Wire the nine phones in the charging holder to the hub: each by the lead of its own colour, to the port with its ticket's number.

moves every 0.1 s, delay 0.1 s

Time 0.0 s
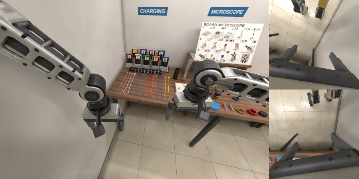C541 R549589309500600500400500500110e614543279 L473596302500600500400500500110e431483289 E500541

hold
B501500497
B505500490
B509500481
B514500471
B518499461
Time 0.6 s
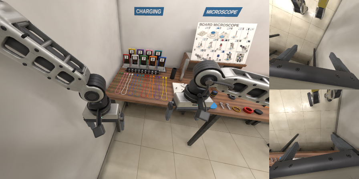C541 R549589309500600500400500500110e614543279 L473596302500600500400500500110e431483289 E500541

R501500500 B522499452
L501500501 B526499444
B529498438
B532498432
L501500500 B534498427
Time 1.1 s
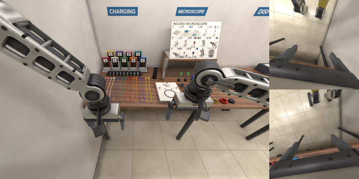C541 R550589309500600500400500500110e614543278 L473596302500600500400500500110e431483289 E500541

R501500500 B536498423
B537497421
B538497419
B538497419
B537497421
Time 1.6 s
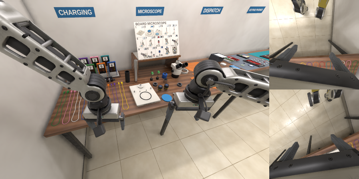C541 R550589309500600500400500500110e614543278 L473596302500600500400500500110e431483289 E500541

B535497423
B534498427
B532498431
B529498437
B526498444
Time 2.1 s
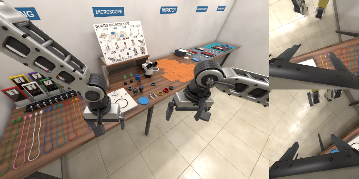C541 R550589309500600500400500500110e615543278 L473596302500600500400500500110e431483289 E500541

R500500499 B522499452
B518500460
R499500500 B514500470
L499500499 B510500479
B505500489
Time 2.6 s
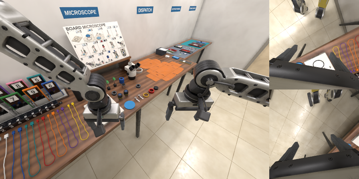C541 R549589309500600500400500500110e614543278 L473596302500600500400500500110e431483289 E500541

R499500500 B503500499
B507500511
B515500524
B523501536
L499501501 B531501546
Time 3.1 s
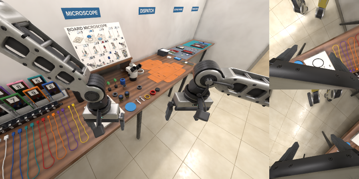C541 R549589309500600500400500500110e614543279 L473596302500600500400500500110e431483289 E500541

B537502555
R499500501 B542502563
B546503570
L499500500 B548503575
B550504577
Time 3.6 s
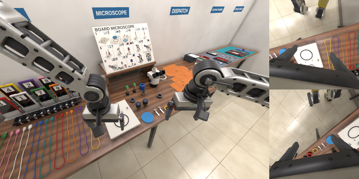C541 R549589309500600500400500500110e614543279 L473596301500600500400500500110e431483289 E500541

B550504578
B550504576
B547503573
B544503568
B539502561
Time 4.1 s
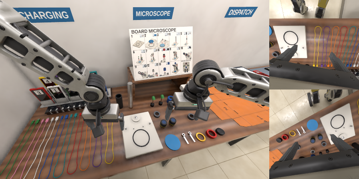C541 R549589309500600500400500500110e614543279 L472596301500600500400500500110e431483289 E500541

B533502552
B527501541
B520501530
L501500500 B512500519
R501500499
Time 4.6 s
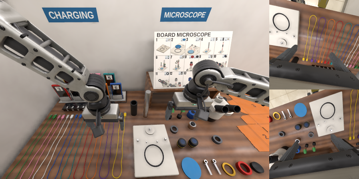C541 R549589309500600500400500500110e614543278 L473596301500600500400500500110e431483289 E500541

hold
hold
hold
R500500500
hold
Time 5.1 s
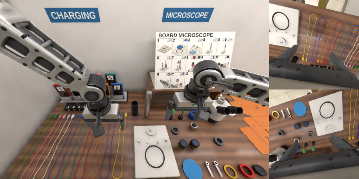C541 R549589309500600500400500500110e614543279 L473596302500600500400500500110e431483289 E500541

hold
hold
R500501500 L500501500
R500505500e500505500 L500505500e500505500
R500512500e500513500 L500512500e500513500
R500520500e500519500 L500520500e500519501
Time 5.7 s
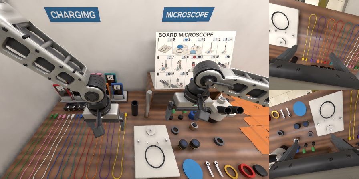C541 R549590309500600500400500500110e614543279 L473596302500600500400500500110e431483289 E500541

R500526500e500522499 L500526500e503523503
R500525500e500522499 L500525500e503522502
R500521500e500521500 L500521500e500520500
R500519500e500520500 L500519500e499520499
R500520500e500520500 L500519500e499520499
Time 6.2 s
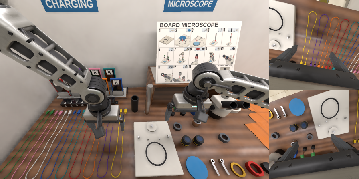C541 R549591309500600500400500500110e614544278 L473598301500600500400500500110e432484290 E500541

R500521500e500521500 L500520500e500520500
R500519500e500520500 L500519500e500520500
R500514500e500517501 L500515500e497518497
R500507500e500511501 L500507500e496511496
hold
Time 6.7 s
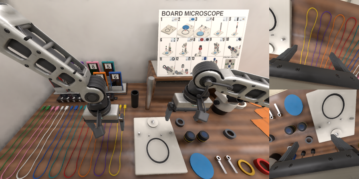C541 R549589309500600500400500500110e614543279 L473596301500600500400500500110e431483289 E500541

hold
hold
hold
E501500
R500500500 E517501
E545502
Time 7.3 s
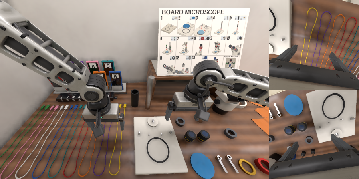C541 R550589309500600500400500500110e614543278 L473596302500600500400500500110e431483289 E500541

E578503
E600503
E602503
E583503
E551502
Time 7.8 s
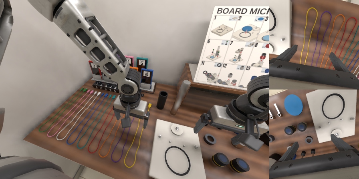C542 R578589282500600500409500542110e624543227 L505596307500600500409500542110e462483313 E525542

hold
hold
hold
hold
hold
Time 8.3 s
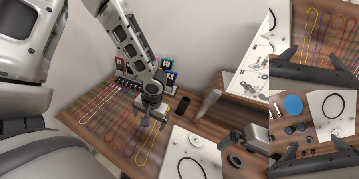C542 R583589271500600500415500553110e622543211 L514596306500600500415500553110e472483317 E532542

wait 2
L501500498500501500500
L502499494499503500500e498504504
L504499489497505499500e494509509
L506498486496506498500e491512513
L507495484496508498500e489515515
L508492482496509497500e487519516
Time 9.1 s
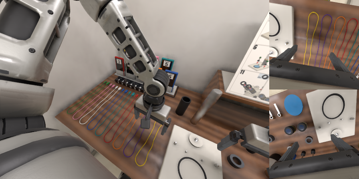C542 R583589271500600500415500553110e622543211 L516595301502600496420504560110e469488322 E532542

L509489483497510496500e484523518
L510486487498510494500e480526519
L511483493499510492500e478529518
L511480499501508491500e475531517
L510477507503505491500e474533514
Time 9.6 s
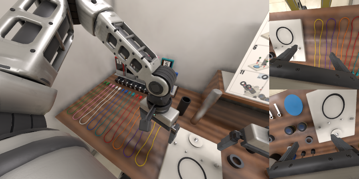C542 R583589272500600500415500553110e622543211 L522587294511599491433514573110e458502331 E532542

L507475515505503490500e471533511
L503474524507500490500e469533508
L499474532509496491500e468531505
L493475537511493492500e469528501
L487476540512491493500e468525498
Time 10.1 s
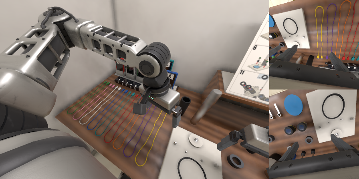C542 R583589271500600500415500553110e622543211 L523573306528596504436515575110e441519335 E532542

L482477542512490495500e470523496
L477480541511489496500e472521493
L474482538510488498500e474516492
L473484534510488499500e477512492
L475486529509489500500e481509493
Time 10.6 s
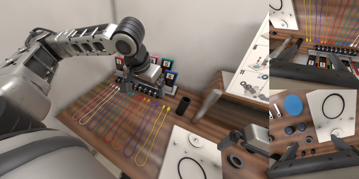C542 R583588271500600500415500553110e622542211 L512561328531590530422506563110e426528331 E532542

L477489522507490500500e485507494
L482492516505492500500e488505495
L488495510503495501500e493502498
L494497505502498501500e496501499
Le498500500
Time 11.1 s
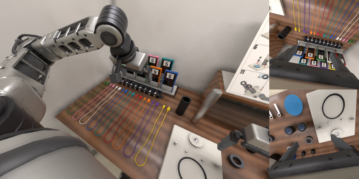C542 R583589271500600500415500553110e622543211 L502557337526587542414500552110e420531329 E532542

hold
hold
hold
hold
L499507504500500500460
L498517511500500500460
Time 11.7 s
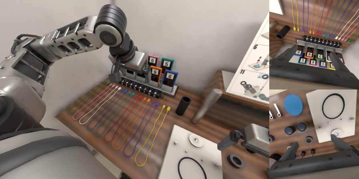C542 R583589272500600500415500553110e622543211 L502558338526587543414500552102e420531329 E532542

L495530520500499500460
L493540527500499500460
L492548532500499500460
L491552534500499500473
L492552533
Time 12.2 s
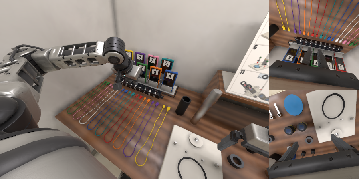C542 R583589271500600500415500553110e622543211 L498580352525587543413500550002e413538324 E532542

L493550530500499499500
L496547524
L499543517501499500500
L502532510
L502520505
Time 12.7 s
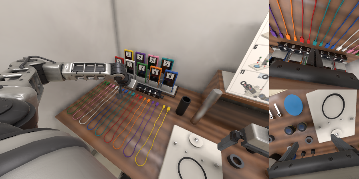C542 R583589271500600500415500553110e622543211 L496604364524587544413500549002e414545323 E532542

L501509502
hold
hold
hold
L502504503499501500519
L503508505499502500500
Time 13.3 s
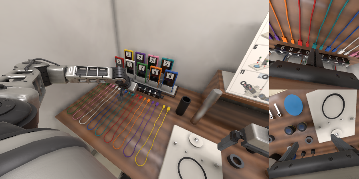C542 R583589271500600500415500553110e622543211 L497606364524587544413500549005e414546323 E532542

L503509504500502500500
L501507502
L500506501e501498501
L500507500
L500508500
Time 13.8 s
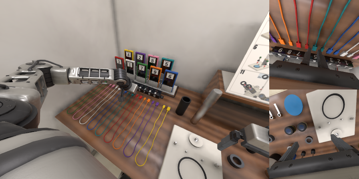C542 R583589272500600500415500553110e622543211 L498610366525587543414500551021e416547324 E532542

L500509500
L500505500
hold
hold
L500500500500500500479
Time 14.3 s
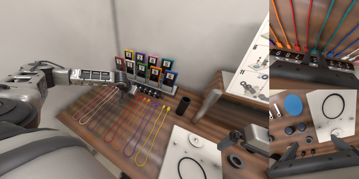C542 R583589271500600500415500553110e622543211 L498613366525587543414500551021e416548324 E532542

hold
hold
hold
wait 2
L500495500
L499488499500501500500
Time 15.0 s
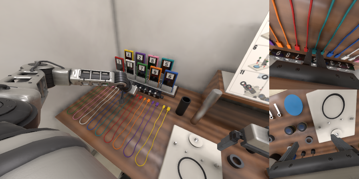C542 R583589271500600500415500553110e622543211 L498613366525587543414500551015e416548324 E532542

L498476496501503502500
L495467494503506505500
L493467494507514513500
L493474495512523521500
L493481496516531527500
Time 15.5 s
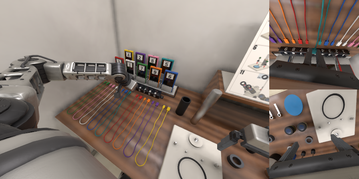C542 R583589271500600500415500553110e622543211 L495598363519586547428479567015e414543324 E532542

L493485497517534530500
L494488499517535530500
L496490501517535530500
L497492503518535530500e502493502
L499494505519536531500
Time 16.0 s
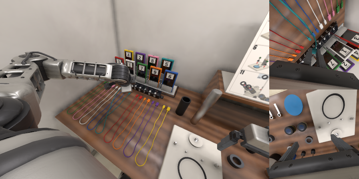C542 R583589271500600500415500553110e622543211 L492592363510575565504434575015e415540325 E532542

L500495506519537531500
L501496506518536531500
L503498506518536531500
L504500507518536531500
L505504509518536531500
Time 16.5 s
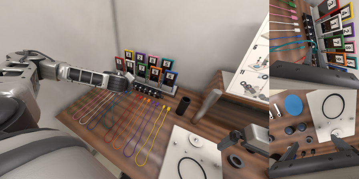C542 R583589271500600500415500553110e622543211 L493590366521558579579443522015e412539323 E532542

L506506510518535530500
L507508510517535529500
L508509512516533528500
L512513518513526522500
L515515523509517515500e513500510
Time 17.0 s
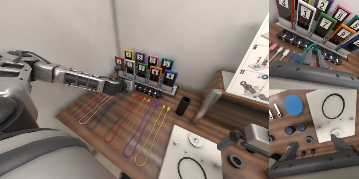C542 R583589272500600500415500553110e622543211 L498595373541550576590492457015e410538322 E532542

L516514526504509507500e521500514
L515510526e521501513
L511506519500500500500e516503509
L507502511
L503500505
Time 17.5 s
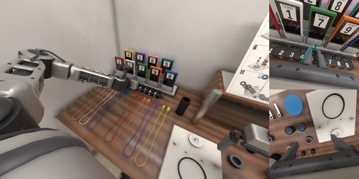C542 R583589271500600500415500553110e622543211 L504600384543550575587500450015e418539327 E532542

L501499502
hold
hold
L499503500
L499506500500500501500
L499509500
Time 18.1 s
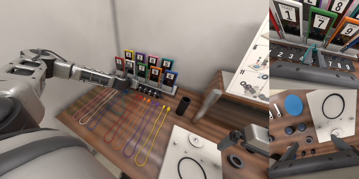C542 R583589271500600500415500553110e622543211 L504600385543550575587500450015e419539328 E532542

L500510500
L500511499499500501500
L500514499497500502500
L499514499
hold
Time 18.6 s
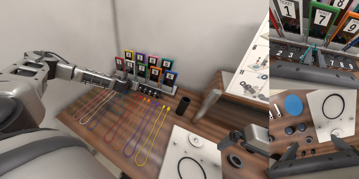C542 R583589272500600500415500553110e622543212 L505603386543550575587501450015e420540329 E532542

hold
L499509500498500501500
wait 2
L499510499
L499512499
L499512500497500501500
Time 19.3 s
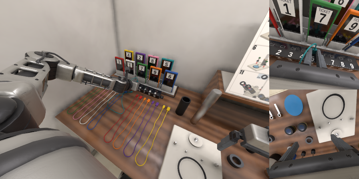C542 R583589272500600500415500553110e622543212 L505604385543550575587501450015e420541328 E532542

L499511500
L499506500498500501500
L499500500500500500500
L499499500
hold
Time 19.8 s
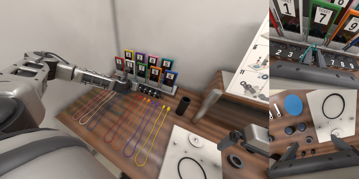C542 R583589271500600500415500553110e622543211 L504603385543550575587500450015e420541328 E532542

hold
hold
L499499500500500500510
L499499500500500500506
hold
hold
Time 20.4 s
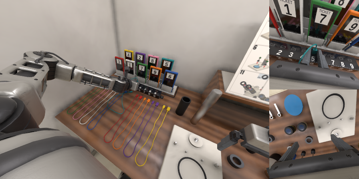C542 R583589271500600500415500553110e622543211 L504603385543550575587500450021e419540328 E532542

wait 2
L498496494
L494491488
L487483479500499499500
L482477472498496498485
L480476471494488492500
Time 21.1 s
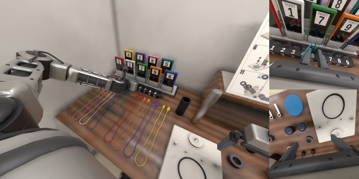C542 R583589271500600500415500553110e622543211 L500598378543550575587499451021e412538323 E532542

L480480474491480485500
L481488479487471479500
L482494483483465475500
L483497486481463473500
L484499487481462473500
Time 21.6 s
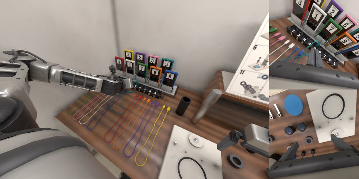C542 R583589271500600500415500553110e622543211 L490590366524557579592461500002e408537321 E532542

L487501489480463472500e503496503
L490502492479464472500
L491502495479464472500
L494503495479465472500
L496505497479465471500
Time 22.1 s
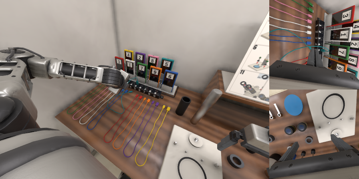C542 R583589271500600500415500553110e622543211 L484591361509577563538439569002e408536320 E532542

L499505500479466470500
L501506504479467470500
L504507507479468470500
L506509510480469470500
L508512511483472473500
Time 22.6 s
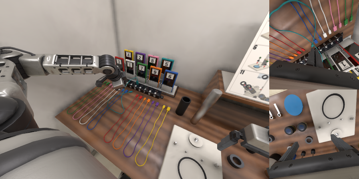C542 R583589272500600500415500553110e622543211 L484594363524589539459473587002e404535317 E532542

L510519512488481481500
L512525512493489489500
L511524510497495495500
L508518506e510504508
L504510503
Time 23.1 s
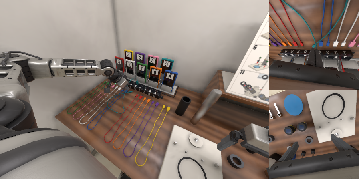C542 R583589271500600500415500553110e622543211 L490605369537587533434500575002e407539320 E532542

hold
hold
hold
L503502502500510500500
L506504505500520500518
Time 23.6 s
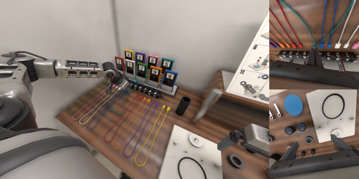C542 R583589272500600500415500553110e622543211 L491606370539587531438500579002e408539320 E532542

L508506507500525500500
L508506507500525499500
L505506504501516500500
L501505501501506500500
L500505500
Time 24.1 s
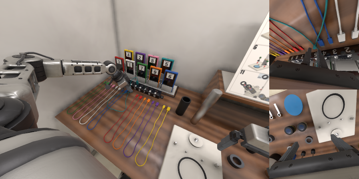C542 R583589271500600500415500553110e622543211 L494610372547586517467500594020e412541323 E532542

L500507500
L500509500
L500509500
hold
L499503500500500501480
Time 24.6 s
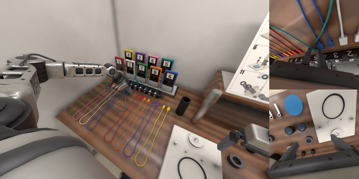C542 R583589272500600500415500553110e622543211 L494613372548586517467500594020e412542323 E532542

hold
hold
hold
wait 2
L500503499499500500510
L500503499499500500504
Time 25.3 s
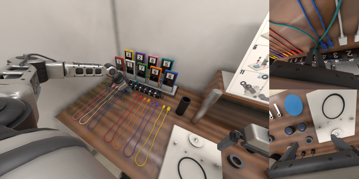C542 R583589272500600500415500553110e622543211 L494613373547586517467499594011e412542323 E532542

hold
hold
L500502499500501501485
hold
hold
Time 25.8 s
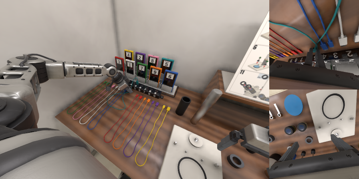C542 R583589272500600500415500553110e622543211 L494613373547586517467499594011e412542323 E532542

L500502499499500500500
hold
hold
L501499498500497500500
L502495497500493500500
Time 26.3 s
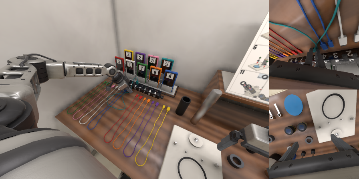C542 R583589271500600500415500553110e622543211 L494612372547586518466499594011e412542323 E532542

L504495495499484500500
L507497493499475500500
L509499492500472500500e502508500
L507501494501479500500e503511500
L503503497500488500510e503509500
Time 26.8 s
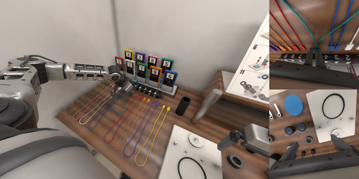C542 R583589272500600500415500553110e622543211 L497611369537587534433499575011e413544323 E532542

L501502499500495499500
L500501500
L500502500500500500500
L500505500
L500506500500500500491
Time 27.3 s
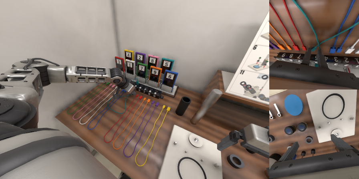C542 R583589272500600500415500553110e622543211 L497613369536586535430500572021e413546323 E532542

L499506500
hold
hold
L500503499498500501497
L500502499498500501490
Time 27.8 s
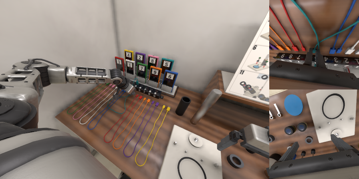C542 R583589272500600500415500553110e622543211 L497613369536586536430499571012e413546323 E532542

hold
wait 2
L500497498
L499490497500501500500
L498475496501502502500
L497463493503505505500
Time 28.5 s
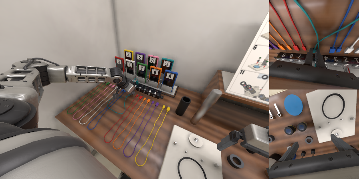C542 R583589271500600500415500553110e622543211 L497610368535587535431499572011e412544322 E532542

L499458489508513512500
L502460486513521520500
L507462485517528527500
L510464485519532530500e526488517
L513466490520533531500e530487518
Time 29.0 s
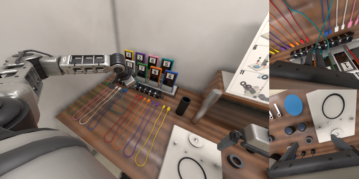C542 R583589271500600500415500553110e622543211 L498588361520587544466464587011e417538327 E532542

L517467496520533530500
L522468503520533529500
L527469509521534529500
L531469514521535529500
L534469517521536529500
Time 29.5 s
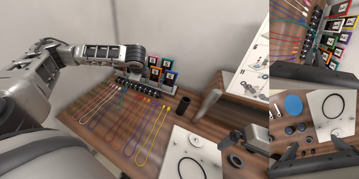C542 R583589271500600500415500553110e622543211 L510571362510573568547437562011e434531334 E532542

L537471521520535528500
L541474526519535527500e522479503
L545476533518536527500
L548478537518537527500
L547483538516535525500
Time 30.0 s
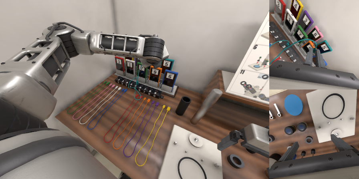C542 R583589272500600500415500553110e622543211 L531556376526555579594466493011e446521336 E532542

L543488536515531522500
L534499531511522515500
L524510525506513509500
L514514516502506504500
L505512508
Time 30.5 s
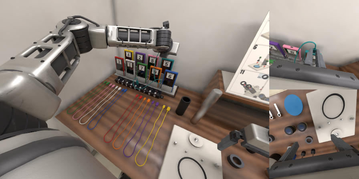C542 R583589271500600500415500553110e622543211 L550554393542550576587500451011e457520337 E532542

L501507502
hold
L500501500500500500500
hold
hold
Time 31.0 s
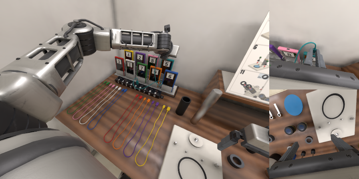C542 R583589271500600500415500553110e622543211 L551557394543550575587500450011e457521337 E532542

L500503500
L501506500
L501507500
L501506500
L500507500499501500500
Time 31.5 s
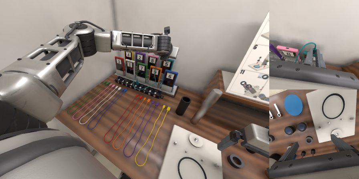C542 R583589271500600500415500553110e622543211 L551559394543550575587500450011e458523337 E532542

L500510500
L499513500498500501500
L499515500
L499514500497500502500
hold
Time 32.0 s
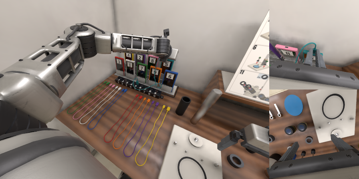C542 R583589272500600500415500553110e622543212 L551561394544549575586500450011e457524337 E532542

hold
L499513500497500502500
L499515500
hold
L499514500
L499508501498499502500
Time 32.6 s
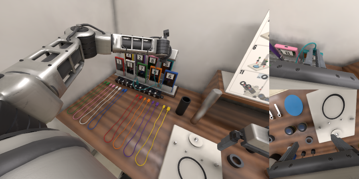C542 R583589272500600500415500553110e622543212 L551561394544549575586500449011e458524337 E532542

L499502501499499501500
L499500501
L499500501500500500500
hold
L500500500
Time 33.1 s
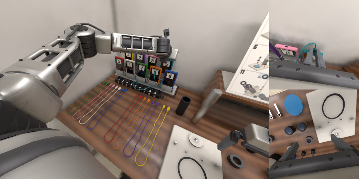C542 R583589271500600500415500553110e622543211 L551561394544550575587500450011e457524337 E532542

L500500500500500500510
L500500500500500500506
hold
hold
hold
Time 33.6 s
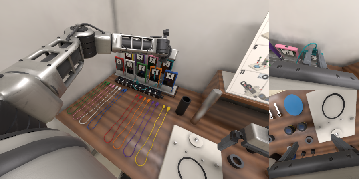C542 R583589271500600500415500553110e622543211 L551561394544550575587500450017e457524337 E532542

hold
L498497496
L494493489e491490499
L487484480499499500500e485488499
L480479471498497498489e478489498
L472484467496491492500e474495498
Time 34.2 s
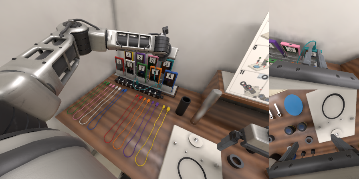C542 R583589272500600500415500553110e622543211 L546555386543550575587498451006e451520336 E532542

L464494466492484486500e472500497
L457507468487476479500
L452518469484469473500
L450523470483466470500
L450525472482465470500
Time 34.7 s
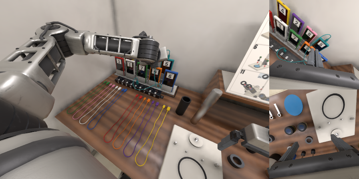C542 R583588271500600500415500553110e622543211 L523559368528553580589455499002e436525335 E532542

L453525477482465470500
L457526482482465470500
L460527487482464469500
L461528491482463469500e472512487
L464528493482464470500e470508485
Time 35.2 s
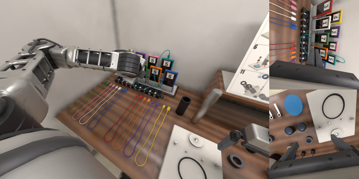C542 R583589271500600500415500553110e622543211 L500573359512568573531428562002e422535329 E532542

L467527495482465470500e468505482
L472526501482465470500e472503482
L477524508483465470500
L481525514483465470500
L484524517483466471500
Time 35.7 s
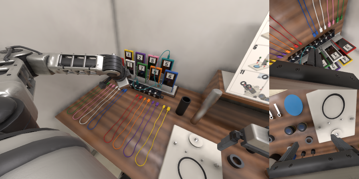C542 R583589271500600500415500553110e622543211 L486587361513582555448458575002e407536320 E532542

L486524519484468473500
L490526519486472476500
L496530519490480483500
L501532518495489490500
L504526513498496496500
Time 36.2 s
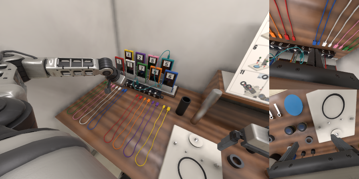C542 R583589271500600500415500553110e622543211 L482602371523587544412499548002e405538318 E532542

L504517508
L503508504500500500500
hold
hold
hold
L499504497501500500508
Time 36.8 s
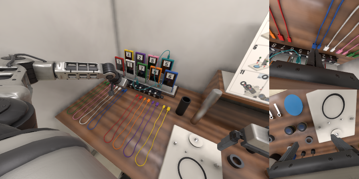C542 R583589271500600500415500553110e622543211 L483606374524587544412500547002e407540319 E532542

L498509495
L498512495500501500500
L499513497
L500511499
L500507500
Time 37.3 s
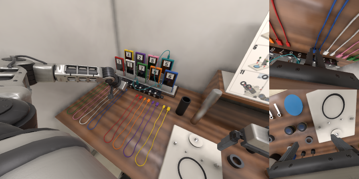C542 R583589271500600500415500553110e622543211 L482612372524586544412500548010e407542319 E532542

L500504500
hold
hold
L500502499500500500490
hold
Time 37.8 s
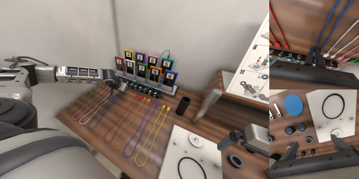C542 R583589272500600500415500553110e622543211 L482613372524586545412500548009e407542319 E532542

hold
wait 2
L503500498
L506500496
L509500495
L509500495500500500510
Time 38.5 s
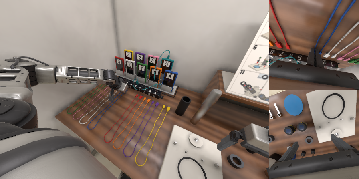C542 R583589271500600500415500553110e622543211 L484613371524586545412500548003e408543319 E532542

hold
hold
L500500501
hold
L501494500
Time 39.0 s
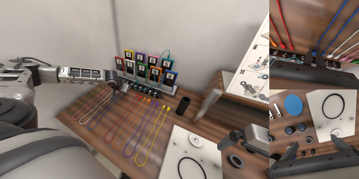C542 R583589272500600500415500553110e622543211 L486613370524586545412500548013e409543320 E532542

L501488501
L501484503
L502485504
L502490503
hold
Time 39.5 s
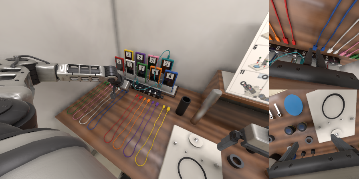C542 R583589271500600500415500553110e622543211 L486606371524586545412500548013e408542320 E532542

hold
hold
L500505504499502500511
L501510508499504501500
L501510507
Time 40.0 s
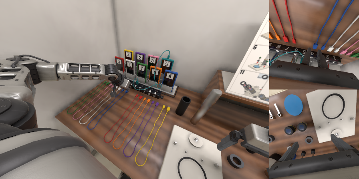C542 R583589271500600500415500553110e622543211 L487608373525587543413500550024e409542321 E532542

L501507503500501500500
L500506501
L500507500e502498502
L500508500e502498502
L500508500e502502501
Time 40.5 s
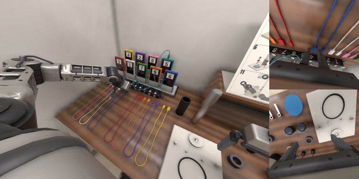C542 R583589271500600500415500553110e622543211 L487612374525587543414500551024e410542321 E532542

hold
L500502500
hold
L500501500500500500476
hold
hold
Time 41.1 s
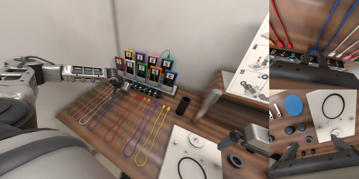C542 R583589272500600500415500553110e622543211 L487613373525587543414500551015e411543321 E532542

hold
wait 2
L499496500
L499489499
L499475496501502502500
L497466493503506505500
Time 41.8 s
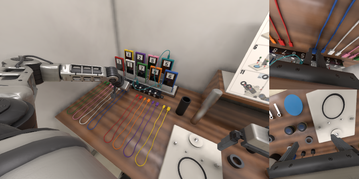C542 R583589271500600500415500553110e622543211 L486608372525587543414499552015e409541321 E532542

L498467491507515513500
L499473490512524521500
L502480490515531526500
L503485491517534529500
L505488492518535530500
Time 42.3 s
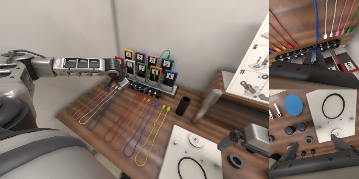C542 R583589271500600500415500553110e622543211 L486594367514583554454457578015e409538321 E532542

L506490494518535530500
L507492496518535531500e510497507
L509494498518536531500
L511495498518536531500
L512497498518536531500
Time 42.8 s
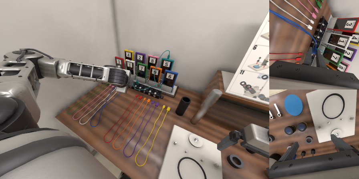C542 R583589272500600500415500553110e622543211 L491591365512568572539430560015e414538324 E532542

L514498500518537531500
L515501501518537531500
L515504502518536531500
L516506503518535530500
L517508505517534529500e502496502
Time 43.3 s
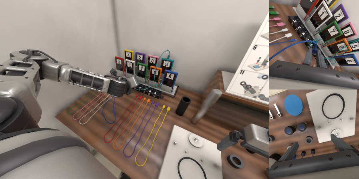C542 R583589271500600500415500553110e622543211 L499591366529553579592462492015e415539325 E532542

L518510507516533528500e503495503
L519513514513526522500e509497506
L519515520508517514500
L518513525504508507500
L516511525
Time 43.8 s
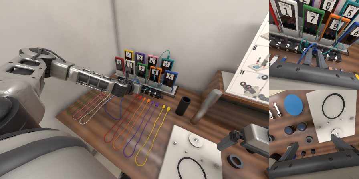C542 R583589272500600500415500553110e622543211 L509598375543550575587500450015e421538329 E532542

L511506519
L506502511500500500500
L503500505
hold
hold
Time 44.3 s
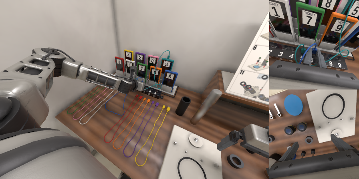C542 R583589271500600500415500553110e622543211 L512600380543550575587500450015e425539331 E532542

hold
L500503500
L500506500
L500508500
L500509500499500500500
L499511500498500501500
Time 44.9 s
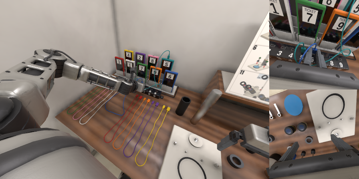C542 R583589272500600500415500553110e622543211 L512602381543550575587500450015e426540331 E532542

L499514499
L499513499
L499512499497500502500
hold
hold
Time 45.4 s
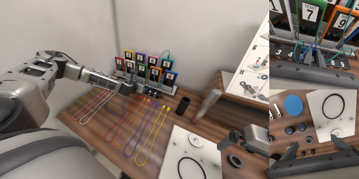C542 R583589272500600500415500553110e622543212 L512604381543550575587500450015e427541331 E532542

L499510499
L499512499
hold
L499511500
L499505500498500501500
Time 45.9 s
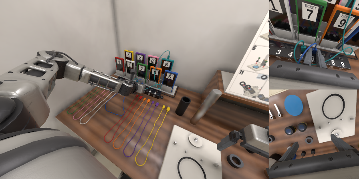C542 R583589272500600500415500553110e622543212 L512604381543550575587500450015e427541331 E532542

L499499500499500500500
L499498500
hold
hold
hold
L500498500501500500510
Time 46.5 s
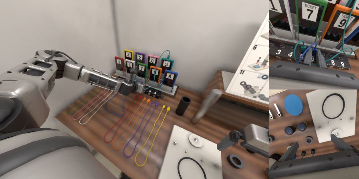C542 R583589271500600500415500553110e622543211 L512604380543551575587500450015e426541331 E532542

L499498500501500500506
hold
hold
hold
hold
L498496494
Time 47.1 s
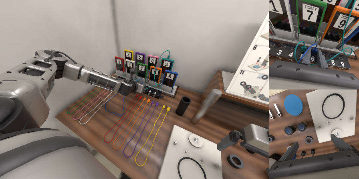C542 R583589272500600500415500553110e622543211 L512603381543550575587500450021e426541331 E532542

L494491488
L486483479499499499500
L480477472498496497485
L477476473495489491500
L475480478490480485500e483494490
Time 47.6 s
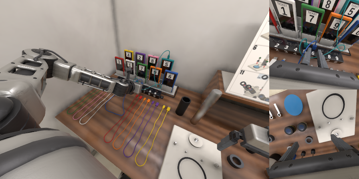C542 R583589272500600500415500553110e622543211 L505595370542550576589496454002e416538326 E532542

L473488485486471479500
L472494489483465474500
L471497492481462471500
L473498493481462471500
L476500496480463472500
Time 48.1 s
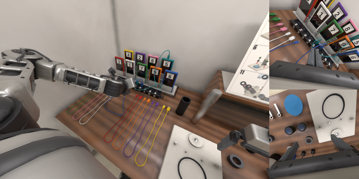C542 R583589271500600500415500553110e622543211 L491590363520559578585450516002e410537322 E532542

L479501500480464472500
L481502502480464472500
L482502502479464471500
L484503505479464470500
L488503508479465469500
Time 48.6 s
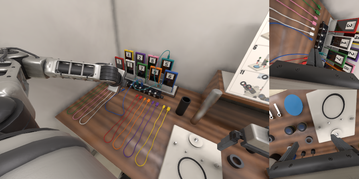C542 R583589271500600500415500553110e622543211 L480590363510579560519439577002e404535317 E532542

L491504511479466469500
L494505514479466469500
L497507516481468470500
L499510517483472473500
L504518517488480481500
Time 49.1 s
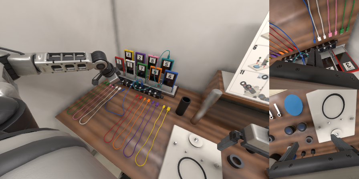C542 R583589271500600500415500553110e622543211 L476594370528588539442483580002e400534313 E532542

L508525515493489489500e510504511
L509524511497496495500
L507517508
L503510503
hold
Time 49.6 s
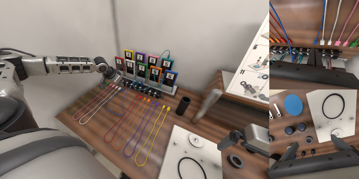C542 R583589271500600500415500553110e622543211 L480604377536587535429501571002e404536317 E532542

hold
L500500499
L500501500
L500507500500499500500
L501514500501499500516
L501514500
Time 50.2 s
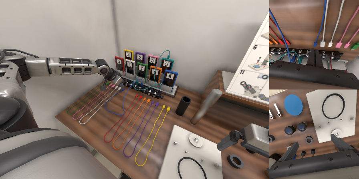C542 R583589271500600500415500553110e622543211 L480607377535586536429500570004e405537318 E532542

L501510500
L500507500
L500508500
L499509501
L499509500
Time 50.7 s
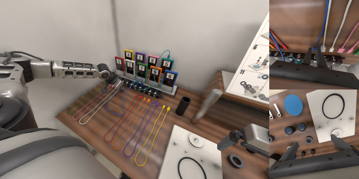C542 R583589271500600500415500553110e622543211 L480612377535586536429500570018e406538318 E532542

L500506500
hold
hold
L500501500500500500482
hold
hold
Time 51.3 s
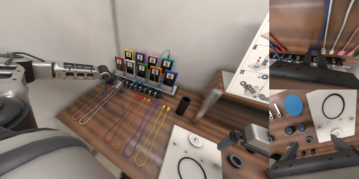C542 R583589272500600500415500553110e622543211 L480613377535586536429500570011e406538319 E532542

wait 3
L500496500
L499489499500500501500
L499475496501502502500
L499463491503505505500
L506460486508513513500
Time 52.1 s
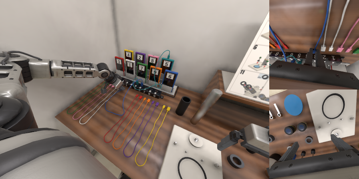C542 R583589271500600500415500553110e622543211 L479606376534587536430497572011e403536316 E532542

L513464482512521521500
L521468479516528526500
L525471478518531529500e524495520
L529472481520533530500e532492524
L532472485521534531500e537493525
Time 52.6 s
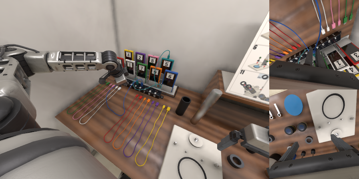C542 R583589272500600500415500553110e622543211 L489588365515586549479454586011e412533324 E532542

L535474490520534530500e542493524
L539475495520533529500
L542476498520533528500
L544477499519534528500
L547478503519535528500
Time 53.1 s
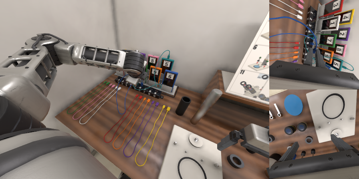C542 R583589271500600500415500553110e622543211 L510574361511569572559437551011e435528335 E532542

L551479507519536528500e536480506
L554481511519537528500e533479503
L555483515518537527500e530481500
L554488517516534525500
L550493518514531523500
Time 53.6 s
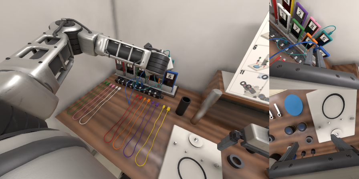C542 R583589271500600500415500553110e622543211 L538563367531552579595475480011e453518336 E532542

L539503518511523517500
L527511517506514510500
L514514512502507504500
L505511507
L500507502
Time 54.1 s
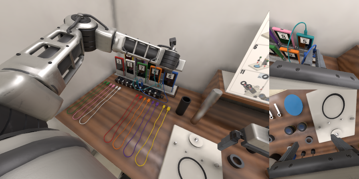C542 R583589271500600500415500553110e622543211 L554566375543550575587501450011e461518336 E532542

hold
L500500500
hold
hold
hold
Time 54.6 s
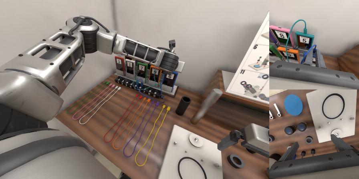C542 R583589271500600500415500553110e622543211 L554567375543550575587500450011e461519336 E532542

L501503500
L501507500
L501510500
L500510500499500501500
L500511499498500501500
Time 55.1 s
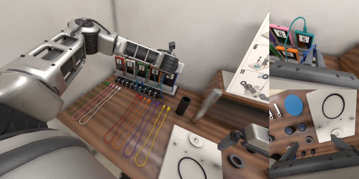C542 R583589272500600500415500553110e622543211 L554569375543550575587500450011e462520336 E532542

L499515499
L499514500497500501500
hold
hold
L499512500497500502500
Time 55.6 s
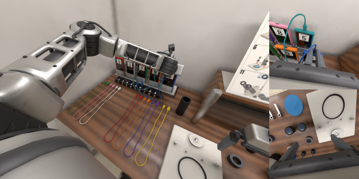C542 R583589272500600500415500553110e622543212 L555571376543550575587500450011e462521337 E532542

L499514499
hold
L499513499
L499507500498500502500
L499501500499500501500
L500500500500500501500
hold
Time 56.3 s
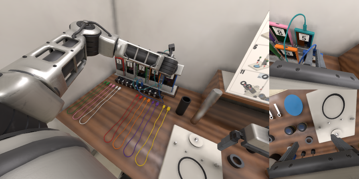C542 R583589271500600500415500553110e622543211 L554571375543550575587500450011e462521336 E532542

L500499500500500500500
hold
L500499500500500500510
L500499500500500500506
hold
hold
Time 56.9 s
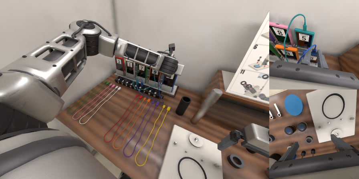C542 R583589272500600500415500553110e622543211 L554570375543550575587500450017e462521336 E532542

hold
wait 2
L496497495
L492491488
L485482477499499499500e487486499
L477478470498496496489e482484498
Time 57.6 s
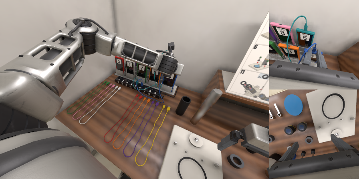C542 R583589271500600500415500553110e622543211 L551567370543550575587499451017e458518336 E532542

L463485473494487489500
L450497479489477481500
L441509486484469474500
L437517490482465470500
L435521493481463468500
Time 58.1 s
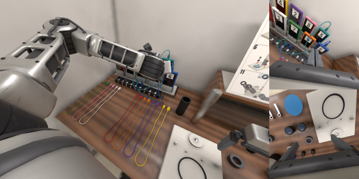C542 R583589271500600500415500553110e622543211 L524566359529553579591459495002e441522335 E532542

L435522496481461467500
L438523502481461467500
L441524506481461467500e450513478
L444523509481462468500e451506473
L448522510481463469500
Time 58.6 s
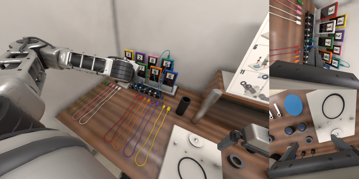C542 R583589272500600500415500553110e622543211 L492578360511569572531429563002e414531325 E532542

L451522513481463468500
L453522517481463468500
L457520523482463468500
L462520527482464469500
L466521528482465470500
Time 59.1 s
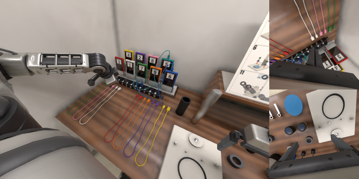C542 R583589271500600500415500553110e622543211 L468589371514584553444463574002e396532309 E532542

L470522528484467472500
L482527527489476479500
L493531523493486488500
L501527516496494495500
L504519510
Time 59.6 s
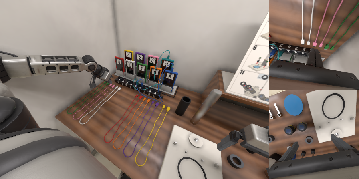C542 R583589271500600500415500553110e622543211 L459603384524587543413500549002e398533311 E532542

L503511504
L501504501501500500500
L500500500
hold
L501500501500500500518
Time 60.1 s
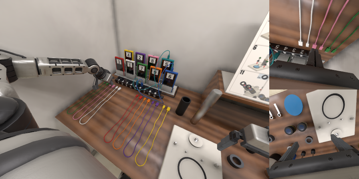C542 R583589271500600500415500553110e622543211 L460606385525586544413500549002e399534312 E532542

L502504504500501500500
L504509506
L503509505
L502506502500501500500
L500506500
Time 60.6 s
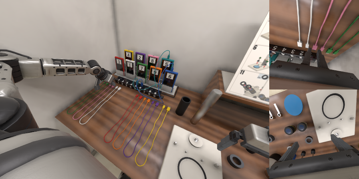C542 R583589271500600500415500553110e622543211 L461609387525586543413500550020e401535314 E532542

L500507500
L500508500
L500509500
L500506500
hold
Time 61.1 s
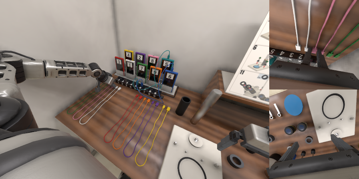C542 R583589271500600500415500553110e622543211 L461613387525587543414500551020e402536315 E532542

hold
L500500500500500500480
hold
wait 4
L499495500
L499488498500500501500
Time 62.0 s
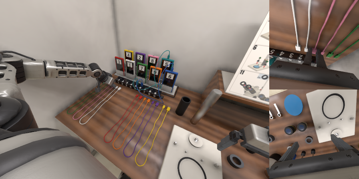C542 R583589271500600500415500553110e622543211 L461613387525587543414500551015e402536315 E532542

L500475494501502503500
L502465490503507505500
L507467486507515513500
L515474483512523520500
L522482481515530526500
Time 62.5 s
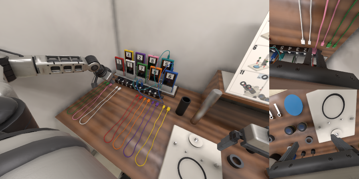C542 R583589272500600500415500553110e622543211 L463599382520586546424484563015e399533312 E532542

L525486480517535530500
L527488480518536531500e511499513
L529489481518536531500e514499515
L532491483518536531500e519501518
L533495485518535530500e523503519
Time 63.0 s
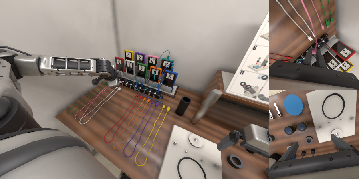C542 R583589271500600500415500553110e622543211 L477592371510576564497436576015e405534319 E532542

L534496486518535529500
L534497486517535530500
L535499486517535530500
L537501488518535530500
L539504489518536531500e530499516
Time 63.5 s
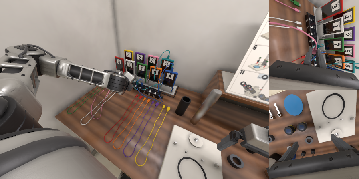C542 R583589272500600500415500553110e622543211 L496590364519559578573438529015e419535328 E532542

L539507491518536531500
L539508493518535530500
L538510494516533528500
L535512503513526522500
L530514513508517515500
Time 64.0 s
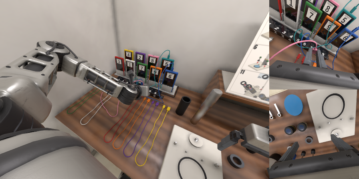C542 R583589271500600500415500553110e622543211 L517594360540550577591489460015e435534334 E532542

L523513522504509507500e522498505
L517511525
L512506520
L507503512
L503500506
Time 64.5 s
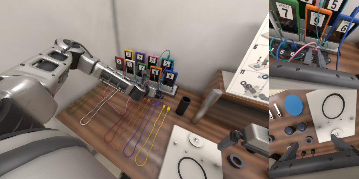C542 R583589271500600500415500553110e622543211 L528599370544550575586500449015e443534336 E532542

hold
hold
hold
L499503500500499501500
L499506500
L499509500
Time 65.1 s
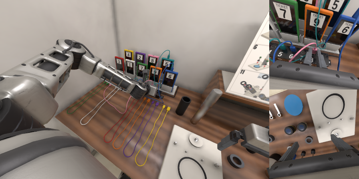C542 R583589271500600500415500553110e622543211 L528600371543550575587500450015e444534336 E532542

L500510500
L500511499498500501500
L499513499
L499513499
hold
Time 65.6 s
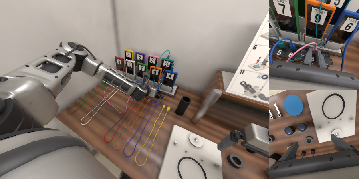C542 R583589272500600500415500553110e622543212 L528603372543550575587500450015e444536337 E532542

hold
L499510499497500502500
L499512499
hold
L499511499
L499506500498500501500
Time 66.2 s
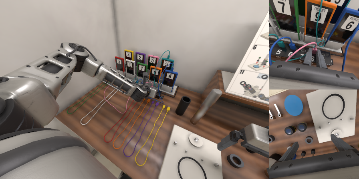C542 R583589272500600500415500553110e622543212 L528603372543550575587501451015e445536337 E532542

L499500500499500500500
L499499500500500500500
hold
hold
hold
L499499500500500500510
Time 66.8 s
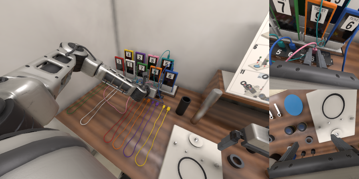C542 R583589271500600500415500553110e622543211 L528603371543550575587500450015e444536336 E532542

L499499500500500500506
hold
L500500499
hold
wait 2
L498496495
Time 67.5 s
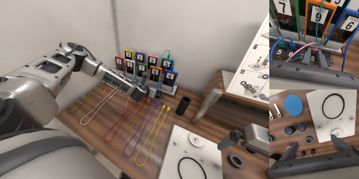C542 R583589271500600500415500553110e622543211 L528603371543550575587500450021e444536336 E532542

L493491488
L485482479500498499500
L478475472498495496485
L469475476493487489500e470494493
L460481486489478481500e467498490
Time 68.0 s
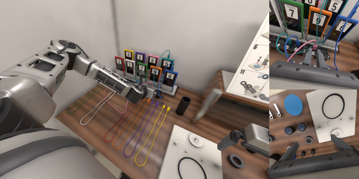C542 R583589272500600500415500553110e622543211 L520594361541550576589495455002e434533334 E532542

L455488495485470474500
L452494501483465470500
L452497505482463469500
L453497507482463469500
L455499509482463468500
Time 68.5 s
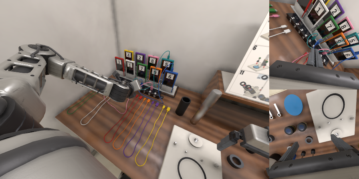C542 R583589271500600500415500553110e622543211 L496590360521558579581445519002e414535325 E532542

L456500512482462468500
L457501515481462467500
L458502516481462467500
L461502518481462468500
L465503520482463469500
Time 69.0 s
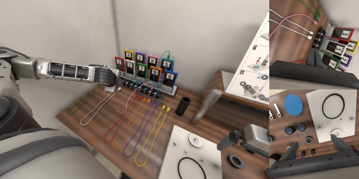C542 R583589271500600500415500553110e622543211 L472590368509575566504434575002e398533311 E532542

L469504522482464469500
L471505525482465469500
L474506527483465469500
L477510527484467472500
L486518525488476479500
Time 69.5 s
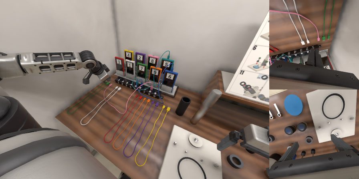C542 R583589271500600500415500553110e622543211 L456593381519586547426481565002e394532306 E532542

L497526522493486488500
L503526516497494495500
L504519509
L502509504
L501502501
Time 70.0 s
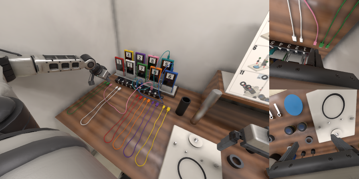C542 R583589271500600500415500553110e622543211 L455604390525587543414500550002e399534312 E532542

hold
hold
L501508501500499500500
L502515503500498499516
L502515502
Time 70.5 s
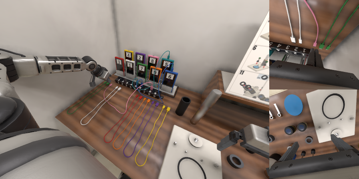C542 R583589271500600500415500553110e622543211 L455607390525587544413500549013e400534313 E532542

L501511501
L500508500
L500507500
L500508500
L500509500
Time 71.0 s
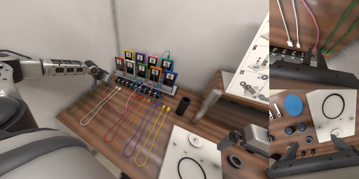C542 R583589271500600500415500553110e622543211 L455612391525587544413500549018e401536314 E532542

L500507500
hold
hold
L500501500500500500482
hold
hold
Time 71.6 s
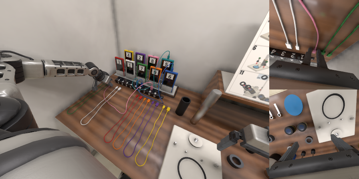C542 R583589272500600500415500553110e622543211 L455614391525586544413500549011e402536315 E532542

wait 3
L499496500
L499488499
L500472495501503503500
L501460489503507507500
L507456485508516514500
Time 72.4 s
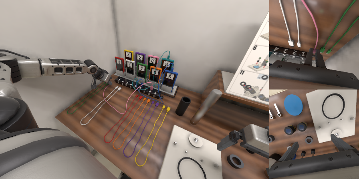C542 R583589271500600500415500553110e622543211 L455605389523587544415497552011e398534311 E532542

L513459483513526522500
L518463482516532528500
L522465482517535530500
L526466486518537531500
L531467491519537532500
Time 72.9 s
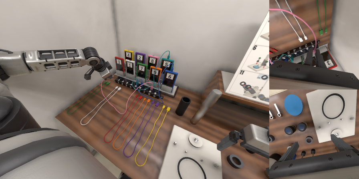C542 R583589272500600500415500553110e622543211 L464584380512581558464449578011e397532310 E532542

L536468499519537532500
L540469505518536532500e521497523
L542470508518536531500e524495523
L544471510518536531500e525494521
Re500499501 L547473515518536532500e528494521
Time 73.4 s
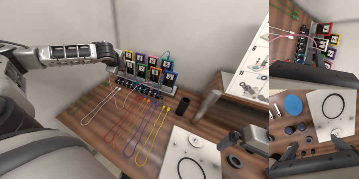C542 R583590272500600500415500553110e622543211 L485568381514564575551430550011e409531321 E532542

L552475521518537532500e531492521
L555477526518536531500e534491520
L555479529518535529500e536489518
L554483531517534528500e538488516
L551487531515531526500e537488513
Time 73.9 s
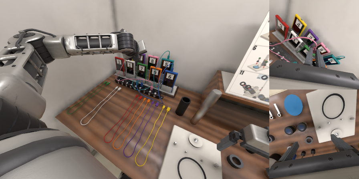C542 R583589271500600500415500553110e622542211 L513555394533552579594470481011e428525332 E532542

L542498528512523520500e534492510
L530509524508515512500
L516514516503507505500
L505512508
L500507503500500500500
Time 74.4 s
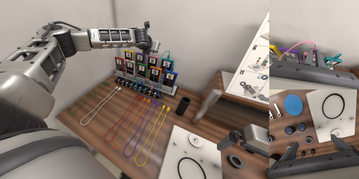C542 R583589271500600500415500553110e622542211 L530556406543550575587500450011e440524335 E532542

L500503501
hold
hold
L500503500
L501505499499500500500
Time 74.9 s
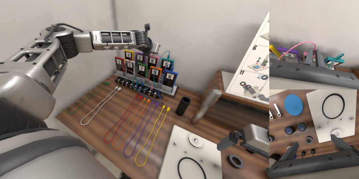C542 R583589271500600500415500553110e622542211 L530557406543550575587500450011e441524336 E532542

L501506499
L501507499
L500508500
L500510500499500501500
L500513500497500501500
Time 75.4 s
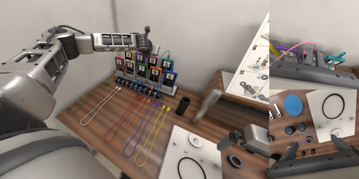C542 R583589272500600500415500553110e622542211 L531560406544550575587500450011e441526336 E532542

L500515500
L499515500497500502500
hold
L499512500
hold
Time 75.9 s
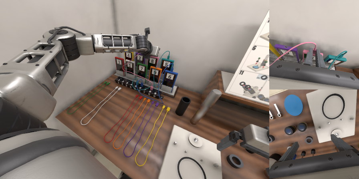C542 R583589272500600500415500553110e622543212 L531561407544550575587500450011e441526336 E532542

hold
L499513500
L499515500497500502500
hold
L499514500
L499508500498499501500
L499502500499499500500
L500500500
L500500501
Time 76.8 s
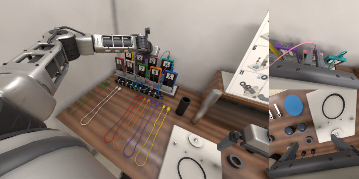C542 R583589271500600500415500553110e622542211 L530561406543550575587499450011e441526336 E532542

L500500501500500500500
L499500500
hold
L500500500500500500510
L500500500500500500506
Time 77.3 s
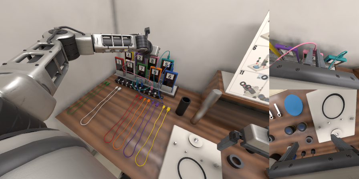C542 R583589272500600500415500553110e622542211 L530561406543550575587499450011e441526336 E532542

hold
hold
hold
hold
L497497496
L494492489
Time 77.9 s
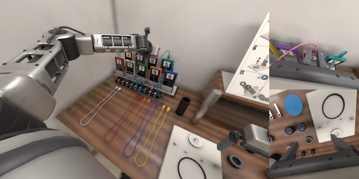C542 R583589271500600500415500553110e622542211 L530561405543550575587499450017e440526336 E532542

L487484479500499499500
L479478471499497498489
L469483468495491492500
L461493468491484486500
L453508471488476480500
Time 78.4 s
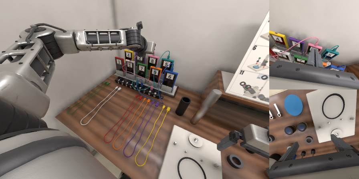C542 R583589272500600500415500553110e622542211 L517553391539551577592486462002e425525331 E532542

L448518474485470475500
L444523475483467471500
L443524475483466470500
L446525480483465471500
L450526486482465471500
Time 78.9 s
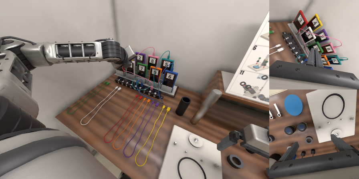C542 R583589272500600500415500553110e622542211 L488564377520558579575439526002e406531320 E532542

L453527491482466471500
L455526494482466471500
L457526497482465471500
L459526499483465470500
L463527505483465470500
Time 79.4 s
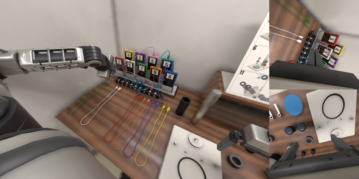C542 R583589271500600500415500553110e622542211 L464578374510575566502434575002e394531306 E532542

L467526511482464470500
L472525517482464470500
L476524521483466470500
L479525522484468472500
L483527522486471476500
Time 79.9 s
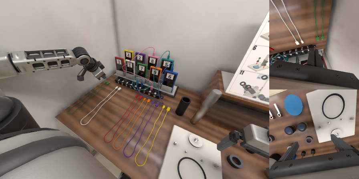C542 R583589271500600500415500553110e622542211 L449592384519586548427480565002e393531304 E532542

L492531521490480483500
L500532520494489490500
L503526514497495496500
L504517508
L503508504
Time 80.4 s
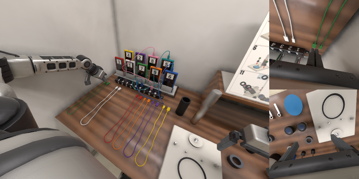C542 R583589271500600500415500553110e622542211 L448606392525587543413501549002e398534311 E532542

L501503501
hold
hold
L502504503501501500520
L504508507501502500500
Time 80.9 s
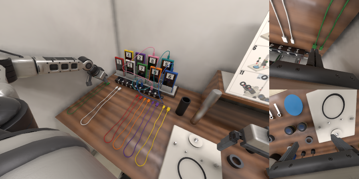C542 R583589272500600500415500553110e622542211 L449607393525587543413500549013e399535312 E532542

L503508506
L502506502
L500506500
L500507500
L500509500
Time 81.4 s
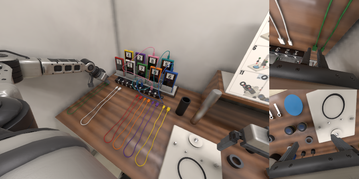C542 R583589271500600500415500553110e622542211 L449611395525587543414500551022e401536314 E532542

L500509500
L500505500
hold
L500500500500500500478
hold
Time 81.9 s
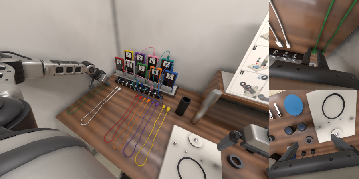C542 R583589272500600500415500553110e622542211 L449614395525587543414500551015e401537315 E532542

hold
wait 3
L501496499
L502489497
L507476491501502501500
L512467484503505504500
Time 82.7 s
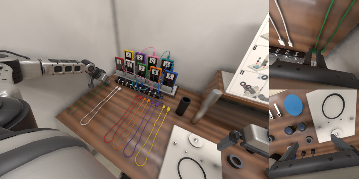C542 R583589271500600500415500553110e622542211 L451609393525586543414499552015e400535313 E532542

L518467479507513511500
L522474477511522519500
L523481478514529526500
L525485479517533530500
L527488480518536531500
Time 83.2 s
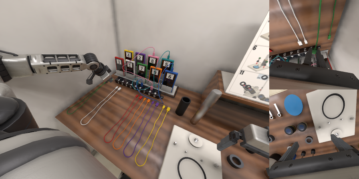C542 R583589271500600500415500553110e622542211 L462595381513583554451458576015e398533311 E532542

L528489481518536531500
L529492482518536531500
L532494484518535531500
L534496485518535531500e517504517
L534496486518536531500
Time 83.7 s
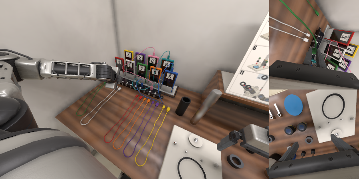C542 R583589272500600500415500553110e622542211 L479591372511568572537429561015e404536317 E532542

L535497487518536530500
L536501488518535531500
L538504490518536531500
L539506491518536531500
L539508492518535530500e522502514
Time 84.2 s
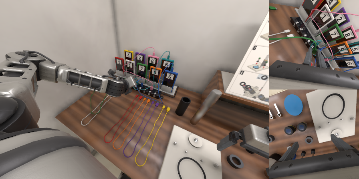C542 R583590271500600500415500553110e622542211 L499592366529553580591460494015e415540325 E532542

L539509495517533529500e524497515
L535511504513526523500e523498513
L530514513509518515500
L524514522504510508500
L518511525
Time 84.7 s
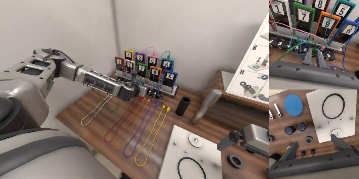C542 R583589271500600500415500553110e622542211 L516598370543550575587500450015e428540332 E532542

L512506520
L507503512
L503500506
hold
hold
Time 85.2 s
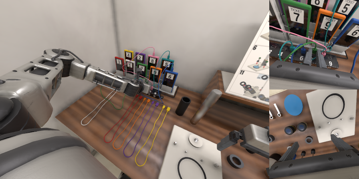C542 R583589271500600500415500553110e622542211 L520600376543550575587500450015e432540333 E532542

hold
L499503500
L499506500
L500509500500500501500
L500510500
L500511500499500501500
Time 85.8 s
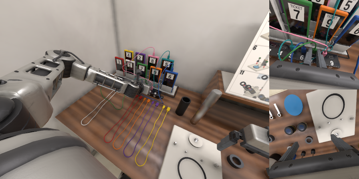C542 R583589272500600500415500553110e622542211 L520602376543549575587501450015e432542333 E532542

L499514500497500501500
L499513500
hold
L499509500498500502500
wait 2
L499511500
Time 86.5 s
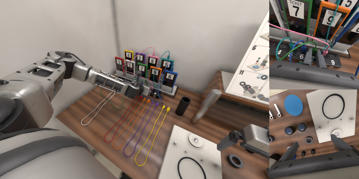C542 R583589272500600500415500553110e622543212 L520604376543550575587501450015e433542333 E532542

L499512500
L499513500
L499512500
L499506500498500501500
L499500500499500500500
L499499500500500500500
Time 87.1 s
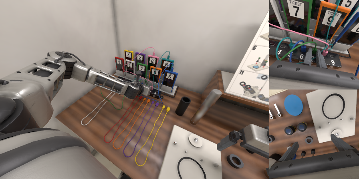C542 R583589271500600500415500553110e622542211 L520604376543550575587500450015e432542333 E532542

hold
hold
hold
L499499500500500500510
L499499500500500500506
hold
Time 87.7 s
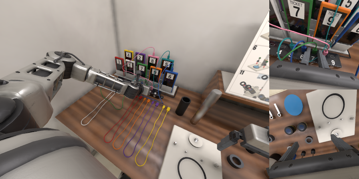C542 R583589272500600500415500553110e622542211 L520603376543550575587500450021e432542333 E532542

hold
hold
hold
L497496494
L493491487
L485482478500498499500
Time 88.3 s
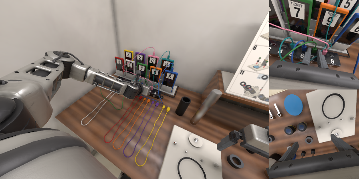C542 R583589271500600500415500553110e622542211 L518602373543550575587500450021e430542332 E532542

L478475473498495496485e477489492
L469476477493487489500
L461482486489478481500
L455489495485470474500
L452493501483465470500
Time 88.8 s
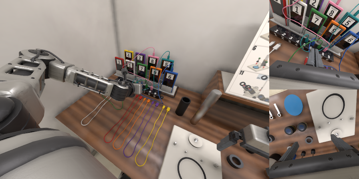C542 R583590271500600500415500553110e622543211 L501591364533552579594471481002e415539325 E532542

L452496505482463468500
L452498507481462467500
L454500510481462467500
L456500513482463467500
L458501515482463468500
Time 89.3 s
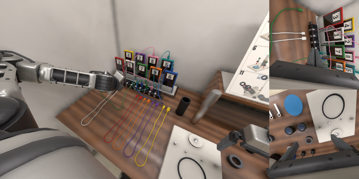C542 R583590271500600500415500553110e622542211 L475590368513565575548430553002e400535313 E532542

L460502516482463469500
L463502518481463468500
L465503521481463467500
L468504524482463468500
L472505526482464469500
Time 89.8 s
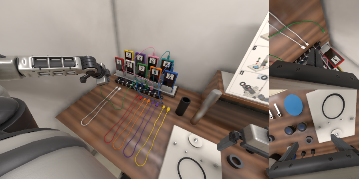C542 R583590272500600500415500553110e622543211 L455592379512582557459452578002e393531305 E532542

L475506527482465470500
L478510527484468472500
L487518525488476479500
L496525522493486487500
L502525516497494494500
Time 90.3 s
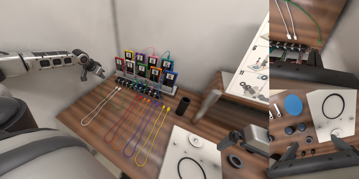C542 R583590271500600500415500553110e622543211 L446599393524586544414498551002e396533309 E532542

L503520510
L503510505
hold
L500500500
hold
L500501500500498501500
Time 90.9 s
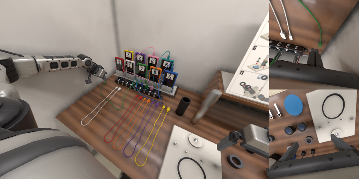C542 R583590271500600500415500553110e622543211 L447605395525586544413500550002e399535312 E532542

L501507503500491500500
L502514505500484500540
L502513504500485500540
L501508502500491500540
L500505501500497500520
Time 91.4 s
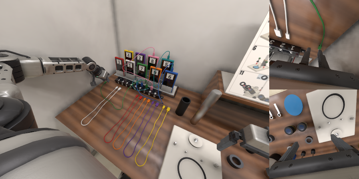C542 R583590271500600500415500553110e622542211 L448609397516586548405500532050e402536315 E532542

hold
L500502500
L500502500
L500503500
L500505500
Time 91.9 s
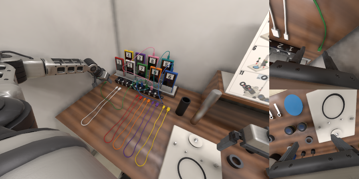C542 R583590271500600500415500553110e622543211 L448611397515587548405500531060e402537315 E532542

L500507500
L500509500
L500506500
L500502500500500500460
L500501500500500500460
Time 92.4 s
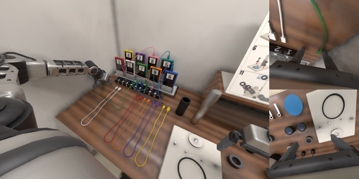C542 R583590272500600500415500553110e622543211 L448614397515587548405500531060e403538316 E532542

L500501500500500500460
L498501500500499500479
hold
hold
hold
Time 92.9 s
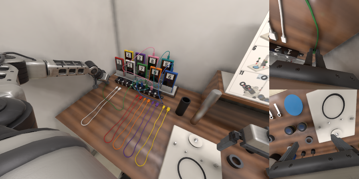C542 R583590272500600500415500553110e622543211 L448614397515586548405500531011e403538316 E532542

hold
L501497499
L502490497500501501500
L509476492
L514467485501503503500
L517464480504511509500
L517465480508520516500
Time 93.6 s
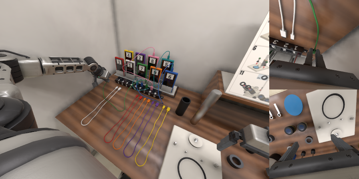C542 R583590271500600500415500553110e622542211 L452603392514586549406496535011e399534312 E532542

L517468481512528523500
L516471483515534528500
L516473485515536529500
L517474487515536529500
L521475491515536530500
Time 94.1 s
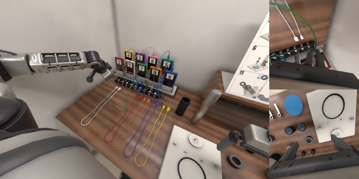C542 R583590272500600500415500553110e622542211 L461587383507577563452447570011e397533310 E532542

L525475495515536531500
L529476499515536531500
L530478502516535531500
L531479503516535532500
L533479504516536533500e511498513
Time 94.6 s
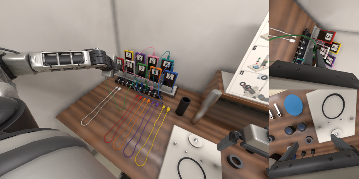C542 R583590271500600500415500553110e622542211 L475574381514562577538425554011e401534314 E532542

L535480509516535532500e514496514
L537482514516534531500
L540485517516534532500
L541486519517534532500
L540489520517532531500
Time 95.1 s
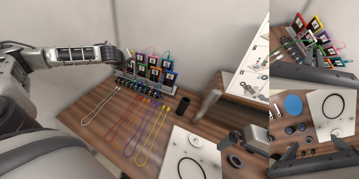C542 R583589271500600500415500553110e622542211 L496564388531552580591460491011e411532323 E532542

L537494521515528527500
L530504520511521519500
L521513518506513512500
L511514513503506506500
L504510506
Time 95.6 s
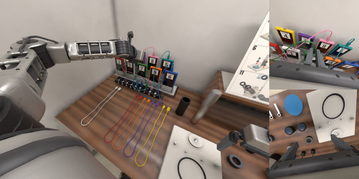C542 R583589271500600500415500553110e622542211 L512565399543550575587500451011e422532330 E532542

L501506502
hold
hold
hold
hold
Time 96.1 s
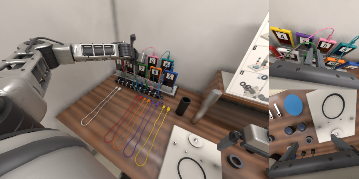C542 R583589271500600500415500553110e622542211 L512567400543550575587501450011e423532330 E532542

L500503499
L500506498499500499500
L501509498
L500510499499500500500e502499501
L500512499498500501500
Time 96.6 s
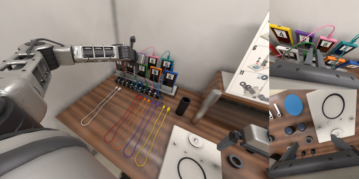C542 R583590272500600500415500553110e622543211 L512570399543550575587500450011e423533330 E532542

L500514500
L500515500497500502500
hold
hold
L499517499496500502500
L499519499495500503500
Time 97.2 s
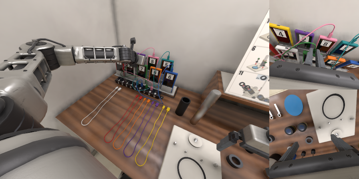C542 R583590272500600500415500553110e622543212 L513570400543550575587500450011e423533331 E532542

L499520499
L499515500
L499508500498500501500
L499501500500500500500
L499499500
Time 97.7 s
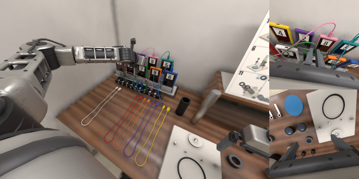C542 R583590272500600500415500553110e622543211 L513571399543550575587500450011e423533330 E532542

hold
hold
hold
L500499500501500500510
L500499500501500500506
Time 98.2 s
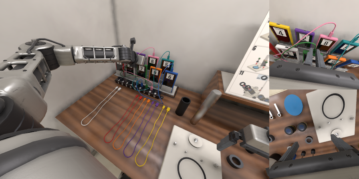C542 R583590271500600500415500553110e622543211 L512571399543550575587500450016e423533330 E532542

L500499500
hold
hold
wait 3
L497496494
L493491487
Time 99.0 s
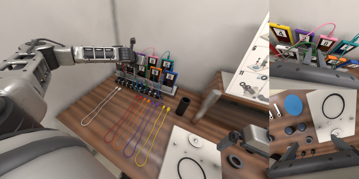C542 R583590271500600500415500553110e622543211 L512571399543550575587500450017e422533330 E532542

L486482477499498498500
L479478470498495496489
L473485467494487489500
L469496468489478481500
L467509471484470474500
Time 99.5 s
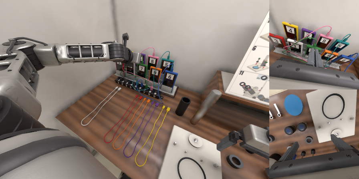C542 R583590272500600500415500553110e622543211 L502563384539550577592487463002e410532322 E532542

L467517473482465470500
L467521475481463468500
L467522478481462467500
L470524483481461467500
L474524488481461467500
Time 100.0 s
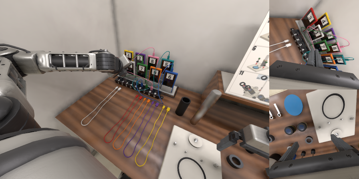C542 R583590272500600500415500553110e622543211 L484572371518560578569436533002e403534316 E532542

L478523490481462468500
L479522492481463468500
L482522495481463468500
L485522500481462468500
L489522505481463468500
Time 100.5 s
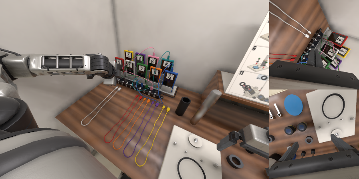C542 R583590272500600500415500553110e622543211 L473584367510578562485439578002e399533312 E532542

L493520510482463468500
L496521512483464469500
L497523514484467472500
L500528516488476479500
L505531516493486487500
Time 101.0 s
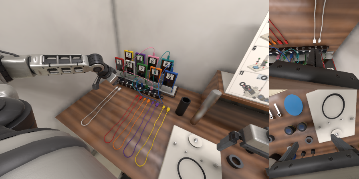C542 R583590272500600500415500553110e622543211 L470596373522586545418491556002e398535311 E532542

L507527513497494495500e511505513
L505519510499498499500
L503509506
hold
hold
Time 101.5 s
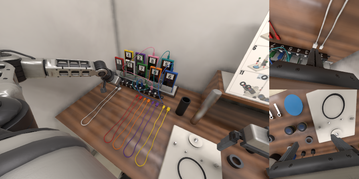C542 R583589271500600500415500553110e622542211 L473607378524587543413500548002e403536316 E532542

hold
L501504503501502500520
L502509505501503500500
L502509504
L501506502
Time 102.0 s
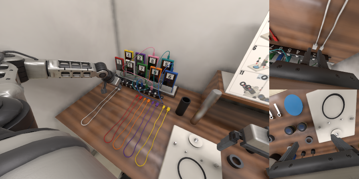C542 R583589271500600500415500553110e622542211 L473609380526586543414500551022e404537317 E532542

L500506501
L500507500
L500509500
L500508500
L500505500
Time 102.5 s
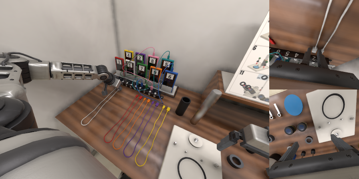C542 R583589271500600500415500553110e622542211 L473613380525586543414500551022e405538317 E532542

hold
hold
L500500500500500500478
hold
hold
hold
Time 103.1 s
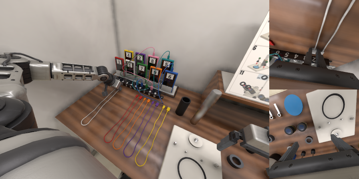C542 R583589271500600500415500553110e622542211 L473614380526586543414500551015e405538317 E532542

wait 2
L500495499
L499488498500501501500
L497475496501503502500
L495467494503506505500
L492468495507514513500
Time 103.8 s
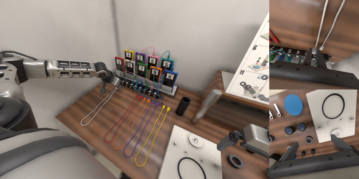C542 R583589271500600500415500553110e622542211 L472604378524586544416496555015e402536315 E532542

L490473496512523521500
L490480498515531526500
L490485500517534529500
L490488502518535531500
L491490503518535531500
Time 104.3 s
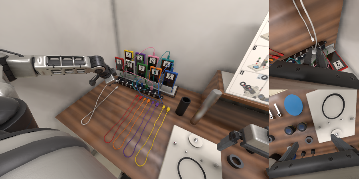C542 R583589271500600500415500553110e622542211 L466594377512581558470447579015e398534311 E532542

L494492505518535531500
L496494507518535531500
L496496507518536531500
L497496507518537531500
L499498508519537531500
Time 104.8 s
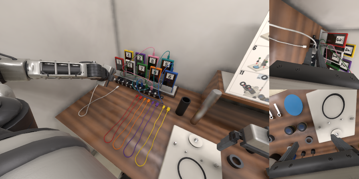C542 R583589271500600500415500553110e622542211 L464590381514564575555432548015e395533307 E532542

L500500510519536531500
L501504511518535531500
L503506512517534530500
L504507513517534529500
L505509514516533528500
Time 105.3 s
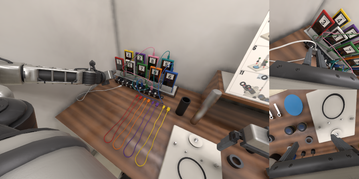C542 R583589271500600500415500553110e622542211 L465592387534551579594473478015e394533305 E532542

L509512519513526522500
L513515524509517515500
L515513527505508507500e519509523
L515510526e520507521
L512504520500500500500e516504516
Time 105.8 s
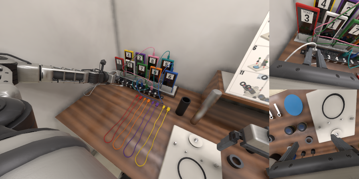C542 R583589271500600500415500553110e622542211 L472599400544549575587500450015e402537315 E532542

L507503512e509504508
hold
L500501501
hold
L500500500
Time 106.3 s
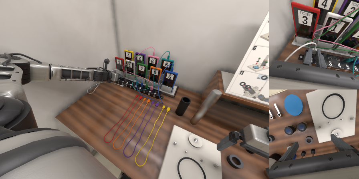C542 R583590271500600500415500553110e622543211 L473600403543550575587500450015e404538317 E532542

hold
L500501500
L500504501500500501500
L500507501
L500510500499500501500
L500510500
L500512500498500501500
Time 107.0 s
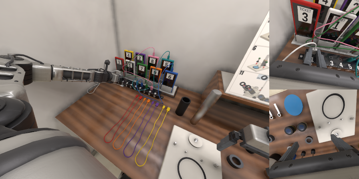C542 R583590272500600500415500553110e622543211 L473603403543550575587501450015e405540318 E532542

L500513500
hold
hold
L499510500498500501500
L499511500
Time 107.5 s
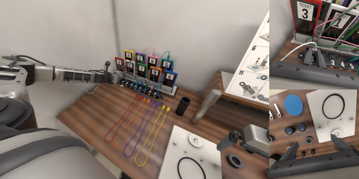C542 R583590272500600500415500553110e622543212 L473604403543551575587500450015e406540318 E532542

hold
hold
L500505500499500500500
L500499500500500500500
L500498500500500500500
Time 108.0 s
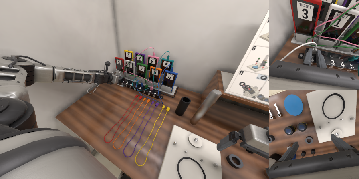C542 R583590271500600500415500553110e622543211 L473604403543550575587501450015e405540318 E532542

hold
hold
L500498500500500500510
L500498500501500500506
hold
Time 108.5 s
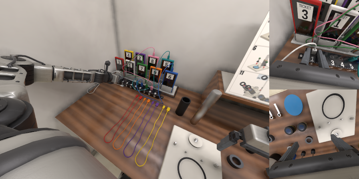C542 R583590272500600500415500553110e622542211 L473603403543550575587501450024e405540318 E532542

hold
hold
hold
L496496494
L492490487499500499500
L487481477499499498500
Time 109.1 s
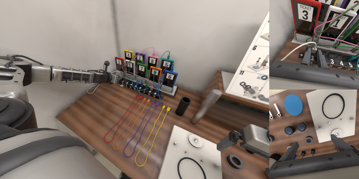C542 R583590271500600500415500553110e622543211 L472601400543550575587500450021e403538315 E532542

L483476470498496496485
L483477469494487489500
L486481472489477481500
L489488476485470474500
L491494479482466470500
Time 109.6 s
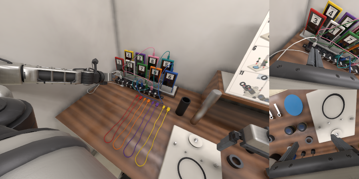C542 R583590271500600500415500553110e622543211 L464591385533552579594471481002e392532304 E532542

L493497482481464468500
L494498484481462468500
L497500487481462468500
L501502491481462467500
L503503494482463468500
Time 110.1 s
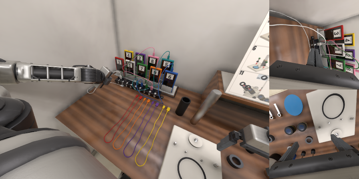C542 R583590272500600500415500553110e622543211 L461590377513566574548430554002e393532305 E532542

L504502495482464469500
L506503497482463468500
L509504501481462468500
L512505505481463468500
L514506508482464468500
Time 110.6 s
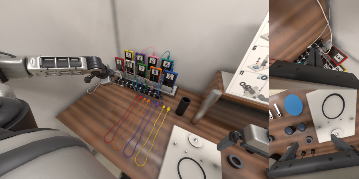C542 R583590271500600500415500553110e622543211 L465592377512582556460452578002e397533310 E532542

L516508510483465469500e511501513
L517511512484467472500e511501513
L515519515488476479500
L513526516493485487500
L509525513
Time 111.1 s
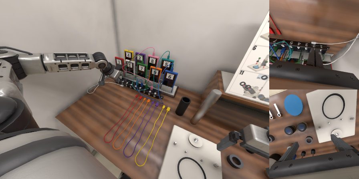C542 R583589271500600500415500553110e622542211 L474600384524587544414498551002e404536317 E532542

L506519509499498499500
L503510505500500500500
hold
L499500500
hold
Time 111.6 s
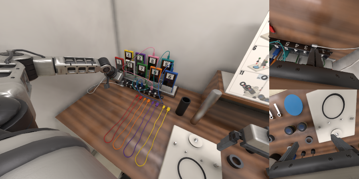C542 R583589271500600500415500553110e622542211 L475606386525587543413500550002e407538320 E532542

hold
hold
L500505503487500508495
L501509505473500515500
L505511505470500516500
L504511503476500514500
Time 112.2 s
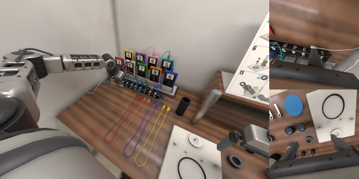C542 R583590271500600500415500553110e622542211 L475608388512597520413500550000e421539329 E532542

L503511501486500508500
L501512500495500503500
L500509495500499501500
L502504489501498500500
L504502483500497500500e492496498
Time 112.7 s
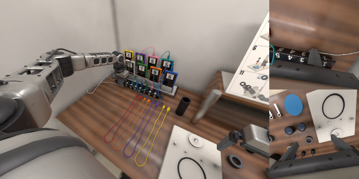C542 R583589272500600500415500553110e622542211 L477613387502600503413500549000e429541332 E532542

L504502481500497500500
L505502479500497500500
L505501478499497500500
L505500480499497500500
L504496484500498499510
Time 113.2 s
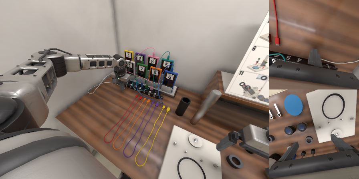C542 R583590271500600500415500553110e622543211 L479614376501600503410500544000e424540330 E532542

L502491490500507497506
L501486497499518494500
L500489501499532490500
L499494502499543486500
L497497502501548484500
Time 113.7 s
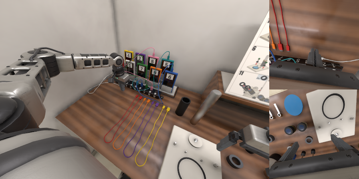C542 R583590272500600500415500553110e622543211 L480609373513599500431509571002e418540327 E532542

L497496502503549483500
L498496502506548482500e494502496
L499496502509547480500e495503496
L498496501510542481500e498503499
L498497501508535484500e502505500
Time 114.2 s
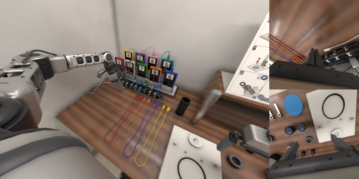C542 R583590271500600500415500553110e622543211 L479607374540591486515509598002e415541325 E532542

L499498501505522490500
L500500500502509496500
hold
hold
L500499506501500500522
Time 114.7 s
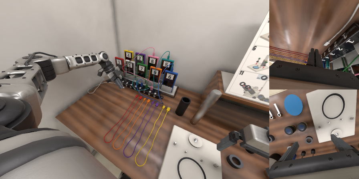C542 R583590272500600500415500553110e622543211 L478606374546586480541500591002e416542326 E532542

L499497513503501499500
L499496518504502499500
L500496519504502499500
L500499515
L500503509501501499500
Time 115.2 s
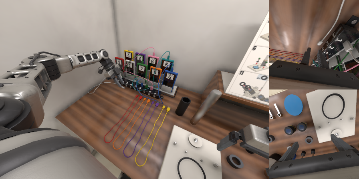C542 R583590271500600500415500553110e622543211 L478605382547587483543494590024e421543328 E532542

L500508504
L500511502501500500500
L500513501
L500514501
L501513501
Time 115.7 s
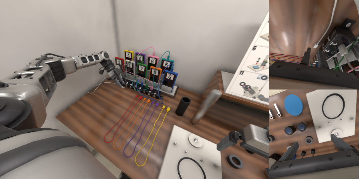C542 R583590272500600500415500553110e622543211 L478610384547587484543493590024e424546329 E532542

L501511500499500500500
L498507499496500502500
L497504497494500503500
L498501498496500502500
hold
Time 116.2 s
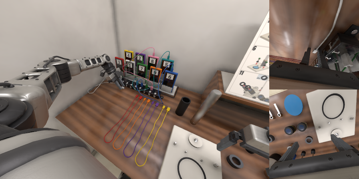C542 R583590271500600500415500553110e622543211 L478614383545587479543499590024e428548330 E532542

hold
L500501500500500501476
hold
hold
hold
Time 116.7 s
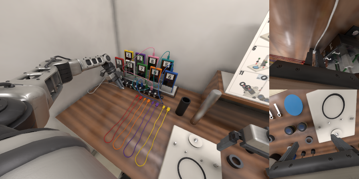C542 R583590272500600500415500553110e622543211 L477614383544587478543500590011e428548330 E532542

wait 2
L499496500
L498489500
L496475501502501500500
L493463500506504501500
L489457496514511504500e470475489
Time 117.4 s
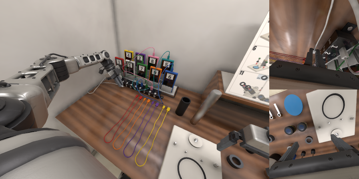C542 R583590271500600500415500553110e622543211 L475605383543588481546497589011e423543329 E532542

L487457491523518507500e464472485
L488460488530524509500e462478478
L491462489534527511500
L497464497535528511500
L504467506535528511500
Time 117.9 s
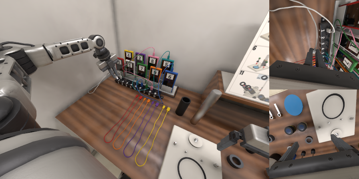C542 R583589272500600500415500553110e622542211 L470583379526595519580468550011e405533318 E532542

L510468515536528511500
L514468522537529511500
L520470532537529511500
L526473540536528511500
L530478544534526510500
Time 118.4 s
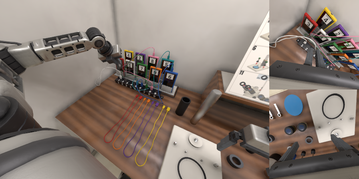C542 R583589271500600500415500553110e622542211 L479566393530572563595477480011e404532317 E532542

L531484545531524509500
L526497538523517507500
L518509529514510504500
L510512517e511503508
L504511508e507500505
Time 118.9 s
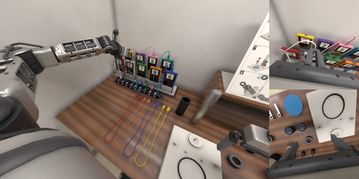C542 R583589271500600500415500553110e622542211 L491565411543551575587501450011e412535323 E532542

L501506503
hold
L500501500500500500500
hold
hold
L501503499
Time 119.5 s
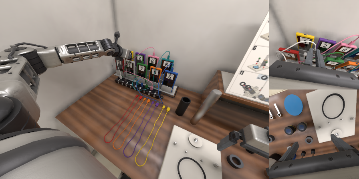C542 R583590271500600500415500553110e622543211 L491567411543550575587501450011e412535324 E532542

L502506499500500499500
L502508499
L501508499
L501508499
L500509500499500501500
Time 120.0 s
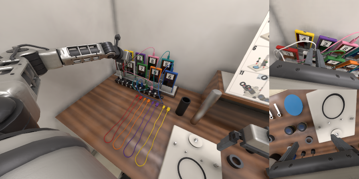C542 R583590272500600500415500553110e622543211 L492570411543550575587500450011e413536324 E532542

L500512500
L499515500497500502500
L499516499
hold
hold
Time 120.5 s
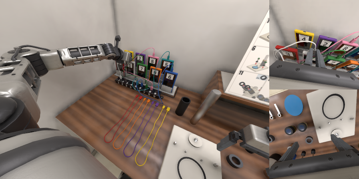C542 R583590272500600500415500553110e622543212 L492570412543549576587500450011e413537325 E532542

hold
L499508500497500502500
L499501500498500501500
L499495501
L498490501500500500500
L498490501
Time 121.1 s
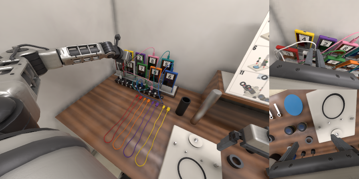C542 R583589271500600500415500553110e622542211 L492568411543550575587500450011e412536324 E532542

hold
hold
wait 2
L501503500
L502506500
L502507500
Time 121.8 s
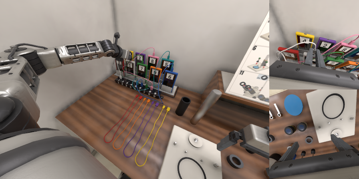C542 R583589272500600500415500553110e622543211 L491568411543550575587500450011e412536324 E532542

L501507500
L500509499499500501500
L499511499498500501500
L499514500
L499517500497500502500
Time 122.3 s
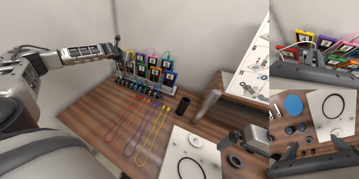C542 R583590272500600500415500553110e622543211 L492571412544549575587500450011e413537324 E532542

hold
hold
hold
L499512499
hold
hold
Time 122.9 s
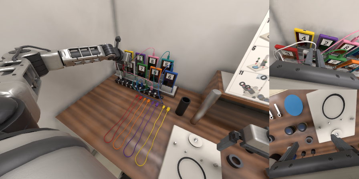C542 R583590272500600500415500553110e622543212 L492572412543550575587500450011e413537325 E532542

L499513500
L499514500496500502500
hold
L499513499
L499507499498499501500
L499501500499499500500
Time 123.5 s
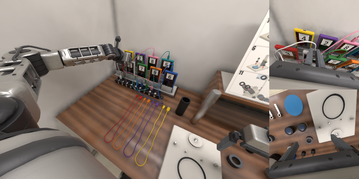C542 R583590272500600500415500553110e622543211 L492572411543550575587500450011e413537324 E532542

L499499500499500500500
hold
L500499500500500500500
hold
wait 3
L500499500500500500510
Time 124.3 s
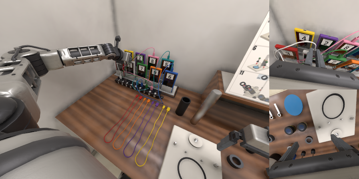C542 R583589271500600500415500553110e622542211 L492572411543550575587500450011e413537324 E532542

L500499500500500500506
hold
hold
hold
hold
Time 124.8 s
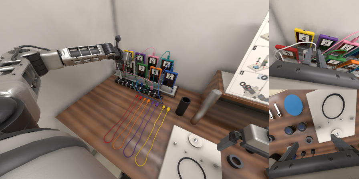C542 R583590271500600500415500553110e622543211 L492571411543550575587500450017e413537324 E532542

L496497494
L492491487
L487482476500499499500
L484478467498496496489
L485484460493487489500
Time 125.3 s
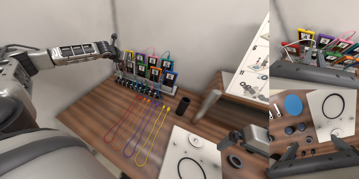C542 R583590271500600500415500553110e622543211 L487565402542550576588497452012e405534318 E532542

L489495456488477481500
L494507456485470474500
L497515456483465470500
L499519457481462468500
L501520457481462467500
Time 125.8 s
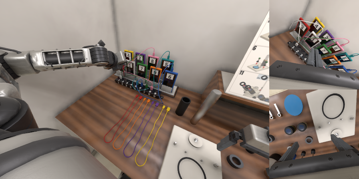C542 R583590271500600500415500553110e622543211 L483568378524556579585449510002e401534314 E532542

L504521461481461467500
L508521465480461467500
L511521468480462467500
L511521470481463468500
L514520473481463468500
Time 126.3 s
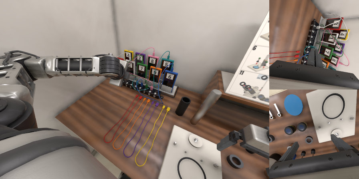C542 R583590271500600500415500553110e622543211 L487579359510573568514431571002e410540321 E532542

L517520477481463468500
L520520482481463468500
L522519486482463468500
L523519490482464469500
L523521493483467472500
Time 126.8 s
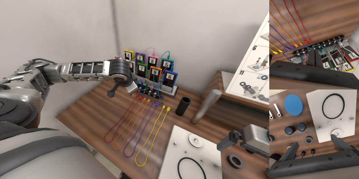C542 R583590272500600500415500553110e622543211 L498589350518585549432475569002e417549324 E532542

L520526500488476479500
L517530507493485487500e507512500
L511527510497493494500e506509500
L507519509
L503510504
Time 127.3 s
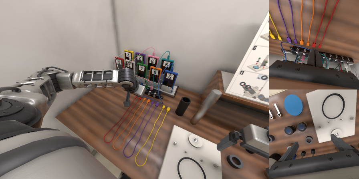C542 R583590272500600500415500553110e622543211 L506603353525587543413500550002e421556324 E532542

hold
L499500500
hold
L500501500
L501507501
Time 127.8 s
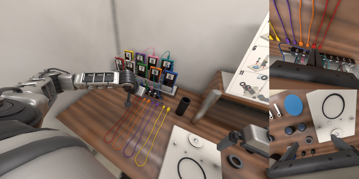C542 R583590271500600500415500553110e622543211 L506604353525587544413500550002e421556324 E532542

L501514503499500500519
L501515503
L502512503
L503509504
L503509505
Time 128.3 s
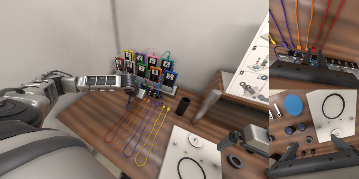C542 R583590271500600500415500553110e622543211 L507610355525587543413500550021e422559323 E532542

L504509507
L505509509
L505506508
L503504506
L502501504
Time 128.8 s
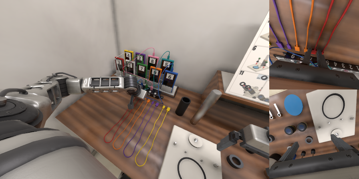C542 R583590272500600500415500553110e622543211 L509614359525587543413500550021e425561324 E532542

L501501502501500499479
hold
L500501500500500500500
hold
hold
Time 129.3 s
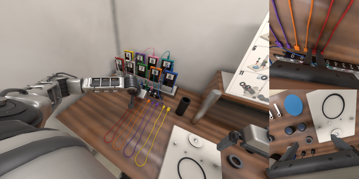C542 R583590272500600500415500553110e622543211 L510614359525587543413500550015e425561324 E532542

hold
L499499497
L497496494
L493487489
L490478486500501501500
L489471488502505504500
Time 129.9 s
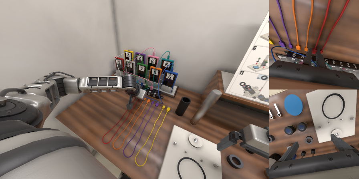C542 R583590271500600500415500553110e622543211 L507609355525587543414500551015e421558323 E532542

L488469493506511510500
L486473503511521518500
L484480510515529525500
L483485514517533529500
L484487515517534530500
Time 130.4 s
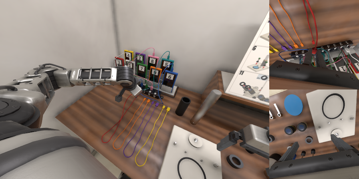C542 R583590271500600500415500553110e622543211 L499596356515583553448460576015e419551325 E532542

L485489516517534530500
L485491516517534530500
L485493515518534530500e487486496
L485495514518535529500
L486496514517535529500
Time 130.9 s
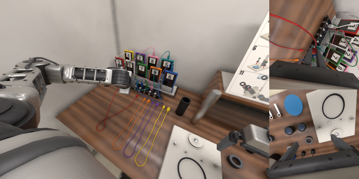C542 R583590271500600500415500553110e622543211 L491591365512569571530429564015e413544323 E532542

L487498514517534530500
L488499515517534530500
L489501516517534530500
L490504517518534529500
L492507518517535529500
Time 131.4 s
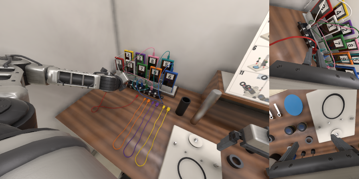C542 R583589272500600500415500553110e622542211 L485591373526554580588453504015e403539316 E532542

L493509519517534529500
L495510520516532528500
L502513523512524521500
L508514527508515513500
L513513527504507506500
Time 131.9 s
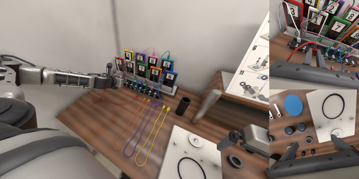C542 R583589271500600500415500553110e622542211 L484598385543550575588498452015e402539315 E532542

L514510525501502502500
L512505519
L507501512
L503500505
hold
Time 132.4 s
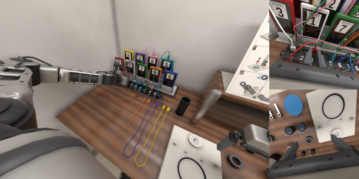C542 R583590271500600500415500553110e622542211 L489601394543550575587500450015e409542320 E532542

hold
hold
L500502499
L499505499
L499508500
L500509500499501501500
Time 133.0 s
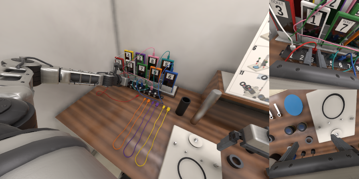C542 R583589272500600500415500553110e622542211 L489602394543550575587500450015e409543320 E532542

L500511499
L500514499497500501500
L500514499
hold
hold
hold
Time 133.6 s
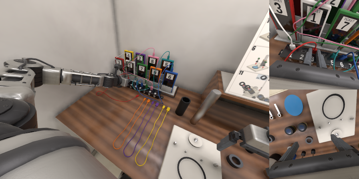C542 R583590272500600500415500553110e622543212 L489603394543550575587500450015e409544321 E532542

L500516499497500502500
L500519499496500502500
hold
L499515499
L499507499498500501500
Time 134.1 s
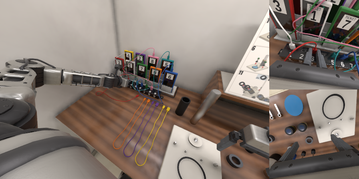C542 R583590272500600500415500553110e622543212 L489604395543550575587500450015e410544321 E532542

L499500499500500500500
L500498499
hold
L500498500
hold
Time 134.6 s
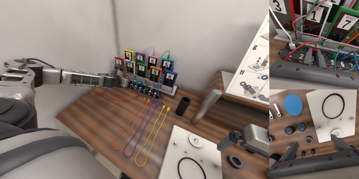C542 R583589271500600500415500553110e622542211 L489604394543551575587500450015e409544320 E532542

L500498500501500499510
L499498499501500499506
L499499499
hold
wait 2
L497497495
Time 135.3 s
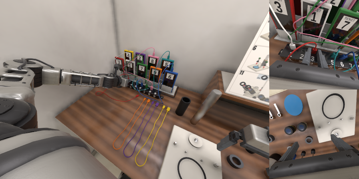C542 R583589271500600500415500553110e622542211 L489604394544550575587500450021e409544320 E532542

L493492488
L487483478499499500500
L484476470498497498485
L485476468495489492500
L489480471490480485500
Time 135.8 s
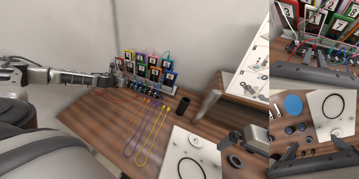C542 R583589272500600500415500553110e622542211 L483596383542550576589496454002e400538313 E532542

L494488473486471478500
L497494474483465473500
L499497475481463472500
L501498477480462472500e514503514
L503499480480463472500
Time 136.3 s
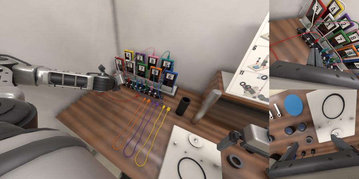C542 R583589271500600500415500553110e622543211 L480590369520560578585451516002e402538315 E532542

L505500482480464472500
L506501482479464471500
L508501482479464470500
L511502484479464470500
L513503486479465470500
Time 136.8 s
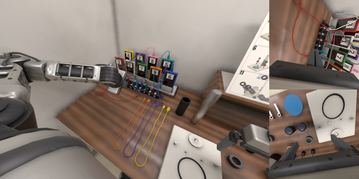C542 R583589272500600500415500553110e622542211 L484590359510579560519439577002e407539319 E532542

L515503490479465469500
L517504493479466468500
L519506496480468470500
L519509499483472473500
L518517503488480481500
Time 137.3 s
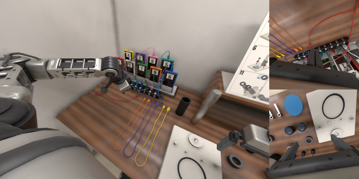C542 R583589272500600500415500553110e622542211 L493593354528588538443483580002e407541319 E532542

L515524507493489489500e508507505
L512524508497495495500
L507517508
L503509503
L501503501
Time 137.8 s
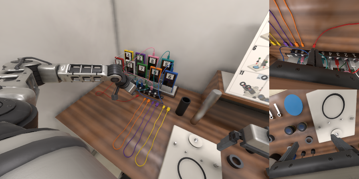C542 R583590271500600500415500553110e622543211 L499603358536587535429500571002e410545321 E532542

hold
hold
L501506502500502500500
L502513504500504500518
L502515504500504500500
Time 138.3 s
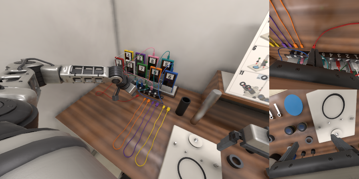C542 R583590271500600500415500553110e622543211 L500606359537587534432500573002e411546321 E532542

L502512503
L503509503
L504509504
L506509505
L507509507
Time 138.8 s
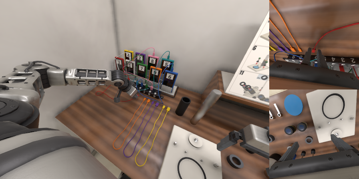C542 R583590271500600500415500553110e622543211 L502612361537587534433500574020e414548322 E532542

L507507506
L506504505
hold
L501500501500500500480
hold
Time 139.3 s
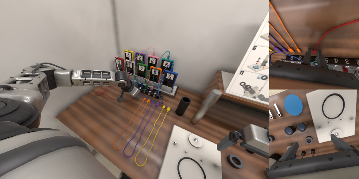C542 R583590271500600500415500553110e622543211 L504614363537587533433500574011e417550324 E532542

hold
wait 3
L498498498
L494494495
L489485491
L485476488501502501500
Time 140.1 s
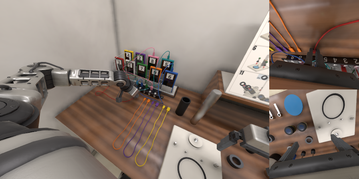C542 R583590271500600500415500553110e622542211 L502611361537587534433500574011e414548322 E532542

L482467493504507506500
L479461500508513513500
L476463509514522522500
L473467516518529528500
L471469521520532531500
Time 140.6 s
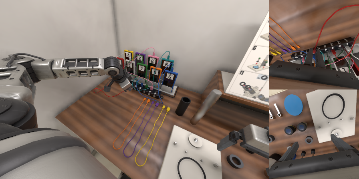C542 R583590271500600500415500553110e622543211 L490592362523588542464468588011e408540320 E532542

L472470524521534532500
L474472528522535532500
L476473532522535531500
L478474535522535530500
L480474538522536529500
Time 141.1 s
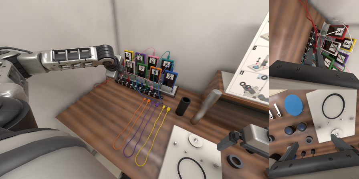C542 R583590271500600500415500553110e622543211 L476577378509575566546438564011e403535316 E532542

L482475541522537529500
L485477543521537528500
L490481544519536527500
L495484545517534525500
L497487542515530522500
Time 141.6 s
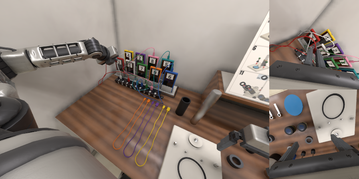C542 R583590272500600500415500553110e622543211 L469566401526556579593465495011e399533312 E532542

L499491537513526518500
L500493534511524516500
L502499532510520514500e513500514
L505507531508515511500
L506512524506510508500
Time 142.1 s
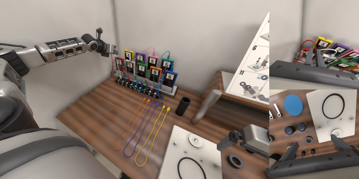C542 R583590271500600500415500553110e622543211 L469564420542550576589496454011e406534319 E532542

L505513513
L502509505
hold
hold
hold
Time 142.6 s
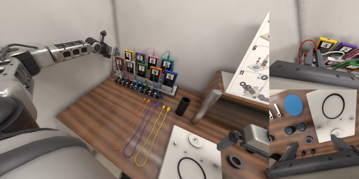C542 R583590271500600500415500553110e622542211 L470568424543550575587500450011e409535321 E532542

L502503498
L502506498
L502507499
L501506499
L500507499499500500500
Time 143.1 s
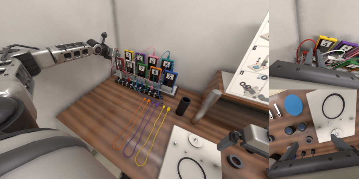C542 R583590271500600500415500553110e622543211 L471570423543550575587500450011e409536321 E532542

L500510499498500501500
L500513500
L500516500497500502500
hold
hold
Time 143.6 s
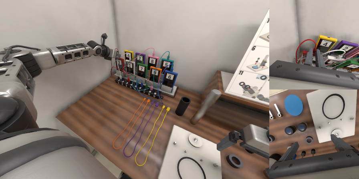C542 R583590272500600500415500553110e622543212 L471570424543549576587500450011e409536322 E532542

L499509499497500502500
L499502499498500501500
L499495501
L498490501
L498490501
hold
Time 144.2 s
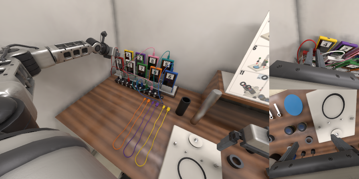C542 R583589271500600500415500553110e622542211 L470568423543551575587500450011e409535321 E532542

hold
hold
L503501499501500500500
L505503499
L504505499
L501506500
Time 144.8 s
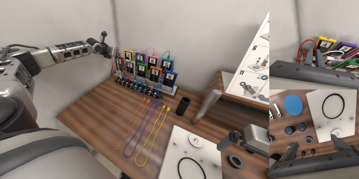C542 R583589271500600500415500553110e622542211 L472569423543550575587500450011e409536321 E532542

L500508500
L500509500
L500513499498500501500
L500516499
L501517498496501502500
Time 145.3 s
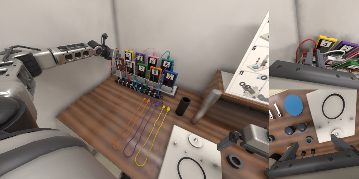C542 R583590272500600500415500553110e622543212 L472570424543548576587500451011e409537322 E532542

hold
hold
L501512499496500502500
L501507499497500502500
L501501499
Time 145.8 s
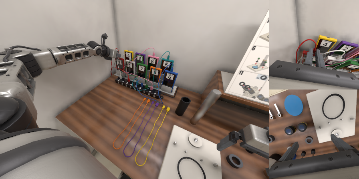C542 R583590272500600500415500553110e622543212 L472570424543548576587500450011e409536322 E532542

L500495499499500501500
L500491500
L498489501501500499500
L498493501
hold
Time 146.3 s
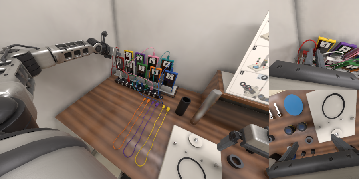C542 R583589271500600500415500553110e622542211 L471568423543550575587500450011e409536321 E532542

hold
hold
L500503499
L500507499
L499510499499500501500
L499512499498500501500
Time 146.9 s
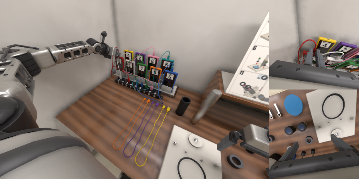C542 R583590271500600500415500553110e622542211 L471569423543550575587500450011e409536321 E532542

L500513499498500501500
L499517499497500502500
L498522499495500503500
L498526499494500504500
L499525499
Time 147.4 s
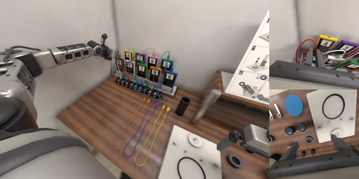C542 R583590272500600500415500553110e622543212 L471571424544550575587500450011e409537322 E532542

L499521499
L499510499498500502500
L499501499500500500500
L499499500500500500500
L499498500
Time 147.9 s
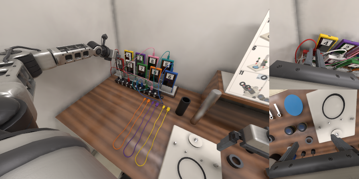C542 R583590271500600500415500553110e622542211 L471572423543550575587500450011e409537321 E532542

hold
hold
hold
hold
L500506500499500501500
L500512500497500502500
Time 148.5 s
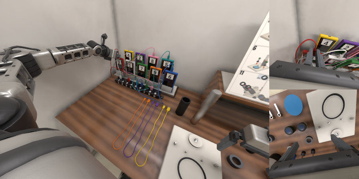C542 R583589272500600500415500553110e622542211 L471572423543550575587500450011e409537321 E532542

L500517499496500503500
L499523498495500503500
L499524498e503500502
L499522499
L499512499497500502500
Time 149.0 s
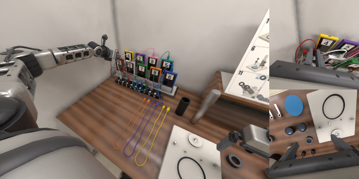C542 R583590272500600500415500553110e622543212 L471572424543550575587500450011e410537323 E532542

L500501499500500500500
L500499500
L500498500
hold
hold
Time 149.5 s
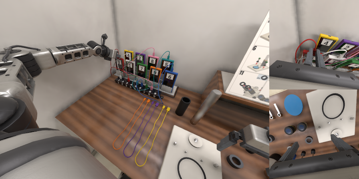C542 R583590271500600500415500553110e622543211 L471572423543550575587500450011e409536321 E532542

hold
hold
L500500500500500500510
L500500500500500500506
hold
hold
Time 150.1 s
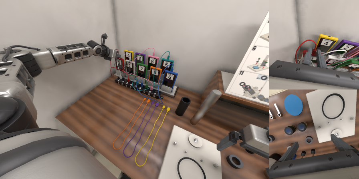C542 R583590271500600500415500553110e622543211 L471572423543550575587500450017e409536321 E532542

hold
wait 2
L497496494
L493491487
L487482476500499498500
L485478467498496496489
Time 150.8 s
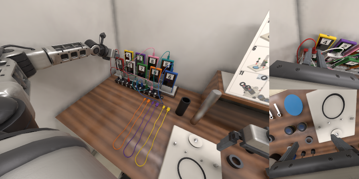C542 R583590271500600500415500553110e622543211 L468568417543550575587499451017e403534317 E532542

L491484462495490492500
L499494462492484487500
L504501462490481483500
L507506462489478481500
L510510462488476479500
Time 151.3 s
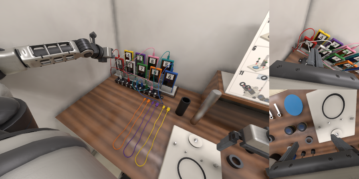C542 R583590272500600500415500553110e622543211 L467564397533551579594472479002e394531307 E532542

L512514461486474477500
L515516457484470473500
L519518453483466470500
L524519454481463469500
L528520456480463468500
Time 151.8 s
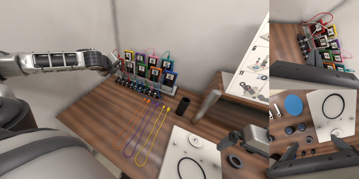C542 R583590272500600500415500553110e622543211 L476573373516562577562433541002e398533312 E532542

L530521457481463468500e531511530
L530521459481463468500
L533519463481463468500
L536520466480462467500
L539519471481462467500
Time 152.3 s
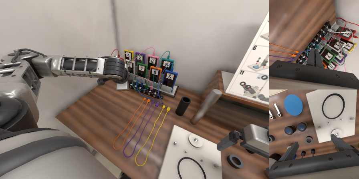C542 R583589271500600500415500553110e622542211 L494583352511579560476444579002e416541326 E532542

L541519476481463468500
L542520480482465469500
L540522484484468472500
L532526494488477480500
L522530504493486488500
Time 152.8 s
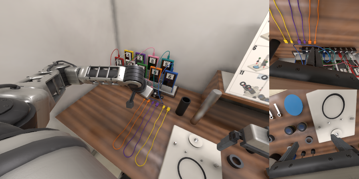C542 R583589272500600500415500553110e622542211 L515595343523587544417494555002e431554329 E532542

L513526508497494494500
L507518508e502504499
L503509505
hold
hold
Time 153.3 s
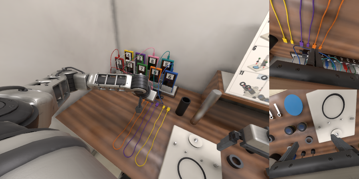C542 R583590271500600500415500553110e622543211 L519604346525587543414500551002e433557329 E532542

L499501500
L500507502500499500500
L500513503500499500518
L501513503
L502511503
L503509504
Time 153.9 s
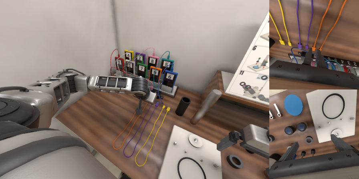C542 R583590271500600500415500553110e622543211 L519608347525587543413500550020e433559328 E532542

L503509505
L504509507
L505509508
L505507508
L503504506
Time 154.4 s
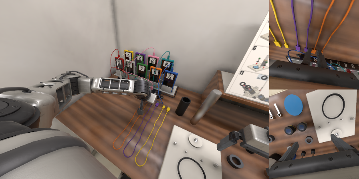C542 R583590271500600500415500553110e622543211 L521613351525587543414500550020e435561328 E532542

L502501504
L501500502
hold
L500500500500500500480
hold
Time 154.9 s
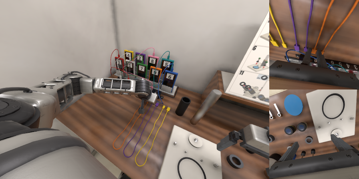C542 R583590271500600500415500553110e622543211 L522614352525587543414500550018e436561328 E532542

hold
hold
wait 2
L498498497
L496495494
L493487489
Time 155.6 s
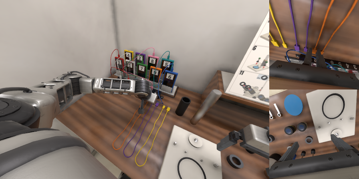C542 R583590271500600500415500553110e622543211 L521613351525587543414500550015e435561328 E532542

L492479485500501501500
L492471486503505504500
L494468490506511510500
L497473496510521518500e513480511
L501480501514529526500
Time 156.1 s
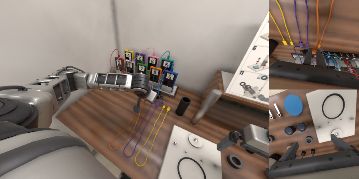C542 R583590271500600500415500553110e622543211 L517599345520586547425483564015e435554331 E532542

L502485504517533529500
L502487505517534530500
L502489504517534530500
L504491504517534529500
L504493504517534529500
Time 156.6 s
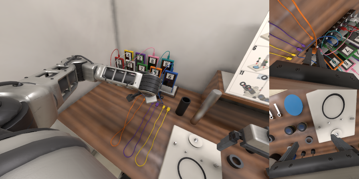C542 R583589271500600500415500553110e622542211 L519592347510576564497436577015e445546335 E532542

L504495504517534529500e511483504
L505496503517534530500e509482504
L506497503517534530500e507483503
L506499504517534529500e504483502
L508502505517534529500
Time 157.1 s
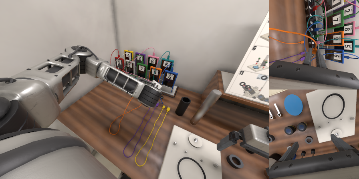C542 R583590272500600500415500553110e622543211 L521590349518560578571437532015e449537337 E532542

L509504506517534529500
L510507507517534530500
L511509509517534529500
L512510511516532527500e497491500
Re500500500 L514512517512524521500e496501500
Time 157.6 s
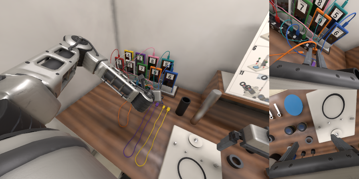C542 R583590272500600500415500553110e622543211 L527594354539550578592486464015e449530337 E532542

Re500500500 L516514523507515513500e498510500
L516513526503507506500e504509500
L515510525501502502500e509507500
L511506518e509504500
L506502511
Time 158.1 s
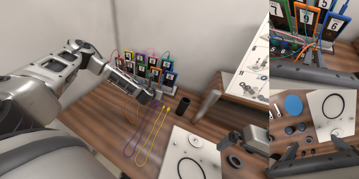C542 R583590271500600500415500553110e622543211 L535601366543550575587500451015e452535337 E532542

L503500504
hold
L500500500
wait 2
L499503500500501500500
L499507499
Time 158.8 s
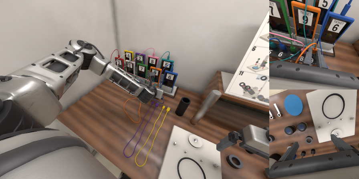C542 R583590271500600500415500553110e622543211 L536601367543550575587500450015e452535337 E532542

L500509499
L500510499499500501500
L500511500
L499513500498500502500
L499512500
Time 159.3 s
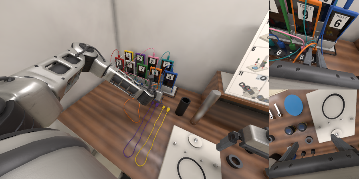C542 R583590272500600500415500553110e622543211 L536605367543550575587500450015e453537337 E532542

L499509500498500501500
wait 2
L499511500
L499513500497500502500
hold
L499512500
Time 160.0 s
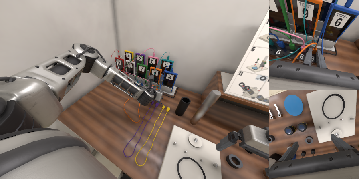C542 R583590272500600500415500553110e622543212 L536605368543550575587500450015e454537338 E532542

L499506500498500501500
L499501500500500500500
L499499500
hold
hold
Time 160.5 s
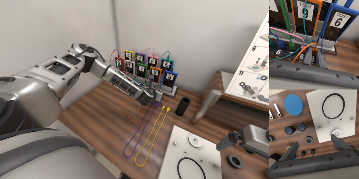C542 R583590271500600500415500553110e622543211 L536605367543550575587500450015e453537337 E532542

L500499500500500500510
L500499500500500500506
hold
hold
hold
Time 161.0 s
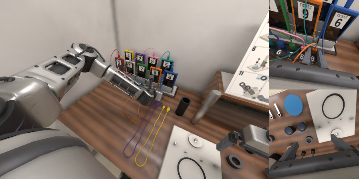C542 R583590272500600500415500553110e622543211 L536605367543550575587500450021e453537337 E532542

hold
L497497495
L493492488
L486483479500499500500
L480476471498496498485e484487500
L475475472494486493500
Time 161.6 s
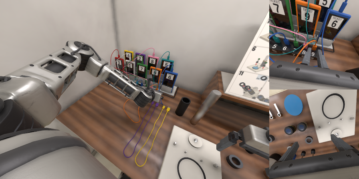C542 R583590271500600500415500553110e622543211 L530598358542550575588498452007e448533337 E532542

L472480477489476488500
L469488483485467483500
L467494487482460479500
L469498490479458478500
L472500492476459477500e486506497
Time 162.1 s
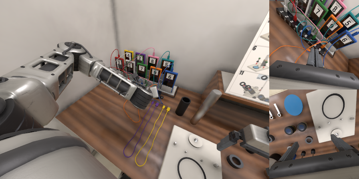C542 R583590272500600500415500553110e622542211 L514591349513564576592463515002e443537336 E532542

L475502495474461477500e477501496
L479502497474464476500
L482503499473466475500
L484503501472467473500
L489503504472468471500
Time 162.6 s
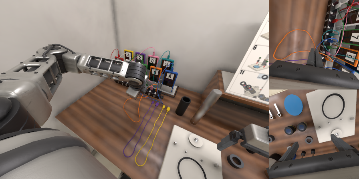C542 R583589272500600500415500553110e622542211 L503592348509591541536458583002e426538331 E532542

L493504508473470469500
L497506511475473469500
L500508513478476471500
L506516511484483479500
L512524509491490488500e501506500
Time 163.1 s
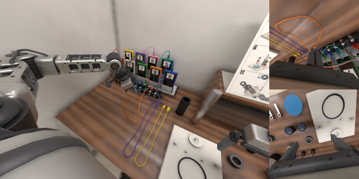C542 R583589272500600500415500553110e622542211 L502596353545588514478495597002e410539322 E532542

L513524505496496495500
L510518503
L505510501
hold
hold
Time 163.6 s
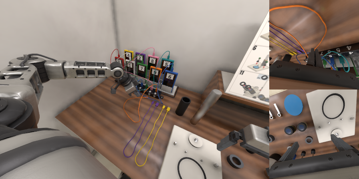C542 R583589271500600500415500553110e622542211 L506604355548587513475500597002e413542324 E532542

hold
L500503502500504500520
L501507505500509499500
L501510507500514499500
L502511508500516500500
L507509507500512500500
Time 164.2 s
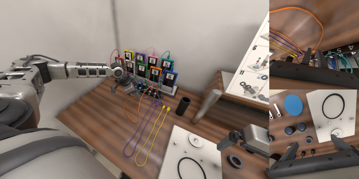C542 R583589271500600500415500553110e622542211 L506608357550586505490500599022e416544325 E532542

L512507505
L513504503501502500500
L510503502
L506501501
L502500500
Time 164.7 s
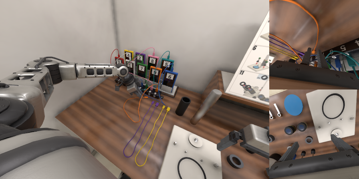C542 R583589271500600500415500553110e622542211 L512611359550586501498500600022e421547327 E532542

L500500500
hold
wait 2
L504502500499500500497
L508505501499501500500
L511507501
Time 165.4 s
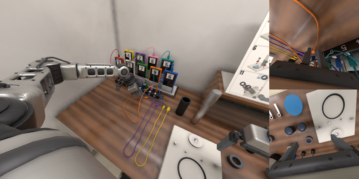C542 R583589271500600500415500553110e622542211 L513611359550586501498500600019e423548328 E532542

L512507501500502500500
L511506500
L509504500
hold
hold
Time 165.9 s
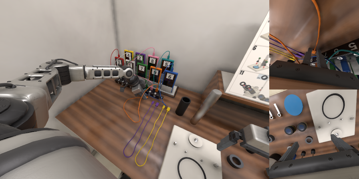C542 R583589272500600500415500553110e622542211 L518614360550587499500500600019e428549330 E532542

L502501500500500500500
L501501500500500500481
hold
hold
hold
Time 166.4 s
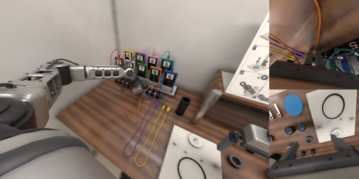C542 R583589272500600500415500553110e622542211 L518614360550587500500500600011e428549330 E532542

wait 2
L497499499
L491498498
L480495495
L470491491
L465485489
L467479488501501502500
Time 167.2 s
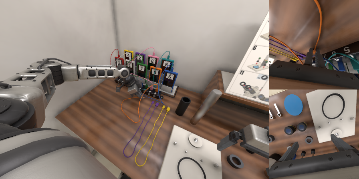C542 R583589271500600500415500553110e622542211 L508611357550586500500500600011e416545325 E532542

L478469490506505508500e483480493
L493461494512511515500
L508462497519518524500
L518465500525522530500
L521465505530526532500
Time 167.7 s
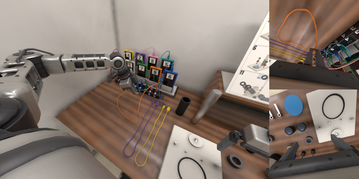C542 R583589271500600500415500553110e622542211 L503593353527596512523482596011e422538329 E532542

L519465510532529531500e555479522
L516466514532531527500
L514467519532533524500
L513469524531536522500
L515472529529539520500
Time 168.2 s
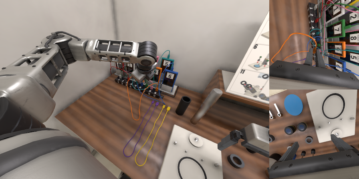C542 R583588272500600500415500553110e622542211 L512574360501579561581464546011e440527336 E532542

L516476537525541519500
L517481544522542518500e477493494
L518487547519540516500e476493493
L519494544515535513500
L521504534510524508500
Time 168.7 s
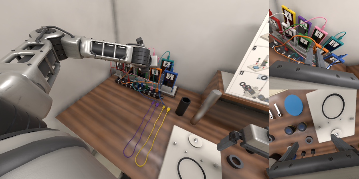C542 R583589271500600500415500553110e622542211 L521565382533553578594492466011e432524333 E532542

L521509522505512504500
L520510507
L518506498500501500500
L513503495
L508501496
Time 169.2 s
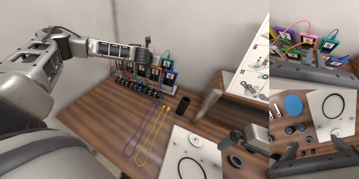C542 R583589271500600500415500553110e622542211 L531568389543550575587501450011e439525335 E532542

L504500497
hold
hold
hold
L500503499
L500504499
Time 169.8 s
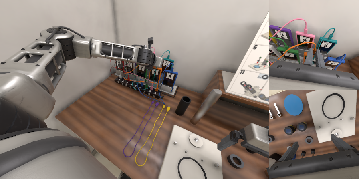C542 R583589271500600500415500553110e622542211 L533568388543550575587500451011e440525336 E532542

L503503498500501500500
L505502497
L502501499
L498500501
L497502501
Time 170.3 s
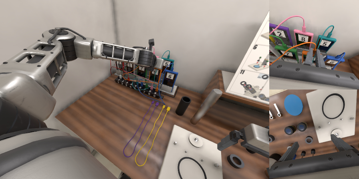C542 R583589271500600500415500553110e622542211 L534569387543550575587500450011e440526336 E532542

L499504500
L500508500499500500500
L500512500498500501500
L499514500
L499515500
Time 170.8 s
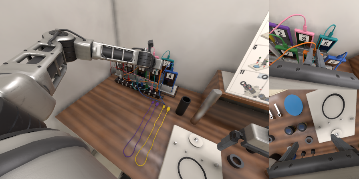C542 R583589272500600500415500553110e622542212 L534571387544550575586500450011e440527336 E532542

L499514499497499502500
hold
L499514500
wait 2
L499516500496500502500
L499517500495500503500
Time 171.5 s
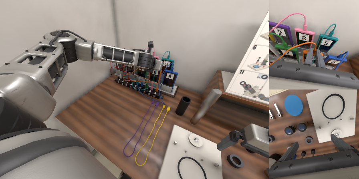C542 R583589272500600500415500553110e622542212 L534571388543549575587500450011e440528336 E532542

hold
L499516500
L499509500498500501500
L499502500500500500500
L499500500
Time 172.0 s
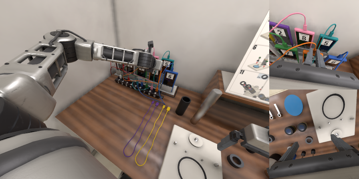C542 R583589272500600500415500553110e622542211 L533571387543549575587500450011e440527336 E532542

hold
hold
L500500500500500500510
L500500500500500500506
hold
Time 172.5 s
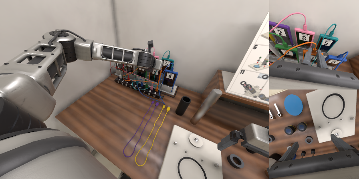C542 R583589272500600500415500553110e622542211 L533571387543550575587500450017e440527336 E532542

L500500500
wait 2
L497497495
L493492488
L487482477499499499500
L482477467498496496489
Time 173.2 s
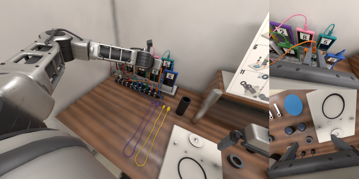C542 R583589271500600500415500553110e622542211 L530567382543550575587499450017e436526335 E532542

L481483462494487489500e487494496
L482495460488477481500
L485506460484469475500
L487515461482465471500
L490519463482463469500
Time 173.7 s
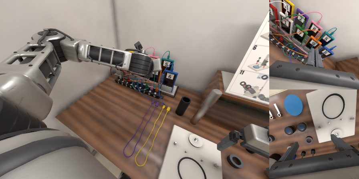C542 R583589271500600500415500553110e622542211 L521566361529554579591459495002e436529335 E532542

L491520464482463468500
L494520467481462468500
L497521471480461468500
L500521474480461467500
L501521475481462467500e513521497
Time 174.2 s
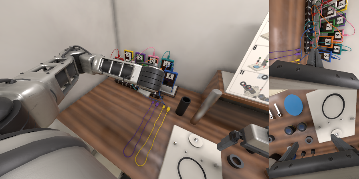C542 R583589271500600500415500553110e622542211 L519576344511570571532430564002e447543336 E532542

L504520479481462468500e508513498
L507519483481463468500e503508498
L510519488481464468500e498514496
L512518492482464469500e494522494
L513520495482464470500e492526492
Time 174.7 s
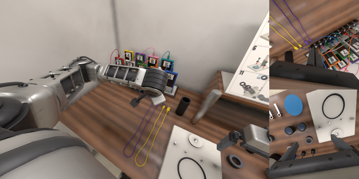C542 R583590271500600500415500553110e622543211 L523587335515584552446463575002e449552334 E532542

L515521498483467471500
L514527505488476479500
L513531510493486487500
L510527510497494494500
L506519508499498498500e500512494
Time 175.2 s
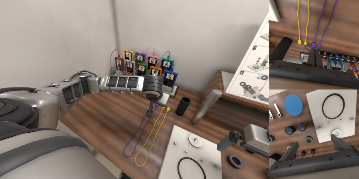C542 R583590271500600500415500553110e622542211 L530601338526587543414500551002e446563329 E532542

L502509504
L501503501
hold
L500500500
L500501500
L501506501
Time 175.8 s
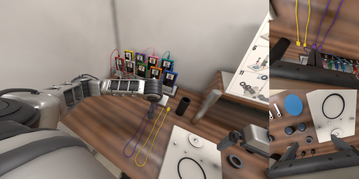C542 R583590271500600500415500553110e622542211 L531604339526587543414500551002e446565328 E532542

L502512502500500500520
L502513503
L502511503
L502510504
L503509505
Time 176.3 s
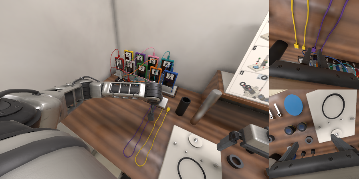C542 R583590271500600500415500553110e622542211 L532610341526587543414500551022e446567327 E532542

L504509507
L505509508
L505507508
L504503506501500500500
L503501504
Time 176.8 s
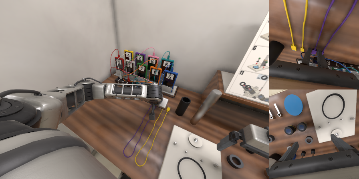C542 R583590272500600500415500553110e622542211 L534614344526587543414500551022e448569327 E532542

hold
hold
L500500501500499500478
hold
hold
hold
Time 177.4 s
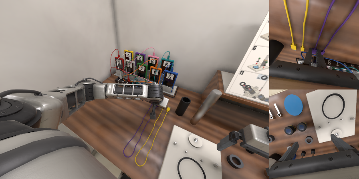C542 R583590271500600500415500553110e622542211 L534614345525586543414500550015e448569327 E532542

hold
hold
L498498497
L496495493
L493487489
L490479486500501501500
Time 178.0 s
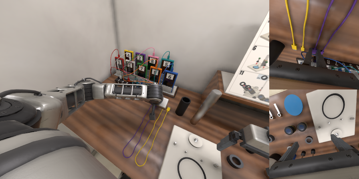C542 R583590271500600500415500553110e622542211 L533611342525586544414500550015e447568327 E532542

L487471489502506505500
L482468497506512510500e494479510
L475473508511521518500e490471512
L469481518515528526500e485471510
L467485524516532529500
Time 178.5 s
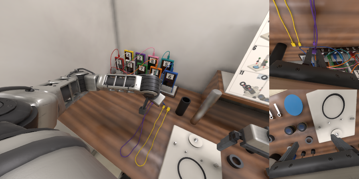C542 R583589271500600500415500553110e622542211 L521597343517585550436471571015e442557331 E532542

L468487525517534530500
L468489525517534530500
L468491525517534530500
L467494525517534530500
L467495525517534530500
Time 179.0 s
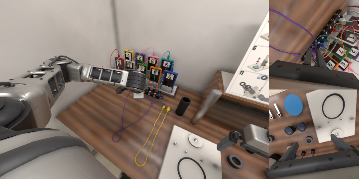C542 R583590271500600500415500553110e622543211 L503592357510573568514432572015e427545330 E532542

L468496524517534530500
L469497524518534530500
L471499525518535529500
L472501526517535529500
L473504528517534530500
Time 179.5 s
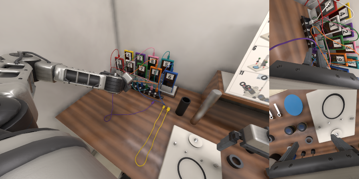C542 R583590271500600500415500553110e622543211 L487591370522557579581444517015e406538319 E532542

L475507528517534530500
L477509528517534529500
L480510529516532527500
L490512530512524521500
L502514531507515513500
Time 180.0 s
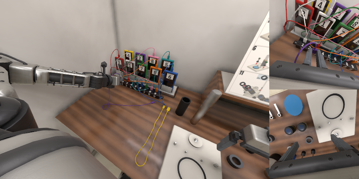C542 R583590272500600500415500553110e622543211 L476596386541550576590494456015e398535311 E532542

L511513529504508506500
L514510526
L511506519e516501515
L507502511e511498510
L503499505e505500504
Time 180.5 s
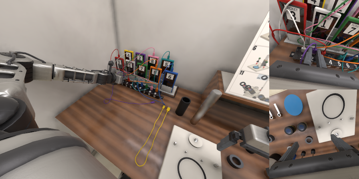C542 R583590271500600500415500553110e622542211 L481600398544549575587500450015e407537319 E532542

hold
hold
hold
hold
L499502499499500501500
L499504499
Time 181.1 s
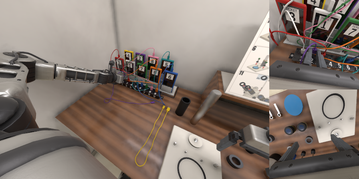C542 R583590271500600500415500553110e622543211 L481601398543550575587500450015e407538320 E532542

L502504502
L505503503
L502501501
L497500498
L496501498
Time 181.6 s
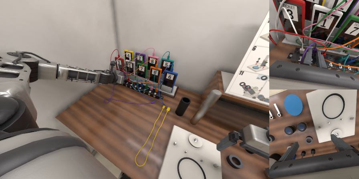C542 R583590271500600500415500553110e622543211 L482602399543551575587500450015e408538320 E532542

L498503499
L499506500
L500510500499500501500
L500513500498500501500
L500515499497500501500
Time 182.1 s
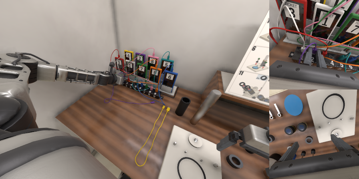C542 R583590272500600500415500553110e622543212 L481603399543550575587501450015e408539321 E532542

L499515499
L499514499497500502500
hold
hold
L499512499
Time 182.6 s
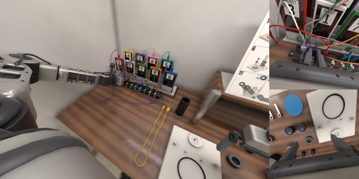C542 R583590272500600500415500553110e622543212 L481605399543551575587500450015e408540321 E532542

L499514499497500502500
hold
L499513499
L499507499498500501500
L499500499500500500500
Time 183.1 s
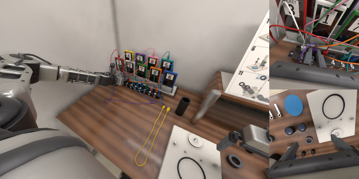C542 R583590272500600500415500553110e622543212 L481605399543551575587501450015e408540321 E532542

L500499500
L500499500
hold
hold
L500499500500500500510
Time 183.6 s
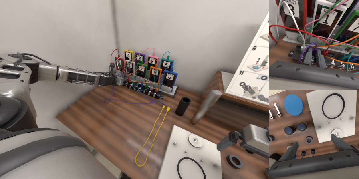C542 R583590271500600500415500553110e622543211 L481605398543551575587500450015e408539320 E532542

L500499500500500500506
hold
hold
hold
hold
L497496494
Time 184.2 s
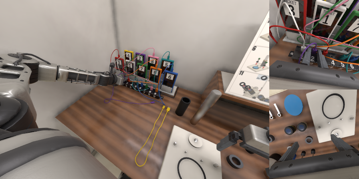C542 R583590271500600500415500553110e622543211 L481604399543551575587501450021e408539320 E532542

L493491488
L487482478500499499500
L485476469498496497485
L490476464494486493500
L498480462490476489500
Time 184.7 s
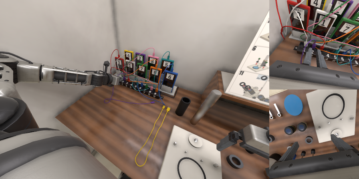C542 R583590272500600500415500553110e622543211 L476595386538552577591494459002e398535311 E532542

L505488462485467484500
L510494462482461481500
L516498463479459479500
L519500465477460478500
L522502468474462478500e532500526
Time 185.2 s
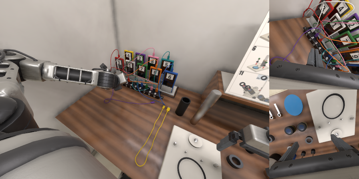C542 R583590271500600500415500553110e622543211 L481591365507570571586460531002e407536320 E532542

L526502470473464478500e529499522
L530502472472466476500e524500516
L532503473472467474500e516501510
L536502479472469471500
L540503483472471469500
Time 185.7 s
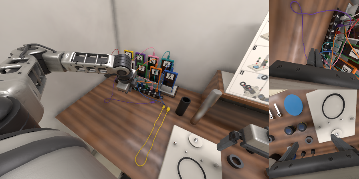C542 R583589272500600500415500553110e622542211 L498592351514594532526466590002e418536327 E532542

L540505487474473469500
L539508490477476471500
L535517495484483479500
L529525499491490487500
L520525501496496494500
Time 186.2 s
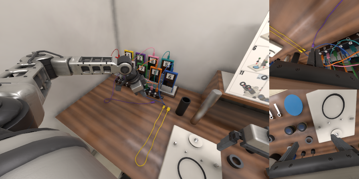C542 R583589271500600500415500553110e622542211 L517599347547588510481499598002e421543328 E532542

L511518501
L505509500
hold
hold
L500500500
L500502501
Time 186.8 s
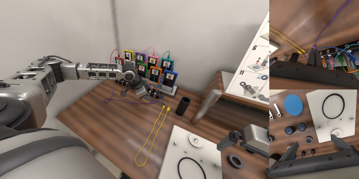C542 R583589271500600500415500553110e622542211 L520603347548587510481500598002e423546329 E532542

L501507502500500499500
L501512502500500499518
L501514501e503501501
L502512501500499499500e503501501
L503509501
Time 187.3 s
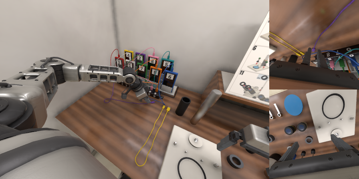C542 R583590272500600500415500553110e622542211 L521609348550586510480500598020e424547329 E532542

L503509501500500500500
L505509501
L508509501
L510507502
L511504502
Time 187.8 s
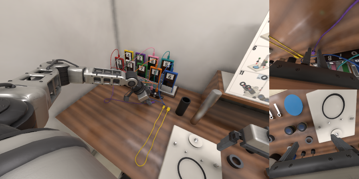C542 R583590271500600500415500553110e622542211 L524614349550586510480500598020e428550330 E532542

L510502502
L508501502
L505501501
L503501501500500500480
L501501500
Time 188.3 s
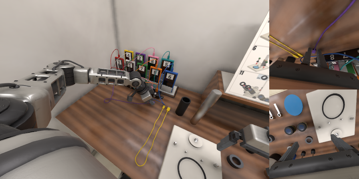C542 R583590272500600500415500553110e622542211 L528614350549586510480500598018e431551331 E532542

hold
hold
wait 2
L496499499
L492495498
L487486498
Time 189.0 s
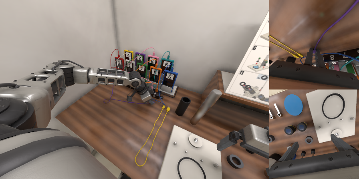C542 R583590271500600500415500553110e622542211 L526613349549586510480500598011e430550330 E532542

L482476497501501501500
L479467499504504505500
L479460502509509511500
L477458506516517521500
L475459509522523529500
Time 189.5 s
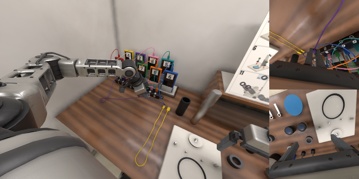C542 R583590271500600500415500553110e622542211 L515595349536592516495484599011e424541330 E532542

L475460515526527532500e518474510
L476461521528529532500e516473508
L480462530528530529500
L484463538528531526500
L487464543527532524500
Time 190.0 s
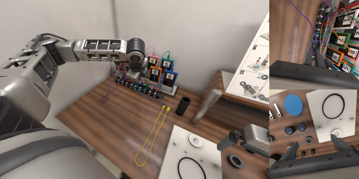C542 R583589271500600500415500553110e622542211 L503574363505585553560455566011e429529333 E532542

L490465546527533523500
L495468551525534521500
L501471555522535520500
L506475559519535519500
L510478560517535517500e495494497
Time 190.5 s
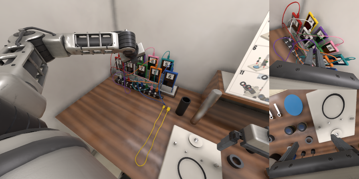C542 R583589272500600500415500553110e622542211 L502558391519560578596473497011e422526329 E532542

L512483558515533515500
L512487553513529513500
L512499544510521509500
L511508533507513505500
L508512519503506502500
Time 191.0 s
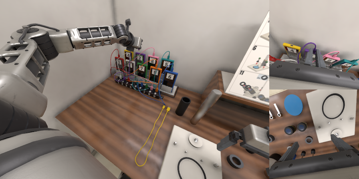C542 R583590271500600500415500553110e622542211 L507555416543550575587499451011e426525331 E532542

L505511508
L503506502500500500500
L501503500
hold
hold
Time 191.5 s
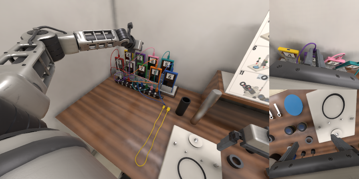C542 R583590271500600500415500553110e622542211 L509558419543550575587500450011e429526332 E532542

L501503499
L503505498
L503506499499500500500
L501507500
L500509500499500501500
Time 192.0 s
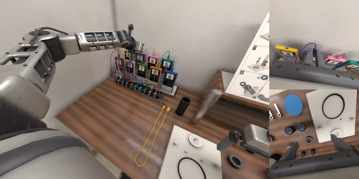C542 R583590272500600500415500553110e622542211 L510560418544550575587499450011e429526333 E532542

L499512499
L499516500498500502500
L499518500497500502500
L499517500
hold
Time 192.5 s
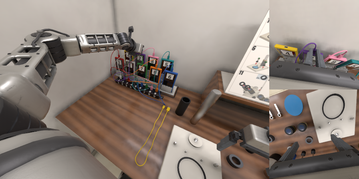C542 R583590272500600500415500553110e622543212 L510561419544549575587500450011e429527333 E532542

hold
L499517500495500503500
L499518500
hold
L499517499
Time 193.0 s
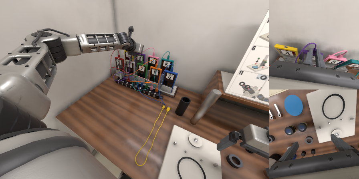C542 R583590272500600500415500553110e622543212 L510561419544550575586500450011e430527333 E532542

L499510500497499502500
L499502500499499500500
L500500500500500500500
hold
hold
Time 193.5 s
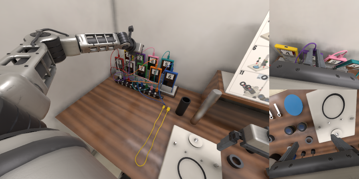C542 R583589271500600500415500553110e622542211 L510561418543550575587500450011e429527333 E532542

hold
L500500500500500500510
L500500500500500500506
hold
hold
hold
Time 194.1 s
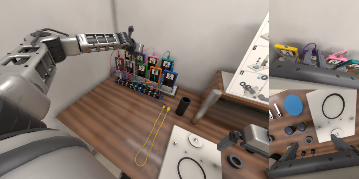C542 R583589271500600500415500553110e622542211 L510561418543550575587500450017e429527333 E532542

hold
L497496495
L493491488
L487483476499498499500
L483478465498496497489
L486485454495489492500e473497486
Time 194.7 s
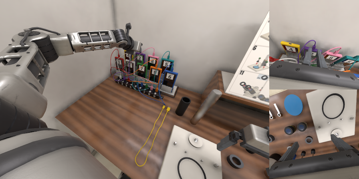C542 R583590271500600500415500553110e622542211 L505555408542550575588497453006e420526329 E532542

L492498446490480486500e482498490
L498510442487473480500
L501519440485469477500
L504524440484467476500
L507525440483466475500
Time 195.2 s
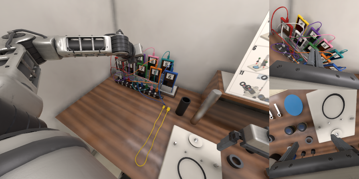C542 R583589271500600500415500553110e622542211 L504560378524557579591459503002e419527328 E532542

L512527442481464474500
L517530445479463472500
L522532447477462470500e544516514
L526532449477462469500e542521510
L530530455477463470500e537525506
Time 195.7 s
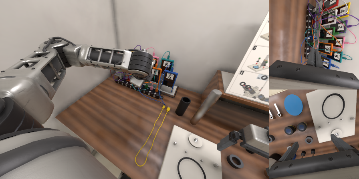C542 R583590272500600500415500553110e622542211 L513576348510577564534438570002e439535336 E532542

L532530462478464470500
L537528471478465469500
L541527479479466468500
L544527484480467468500
L543528488481469470500
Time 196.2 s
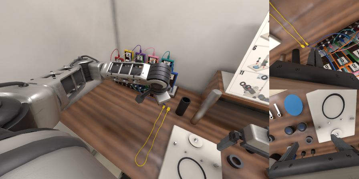C542 R583589271500600500415500553110e622542211 L534591333525588540453475585002e452553334 E532542

L537532497486478478500
L528534505492487487500e508521491
L518529507497494493500
L510519507
L504510504
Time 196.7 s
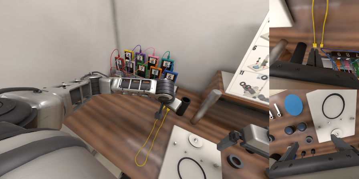C542 R583590272500600500415500553110e622542211 L547606334536587534431501573002e456564329 E532542

hold
L500500501500500500500
hold
L500500501500499500522
L502504503500494500500
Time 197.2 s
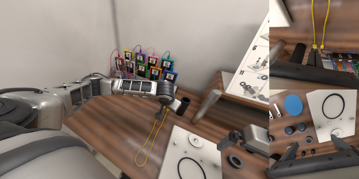C542 R583590271500600500415500553110e622542211 L547607335536587534431501572010e457564329 E532542

L505509504500489501500
L504509503500491501500
L502507502
L500506501500499500500
L500507500
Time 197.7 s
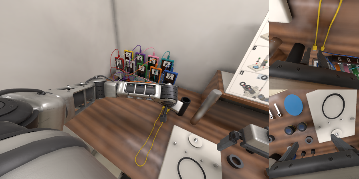C542 R583590271500600500415500553110e622542211 L549611336532587538423500564024e461567328 E532542

L500508500
L500509500
L500506499
hold
L499507500500500501476
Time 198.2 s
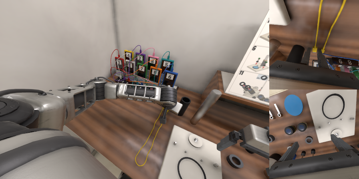C542 R583590272500600500415500553110e622543211 L549612336532586539423500564024e461568327 E532542

hold
L499505500499500500500
hold
hold
hold
L498505500500500501510
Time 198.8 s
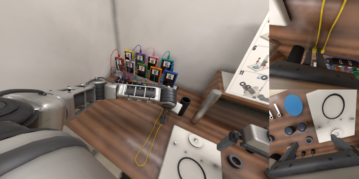C542 R583590272500600500415500553110e622543211 L549613336532586539423500564015e460568327 E532542

L498505500500500501503
hold
hold
L500500501500500500482
hold
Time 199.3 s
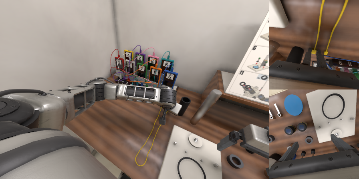C542 R583589272500600500415500553110e622542211 L549614336532587539423500564015e460568327 E532542

hold
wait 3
L500496499
L499489499
L495476498501502502500
L489466497503506506500e498481510
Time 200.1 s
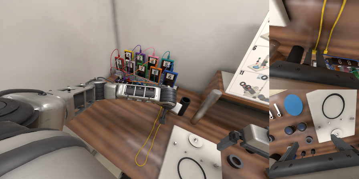C542 R583590271500600500415500553110e622542211 L548611336532587539423499564015e460566328 E532542

L480466502507514513500e495474513
L471474508512521520500e491471513
L465481512516527525500
L462485516518532529500
L461488519519534531500
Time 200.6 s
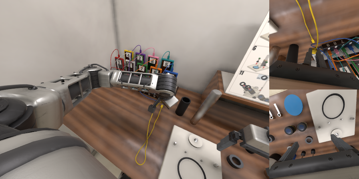C542 R583590272500600500415500553110e622543211 L534596339519586548457464582015e454552334 E532542

L461489521519534531500
L463492523519534531500
L466494524519534530500
L467495525519534529500
L468496525519534528500e461480494
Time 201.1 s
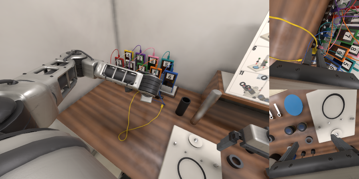C542 R583590271500600500415500553110e622543211 L514591351510572568539434564015e439540335 E532542

L470498525518534528500
L472500526518535529500
L472504528518536529500
L473506530518537529500
L476508530518536528500
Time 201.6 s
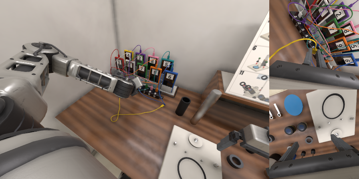C542 R583590271500600500415500553110e622542211 L498592366526556579591459499015e415533326 E532542

L480510529516533526500
L490512530512525520500
L500514531508516513500
L510514530504508506500
L514511527501503502500
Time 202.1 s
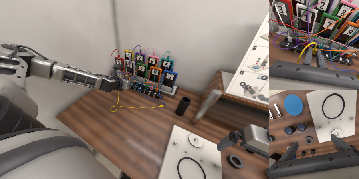C542 R583590271500600500415500553110e622542211 L492598382542550575587500451015e411533323 E532542

L512506519
L507502511
L503500505
hold
hold
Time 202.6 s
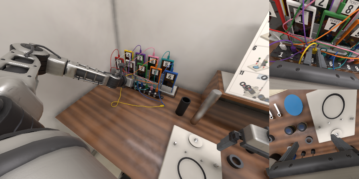C542 R583590271500600500415500553110e622542211 L496600390543550575587500450015e416534326 E532542

hold
L501503499
L501506499
L501509499
L500510500
L500513500499500501500
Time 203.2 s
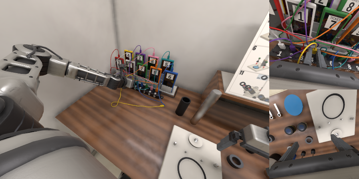C542 R583590272500600500415500553110e622542211 L497602390543550575587500450015e417535327 E532542

L500516500497500501500
L500515500
hold
hold
hold
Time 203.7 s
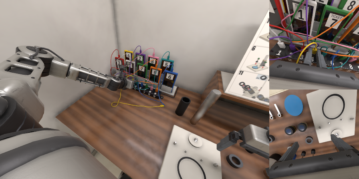C542 R583590272500600500415500553110e622543212 L497604390543549576587500451015e417536328 E532542

hold
L500514500497500502500
L500516500496500502500
L500516500
L500515499
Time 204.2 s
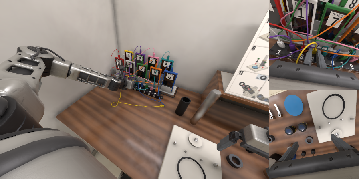C542 R583590272500600500415500553110e622543212 L497604390543550575587500451015e418536328 E532542

L500508499498501501500
L500501500500501500500
L500499500
hold
hold
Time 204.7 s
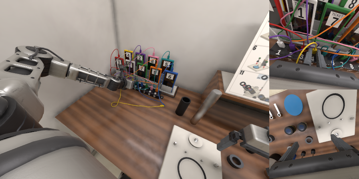C542 R583589271500600500415500553110e622542211 L497604389543550575587500450015e417536327 E532542

hold
L500499500500500500510
L500499500500500500506
L500500499
hold
hold
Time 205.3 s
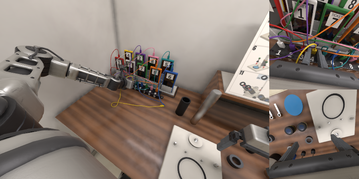C542 R583590271500600500415500553110e622542211 L497603389543550575587500450021e417536327 E532542

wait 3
L498497496
L494492489
L488484479500499499500
L485477470499496498485
L488476465495488495500
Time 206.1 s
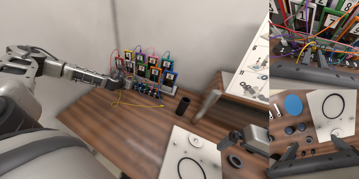C542 R583590271500600500415500553110e622542211 L493599383542550576587499452021e409534322 E532542

L495480463490479491500
L502488463485468486500
L508494463482460483500
L513498464479458482500e546498529
L516500466477460481500
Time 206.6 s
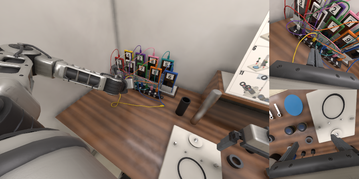C542 R583590271500600500415500553110e622542211 L493591363515562577596472505002e419533328 E532542

L521501469474462480500
L525503471471464479500
L529503474470467477500
L531502476470470475500
L535503481470472472500
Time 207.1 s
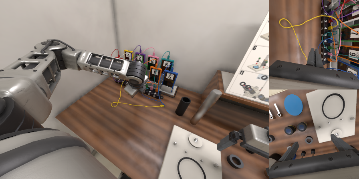C542 R583590272500600500415500553110e622542211 L506592347504591541553463576002e432535334 E532542

L540503486471473469500
L541505491473476469500e493514496
L539508494477479472500e494515496
L534517497484485480500e503518498
L528525499491492488500e510518500
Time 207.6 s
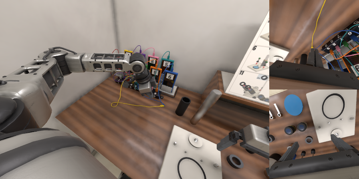C542 R583590272500600500415500553110e622543211 L526595342544590505499494600002e431543332 E532542

L519524500
L511517500500499498500
L505508500
L501503500
hold
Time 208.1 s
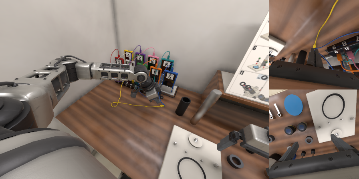C542 R583589271500600500415500553110e622542211 L534603341550586503494500600002e435548333 E532542

hold
L501507500500498500500
L503514500499495500517
L503515501499495501500
L503512501
L504510500
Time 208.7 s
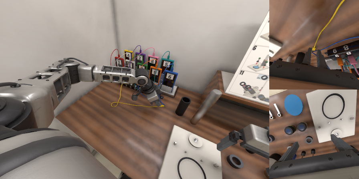C542 R583589271500600500415500553110e622542211 L535608342549587505489501599019e437550332 E532542

L506509500
L508509501
L510509501
L509507501
L508504501
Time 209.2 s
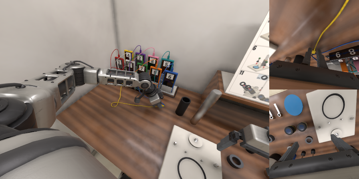C542 R583590271500600500415500553110e622542211 L539614342549587505489501599019e442553333 E532542

hold
L503501500500500499481
hold
L501501500500500500500
hold
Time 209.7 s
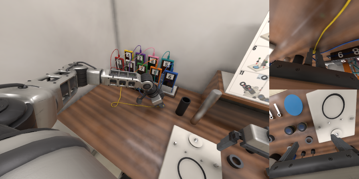C542 R583590272500600500415500553110e622542211 L541614342550587506488500599011e443553333 E532542

hold
hold
L497499499
L493496499
L487487499
L481478499501500501500
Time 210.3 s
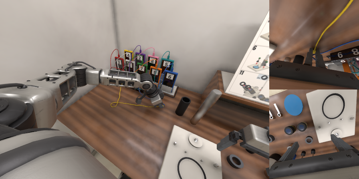C542 R583590271500600500415500553110e622542211 L538613342549587505488500599011e439552332 E532542

L476467501504504505500
L471460506508509511500e485470503
L463458513516516520500
L456459519522522528500
L454460525525525531500
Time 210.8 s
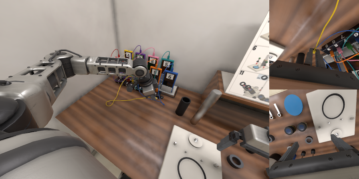C542 R583590272500600500415500553110e622542211 L522594346532594515508482598011e433537334 E532542

L455462530526526530500
L459464538527526527500
L464466544526527524500
L468468549525528521500
L470469551524528520500e473490488
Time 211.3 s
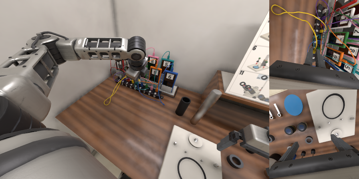C542 R583590271500600500415500553110e622542211 L501574365503585552565459564011e426528331 E532542

L474471552523528518500e472494486
L479472553521529517500e473496485
L485476555518529516500
L490479558515529514500
L494482560514529513500
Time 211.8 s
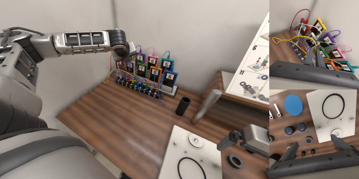C542 R583589271500600500415500553110e622542211 L489560394514562577596471506011e414526325 E532542

L496483560513530513500
L497486556512527512500
L499490550511524509500
L502500541508517507500e520495511
L505509533505510504500
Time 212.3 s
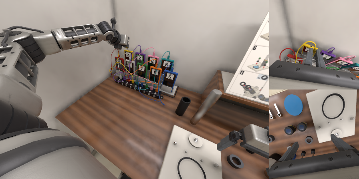C542 R583589271500600500415500553110e622543211 L487553423540552576590496456011e419524328 E532542

L507511521503505502500
L505511509
L503506503
hold
L501501500
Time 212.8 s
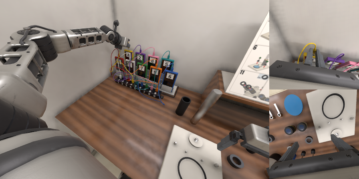C542 R583589272500600500415500553110e622542211 L489557431543550575587501450011e424525330 E532542

hold
hold
L500502498
L501505496499500499500
L500507497
L500507499
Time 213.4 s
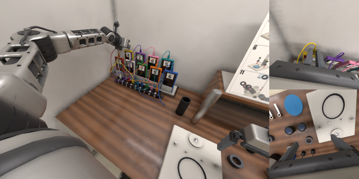C542 R583589271500600500415500553110e622542211 L489559430543550575587499450011e423526330 E532542

L500509500
L500513500499500501500
L499517499497500502500
L500520499
L500521500
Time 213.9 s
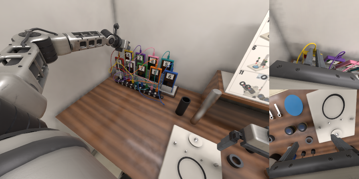C542 R583589272500600500415500553110e622542212 L489561430544549575587499450011e423527331 E532542

hold
L500516499
hold
hold
L500517500495500503500
L500519499494500503500
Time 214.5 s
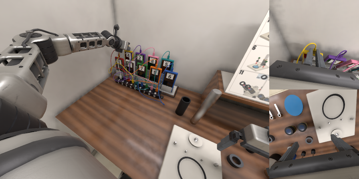C542 R583589272500600500415500553110e622542212 L489561431544549575587499450011e424527331 E532542

hold
hold
L500512499497500502500
L500503500499500501500
L500501500500501500500
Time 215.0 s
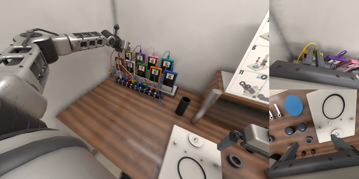C542 R583589272500600500415500553110e622542212 L489561430543550575587499450011e423527331 E532542

L501500500
hold
hold
L500500500500500500510
L500500500500500500506
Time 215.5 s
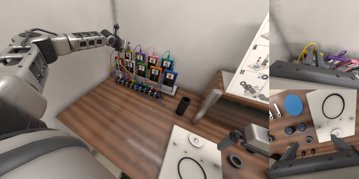C542 R583589272500600500415500553110e622542211 L489561430544550575586499450021e423527330 E532542

hold
hold
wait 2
L497497495
L494493489
L488484478
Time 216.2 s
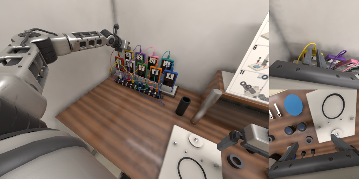C542 R583589271500600500415500553110e622542211 L488560428544550575586499450017e420526329 E532542

L484479468
L485483459502500499500
L490495453505500497500
L496509448507500496500
L500520445508500495500
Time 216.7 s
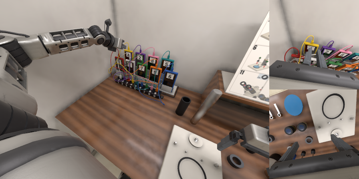C542 R583589271500600500415500553110e622542211 L482553408545545578587500450017e402529315 E532542

L503523445509500494500
L505523447510500494500
L507523453510500494500
L509522458510501494500
L511522460512501493500
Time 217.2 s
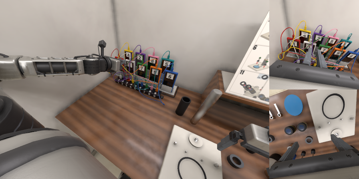C542 R583589272500600500415500553110e622542211 L484565381548526584587500451017e394532306 E532542

L514524457514500492500
L515522458513500492500e520512523
L511515468510501493500e519509521
L506508482506501496500e513506513
L502504493503500499500e506505505
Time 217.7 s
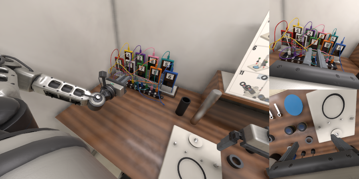C542 R583589272500600500415500553110e622542211 L490576361550502586586499450017e402537315 E532542

L501501499501500500500
L500500501
hold
L500500500500500500540
L500500500500500500540
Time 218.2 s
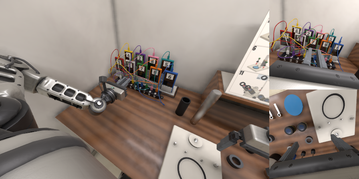C542 R583590271500600500415500553110e622543211 L490577360550500586586499450019e402538315 E532542

L500500500500500500540
L500500500500500500533
hold
hold
hold
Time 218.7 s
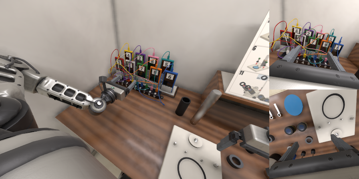C542 R583590271500600500415500553110e622543211 L490577360550500586586499450090e402538315 E532542

hold
hold
hold
hold
hold
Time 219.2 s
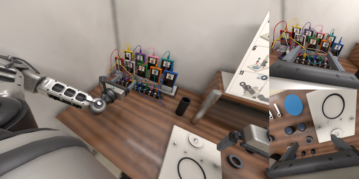C542 R583590271500600500415500553110e622543211 L490577360550500586586499450090e402538315 E532542

hold
hold
hold
hold
hold
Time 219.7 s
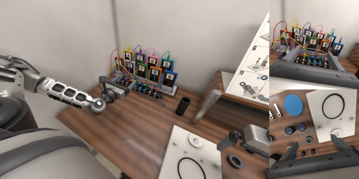C542 R583590271500600500415500553110e622543211 L490577360550500586586499450090e402538315 E532542

done
